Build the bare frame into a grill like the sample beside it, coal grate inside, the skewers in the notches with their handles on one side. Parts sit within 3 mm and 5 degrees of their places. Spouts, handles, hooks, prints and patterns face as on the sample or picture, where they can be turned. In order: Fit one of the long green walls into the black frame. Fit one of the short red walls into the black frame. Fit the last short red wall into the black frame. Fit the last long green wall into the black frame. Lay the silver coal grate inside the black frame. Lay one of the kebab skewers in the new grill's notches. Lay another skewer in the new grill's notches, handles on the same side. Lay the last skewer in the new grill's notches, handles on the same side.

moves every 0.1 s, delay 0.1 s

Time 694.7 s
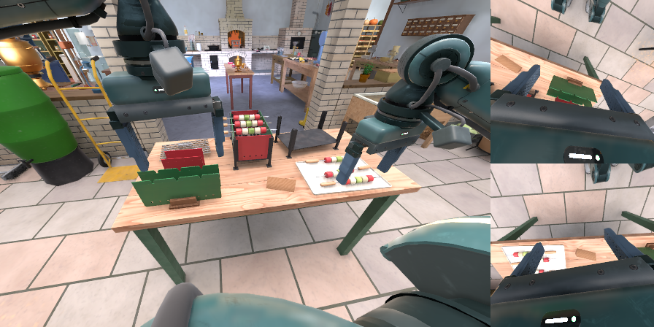C539 R566564320500600500405500468110e623543286 L474544307500600500405500468110e409504274 E481538

hold
R500502500e500502500 L500502500
R500507500e500507500 L500507500e500507500
R500512500e500512500 L500512500e500512500
R500510500e500511500 L500510500e500511500
Re500506500
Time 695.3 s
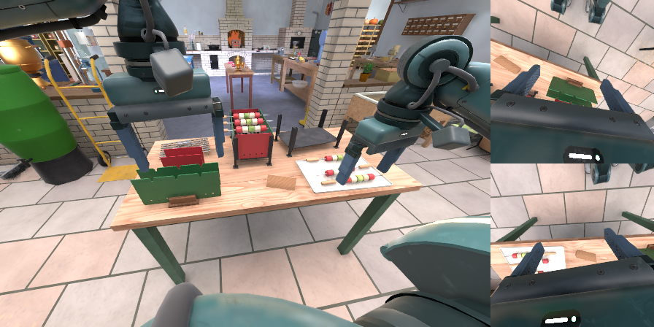C539 R566564320500600500405500468110e623542286 L474544307500600500405500468110e408504274 E481538

R500500500
hold
hold
L499496502500499500460
L497492504500497500460
L493494510500492500460
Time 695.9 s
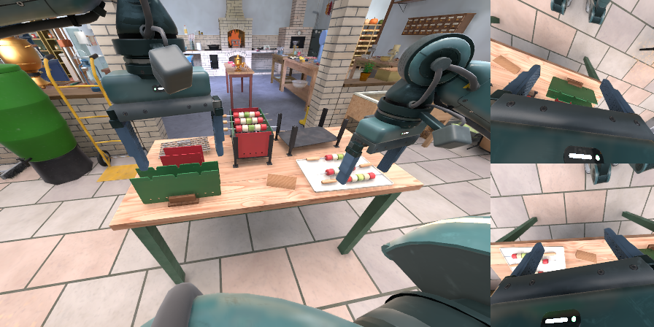C539 R566563320500600500405500468110e623543286 L474543307500600500405500467105e409504274 E481538

L489501516500487500460
L485509521500483500460
L483515524500481500460
L482519525500481501461
L482522525500481501500
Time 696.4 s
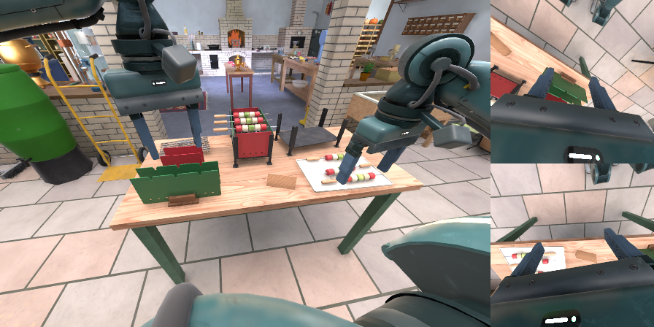C539 R566563320500600500405500468110e623543286 L468545315500600499416500446060e408506274 E481538

L483523525500480500500e497507503
L483523525500480500500
L483524524500481500500
L483526524500481501500
L482526525500480501500
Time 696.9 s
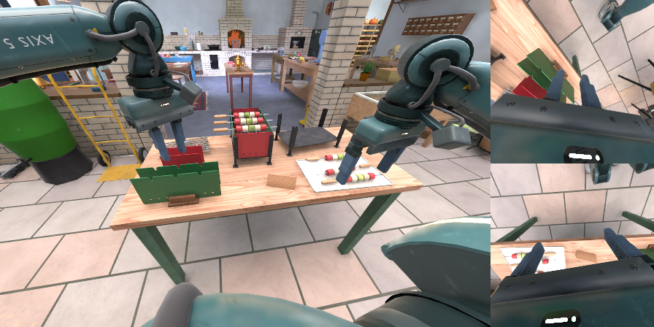C539 R566564320500600500405500468110e623542286 L459557328500600498440498420030e406511277 E481538

L483526525500480500500
L483527525501481500500
L483527524500481500500
L483528524500481500500
L483529525500480500500
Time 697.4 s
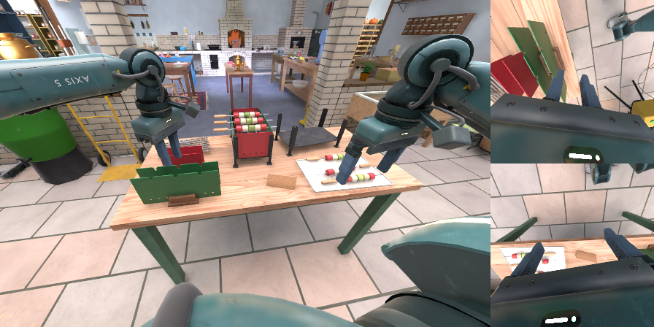C539 R566564320500600500405500468110e623542286 L450571341500600498471498404030e407518281 E481538

L483530525500480501500
L483530524500481501500
L484531522500483500500
L486530520501485500500
L491524513501489500500
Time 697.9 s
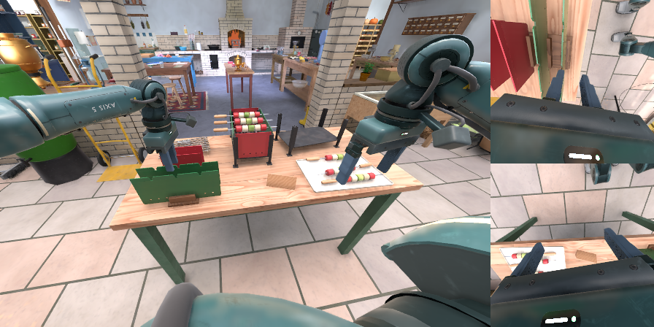C539 R566564320500600500405500468110e623542286 L441587354500600497505497400030e412528286 E481538

L496516507500494500500
L498508503
L500503501
hold
hold
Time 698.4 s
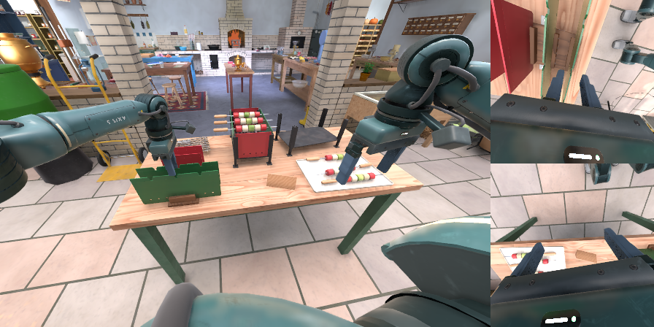C539 R566564320500600500405500468110e623542286 L439595358500600497516497401030e415533288 E481538

L500504500
L500511500
L501522500
L500529500
L500531500
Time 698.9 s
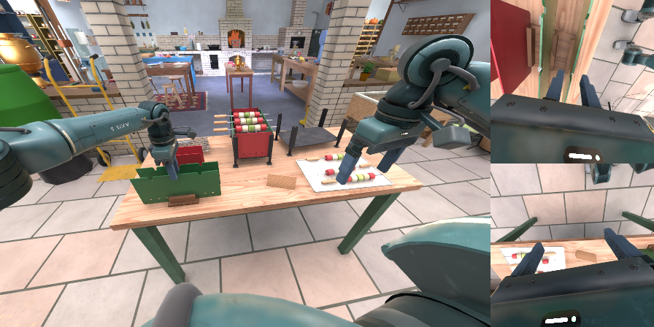C539 R566564320500600500405500468110e623542286 L439601357500600497516497401030e415535288 E481538

L500528500
L500521500
L500514500
L500507501
hold
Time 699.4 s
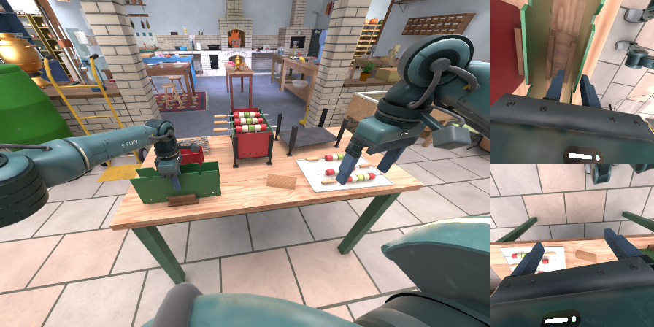C539 R566564320500600500405500468110e623542286 L439612357500600497516497401030e416542289 E481538

hold
L500499500501500500470
hold
hold
hold
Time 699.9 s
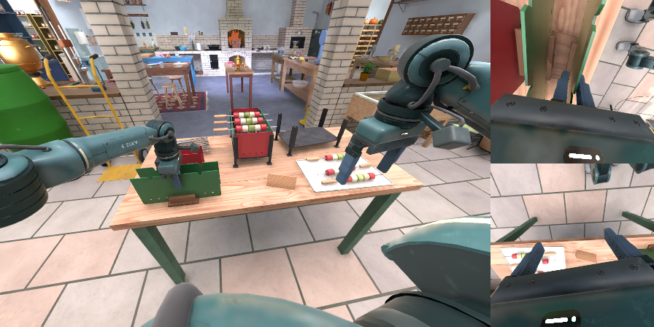C539 R566564320500600500405500468110e623542286 L439612358500600498516498401011e415542289 E481538

hold
hold
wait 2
L500494500
L500486500
L500469501
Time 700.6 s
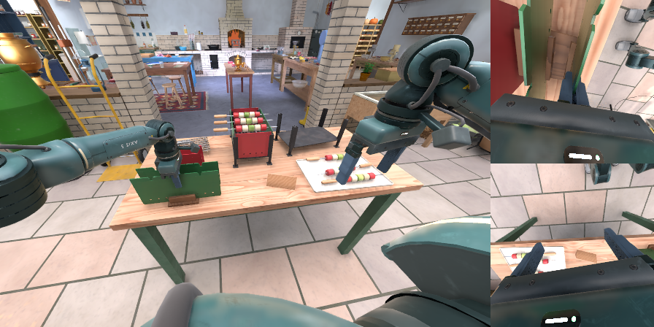C539 R566564320500600500405500468110e624542285 L439612357500600497516497401003e415542289 E481538

L501455500
L503442499500499500500e501469497
L506440497500498500500e503467497
L517443494501496500500e504469496
L528450488501494500500e506471497
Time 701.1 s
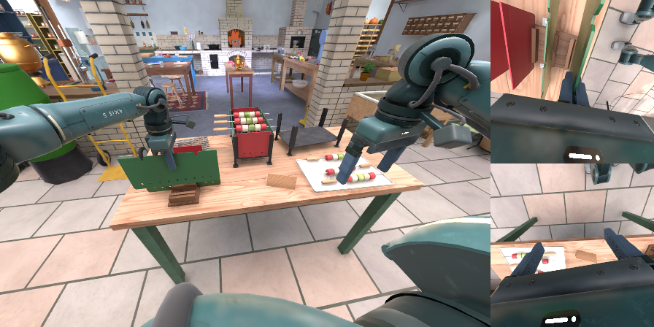C539 R566563320500600500405500469110e623543286 L440587357500600497518497402003e415530287 E481538

L537456484500492500500e508474495
L541460483500491500500e512476497
L544463482501490500500e514477497
L544465481501490500500e516477497
L541470481501490500500e517480498
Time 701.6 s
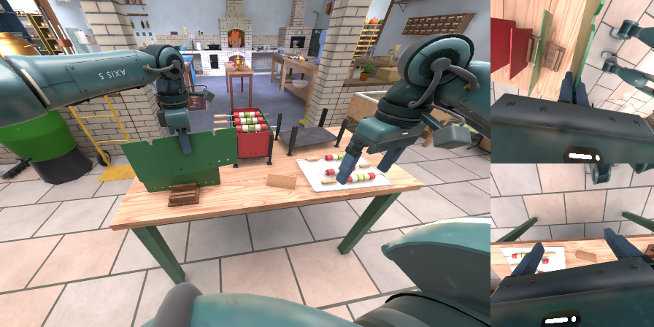C539 R566564320500600500405500468110e623543286 L461567349500600499534499406003e420517286 E481538

L537477484500492500500e517485498
L526488489500494500500e512491499
L516497493500497500500e506497500
L506500497e501500499
hold
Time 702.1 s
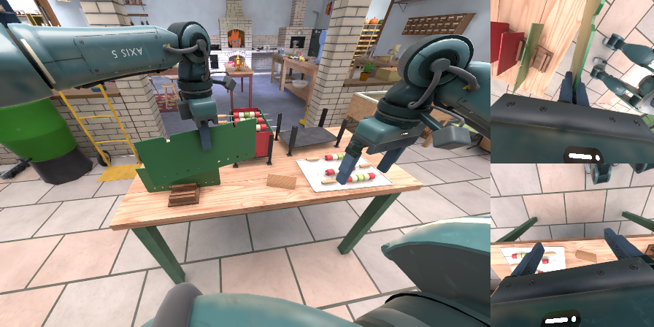C539 R566564320500600500405500468110e623542286 L475561342500600499544499410003e426511285 E481538

hold
L500497500
hold
B501499500
B502496499
B504493498
B506490498
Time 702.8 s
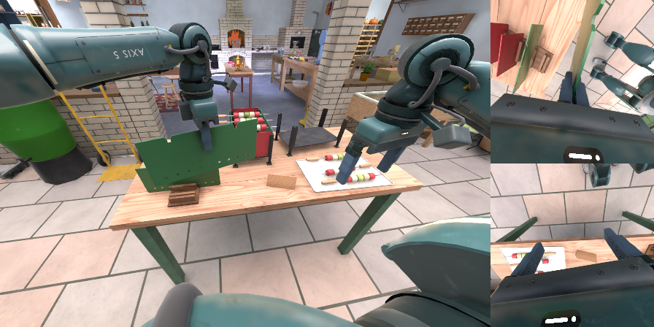C539 R566563320500600500405500468110e624543286 L475561343500600499544499410003e427511286 E481538

B508487498
B510484497
B511482496
B513480496
B514477496
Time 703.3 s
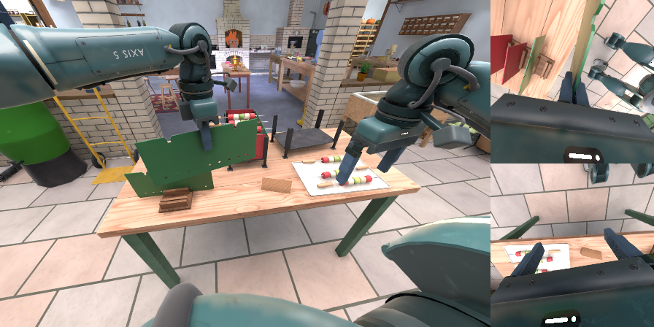C539 R566564320500600500405500468110e623543286 L475561343500600499544499410003e427511285 E481538

B516474495
B517472494
B518470494
B519468494
B521466493
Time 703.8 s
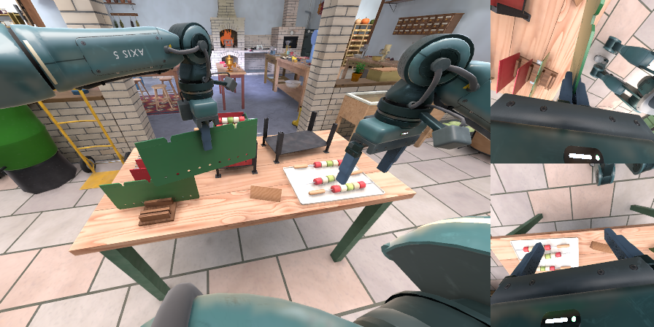C539 R566564320500600500405500468110e623543286 L475561343500600499544499410003e427511285 E481538

B522464493
B523463492
B523462492
B523461492
B524460492
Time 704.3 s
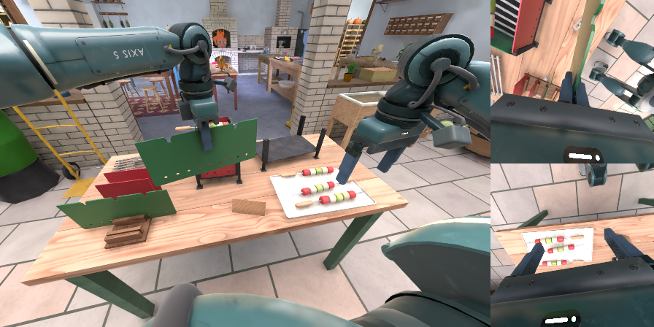C539 R566564320500600500405500468110e623543286 L475561343500600499544499410003e427511285 E481538

B525460492
B526459492
B525458492
B525458492
B525458492
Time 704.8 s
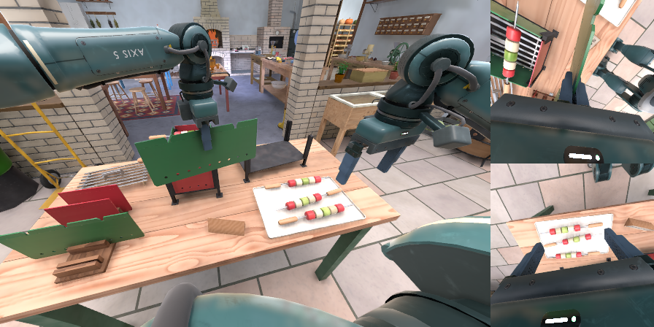C539 R566564320500600500405500468110e624543286 L475561343500600499544499410003e427511285 E481538

B525459492
B525459492
B524460492
B524461492
B523463492
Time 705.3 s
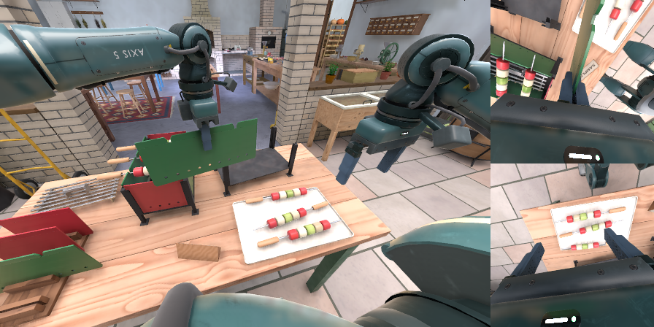C539 R566564320500600500405500468110e623543286 L475561343500600499544499410003e427511286 E481538

B523463492
B521465493
B520466493
B519469494
B518471494
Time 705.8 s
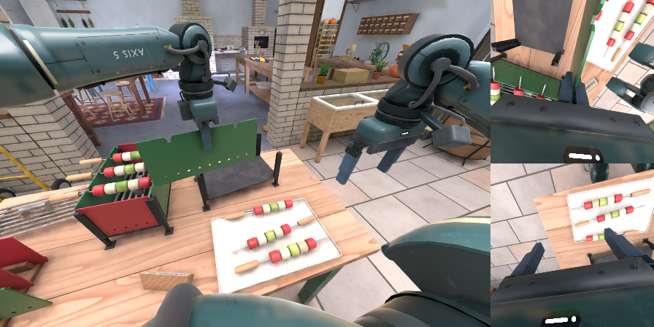C539 R566564320500600500405500468110e623543285 L475561342500600499544499410003e427511285 E481538

B517473495
B515475495
B514477495
B512480496
B511483497
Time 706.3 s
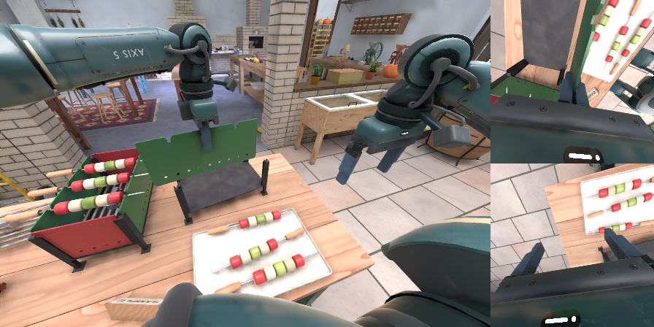C539 R566564320500600500405500468110e623543286 L475561343500600499544499410003e427511285 E481538

B509485497
B507488497
B506491498
B504494499
B502496500
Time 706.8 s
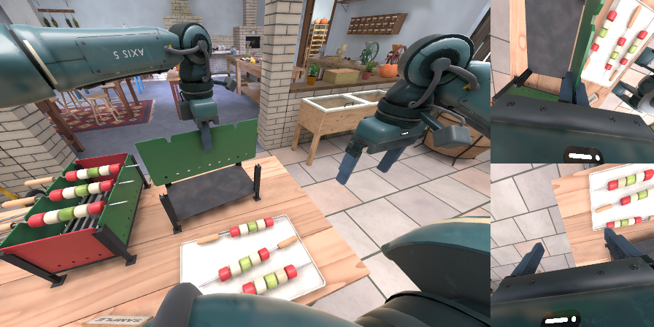C539 R566564320500600500405500468110e623543286 L475561343500600499544499410003e426511285 E481538

hold
hold
hold
hold
hold
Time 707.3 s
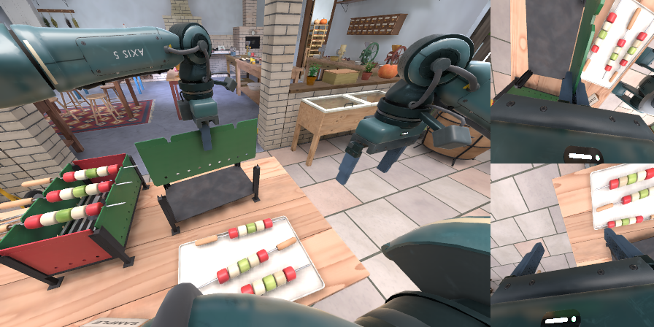C539 R566564320500600500405500468110e623543286 L475561343500600499544499410003e427511285 E481538

L501503499
L502510499
L503517499
L503520499500501500500
L502520499
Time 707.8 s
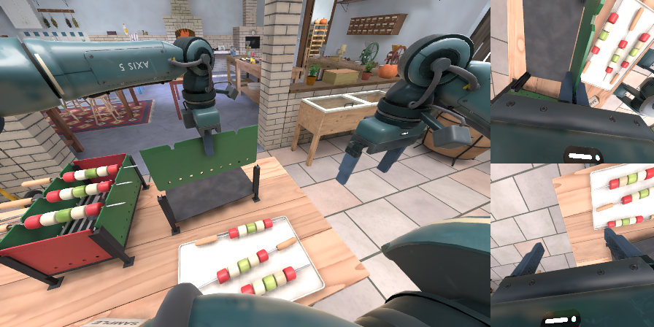C539 R566564320500600500405500468110e623543286 L476567342500600499544499410003e426513286 E481538

L500517499
L500515500
L500514500
L500514499
L500516499
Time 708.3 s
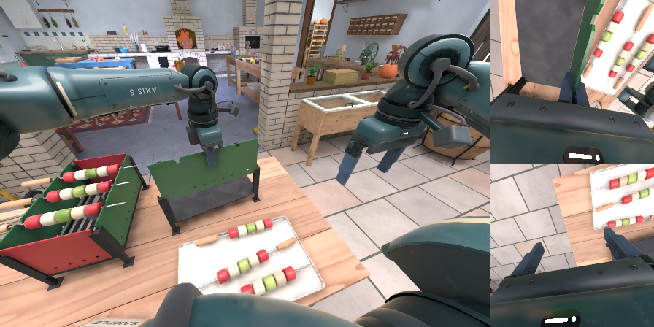C539 R566564320500600500405500468110e623543286 L476577342500600499544499410003e425518288 E481538

L500521499
L500527500
L500531500
L500532499
L501527499
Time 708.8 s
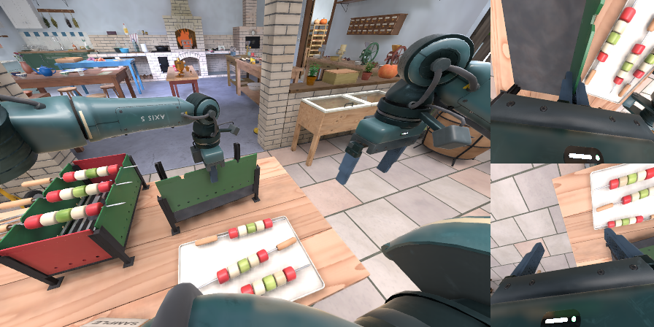C539 R566564320500600500405500468110e623543286 L476592342500600499544499410003e424524289 E481538

L500519499
L500512500
L500508500
L500504499
L500502499501500500513
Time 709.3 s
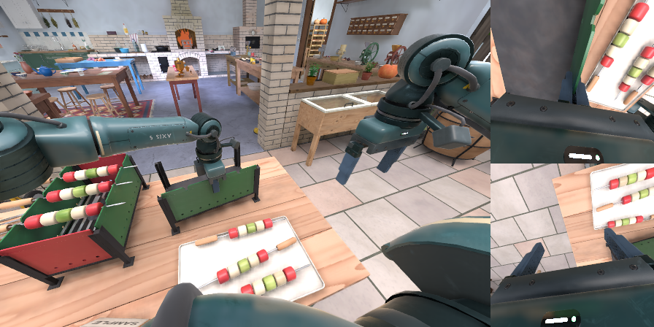C539 R566564320500600500405500468110e623543286 L476602342500600499544499410003e424530291 E481538

hold
hold
hold
hold
L500500500
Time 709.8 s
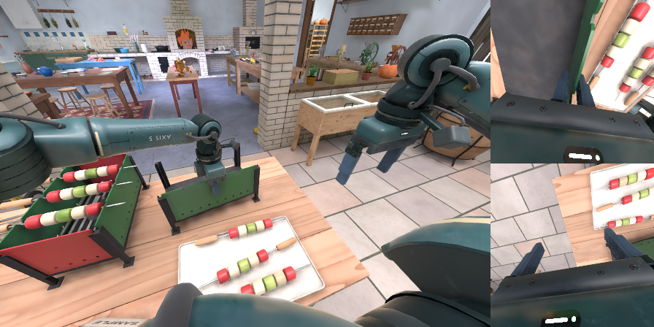C539 R566564320500600500405500468110e623543286 L476602342500600500544500410016e424530291 E481538

hold
hold
hold
L500494500500500500514
L500486500
L500473500
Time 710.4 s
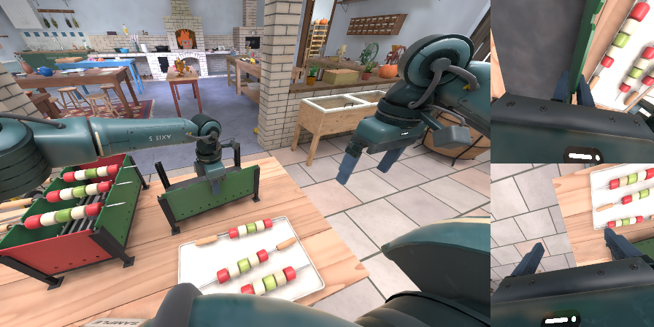C539 R566564320500600500405500468110e623543286 L476601342500600500544500410018e424530291 E481538

L500463499
L499459499e501477495
L495463497
L482473492
L468483486499501500500
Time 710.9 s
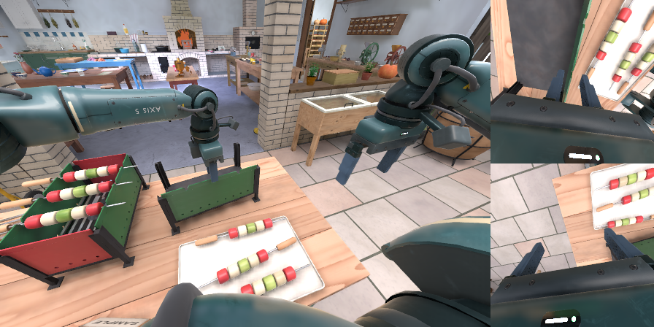C539 R566564320500600500405500468110e623543286 L475584342500600500544500410030e423521288 E481538

L457490480
L451493477500501500500
L449496476500501500500
L448498476499501500500e458497469
L448499477499501500500e462497467
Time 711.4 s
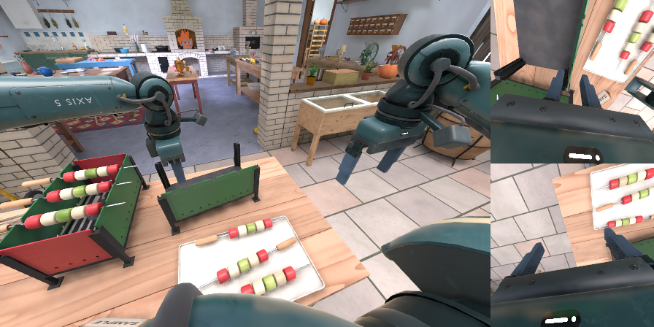C539 R566564320500600500405500468110e623543286 L454578332500600500542500409030e402517277 E481538

L449499477499502500500e464501466
L448500476
L449501476
L449501476500501501500
L448501476
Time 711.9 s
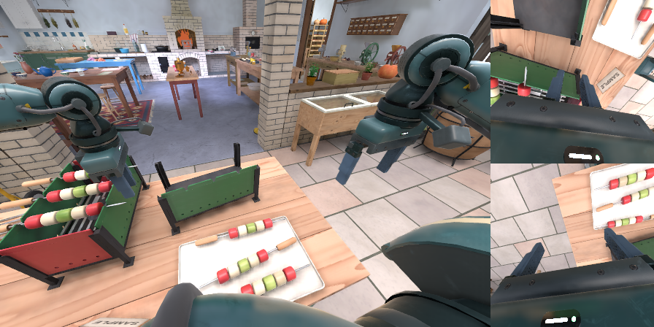C539 R566564320500600500405500468110e623543286 L427578319501600499540499408030e383518258 E481538

L448501475499501500500
L448501476499501500500e482508462
L449502476499502500500
L449502476
L448503476
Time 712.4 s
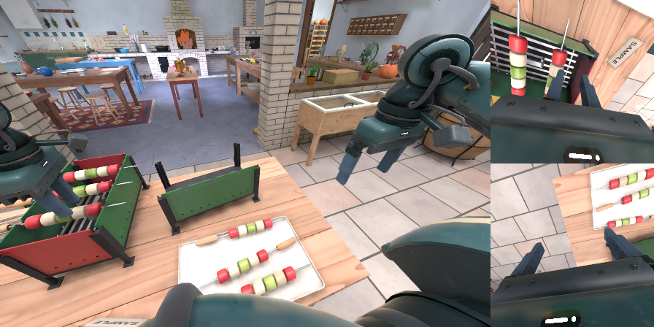C539 R566564320500600500405500468110e623543286 L400579306501600499538498407030e372524237 E481538

L448502476500501501500
L448502476
L449502476499501500500
L448503476499501500500e498507474
L448504476
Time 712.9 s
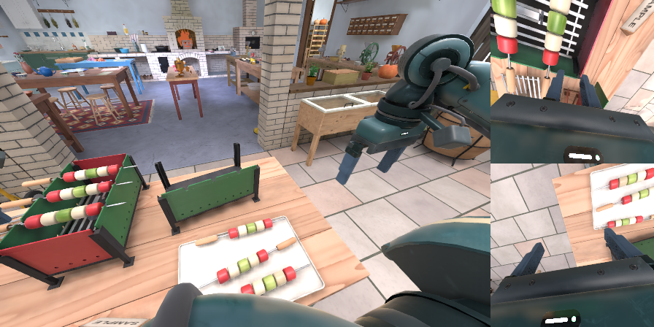C539 R566564320500600500405500468110e623543286 L373580294501600499536498407030e367531220 E481538

L449503476500501500500
L449504476499502500500
L448505476
L449507476500501501500
L450509476500501501500
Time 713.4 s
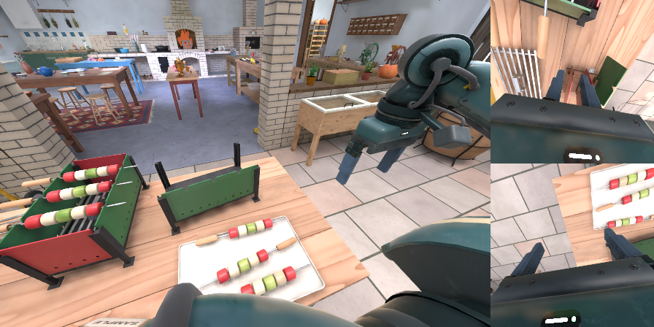C539 R566563320500600500405500468110e623543286 L346582281502600498534497406030e367535211 E481538

L451512477
L457516481500501500500
L464519484
L478518490499501501500
L490515496
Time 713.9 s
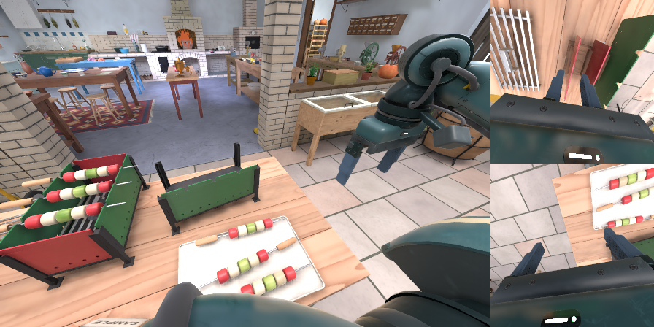C539 R566563320500600500405500468110e623543286 L323589270502600498532498405030e367537211 E481538

L497508500
hold
L500500500
hold
L500501500
L500505500
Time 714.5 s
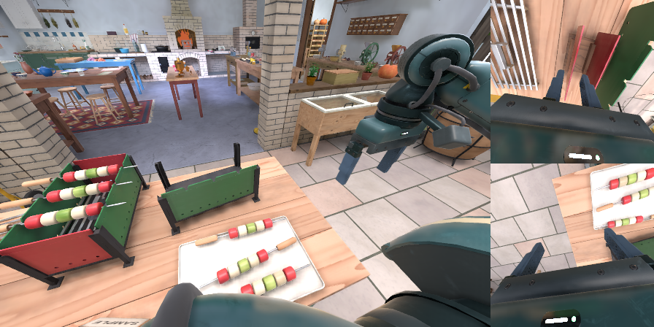C539 R566563320500600500405500468110e623543286 L320593269501600497532497405030e367538212 E481538

L500512499
L500523499
L500531499e500502502
L500533499
L499529500
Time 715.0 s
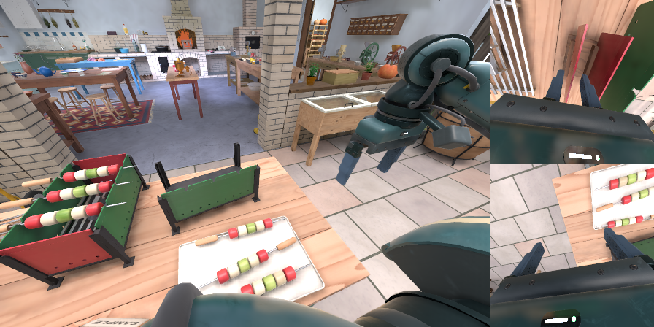C539 R566564320500600500405500468110e623543286 L320604268501600497532497405030e367539212 E481538

L500523500
L500515500
L500507499
hold
L500500500
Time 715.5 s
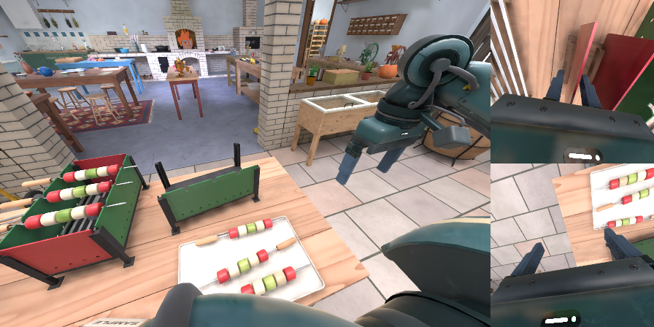C539 R566564320500600500405500468110e623543286 L320612268501600497532497405030e367541214 E481538

L500500500500499500470
hold
L500500500
hold
hold
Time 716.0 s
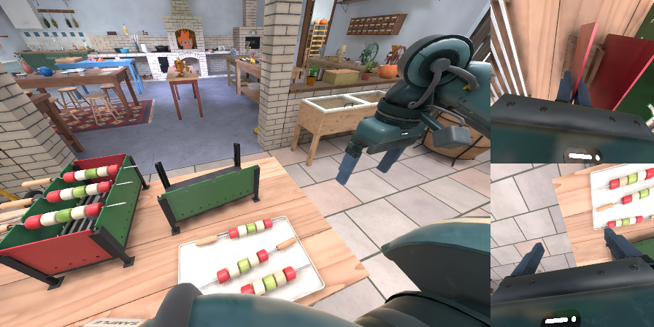C539 R566564320500600500405500468110e623542286 L320612268501600497533497406004e367541214 E481538

hold
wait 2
L500494500
L500486500
L500472500
L501461501
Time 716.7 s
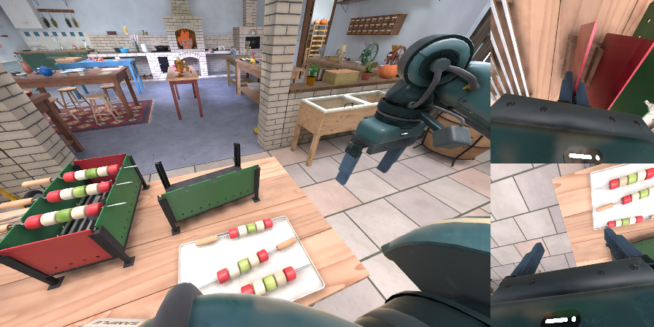C539 R566564320500600500405500468110e624543286 L320609268501600497533497406003e367540213 E481538

L503450502501501500500
L506445505501503500500
L512445508500504500500
L518448512500506500500
L525452517500509500500
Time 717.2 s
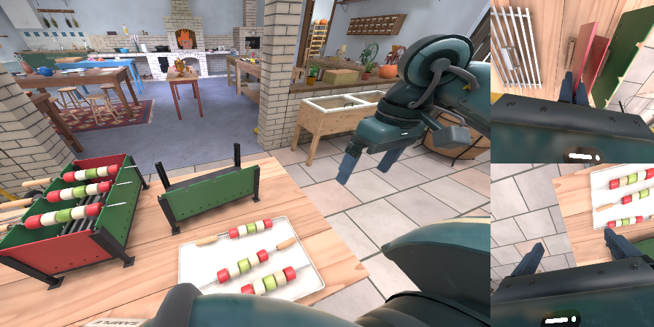C539 R566564320500600500405500468110e623543286 L323583271501600498529498404003e367536212 E481538

L530456521500512500500e502484508
L535463524500513500500
L538469526500514500500
L541475528500515500500
L543478530501516500500
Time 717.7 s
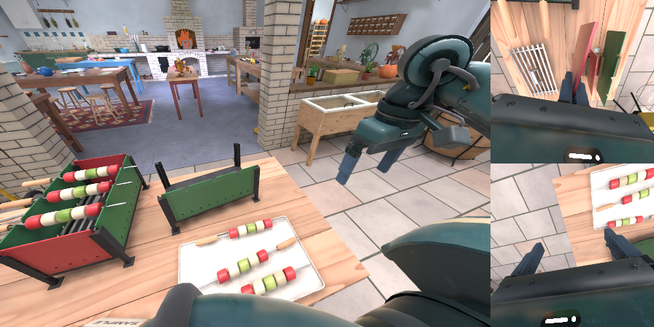C539 R566564320500600500405500468110e624543286 L340564282500600498507498400003e368529216 E481538

L545483531501517499500
L546487531500517499500e505486521
L546490532500517500500e506486524
L546491532500517500500e508485525
L546494532500517500500
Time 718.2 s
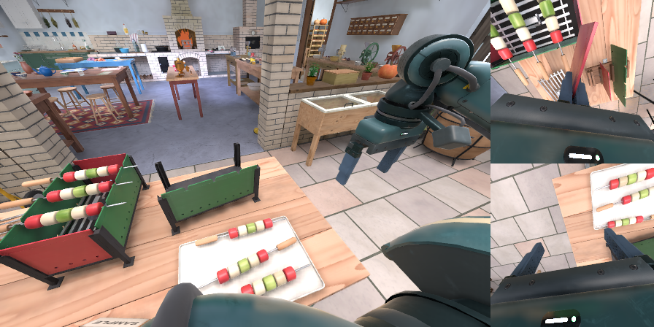C539 R566564320500600500405500468110e623543286 L364557299500600498476498403003e370523226 E481538

L546496531501517500500
L547497531501517500500
L546498531501517500500
L546498532500517499500
L546499532500517499500e519491535
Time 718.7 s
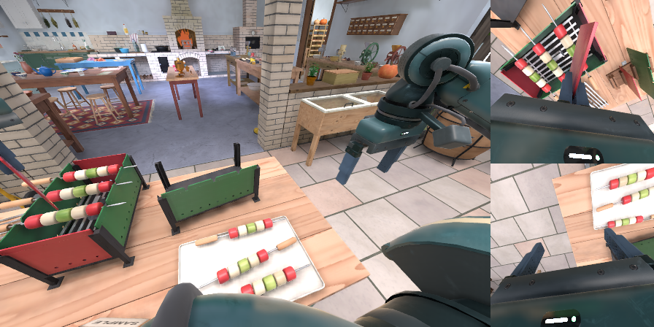C539 R566563320500600500405500469110e623543286 L388556315499600499447499415003e375517241 E481538

L547499532501517500500e521491535
L546500531501517500500e523493534
L546502531500517500500e526496536
L546503531500517500500e529498536
L546506531500517500500e531500535
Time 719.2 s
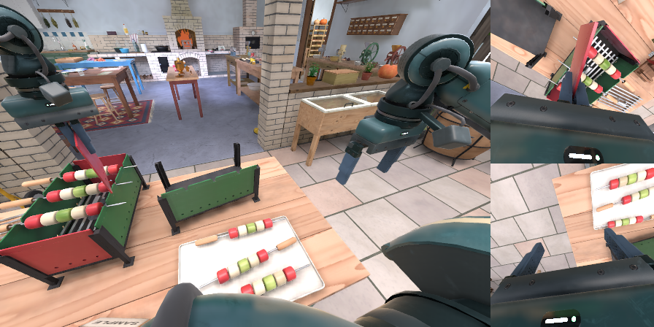C539 R566564320500600500405500468110e623543286 L412557332500600499424499435003e387514260 E481538

L544508530501516500500
L537513525501513500500
L528517519501510500500
L515517510500506500500
L505513504
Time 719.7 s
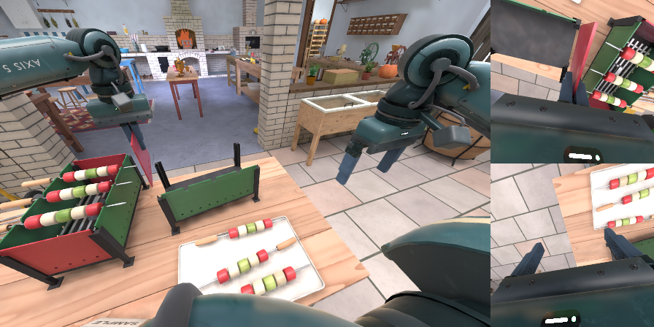C539 R566564320500600500405500468110e623543286 L431564345500600500411500455003e401517275 E481538

L500506500
hold
hold
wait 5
L500503499
L500508499501501499500
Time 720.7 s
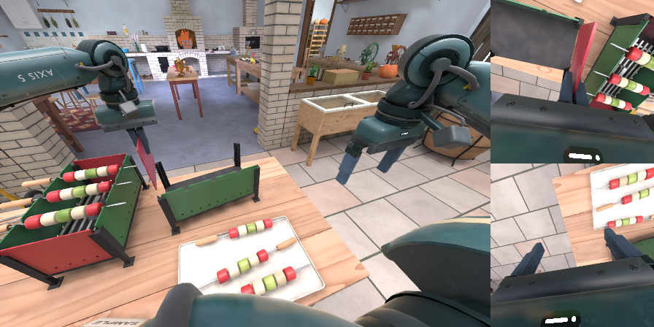C539 R566564320500600500405500468110e623543286 L431567345500600499410499456003e401518277 E481538

L500513499
L500514499
L500515500
L500516500
L499515500
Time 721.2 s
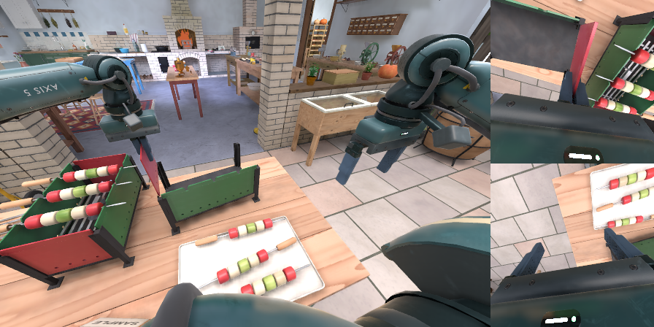C539 R566564320500600500405500468110e623543286 L431574345501600500410501457003e399522276 E481538

L500515499
L500516499
L500518500
L500524500
L500529500e499511502
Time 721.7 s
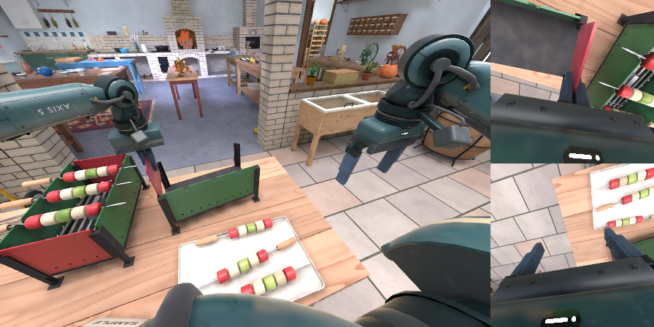C539 R566564320500600500405500468110e623543286 L431583345501600500410501457003e398526277 E481538

L500532500e500512503
L500530500e500512503
L500524499
L500517499
L500511500
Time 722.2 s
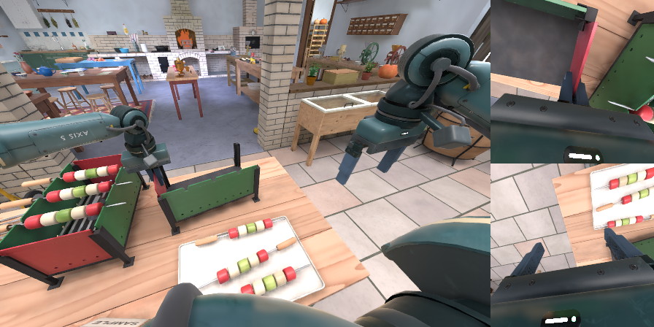C539 R566564320500600500405500468110e623543286 L431599345501600500410501456003e398532278 E481538

L500508500
L500504500
L500502499500500500513
hold
hold
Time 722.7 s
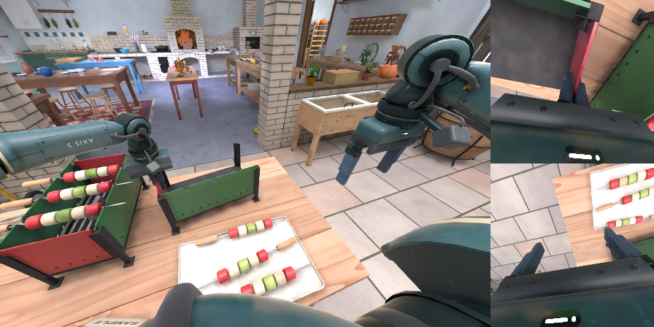C539 R566564320500600500405500468110e623543286 L431602345501600500410501456007e398534279 E481538

hold
hold
hold
L500494500500500500514
L500486500
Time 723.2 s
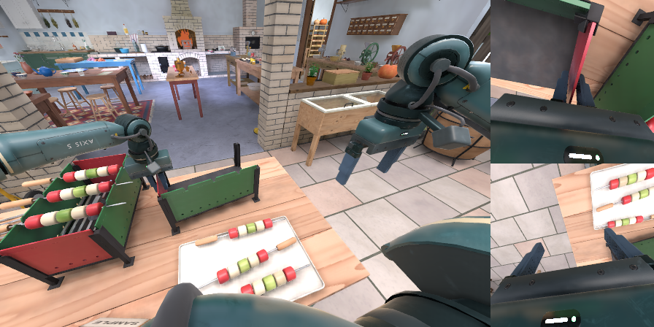C539 R566564320500600500405500468110e623542286 L431603345501600500410501456016e397535278 E481538

L500473500
L500463500
L499459500
L496461498499498500500
L485468490499494500500
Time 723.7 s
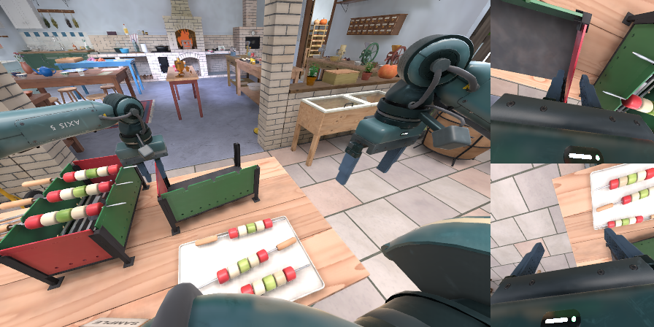C539 R566564320500600500405500468110e623543286 L431589345501600500410501456030e397528277 E481538

L472477482500489500500
L460486475500485500500e473490472
L455492472500482501500
L453496470499481501500
L452498470499481500500
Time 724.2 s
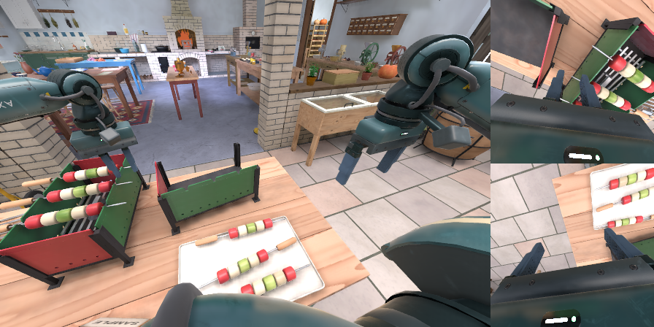C539 R566564320500600500405500468110e623543286 L416577335500600500421500439030e387522265 E481538

L451499470500481500500
L452501470500481500500
L453502470499481500500e482503464
L452502470499481500500e485503465
L452502470499481501500
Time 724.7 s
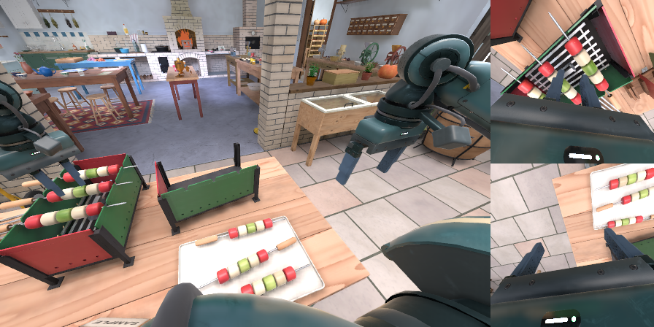C539 R566564320500600500405500468110e623543286 L391577319500600500447500415030e375524246 E481538

L452503469499481501500
L452504469500481500500
L452505470500481500500
L453505470499481500500
L453506470499481500500
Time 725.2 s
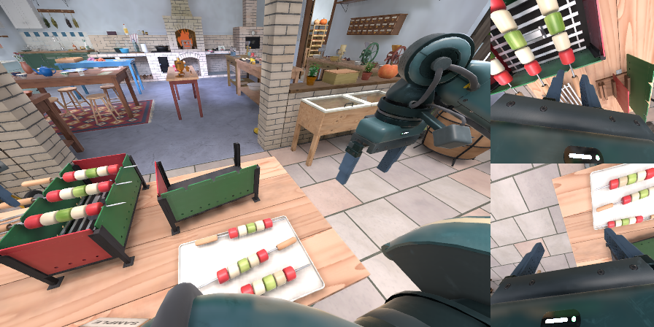C539 R566563320500600500405500468110e623543286 L366579303500600499478499402030e369529229 E481538

L453507470500481501500e497505477
L452508470500481501500
L453509471499482500500
L455513471499482500500
L460516475500484500500
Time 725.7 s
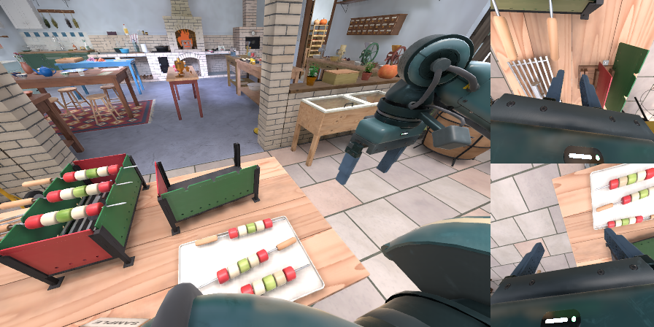C539 R566564320500600500405500468110e623543286 L341583288501600498513498401030e367533218 E481538

L466517479500486501500
L478516486499492501500
L489513493500496501500
L497508498
hold
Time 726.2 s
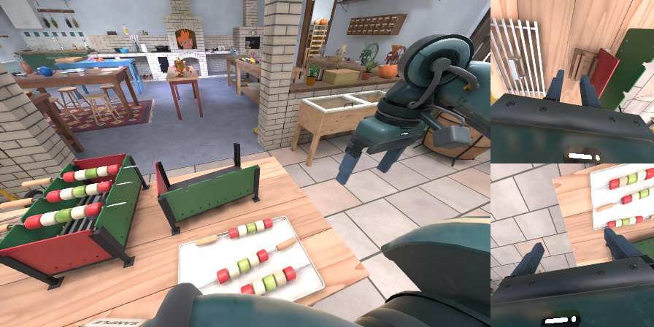C539 R566564320500600500405500468110e623543286 L327591278501600498532498405030e367536216 E481538

hold
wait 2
B499501500
B491504500
B478510499
B463517498
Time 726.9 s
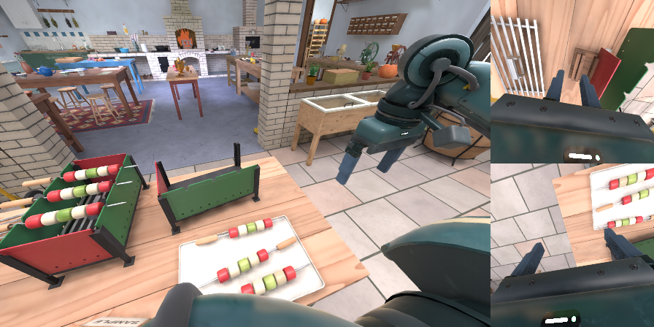C539 R566564320500600500405500468110e623542285 L327591278500600498533498405030e367536215 E481538

B455521498
B455521498
B463517498
B478510499
hold
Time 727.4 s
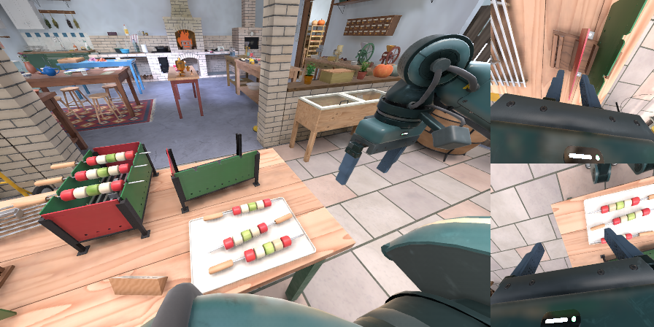C539 R566563320500600501405500468110e623543286 L327591278500600499533498405030e367536216 E481538

hold
hold
hold
hold
hold
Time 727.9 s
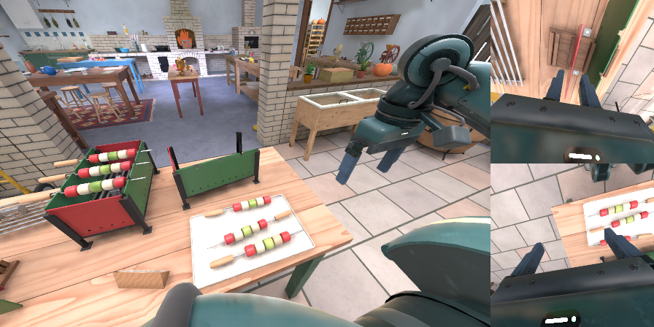C539 R566564320500600500405500468110e623543286 L327591278500600498533498405030e367536216 E481538

E501500
E514500
E539500
E572500
E605500
E632500
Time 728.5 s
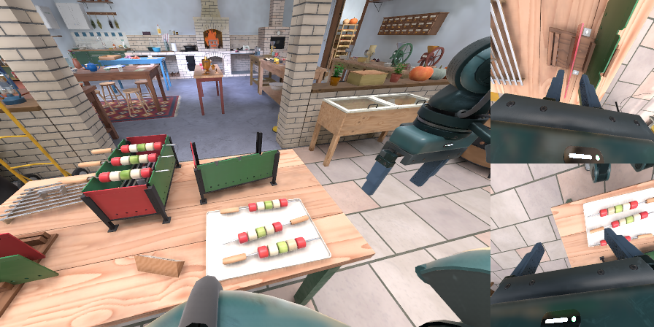C539 R581564307500600500401500486110e631543263 L338591308500600498515498401030e366536240 E492538

E648500
E653500
E645500
E625500
E596500
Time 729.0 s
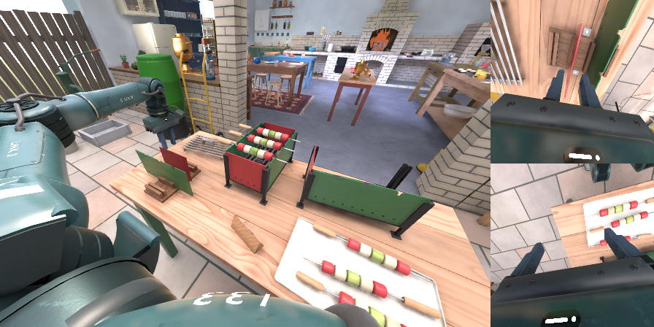C539 R612564231500600500418500557110e618543165 L435591398499600499444498417030e409536329 E535538

E559500
hold
hold
hold
hold
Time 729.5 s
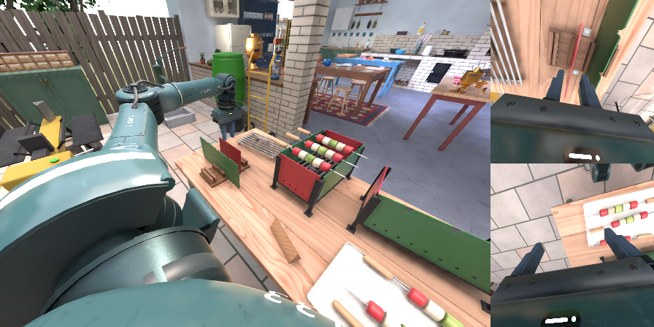C539 R608564201500600500436500577110e596543136 L482591409499600499424498435030e438536349 E550538

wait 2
L500506500
L501513499
L501525499
L500534499
L499537500
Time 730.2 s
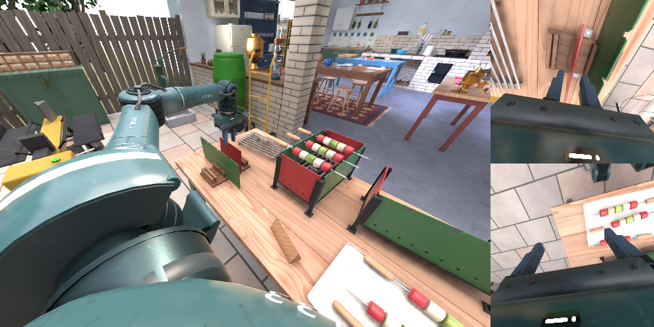C539 R608564201500600500436500577110e596543135 L482599409499600499424498435030e438537350 E550538

L500533500
L501524500
L500516500500500500500
L500508500
hold
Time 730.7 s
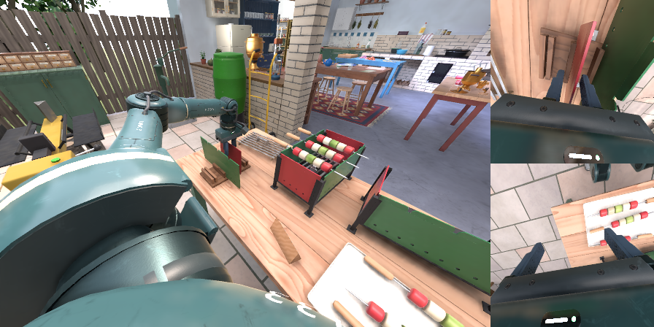C539 R608564201500600500436500577110e596543135 L482612409498600499424498435030e440541350 E550538

hold
L500499500500500500470
hold
hold
hold
hold
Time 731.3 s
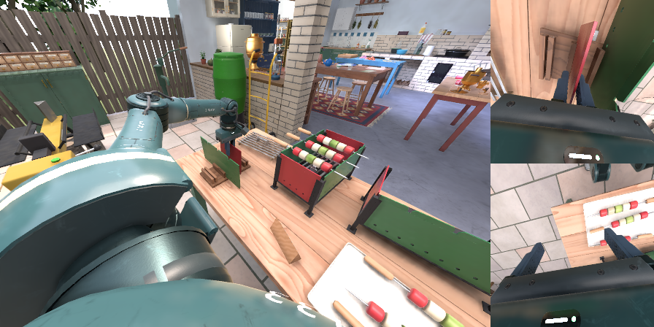C539 R608564201500600500436500577110e596543135 L482612409498600499424498435010e440541350 E550538

hold
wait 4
L501501501
L502501501
hold
hold
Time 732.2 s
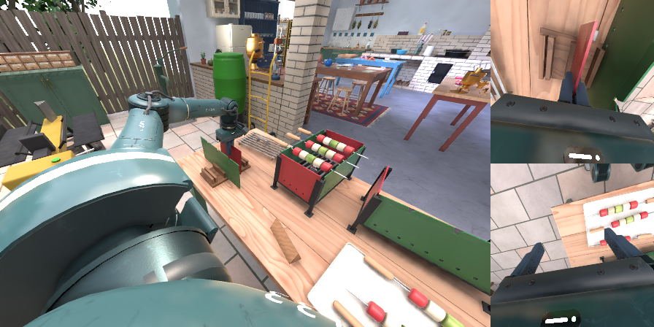C539 R608564201500600500436500577110e596543136 L482612409498600498424497435003e441541351 E550538

L501495500
L501487500
L501472500
L502458500
L507448499500503499500
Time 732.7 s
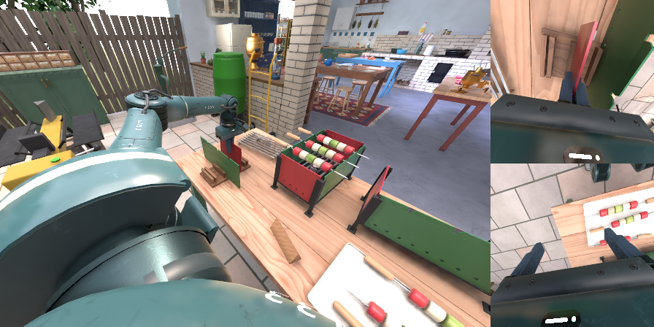C539 R608563201500600500436500577110e596543135 L482607409498600498424497435003e440540350 E550538

L512444497500506500500e504485500
L518445494500508500500e509481501
L523446492500510499500
L525448492500512499500
L527449492501514499500
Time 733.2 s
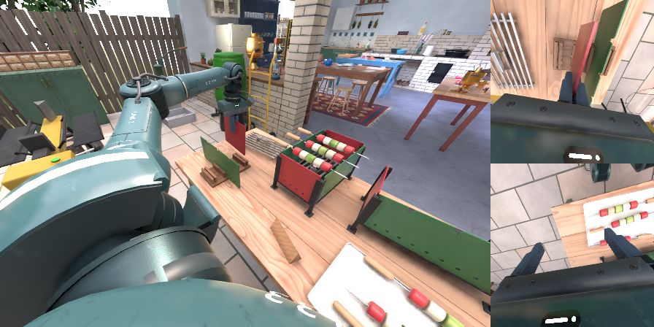C539 R608563201500600500436500577110e596543136 L489580407499600499417498444003e442532350 E550538

L527457492501513500500
L525465492500512500500
L518481494500509500500
L510495497500505499500
L504502499
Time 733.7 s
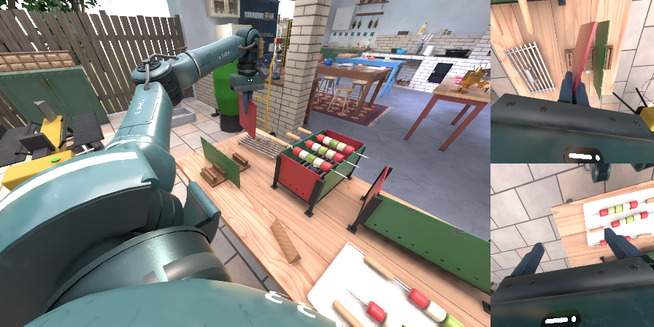C539 R608563201500600500436500577110e596543136 L502561403499600500407499463003e451524351 E550538

hold
hold
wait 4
L499498499
hold
hold
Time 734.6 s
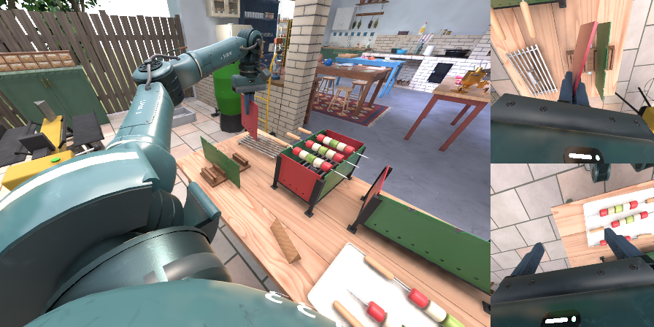C539 R608563201500600500436500577110e596543135 L503562403500600499406500465003e452525351 E550538

hold
hold
B501500496
B501499488
B501498477
B501498468
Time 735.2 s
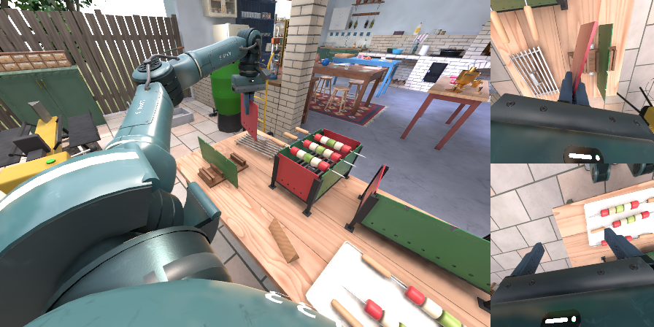C539 R608563201500600500436500577110e597543136 L503562403500600499406500465003e451525351 E550538

B501498460
L500499500 B501497452
B502496444
B502496437
B502496432
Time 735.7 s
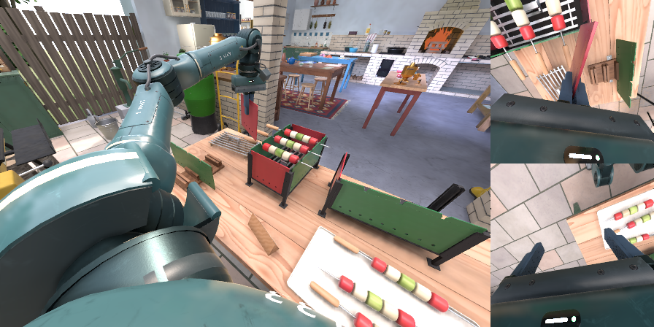C539 R608563201500600500436500577110e598543138 L503562403500600499406500465003e449525350 E550538

B502496426
B503496422
B503495418
B503495416
B502495415
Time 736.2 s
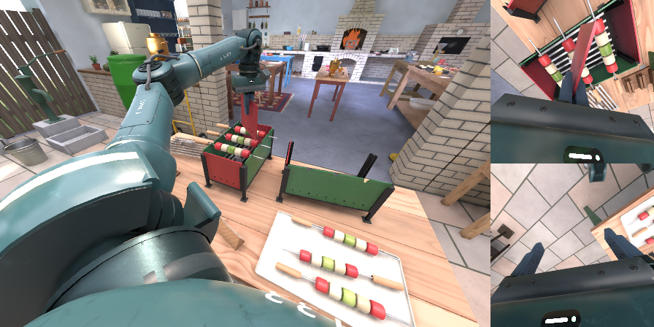C539 R608563201500600500436500577110e599543138 L503562403500600499406500465003e448525350 E550538

B502495415
B503495417
B503495417
B503495420
B502495424
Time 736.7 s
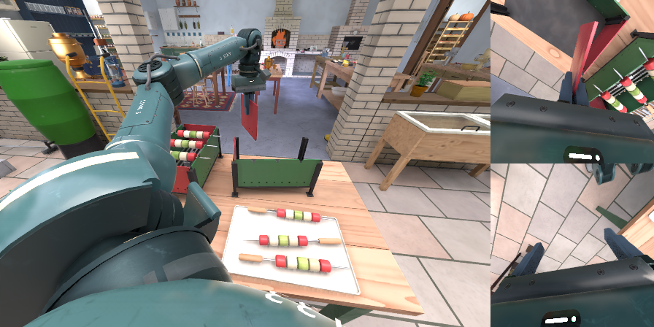C539 R608563201500600500436500577110e598543138 L503562403500600499406500465003e448525350 E550538

B502496429
B502496435
B502496443
B502497450
B501498458
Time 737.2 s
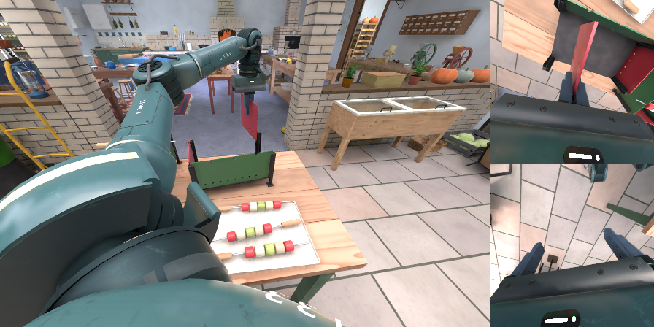C539 R608563201500600500436500577110e598543137 L503562403500600499406500465003e449525351 E550538

B501498466
B501498475
B501499484
hold
hold
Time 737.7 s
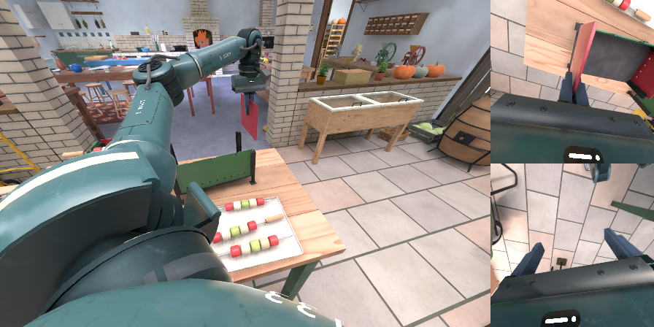C539 R608563201500600500436500577110e596543136 L503562403500600499406500465003e451525351 E550538

hold
hold
hold
L498504500
L495511500
L493518500501499500500
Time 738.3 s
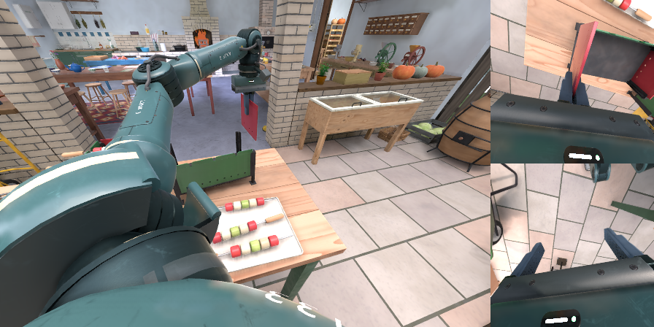C539 R608563201500600500436500577110e596543136 L503562403500600499406500465003e451525351 E550538

L494521500
L496520500
L499518500
L500516500
L500516500
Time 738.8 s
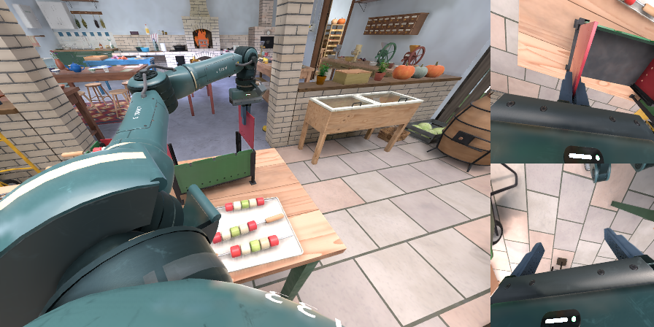C539 R608563201500600500436500577110e596543135 L500573403500600500407500464003e447529351 E550538

L500516500
L500517500
L500522500
L500528500
L500533499
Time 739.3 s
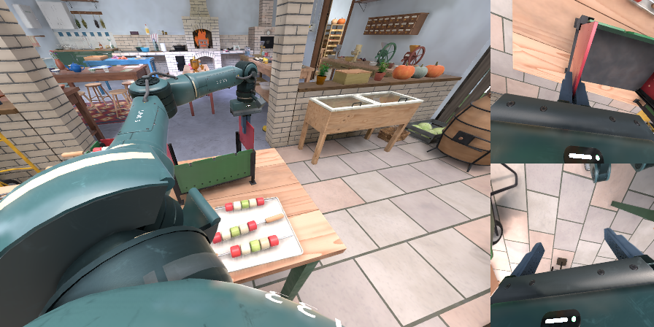C539 R608563201500600500436500577110e596543136 L500583404500600500407500464003e446533352 E550538

L500534499
L500528500
L500520500
L500513500
L500510499
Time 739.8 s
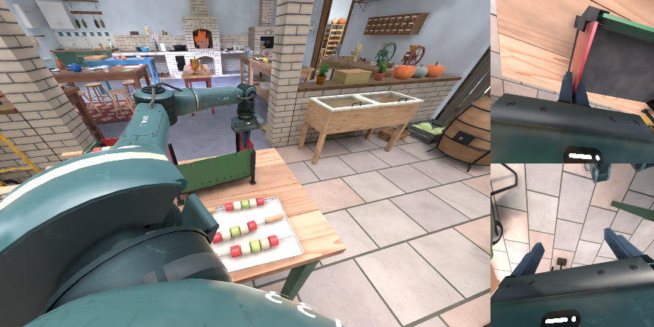C539 R608563201500600500436500577110e596543135 L500599403500600500407500464003e446537352 E550538

hold
L500502500500500500513
hold
L499501500
hold
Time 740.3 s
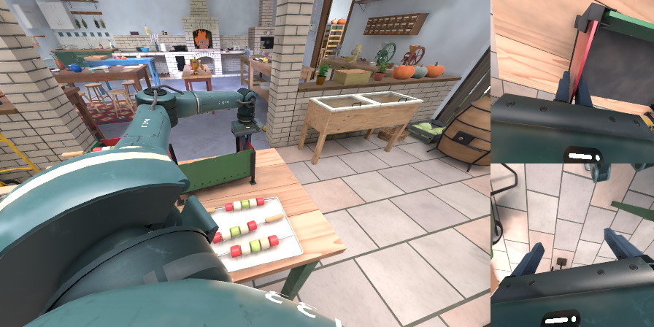C539 R608563201500600500436500577110e596543136 L500602404500600500407500464015e446538352 E550538

hold
hold
L500494500500500500514e501494500
L500487500
L501475500
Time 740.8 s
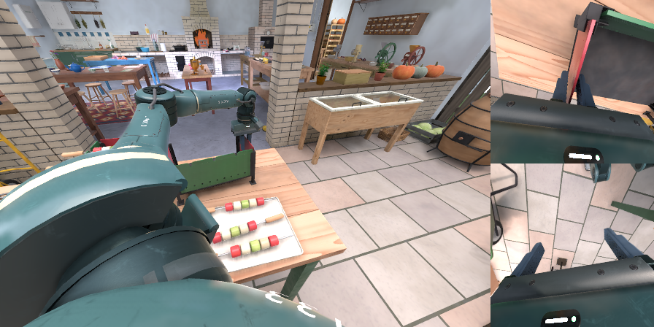C539 R608563201500600500436500577110e596543136 L500600403500600500407500464021e446537352 E550538

L500465500
L500455499500499500500
L502452497500497500500
L505460492500493500500
L508471487500488500500
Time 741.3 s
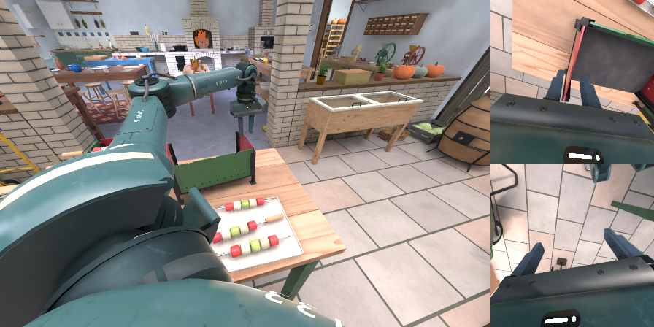C539 R608563201500600500436500577110e596543136 L501580403500600500408501461030e446532352 E550538

L510483483500484500500
L512490481500482499500
L512496481500481499500
L513499481500481499500
L513502480500482499500
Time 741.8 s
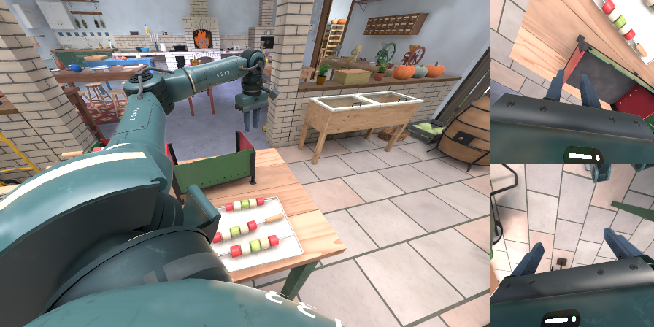C539 R608563201500600500436500577110e596543136 L506573394501600501424501435030e445530351 E550538

L512504480500482499500
L510508482500483499500e498497499
L509511485500485500500e500499500
L507512491500490500500e499503500
L503513495500495500500e498505500
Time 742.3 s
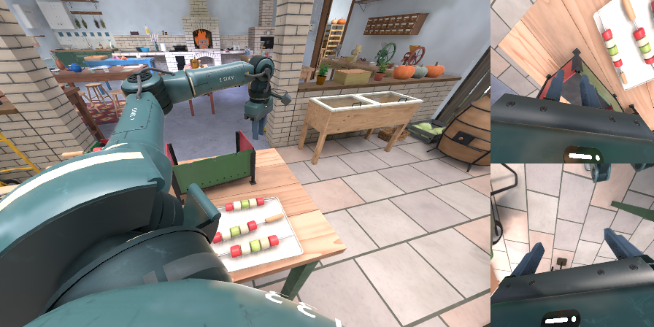C539 R608563201500600500436500577110e596543136 L512577384501600502446502416030e444530351 E550538

L501508498e499502500
Le500500500
hold
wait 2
B495502505
B487504515
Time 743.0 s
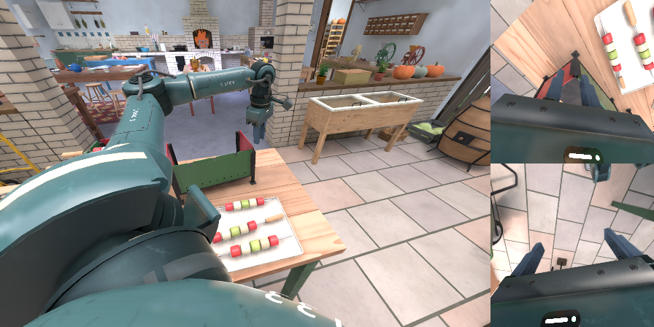C539 R608563201500600500436500577110e596543136 L512580384501600502448503415030e444531351 E550538

B477507526
B468510536
B460513545
B452515554
B445516562
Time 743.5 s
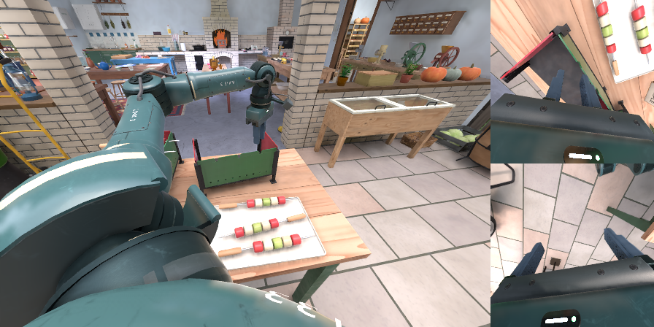C539 R608563201500600500436500577110e596543136 L512580384501600502448502415030e444531351 E550538

B440517568
B436518573
B433519575
B431520578
B431519578
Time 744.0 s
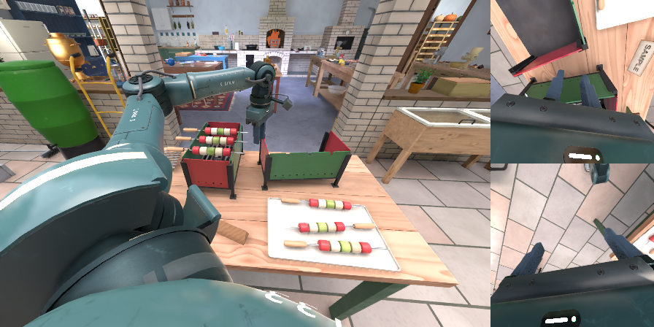C539 R608563201500600500436500577110e596543136 L512580384501600502448502415030e443531350 E550538

B432519577
B435518573
B439517569
B444516563
B450515556
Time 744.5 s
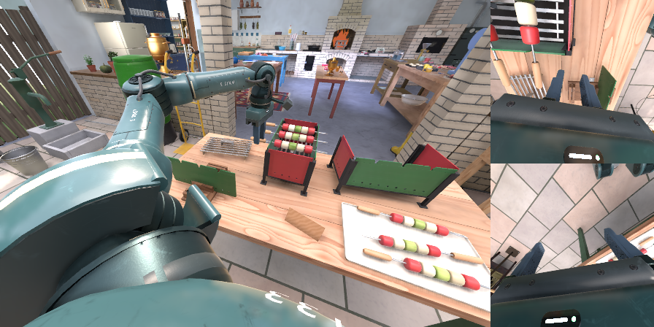C539 R608563201500600500436501577110e597543136 L512580384502600502448503415030e444531351 E550538

B458513548
B466510539
B475508529
B485505518
B494503508
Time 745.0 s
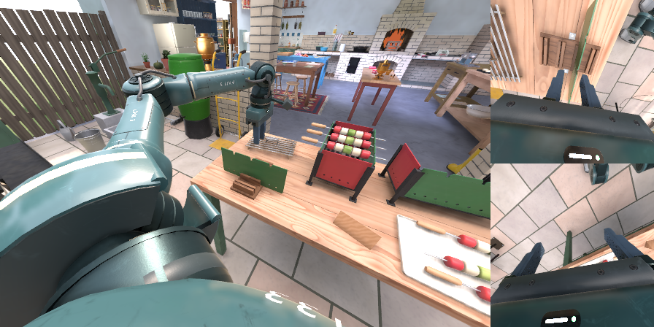C539 R608563201501600500436500577110e597543136 L512580384502600502448503415030e444531351 E550538

hold
hold
hold
hold
L500506500
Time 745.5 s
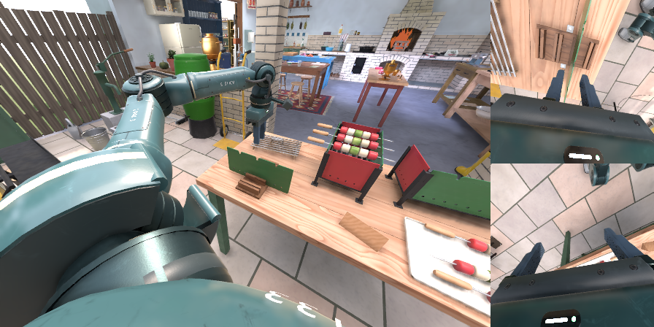C539 R608563201500600500436500577110e596543136 L512580384501600502448503415030e444531351 E550538

L500513499
L499523499
L499529499
L499527499499500500500
L500518499
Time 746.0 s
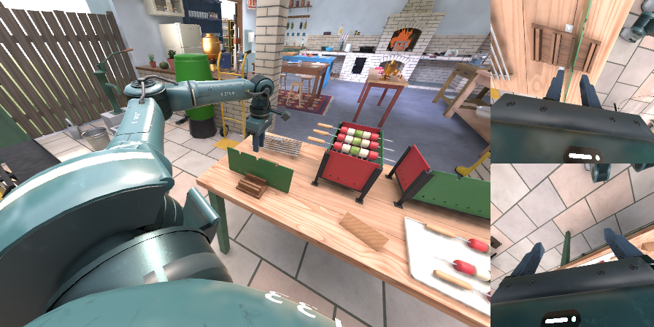C539 R608563201500600500436500577110e596543136 L512590383501600502448502415030e443533351 E550538

L500509499
hold
L500500500
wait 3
L501499500
hold
hold
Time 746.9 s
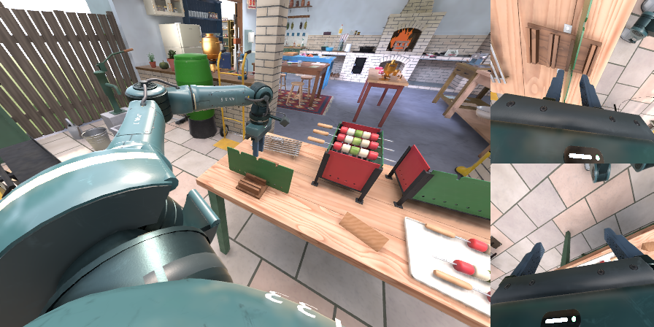C539 R608563201500600500436500577110e596543136 L512593383501600501448502415030e443535351 E550538

hold
L500505501
L499512501
L499523501
L499531501
L499533501
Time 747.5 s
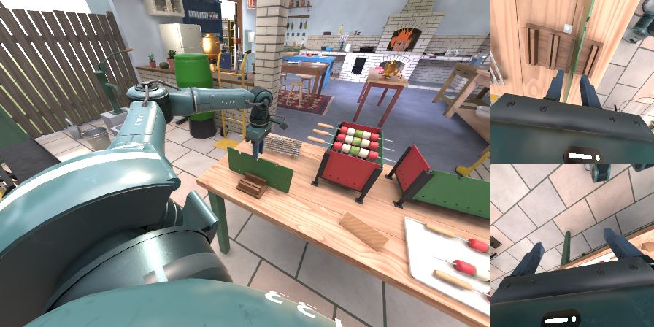C539 R608563201500600500436500577110e596543136 L512598383501600501448502415030e443536351 E550538

L500530500
L500523500
L500515500501500500500
L500507500
hold
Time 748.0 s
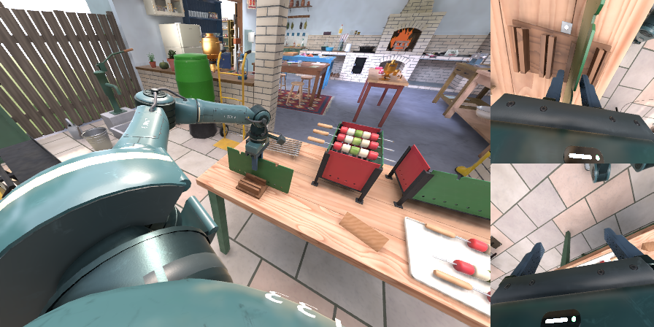C539 R608563201500600500436500577110e596543136 L512611383501600501448502415030e445539352 E550538

hold
L500500500500500500470
hold
hold
hold
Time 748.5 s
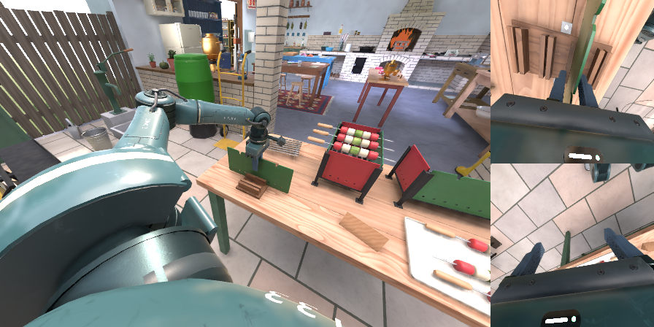C539 R608563201500600500436500577110e596543136 L512612383501600502448502415019e445539352 E550538

hold
hold
hold
hold
L500494500e501495500
L500487500
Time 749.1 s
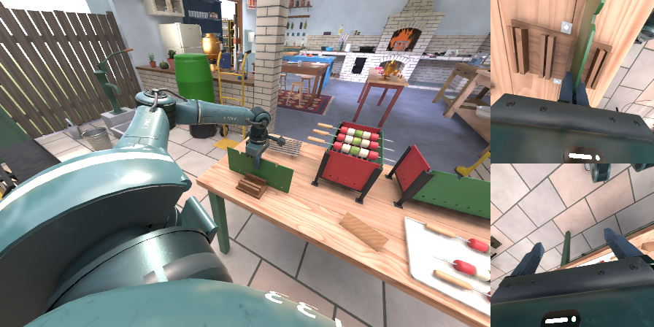C539 R608563201500600500436500577110e596543136 L512612383501600502448502415003e445539352 E550538

L501472500
L500460501500499500500
L494452506500495500500
L486453513500489500500
L480455519500485499500
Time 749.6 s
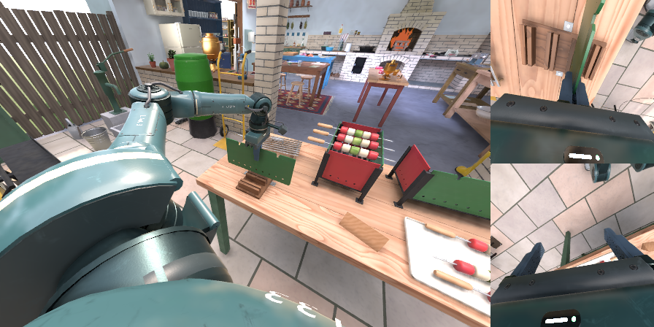C539 R608563201500600500436500577110e596543136 L511598384500600502450501413003e443536351 E550538

L477458522500482500500
L476461522500481500500
L475463522500481500500
L475464522500481500500
L475465522500481500500
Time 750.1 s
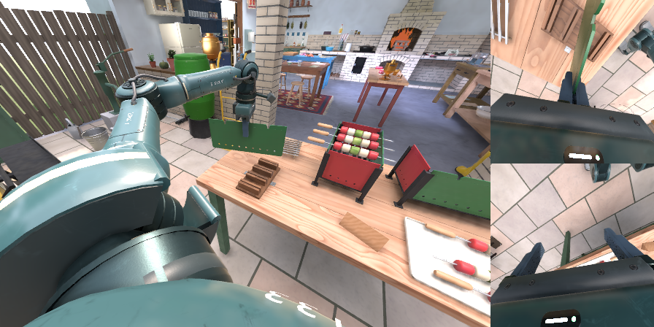C539 R608563201500600500436500577110e596543135 L499578395500600501480501402003e440533349 E550538

L476466522500481500500e505488500
L476468523500481500500e507488500
L476471522500481500500e509486500
L477475521500482500500
L479482519500484500500
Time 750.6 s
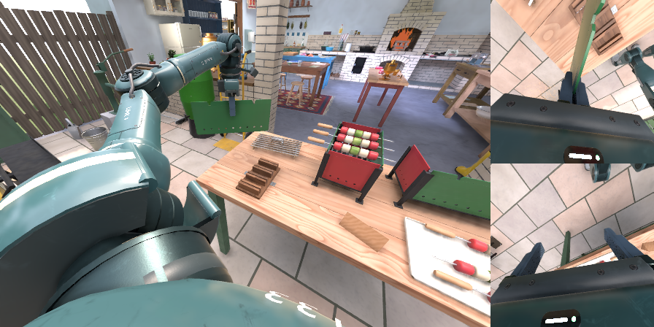C539 R608563201500600500436500577110e596543135 L486563407500600500515500401003e442528349 E550538

L483491516500487500500
L489501510500491500500
L495506505
L498504501500499500500
hold
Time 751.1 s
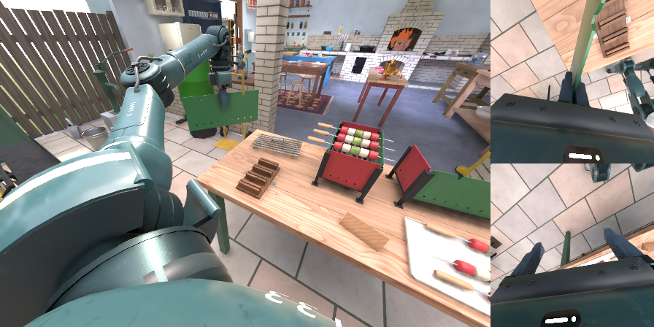C539 R608563201500600500436500577110e596543135 L478561415500600500535500406003e446526350 E550538

hold
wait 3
L501496498
hold
hold
hold
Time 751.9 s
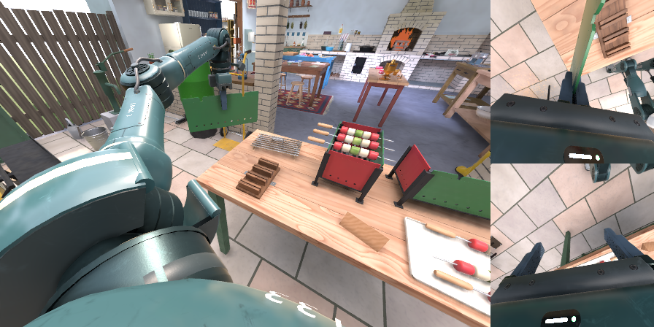C539 R608563201500600500436500577110e596543135 L478561414500600499535499406003e445526350 E550538

B501500499
B505499494
B512497484
B522494472
B531491460
B539488449
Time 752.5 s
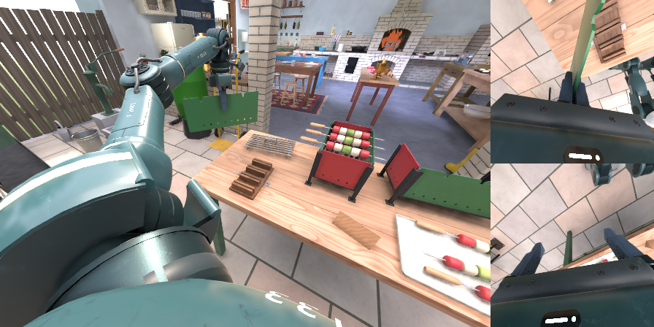C539 R608563201501600500436501577110e597543136 L478561414500600499535499406003e446526350 E550538

B545486440
B551484433
B555483427
B558481422
B560480419
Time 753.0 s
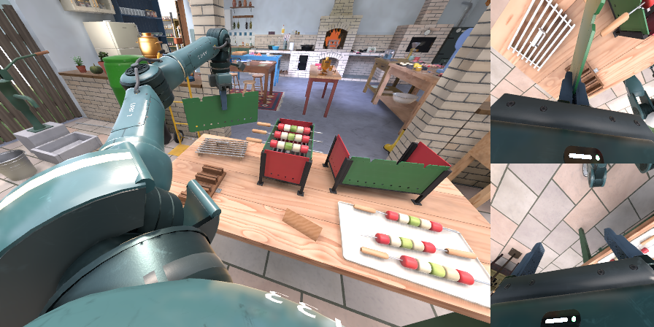C539 R608563201501600500436500577110e597543135 L478561414500600499535499406003e446526350 E550538

B561480419
B561480420
B558481423
B555482427
B550484433
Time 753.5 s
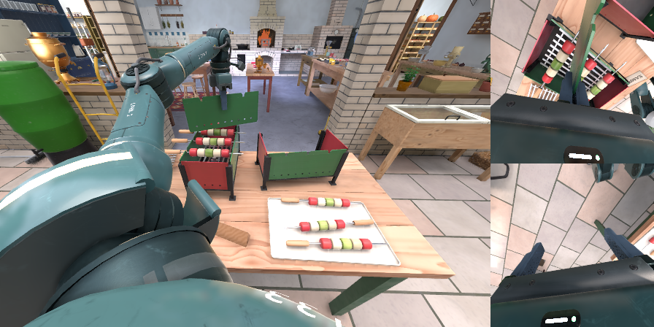C539 R608563201500600500436500577110e596543135 L478561414500600499535499406003e445526350 E550538

L499496499 B544486441
B536489452
B529492462
B521495473
B512497484
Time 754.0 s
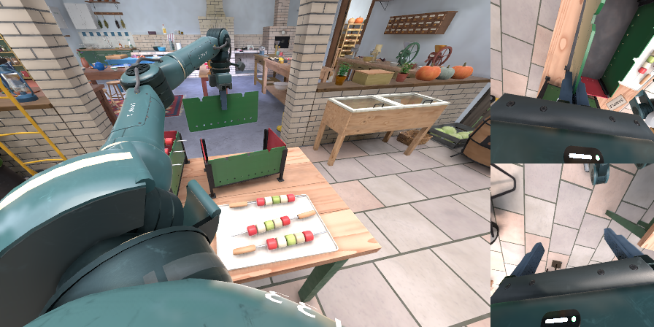C539 R608563201500600500436500577110e596543135 L478561415500600499535499406003e445526350 E550538

hold
hold
hold
hold
hold
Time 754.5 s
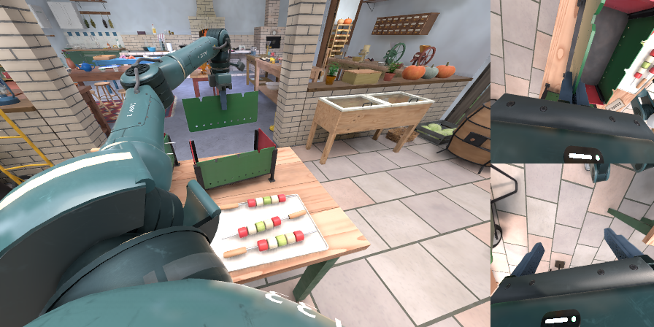C539 R608563201500600500436500577110e597543135 L478561415500600499535499406003e446526350 E550538

hold
hold
L500503500
L500510500
L499517500
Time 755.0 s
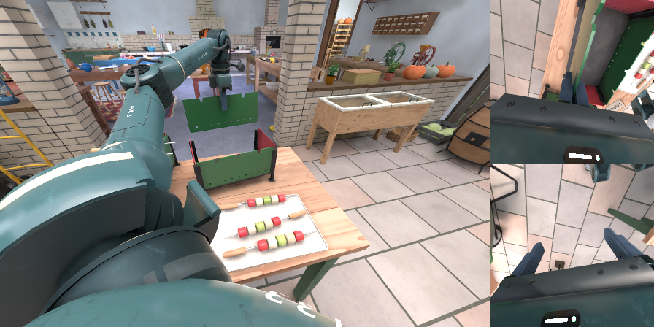C539 R608563201500600500436500577110e596543136 L478563415500600499535499406003e445526350 E550538

L499519500499500500500
L500518500
L501516499
L500515499
L500514499
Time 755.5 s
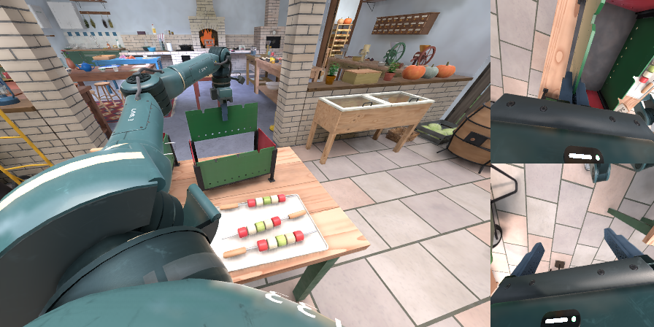C539 R608563201500600500436500577110e596543135 L478574415500600499535499406003e443530350 E550538

L500514499
L500515499
L500520499
L500526499
L500531499
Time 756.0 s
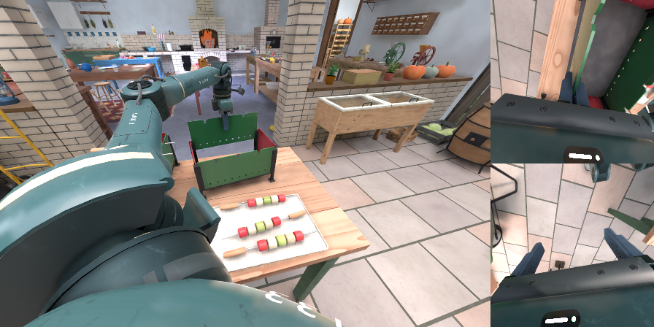C539 R608563201500600500436500577110e596543135 L478585415500600499535499406003e441534350 E550538

L500532500
L499526500
L499518499
L500511499
L500508499
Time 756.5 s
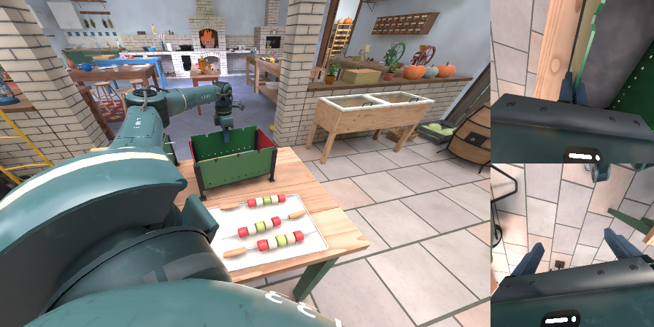C539 R608563201500600500436500577110e596543135 L478600415500600498535498406003e441538350 E550538

L500503500
L500502500500500500513
hold
hold
hold
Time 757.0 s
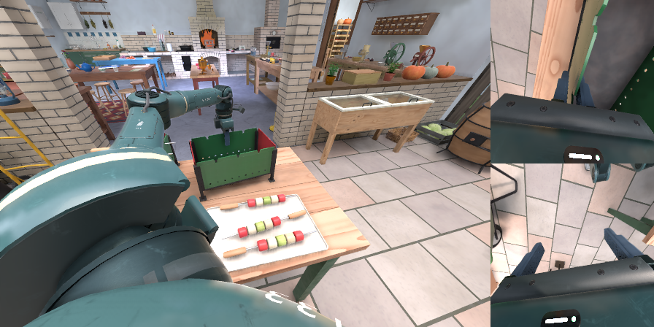C539 R608563201500600500436500577110e596543136 L478602415500600499535499406016e441539351 E550538

hold
hold
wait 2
L498500500
L498501500
hold
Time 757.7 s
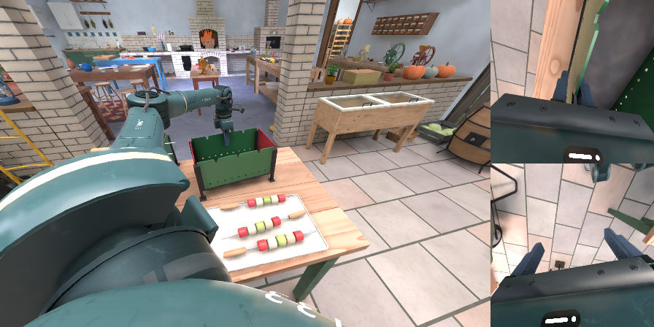C539 R608563201500600500436500577110e596543136 L478602415500600499535498406016e441539351 E550538

hold
hold
L500493500500500500514
L500485500
L500472500
L500462500e500489499
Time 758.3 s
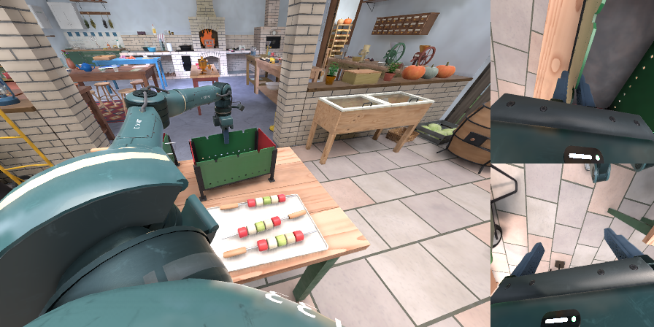C539 R608563201500600500436500577110e596543136 L478598415500600499535499406016e441539350 E550538

L498456500500501500500e500486498
L493456500500504500519e500487499
L481467501500510500500e495492498
L471480502500515500500
L466493502500516500500
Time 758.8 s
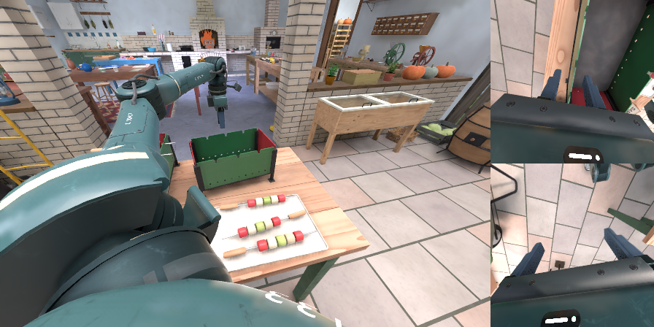C539 R608563201500600500436500577110e596543136 L472578415501600499525499403040e439533350 E550538

L470500502501515500500
L480507501501511501500
L490510500500506501500
L496508500
hold
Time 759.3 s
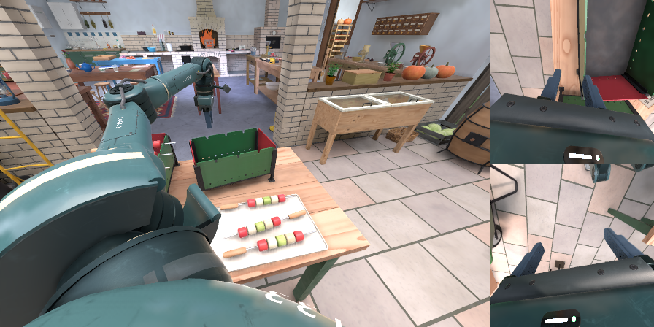C539 R608563201500600500436500577110e596543136 L461580416500600499506499400040e434535347 E550538

hold
hold
B499500500
B495502502
B488507506
B479512511
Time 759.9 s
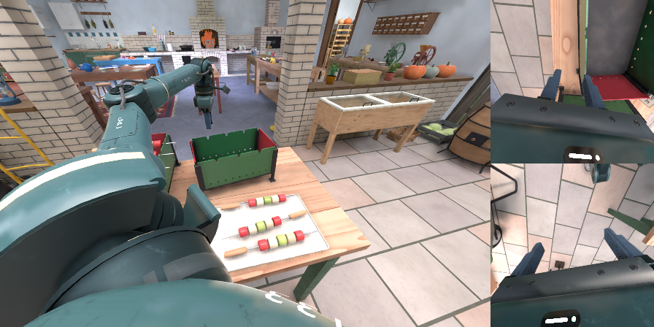C539 R608564201500600500436500577110e596543136 L461580416500600499506499400040e434535347 E550538

B470516515
L499500500 B462520519
B454523523
B448526526
B443529528
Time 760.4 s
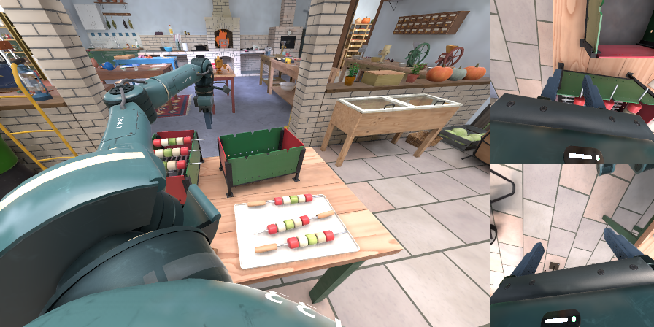C539 R608563201500600500436500577110e598543135 L461580416500600499506499400040e438535348 E550538

B440531530
B438532531
B437532532
B436532531
B438531531
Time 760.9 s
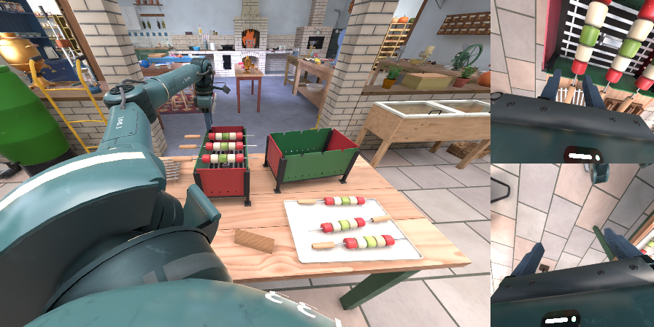C539 R608563201500600500436500577110e599543135 L461580416500600499506499400040e439535349 E550538

B441530529
B446528527
B452525524
B458522521
B466518517
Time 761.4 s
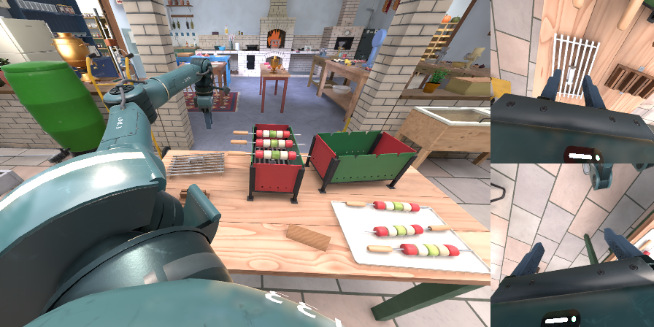C539 R608563201501600500436500577110e598543135 L461580416500600499506499400040e437536348 E550538

B474514513
B482509509
B491504505
hold
hold
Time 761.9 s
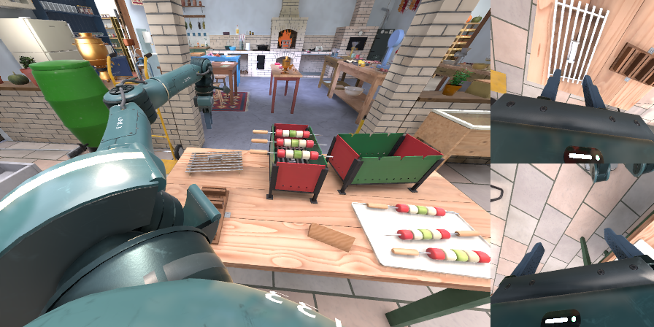C539 R608563201501600500436500577110e597543136 L461580416500600499506499400040e434536347 E550538

hold
hold
hold
hold
L500504500
L500510500
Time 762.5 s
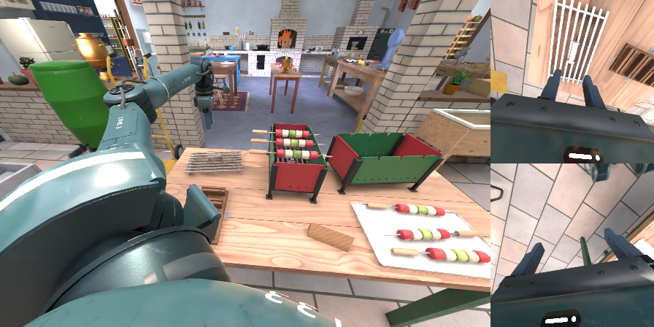C539 R608563201500600500436500577110e596543136 L461580416500600499506499400040e434535347 E550538

L500520500
L500529500
L500538500
L500543499
L500541499
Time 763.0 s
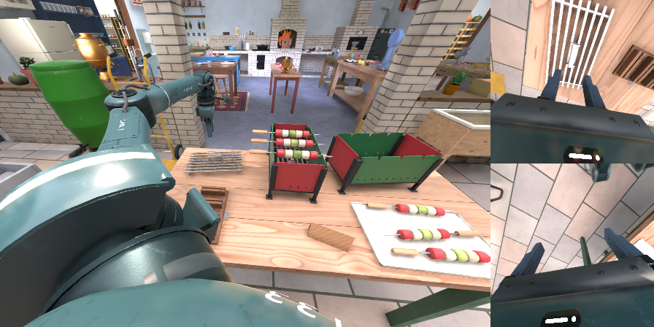C539 R608563201500600500436500577110e596543136 L461592416500600499506499400040e433538347 E550538

L500534500
L500524500
L501514500
L501506500
hold
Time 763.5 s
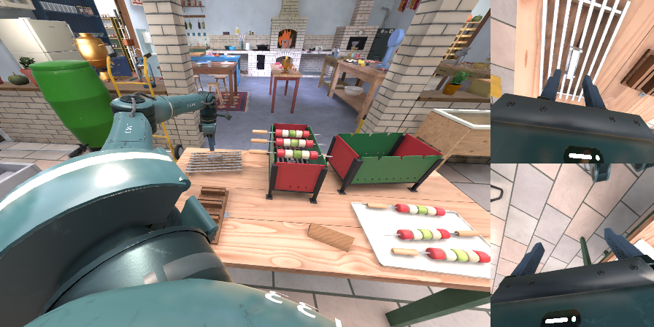C539 R608563201500600500436500577110e596543136 L461608416500600499506499400040e433541347 E550538

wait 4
L501499500
hold
hold
hold
L500505500
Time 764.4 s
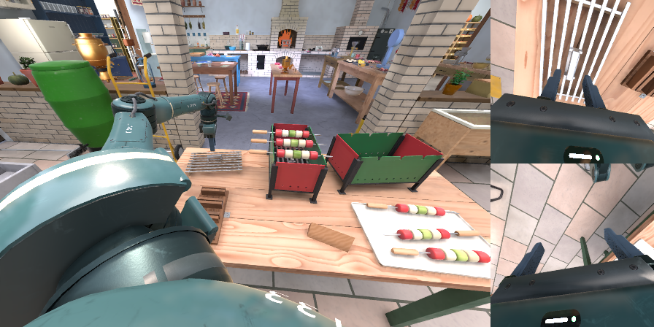C539 R608563201500600500436500577110e596543136 L462608416500600499506499400040e433541348 E550538

L500511500
L499520500
L499527500
L499528500
L500526500
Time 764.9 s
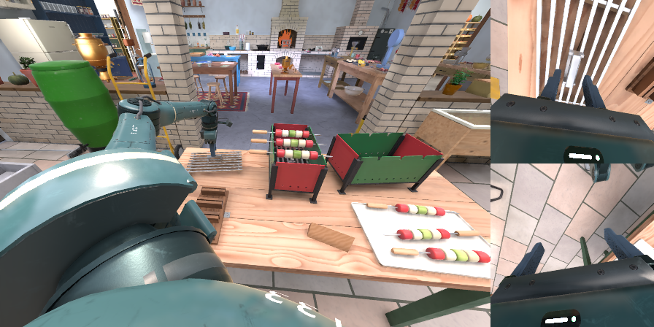C539 R608563201500600500436500577110e596543136 L461617416500600499506499400040e435543348 E550538

L500519500
L500513500
L500506499
L500502500
hold
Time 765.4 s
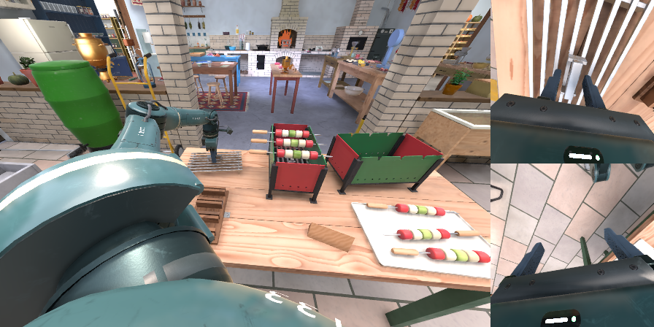C539 R608563201500600500436500577110e596543136 L461625415500600499506499400040e437545349 E550538

L500500500501500500460
hold
hold
hold
hold
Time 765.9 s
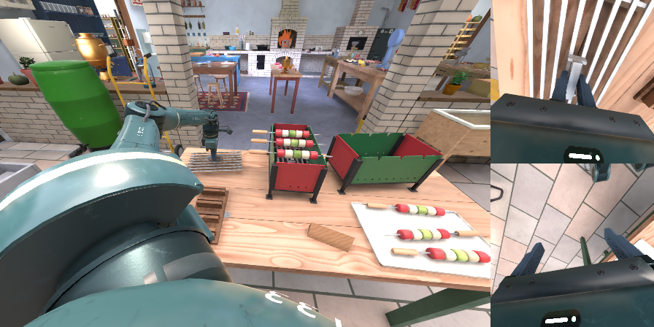C539 R608563201500600500436500577110e596543136 L461625415500600500506500400015e436545349 E550538

hold
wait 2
L500494500
L500485500
L501470501500500500500
L501457500
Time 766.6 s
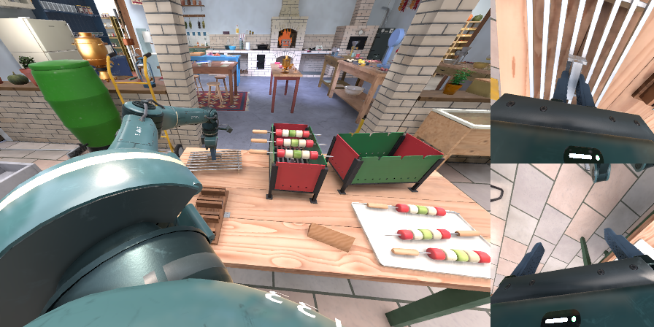C539 R608563201500600500436500577110e596543135 L461622415500600500507500400015e436545348 E550538

L501445499
L501440499e493488496
L503439499e497487498
L503439498e500488500
L503440497500499499500e502488500
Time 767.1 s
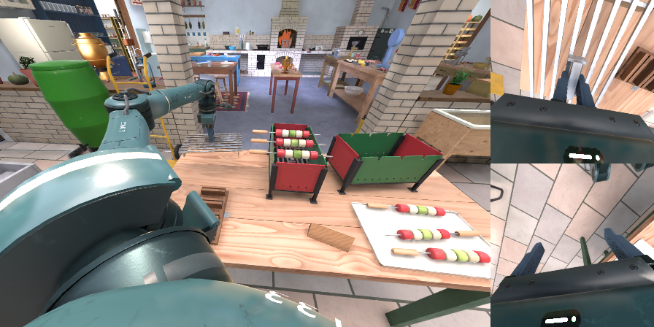C539 R608563201500600500436500577110e596543135 L462594415499600500506500400015e432539346 E550538

L505444496500498499500e504487500
L508453493500497500500
L513463490500496500500
L521472482500494500500
L530477474500491500500
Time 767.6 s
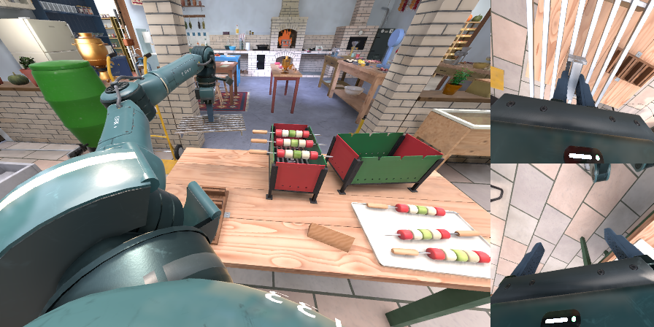C539 R608563201500600500436500577110e596543135 L466571412500600499512499401015e433534347 E550538

L537480468500488500500
L540485466500487499500
L534498470500489499500
L525511477500492500500
L514517487499495500500
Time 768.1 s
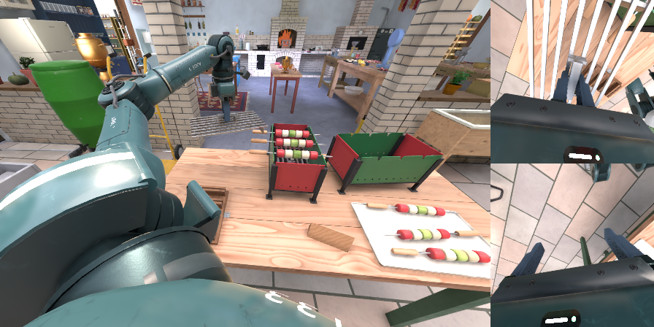C539 R608563201500600500436500577110e596543136 L483566396500600500532500405015e433534346 E550538

L506514495
L502507499
hold
hold
L500497499
B501500500
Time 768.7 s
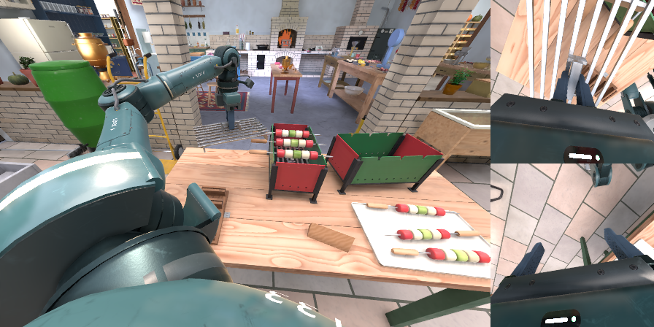C539 R608563201500600500436500577110e596543135 L486571394500600499535499406015e432535346 E550538

B505497498
B512493494
B521488489
B530484485
B538479481
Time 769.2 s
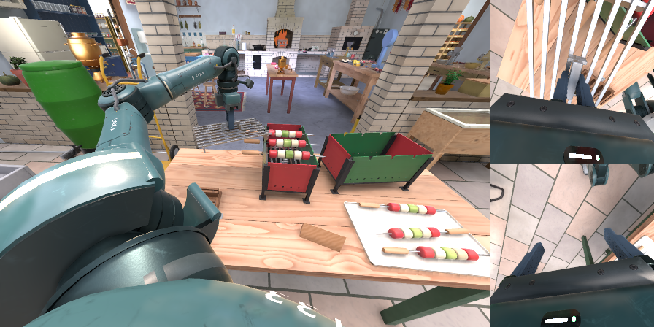C539 R608563201501600500436501577110e595543136 L486571394500600499535499406015e430535345 E550538

B544475477
B550471474
B555468472
B559466470
B561465469
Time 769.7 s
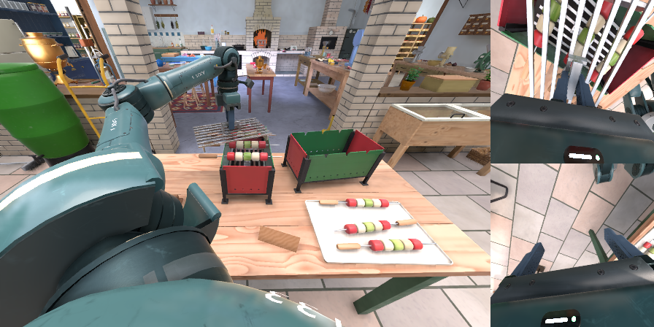C539 R608563201501600500436500577110e594543136 L486571394500600499535499406015e427535345 E550538

B562464468
B561464469
B559465469
B556468471
B552470473
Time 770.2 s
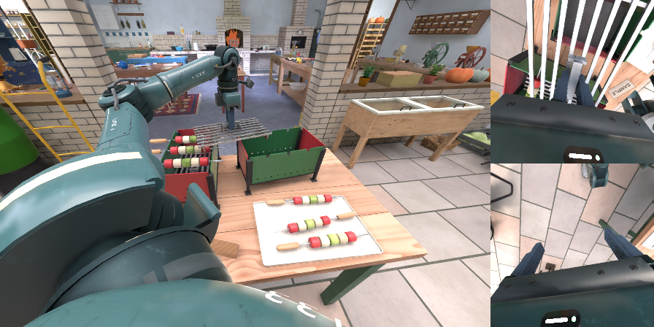C539 R608563201500600500436500577110e594543136 L486571394500600499535499406015e427535345 E550538

B547473476
B540477480
B534481483
B526486487
B517491491
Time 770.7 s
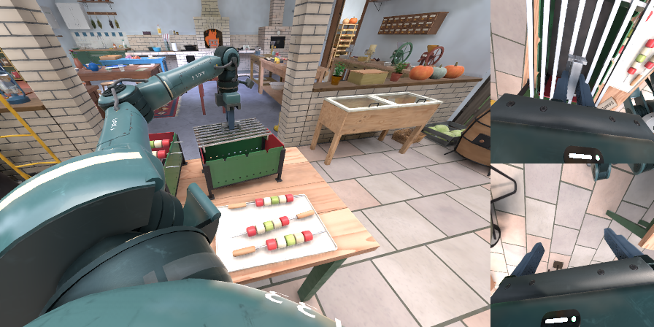C539 R608563201500600500436500577110e595543136 L486571394500600499535499406015e429535345 E550538

B507496496
hold
hold
hold
hold
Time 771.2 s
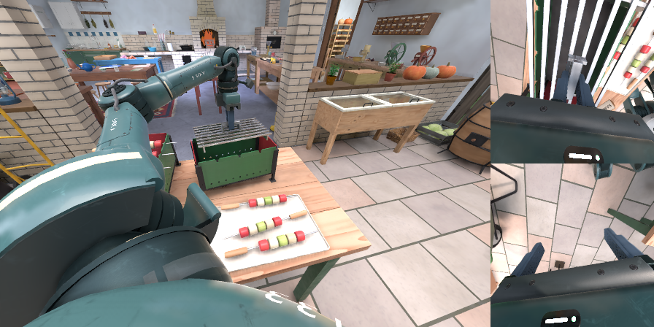C539 R608563201500600500436500577110e596543135 L486571394500600499535499406015e432535346 E550538

hold
hold
L500502500
L501508500
L501517500
L501523500
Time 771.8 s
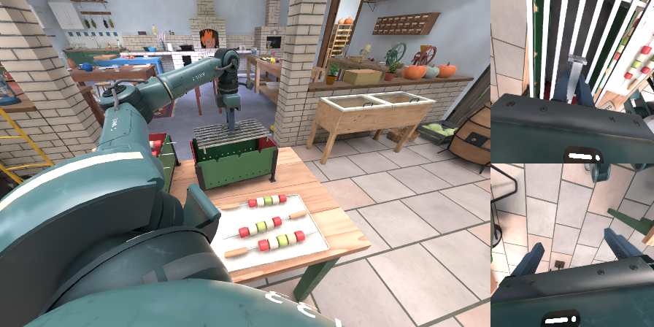C539 R608563201500600500436500577110e596543135 L486573394500600499535499406015e432536346 E550538

L500528499
L500530499
L499531499
L499530500
L500530499
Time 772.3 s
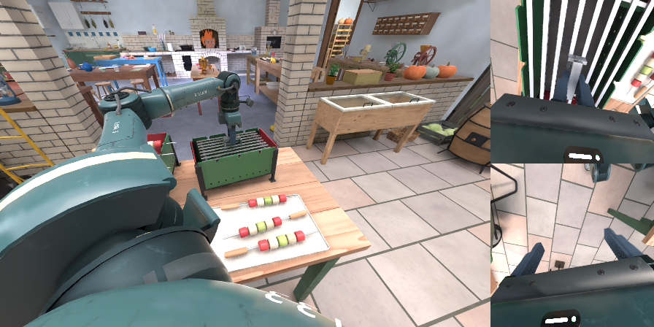C539 R608563201500600500436500577110e596543135 L486589394500600499535499406015e430539345 E550538

L500531499
L500529499
L500525500
L500518500
L500513499
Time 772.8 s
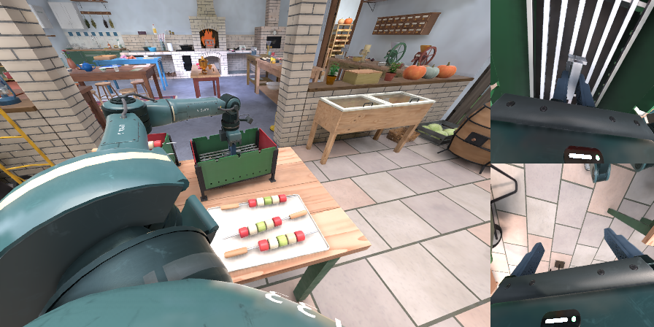C539 R608563201500600500436500577110e596543135 L486606394500600499535499406015e430542346 E550538

L500508499
L500506500
L500502500
hold
hold
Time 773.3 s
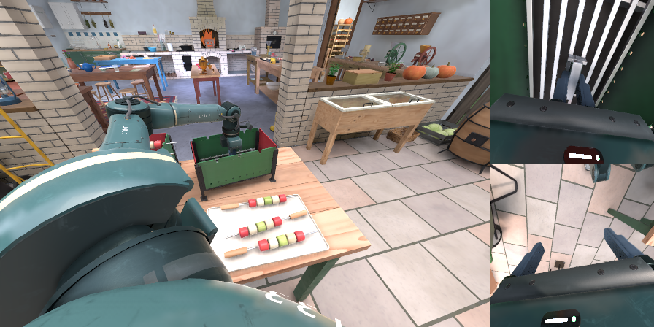C539 R608563201500600500436500577110e596543136 L486612394500600499535499406015e431542346 E550538

hold
L500497500
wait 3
L500500500500500500513
hold
L500500499
hold
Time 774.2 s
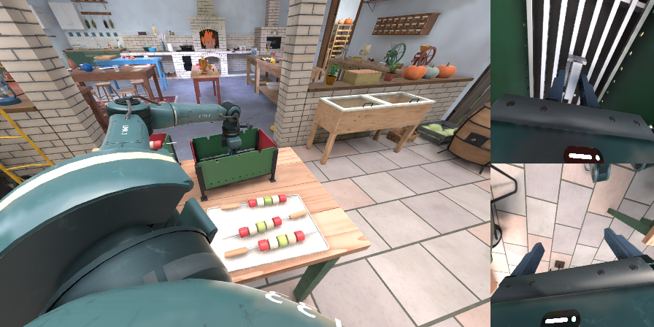C539 R608563201500600500436500577110e596543136 L486611394500600499535499406028e431542346 E550538

L500498500500500500512
L499493500
L499485499
L499473499
L500462500
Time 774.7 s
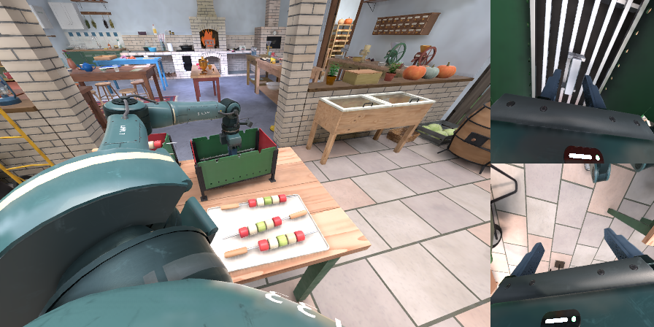C539 R608563201500600500436500577110e596543136 L486607394500600499535499406040e430542346 E550538

L501453500
L500451499499500501493
L500457498
L500467492499501503500
L500477478498503507500
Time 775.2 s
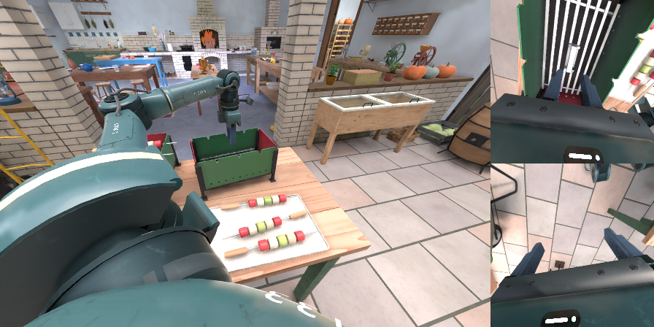C539 R608563201500600500436500577110e596543136 L486584394499600499535499406033e430539346 E550538

L500484463496504511500
L500491451495505514500
L500494449495505514500
L500497455496504513500e504495501
L501499463496503511500e504490501
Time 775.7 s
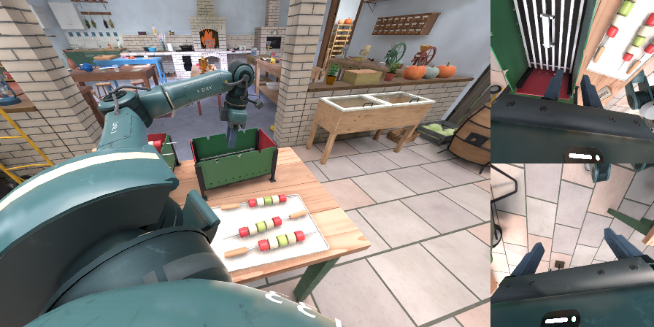C539 R608563201500600500436500577110e596543136 L486578373478597494527500404033e430538346 E550538

L501501465497503510500e506484501
L500505461497504511500e506483501
L500512458497504513500e512487504
L500527466497503511500e511495505
L500542476497502508500
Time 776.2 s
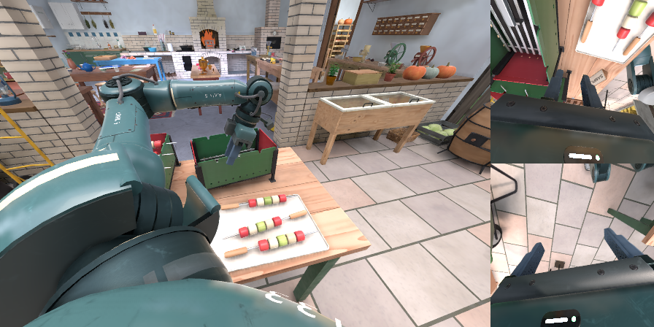C539 R608563201500600500436500577110e596543136 L486581353458590491521500402033e434532347 E550538

L500551487
L501553494499501501500
L501550498500501500500
L501543500
L500531500
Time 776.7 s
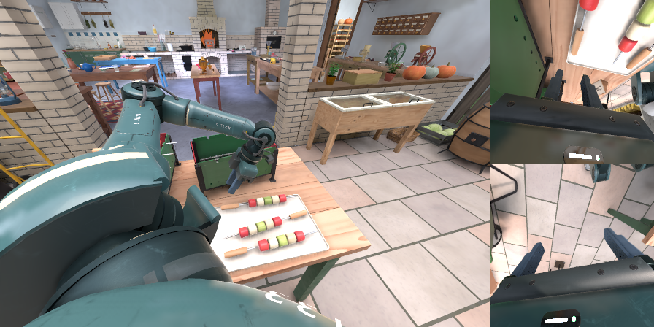C539 R608563201500600500436500577110e596543136 L486607347453588490519499402033e440535350 E550538

L500519500
L500508500
hold
hold
L500504500e498505500
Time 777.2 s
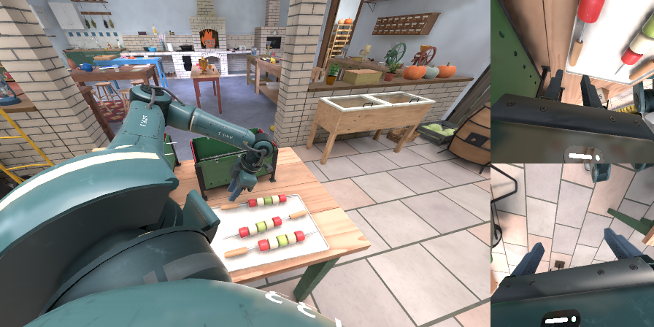C539 R608563201500600500436500577110e596543136 L486614347453588490519499402033e442537351 E550538

L500510500e501507501
L500520499e503510502
L501527499
L500529499501499499500
L500526500e505511503
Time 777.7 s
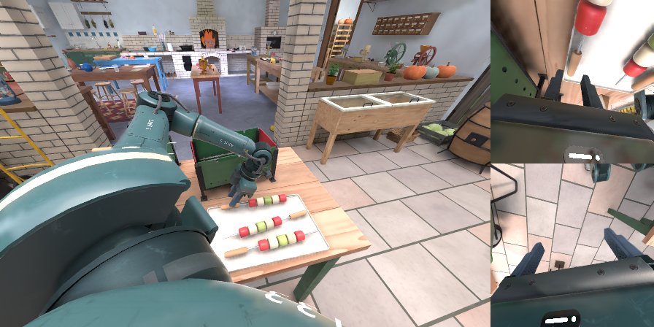C539 R608563201500600500436500577110e596543136 L486622347453588490519499402033e444540352 E550538

L500519500500500500500e504512500
L500513500e504507501
L500507500
hold
L500500500
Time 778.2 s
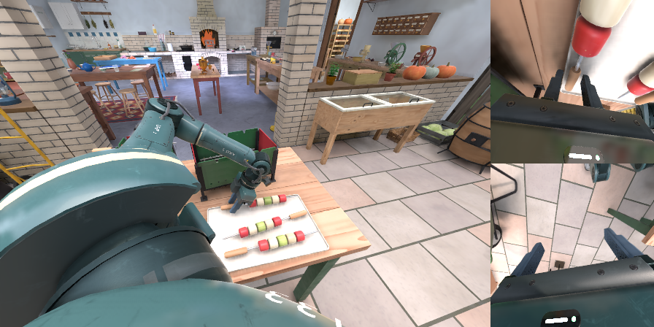C539 R608564201500600500436500577110e596543136 L486630347454588490520500402033e447544353 E550538

L500499500500500500467
hold
L500500500
hold
hold
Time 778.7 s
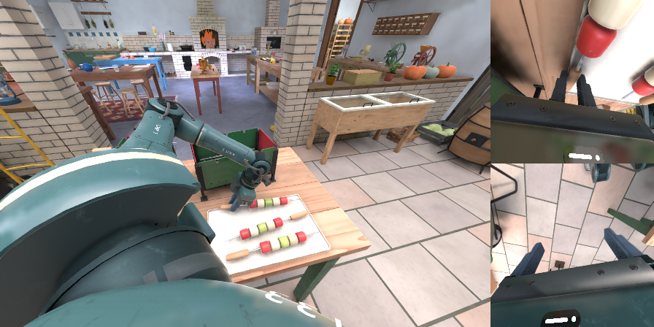C539 R608564201500600500436500577110e596543136 L486630347454588490520500402019e447544353 E550538

hold
hold
hold
hold
L500499500
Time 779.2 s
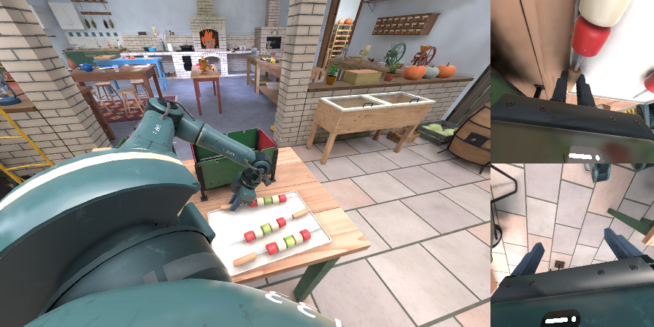C539 R608564201500600500436500577110e596543136 L486630347453588491519500402017e447544353 E550538

L500494500
L500485500
L501473500
L501462500
L501451500500500499500
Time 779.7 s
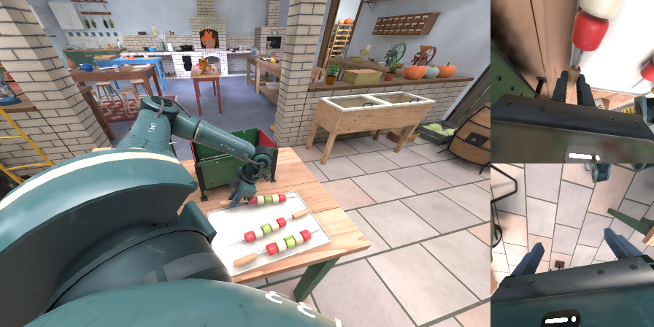C539 R608563201500600500436500577110e596543135 L486622347453588490520500402017e444543352 E550538

L500444500
L500442500
L500444501500501500500
L500453504500502500500
L499462506500503500500e498489498
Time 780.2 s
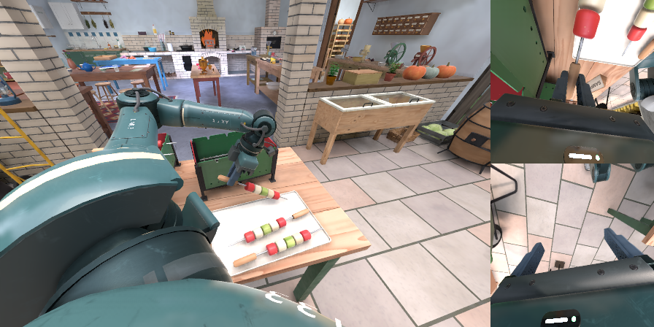C539 R608563201500600500436500577110e596543136 L486594348454588491519500402017e437538349 E550538

L499467508500504500500e498480497
L498468515500507500500e499473496
L496467525501512500500e499470494
L494471533501516499500e497474493
L493479537501519499500e496484494
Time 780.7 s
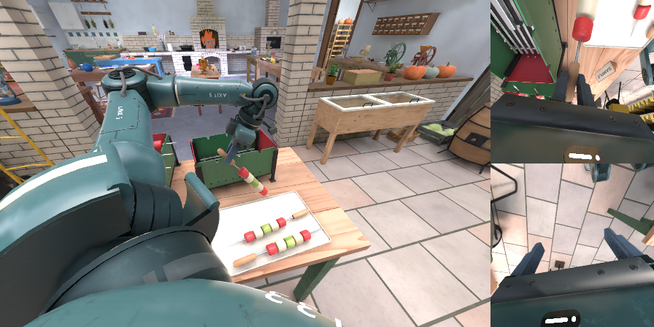C539 R608563201500600500436500577110e596543136 L485577356453588497504499400017e437528347 E550538

L494488538501519500500e496495497
L494494540501520500500
L494498539500520499500
L494499539500520499500
L494499541502519499500e494512500
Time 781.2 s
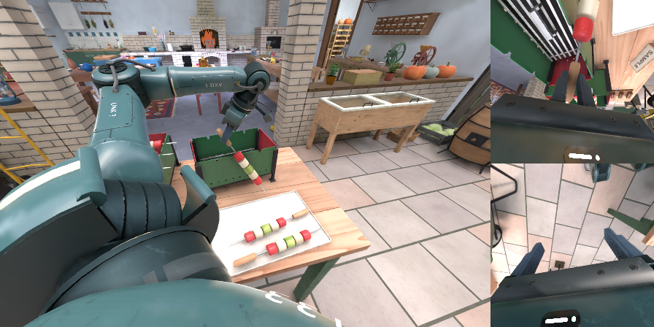C539 R608563201500600500436500577110e596543136 L481573376455589512469497405018e435525346 E550538

L493501542503519500500e495515501
L494502542503519500500
L494500542503518499500
L495501540502518499500
L494502540501519500500
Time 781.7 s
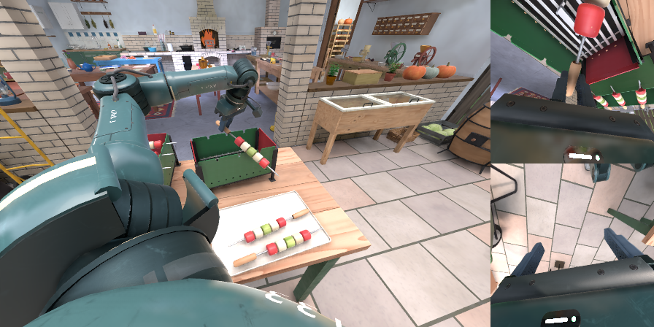C539 R608563201500600500436500577110e596543136 L478573396463589528438499421017e432530346 E550538

L494503539501519500500e497510500
L494504538501519500500
L494506538501519500500
L495507538501520500500
L496511535501519501500
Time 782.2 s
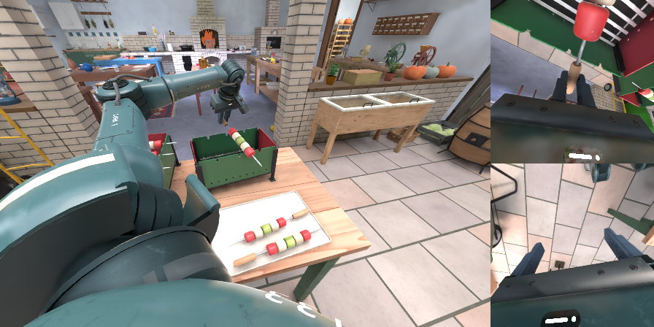C539 R608563201500600500436500577110e596543136 L475575416476589539415500447017e432533346 E550538

L496516530501515500500
L497519521501511500500
L499518510
L501513502
hold
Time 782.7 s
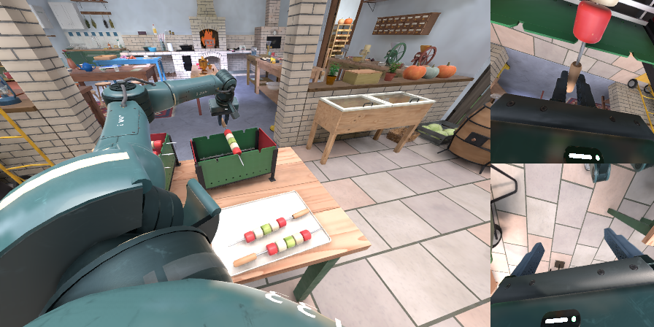C539 R608563201500600500436500577110e596543136 L474583427484589543406500465017e433534347 E550538

hold
hold
L500503500499500500500
L499506502497500499500
L499509503496500498500
L500510503496500498500
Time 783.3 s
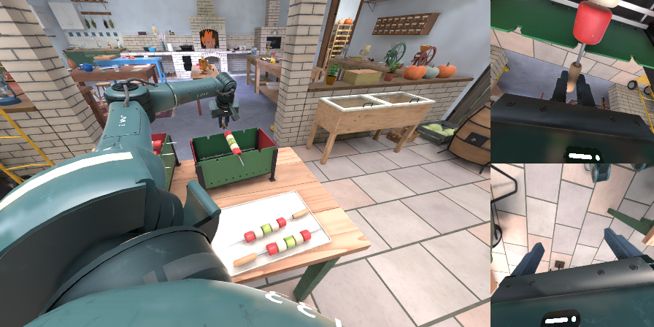C539 R608563201500600500436500577110e596543136 L474586428484590541406500465017e434534347 E550538

L500512503495500498500
L499512504495500498500
L499510503496500498500
L499508502497500499500
L500504501
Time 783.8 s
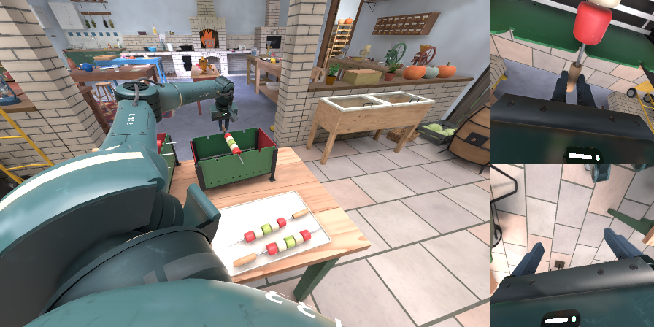C539 R608563201500600500436500577110e596543136 L474591429488594533406500465017e438534349 E550538

L500501501499500500513
hold
L500500500500500500500
hold
hold
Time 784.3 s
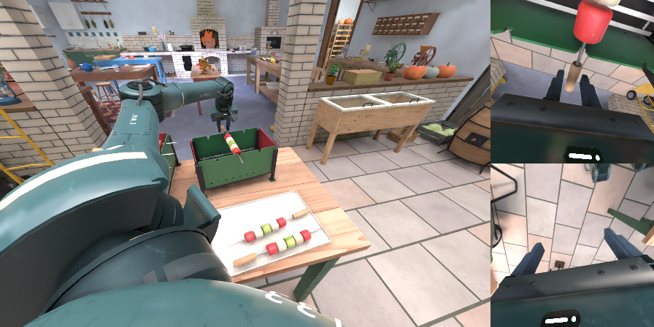C539 R608563201500600500436500577110e596543136 L474593430489594531406500465030e439534350 E550538

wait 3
L499501500
hold
L499501500
hold
hold
L500494500500500500503
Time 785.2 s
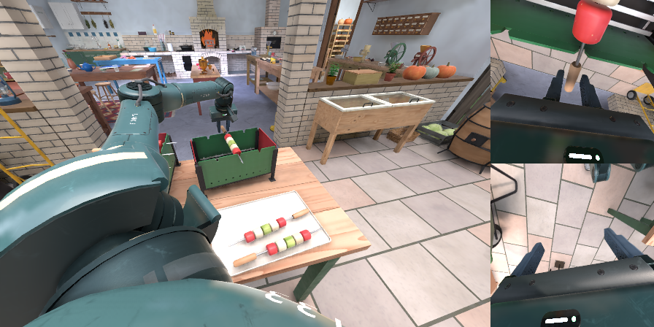C539 R608563201500600500436500577110e596543136 L473593430489594531406500465030e439534350 E550538

L500486500
L500473500
L502465497499501500500
L510465489499505499500
L518472478498510499500
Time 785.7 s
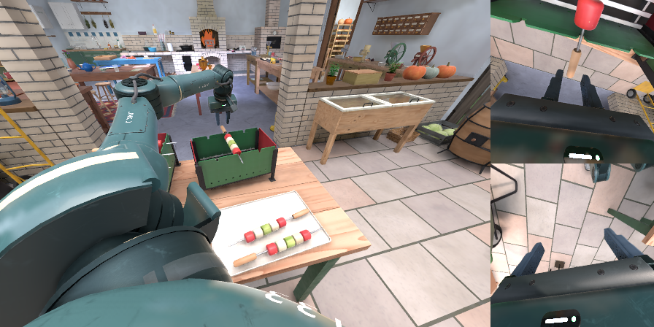C539 R608563201500600500436500577110e596543136 L474581429489595531406500466033e439532349 E550538

L526481469497515499500
L531490463496518500500
L534497459495519500500
L534501459495519500500
L533503459495520500500
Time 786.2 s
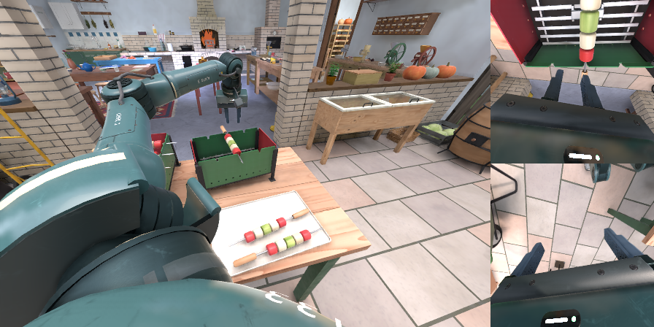C539 R608563201500600500436500577110e596543136 L489574411499596527400500495033e434532347 E550538

L533505458495520500500
L533506458495519500500
L534507458495519501500
L534507459495519501500e511493504
L533509458495519501500e513491504
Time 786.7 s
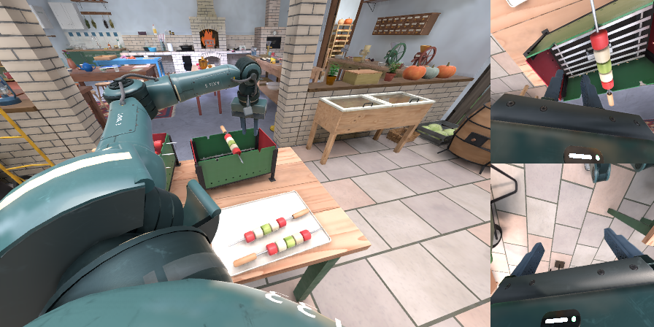C539 R608563201500600500436500577110e596543136 L506577389505598518404500529033e435533348 E550538

L532509458495520502500
L532511458496520502500
L533512459496519502500
L532514459496519502500
L531517459496519503500e529491506
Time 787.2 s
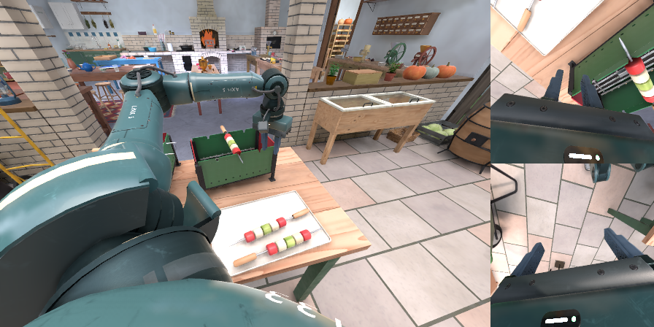C539 R608563201500600500436500577110e596543136 L523582368506599508420500561033e444528350 E550538

L531520459496519503500
L531524460497519503500
L530529461497518503500
L527536465498516503500
L523541470498514502500e537508502
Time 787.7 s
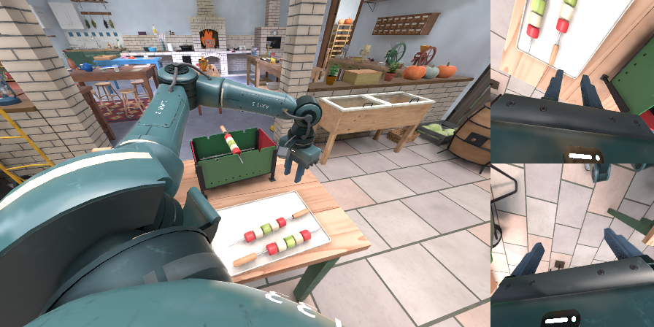C539 R608563201500600500436500577110e596543136 L539595347502600501445500584033e462526353 E550538

L516542478498511502500e530511501
L510539487499507501500e523512500
L505531494e515511500
L503521498e506510501
L501510499e501507501
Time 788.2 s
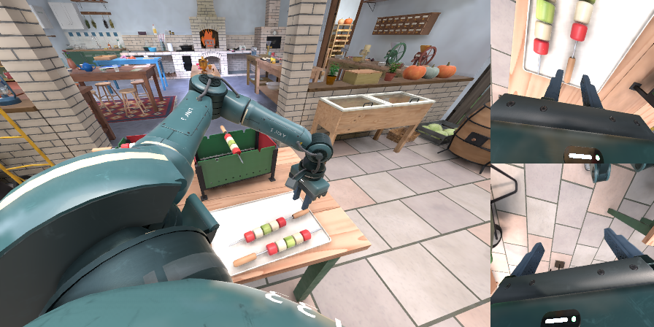C539 R608563201500600500436500577110e596543136 L545614338499600499457500590033e477532354 E550538

Le501502500
hold
hold
L499504500
L500510500500501500500
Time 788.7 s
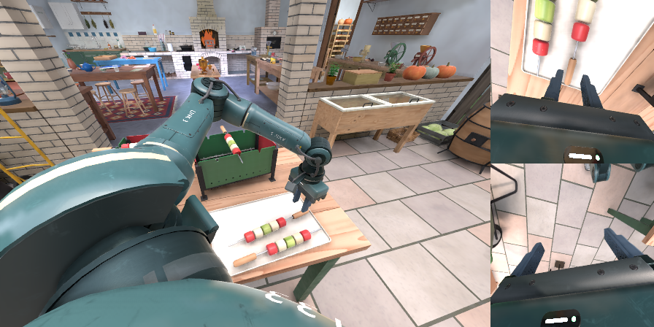C539 R608563201500600500436500577110e596543136 L545616338500600499457500590033e477533354 E550538

L500520500
L501527499
L500528499
L500524500
L500519500
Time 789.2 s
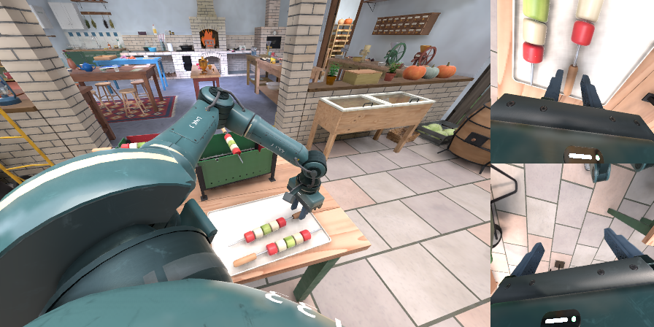C539 R608563201500600500436500577110e596543136 L545627338499600499458500591033e480538354 E550538

L500513500
L500507500
L500502500
hold
L500499500500500500467
hold
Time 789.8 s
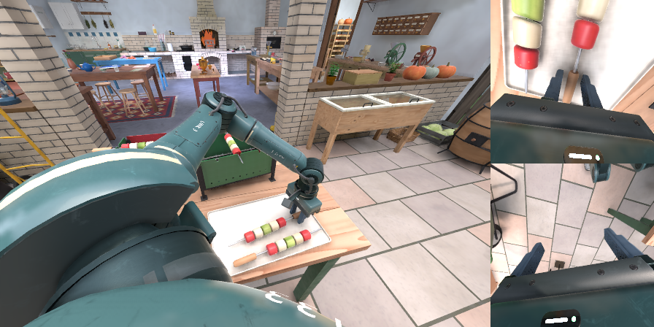C539 R608563201500600500436500577110e596543136 L545632338500600499458500591033e481541354 E550538

L500500500
hold
hold
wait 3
L500497500
L500492500
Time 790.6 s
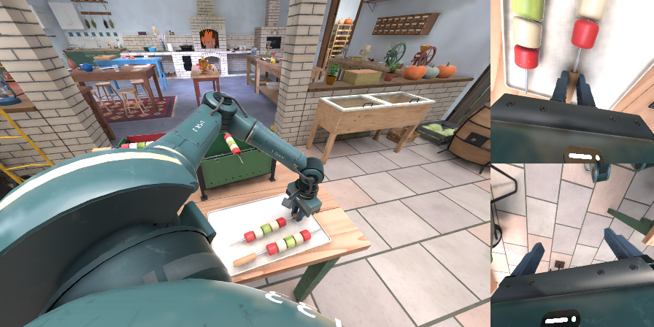C539 R608563201500600500436500577110e596543136 L545632338500600499458500591017e481541354 E550538

L500483500
L500476500500500500500
L500472500e494484500
L500473500
L500479500
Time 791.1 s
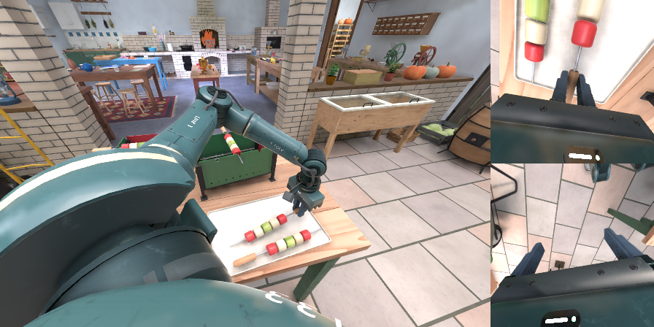C539 R608563201500600500436500577110e596543135 L545623338501600500458501591017e479537354 E550538

L500487500
hold
L499498499
hold
L500499500
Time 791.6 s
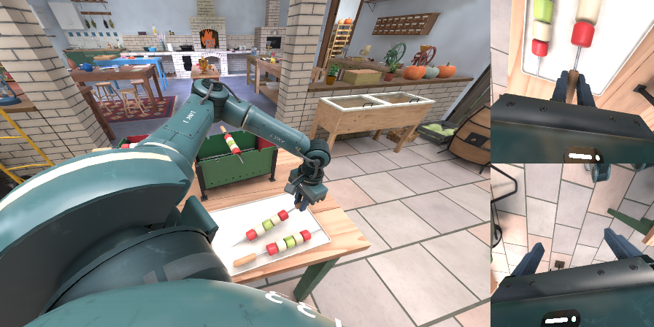C539 R608564201500600500436500577110e596543135 L545617338500600500458500591017e477534354 E550538

L500500500
L500505500
L500511500
L500518500
L500523500
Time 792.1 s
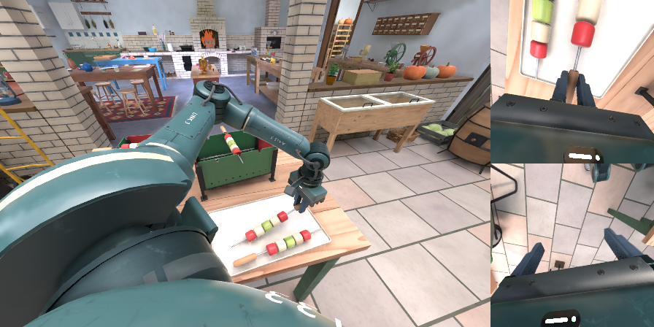C539 R608564201500600500436500577110e596543135 L545620338499600499458500591017e478535354 E550538

L500525500
L501523501
L500517500
L500512500
L500506500
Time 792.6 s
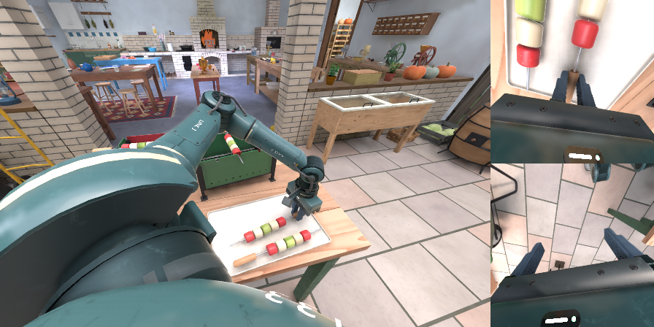C539 R608564201500600500436500577110e596543135 L545631338499600499458500591017e481541354 E550538

L500503500500500499513
hold
L500500500500500500500
hold
L501499500500500500519
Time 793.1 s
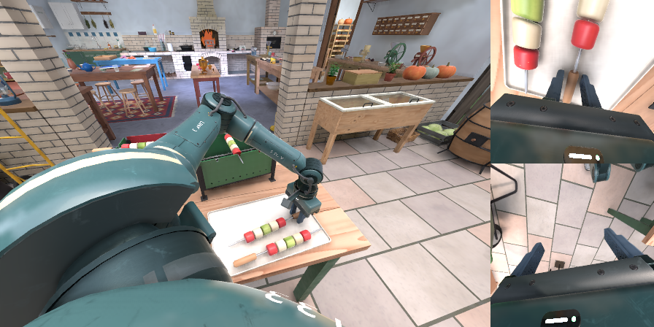C539 R608564201500600500436500577110e596543135 L545632338500600499458501591030e481542354 E550538

L500495500
L499489500
L496480499e494486500
Re500501500 L492475496e489484501
L481479491
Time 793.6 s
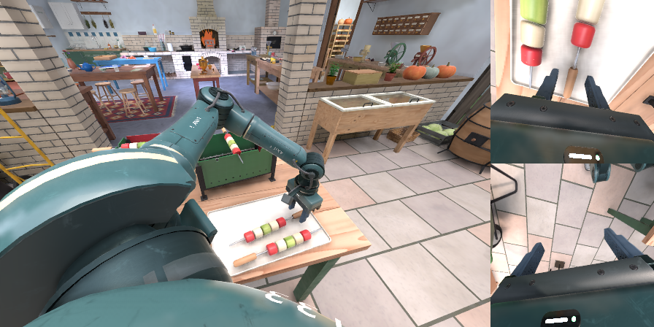C539 R608563201500600500436500577110e596542136 L544626337500600499458501591049e480538354 E550538

L471487487
L464495484
L463498483
L464500483
L467501485
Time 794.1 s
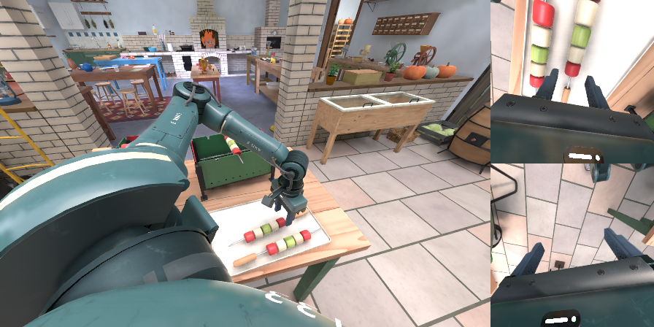C539 R608564201500600500436500577110e596543136 L528621330500600499458501591049e466536355 E550538

L476500489
L485500493
L493500496
hold
hold
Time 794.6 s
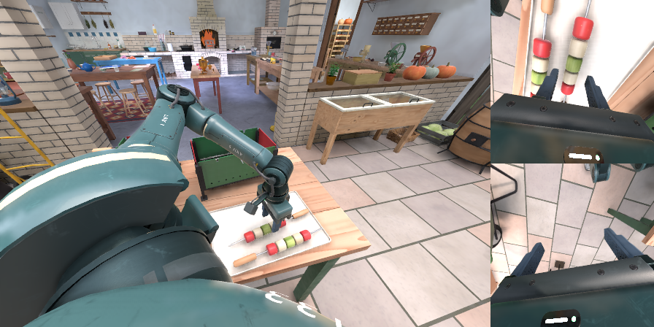C539 R608564201500600500436500577110e596543136 L519621325500600499458501591049e456537354 E550538

hold
L500505500
L499511500500499501500
L499517500
L500520500
L500518500
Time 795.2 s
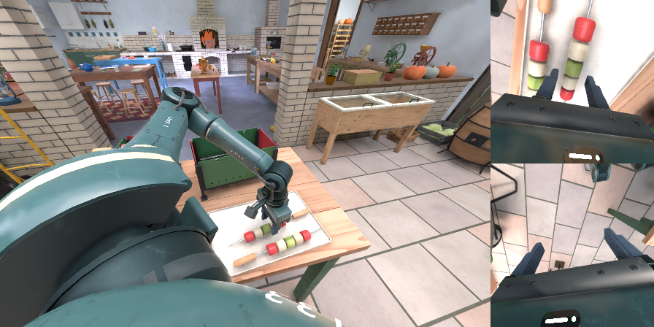C539 R608564201500600500436500577110e596543136 L519626325499600499457500590049e458539355 E550538

L500514500e501510501
hold
L500502501
hold
L500500500500500500497
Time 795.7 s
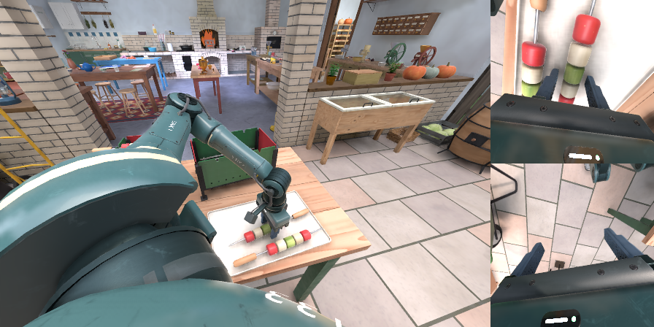C539 R608563201500600500436500577110e596543136 L519631326499600499457500590049e459542355 E550538

hold
L500500500500500500497
hold
L500500500500500500497
hold
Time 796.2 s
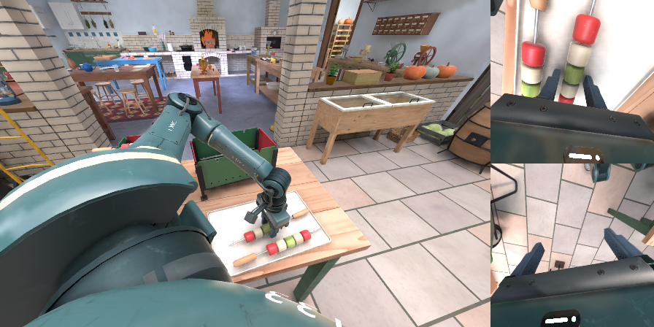C539 R608563201500600500436500577110e596543136 L519631326499600499457500590040e459542355 E550538

L500500500500500500497
hold
L500500500500500500497
hold
L500500500500500500497
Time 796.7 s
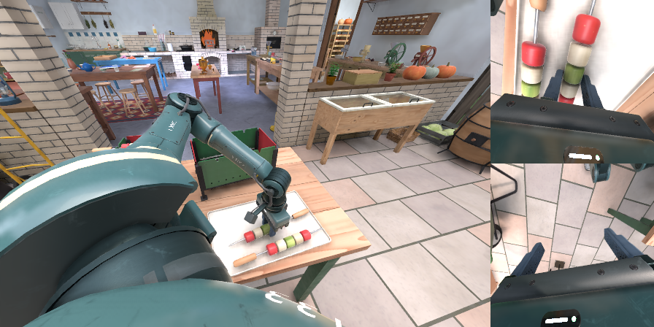C539 R608563201500600500436500577110e596543136 L519631326499600499457500590034e459542355 E550538

hold
L500500500500500500497
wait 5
L500497500
L500492500
L500483500
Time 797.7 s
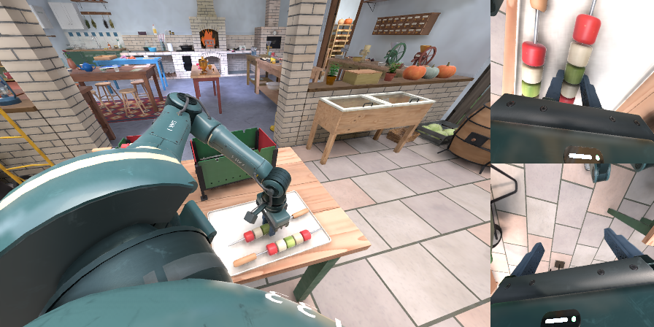C539 R608563201500600500436500577110e596543136 L519630325499600499457500590031e459542355 E550538

L500476500
L500472500
L500473500
L500479499
L500487500
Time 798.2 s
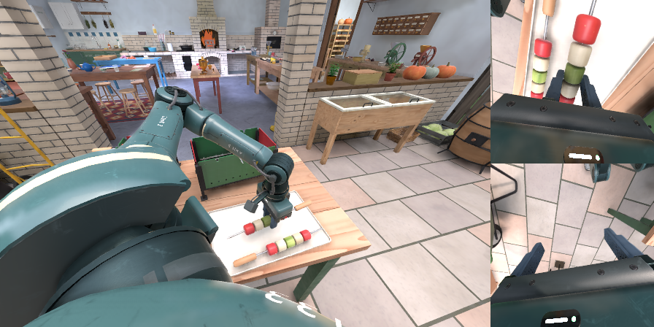C539 R608563201500600500436500577110e596543136 L519618326499600499457500590031e455538354 E550538

L500494500
hold
hold
hold
L500494500500500500496
L500487501
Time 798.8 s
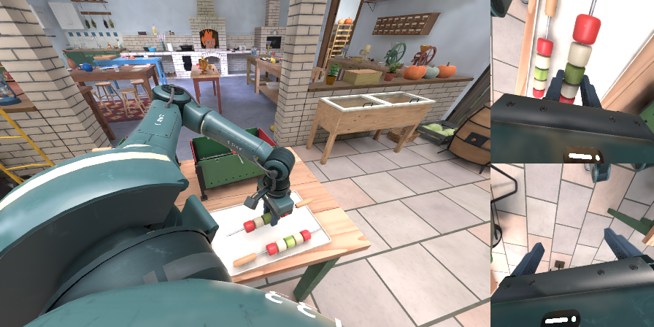C539 R608563201500600500436500577110e596543136 L519616325499600499457500590031e454537354 E550538

L499475505500498500500
L497466510500495500500
L494458519500490500500e477489494
L491456526500487500500e476490492
L490460532500484500500
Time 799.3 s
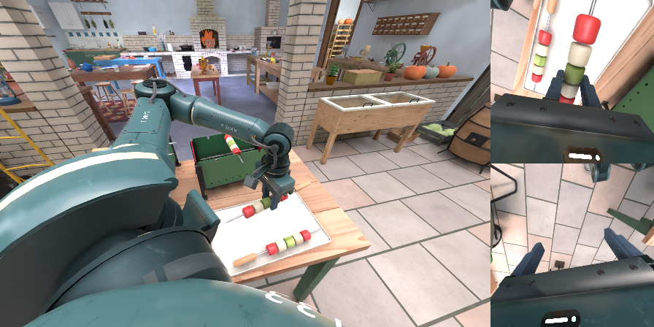C539 R608564201500600500436500577110e596543136 L517600331499600499448500586031e447534352 E550538

L489465536500482500500
L489469537500481500500
L488473537500481500500
L488476537500481501500
L488478538501481501500
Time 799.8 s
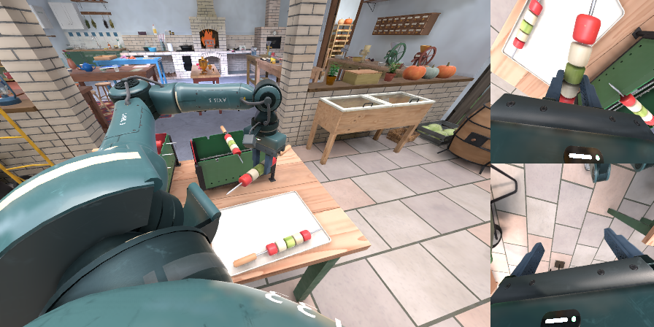C539 R608564201500600500436500577110e596543135 L511583350500600498424501565031e437533348 E550538

L489480538501481500500
L488482537500482500500
L488483537500482500500
L488484537501481500500
L489487537501481500500e503493500
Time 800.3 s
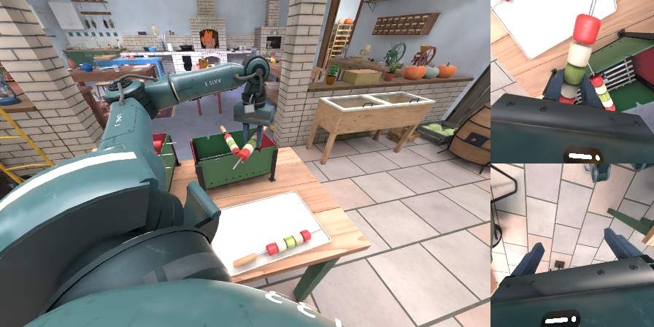C539 R608564201500600500436500577110e596543135 L505574370500600498406501535031e435533348 E550538

L488489537500481500500
L489494537500482500500
L489501536501482501500
L490512530501485501500
L493519523501489500500
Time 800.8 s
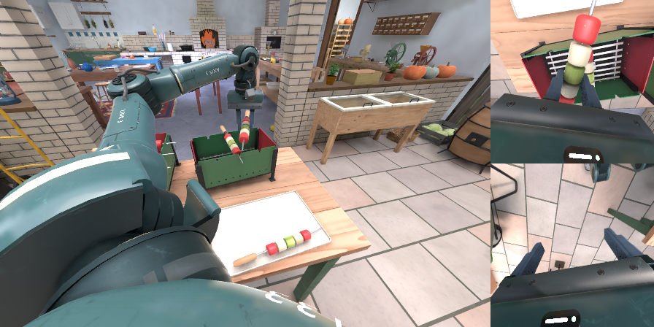C539 R608563201500600500436500577110e596543136 L499571389500600498400500502031e438530348 E550538

L496520513500494500500
L498515505500497500500
L500507500
L500502499
hold
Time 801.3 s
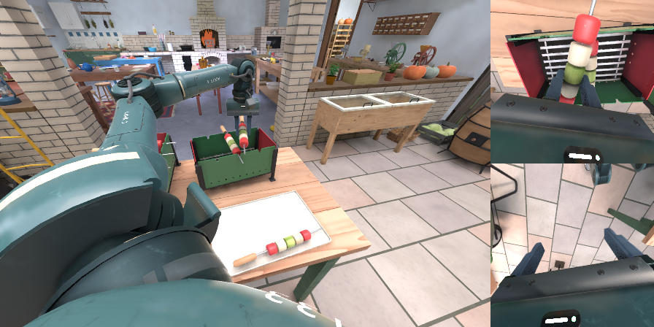C539 R608563201500600500436500577110e596543136 L498579393500600498400500494031e438532349 E550538

hold
L500499500
B500500501
B504497510
B510493526
B517489544
B522486558
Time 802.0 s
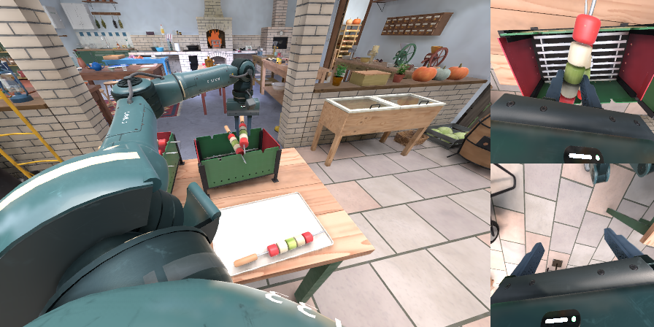C539 R608563201501600500436500577110e594543134 L498579393500600498400500494031e440532350 E550538

B525484565
B526483566
B524485560
B519488549
B512492533
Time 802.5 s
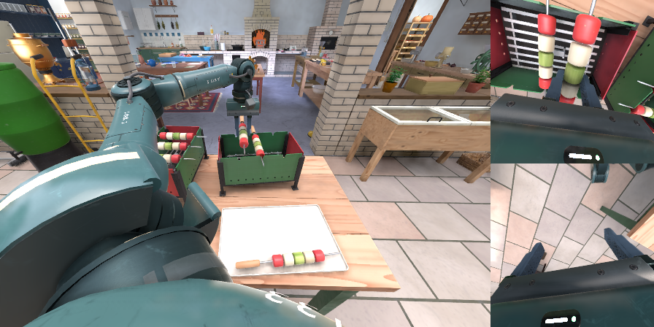C539 R608563201500600500436500577110e593543134 L497579393500600498400500494031e439532350 E550538

B505496515
hold
hold
hold
hold
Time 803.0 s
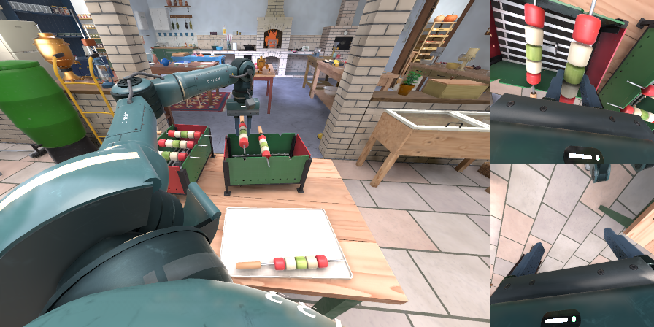C539 R608563201500600500436500577110e597543136 L498579393500600498400500494031e438532349 E550538

hold
L500505500
L500513500
L500521500
L500524500
L500521500
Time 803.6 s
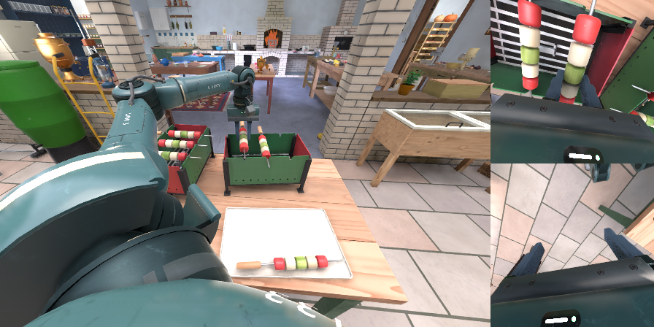C539 R608563201500600500436500577110e596543136 L498585393500600498400500494031e438533349 E550538

L500517500
L500513500
L500511500
hold
L500502500500500500513
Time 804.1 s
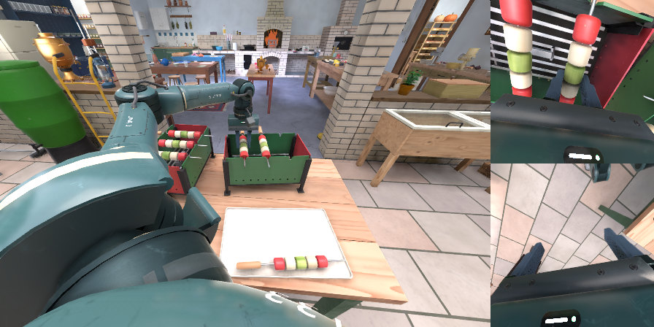C539 R608563201500600500436500577110e596543136 L498593393500600498400500494031e438536349 E550538

hold
hold
hold
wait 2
L500494500500500500505
L500486500
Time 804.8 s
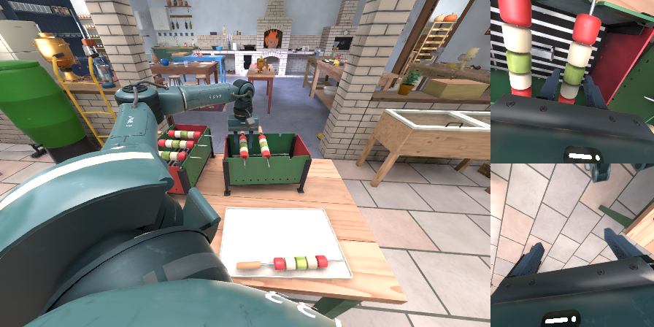C539 R608563201500600500436500577110e596543136 L498593393500600498400500494044e438536349 E550538

L500474500
L501465498500499500500
L505463489501495500500
L509469478500489500500
L513480468500485500500
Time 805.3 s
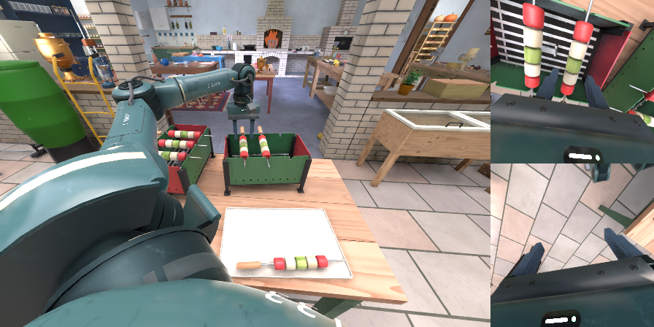C539 R608563201500600500436500577110e596543136 L499580392500600499400500491049e438533349 E550538

L515491463500482500500e497495498
L516499460500481500500
L516503460500480500500
L516507460499480500500
L516509460499481500500
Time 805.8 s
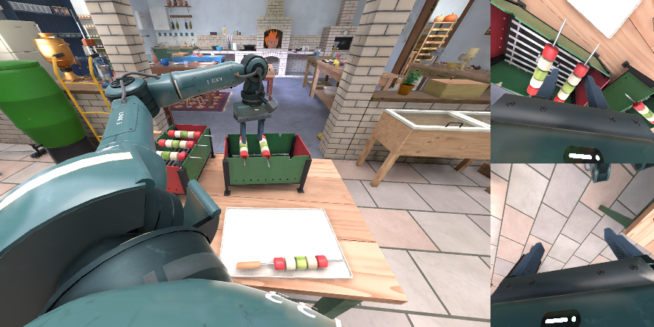C539 R608563201500600500436500577110e596543136 L506575373500600500408500461049e436532348 E550538

L517510460500481500500
L516511459500480500500
L516512459500480500500e510494503
L516513460499480500500e514493504
L516514460499480500500e516491504
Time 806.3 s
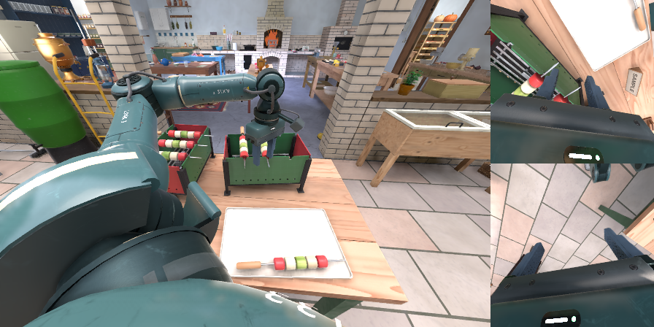C539 R608563201500600500436500577110e597543136 L514580352500600500427500432049e440531349 E550538

L516515460500481500500e520493505
L516515459500481499500e523493505
L516515459500480499500
L516516460499480500500
L516517460499480500500
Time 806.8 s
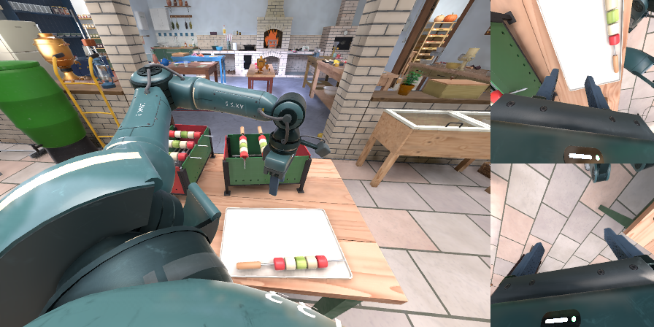C539 R608563201500600500436500577110e596543136 L523588331500600500455500411049e451527352 E550538

L517518460500480500500
L516521459500481500500e544494500
L516526459500481500500e547497499
L515531461499481500500e549503496
L512534469499484499500
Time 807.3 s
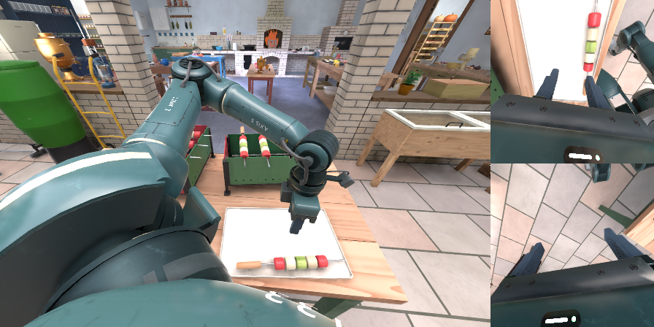C539 R608563201500600500436500577110e597543136 L531599310499600500488500401049e473524353 E550538

L509535478500489499500
L505528488500494500500
L502518495
L500509499
hold
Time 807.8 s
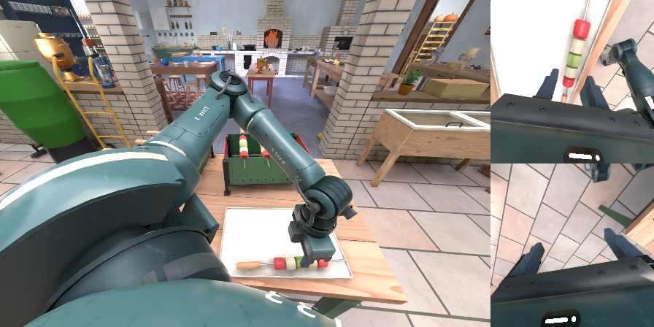C539 R608563201500600500436500577110e596543136 L535614299499600500505500400049e489530351 E550538

hold
hold
L500504501
L501509500
L501518500
L501524500500500499500
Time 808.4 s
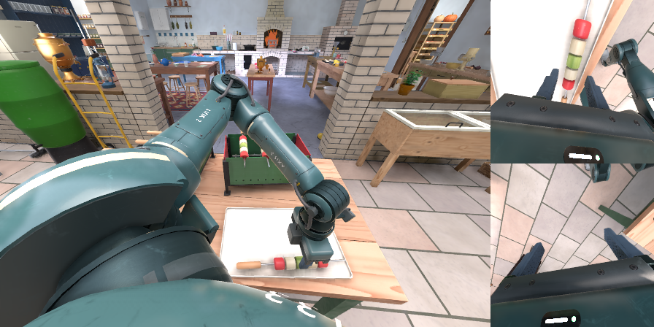C539 R608563201500600500436500577110e597543136 L535616299499600499505500400049e490532351 E550538

L500526500
L500523500e506513499
L500518500e505509499
L500512500e504505499
L500506500
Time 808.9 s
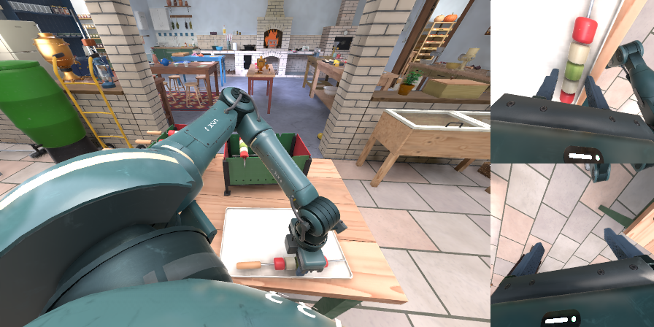C539 R608563201500600500436500577110e597543136 L535628299500600499505499400049e493538351 E550538

L500502500
hold
L500500500500499500496
hold
L500500500500500500500
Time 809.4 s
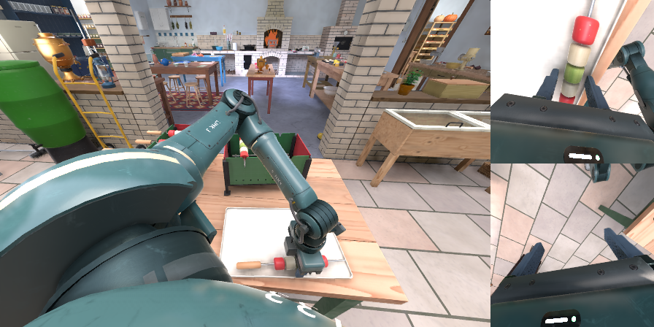C539 R608563201500600500436500577110e597543136 L535630299500600499505499400048e493539351 E550538

L500500500500500500496
hold
L500500500500500500496
hold
L500500500500500500496
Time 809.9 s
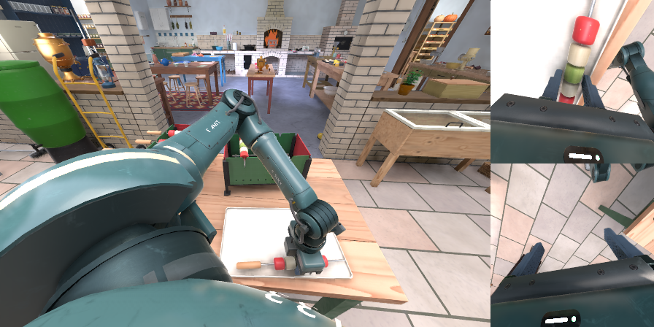C539 R608563201500600500436500577110e597543136 L535630299500600499506499400037e493539351 E550538

hold
L500500500500500500496
hold
L500500500500500500496
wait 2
L500493500
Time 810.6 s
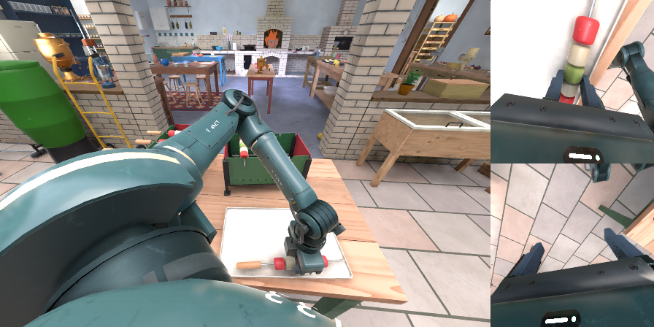C539 R608563201500600500436500577110e597543136 L535630299500600499506499400031e493539351 E550538

L500485500
L501471502500501500500
L501460505500503500500
L501451511500505500500
L500447517500508500500e473469501
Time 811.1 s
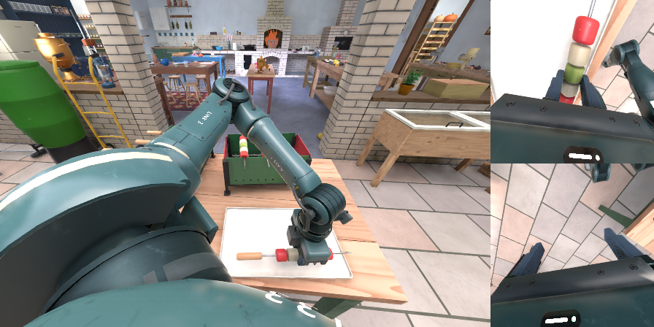C539 R608563201500600500436500577110e596543136 L535616300500600499503499400031e490533351 E550538

L501448525500512500500
L501452531500515500500
L501458538500517500500
L502463541500519500500
L502470543501520500500
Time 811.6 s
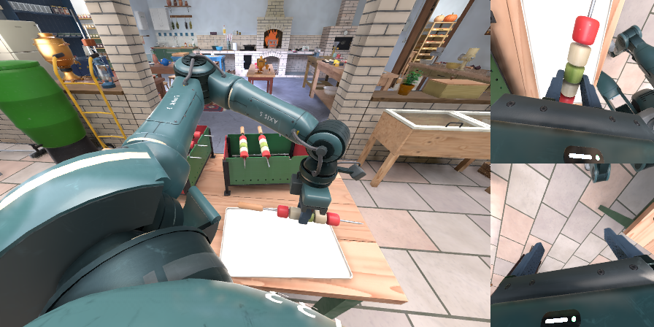C539 R608563201500600500436500577110e596543136 L536592316500600499478499402031e473522352 E550538

L502474543501520500500
L501478542501520500500
L501481543500521500500
L502484543500521501500e493500500
L502486542501520500500e497498499
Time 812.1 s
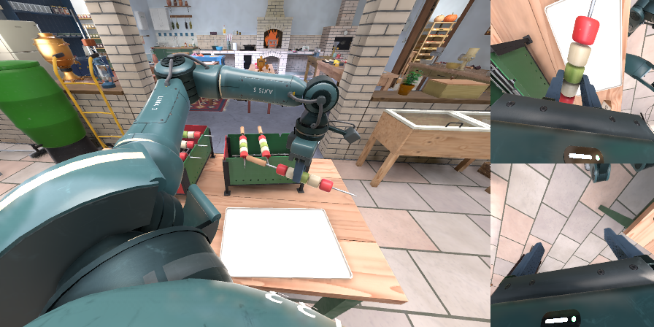C539 R608563201500600500436500577110e596543136 L537580338500600499445499417031e463523352 E550538

L502487542501520500500
L501488542501520500500
L502489542500520500500
L502490543501521500500
L502492542501520500500
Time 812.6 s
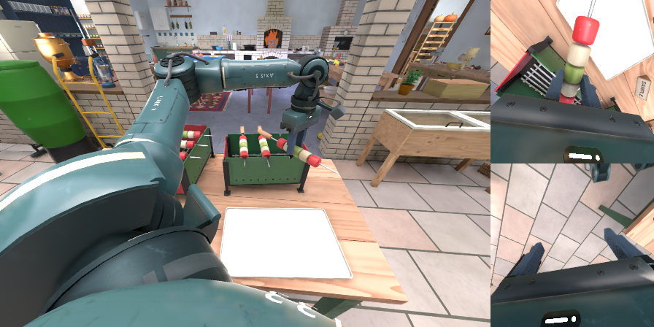C539 R608563201500600500436500577110e597543136 L538573360500600499419499441031e463523352 E550538

L502493542501520500500
L501495542500520500500
L501498542500521500500
L501503542501520500500
L502509540501519500500
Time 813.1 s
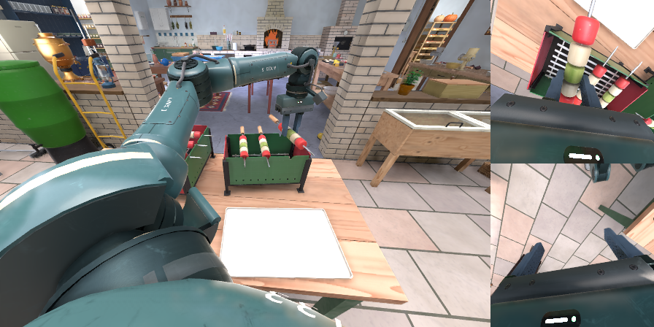C539 R608563201500600500436500577110e597543136 L538571383500600498403499474031e469524353 E550538

L502520533501516500500
L501528523501512500500
L501526512
L500518505500502500500e502503500
L500509500
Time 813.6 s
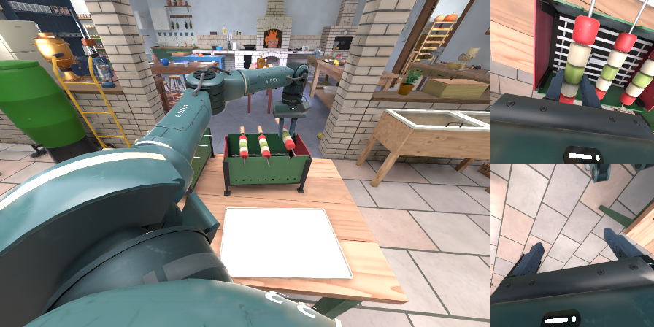C539 R608563201500600500436500577110e597543136 L539582395500600499400500495031e477529353 E550538

hold
hold
L500499500
hold
hold
L501499500
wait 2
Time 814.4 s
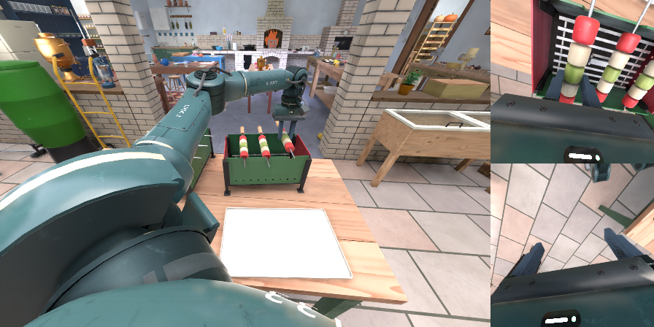C539 R608563201500600500436500577110e596543136 L539584395500600499400500495031e477529353 E550538

L500499499
hold
hold
L500505500
L500511500
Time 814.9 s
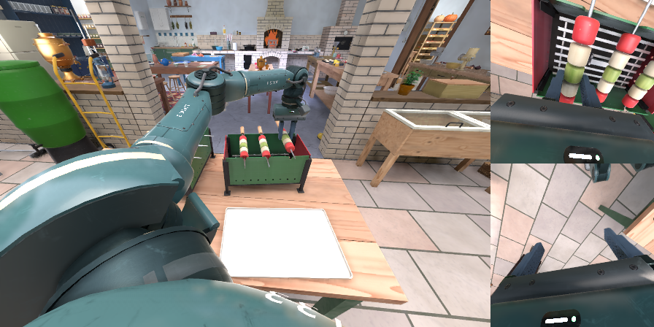C539 R608563201500600500436500577110e596543136 L539584395500600499400500495031e477529353 E550538

L500515500
L500515500
L500513500
L500510500
L500506500
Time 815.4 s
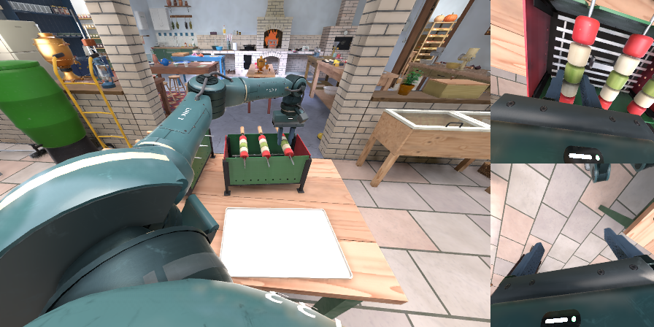C539 R608563201500600500436500577110e596543136 L539591395500600499400500495031e477532354 E550538

L500502500501500500513
hold
hold
hold
hold
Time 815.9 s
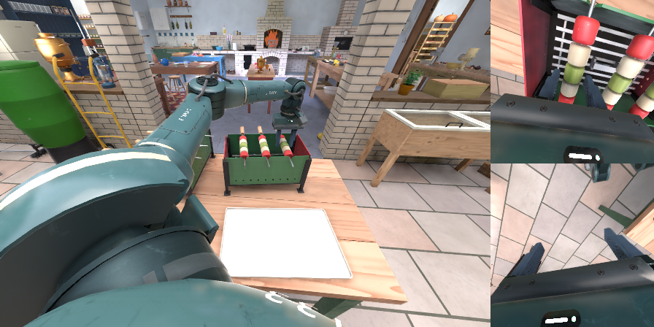C539 R608563201500600500436500577110e596543136 L539592395500600500400500495044e477533354 E550538

hold
hold
L500496500500500499526
L500490500
L500480500
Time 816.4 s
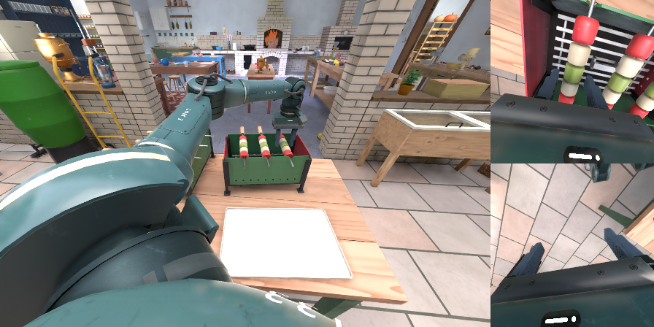C539 R608563201500600500436500577110e596543136 L539591395501600500400501495051e476532354 E550538

L500472500
L500463500
L500458500
L500459500
L500466499
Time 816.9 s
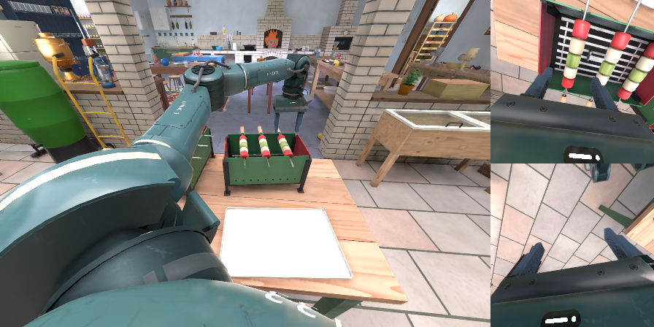C539 R608563201500600500436500577110e596543136 L539574395501600500400501495070e477527353 E550538

L500477499
L500486500
L500494500
hold
L500500500
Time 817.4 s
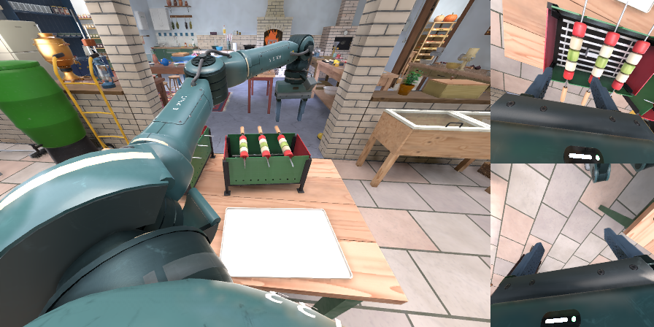C539 R608563201500600500436500577110e596543136 L539565395501600500400501495070e479522352 E550538

hold
hold
hold
hold
L500501501
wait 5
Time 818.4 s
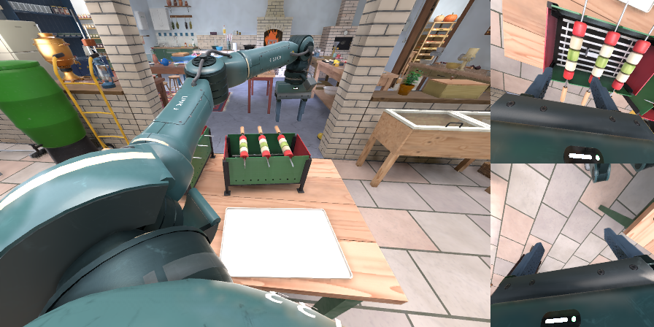C539 R608563201500600500436500577110e596543136 L539565395501600500400501495070e479522352 E550538

hold
hold
hold
hold
hold
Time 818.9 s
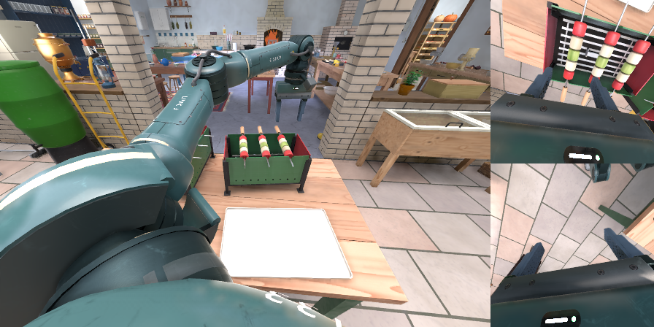C539 R608563201500600500436500577110e596543136 L539565395501600500400501495070e479522352 E550538

done
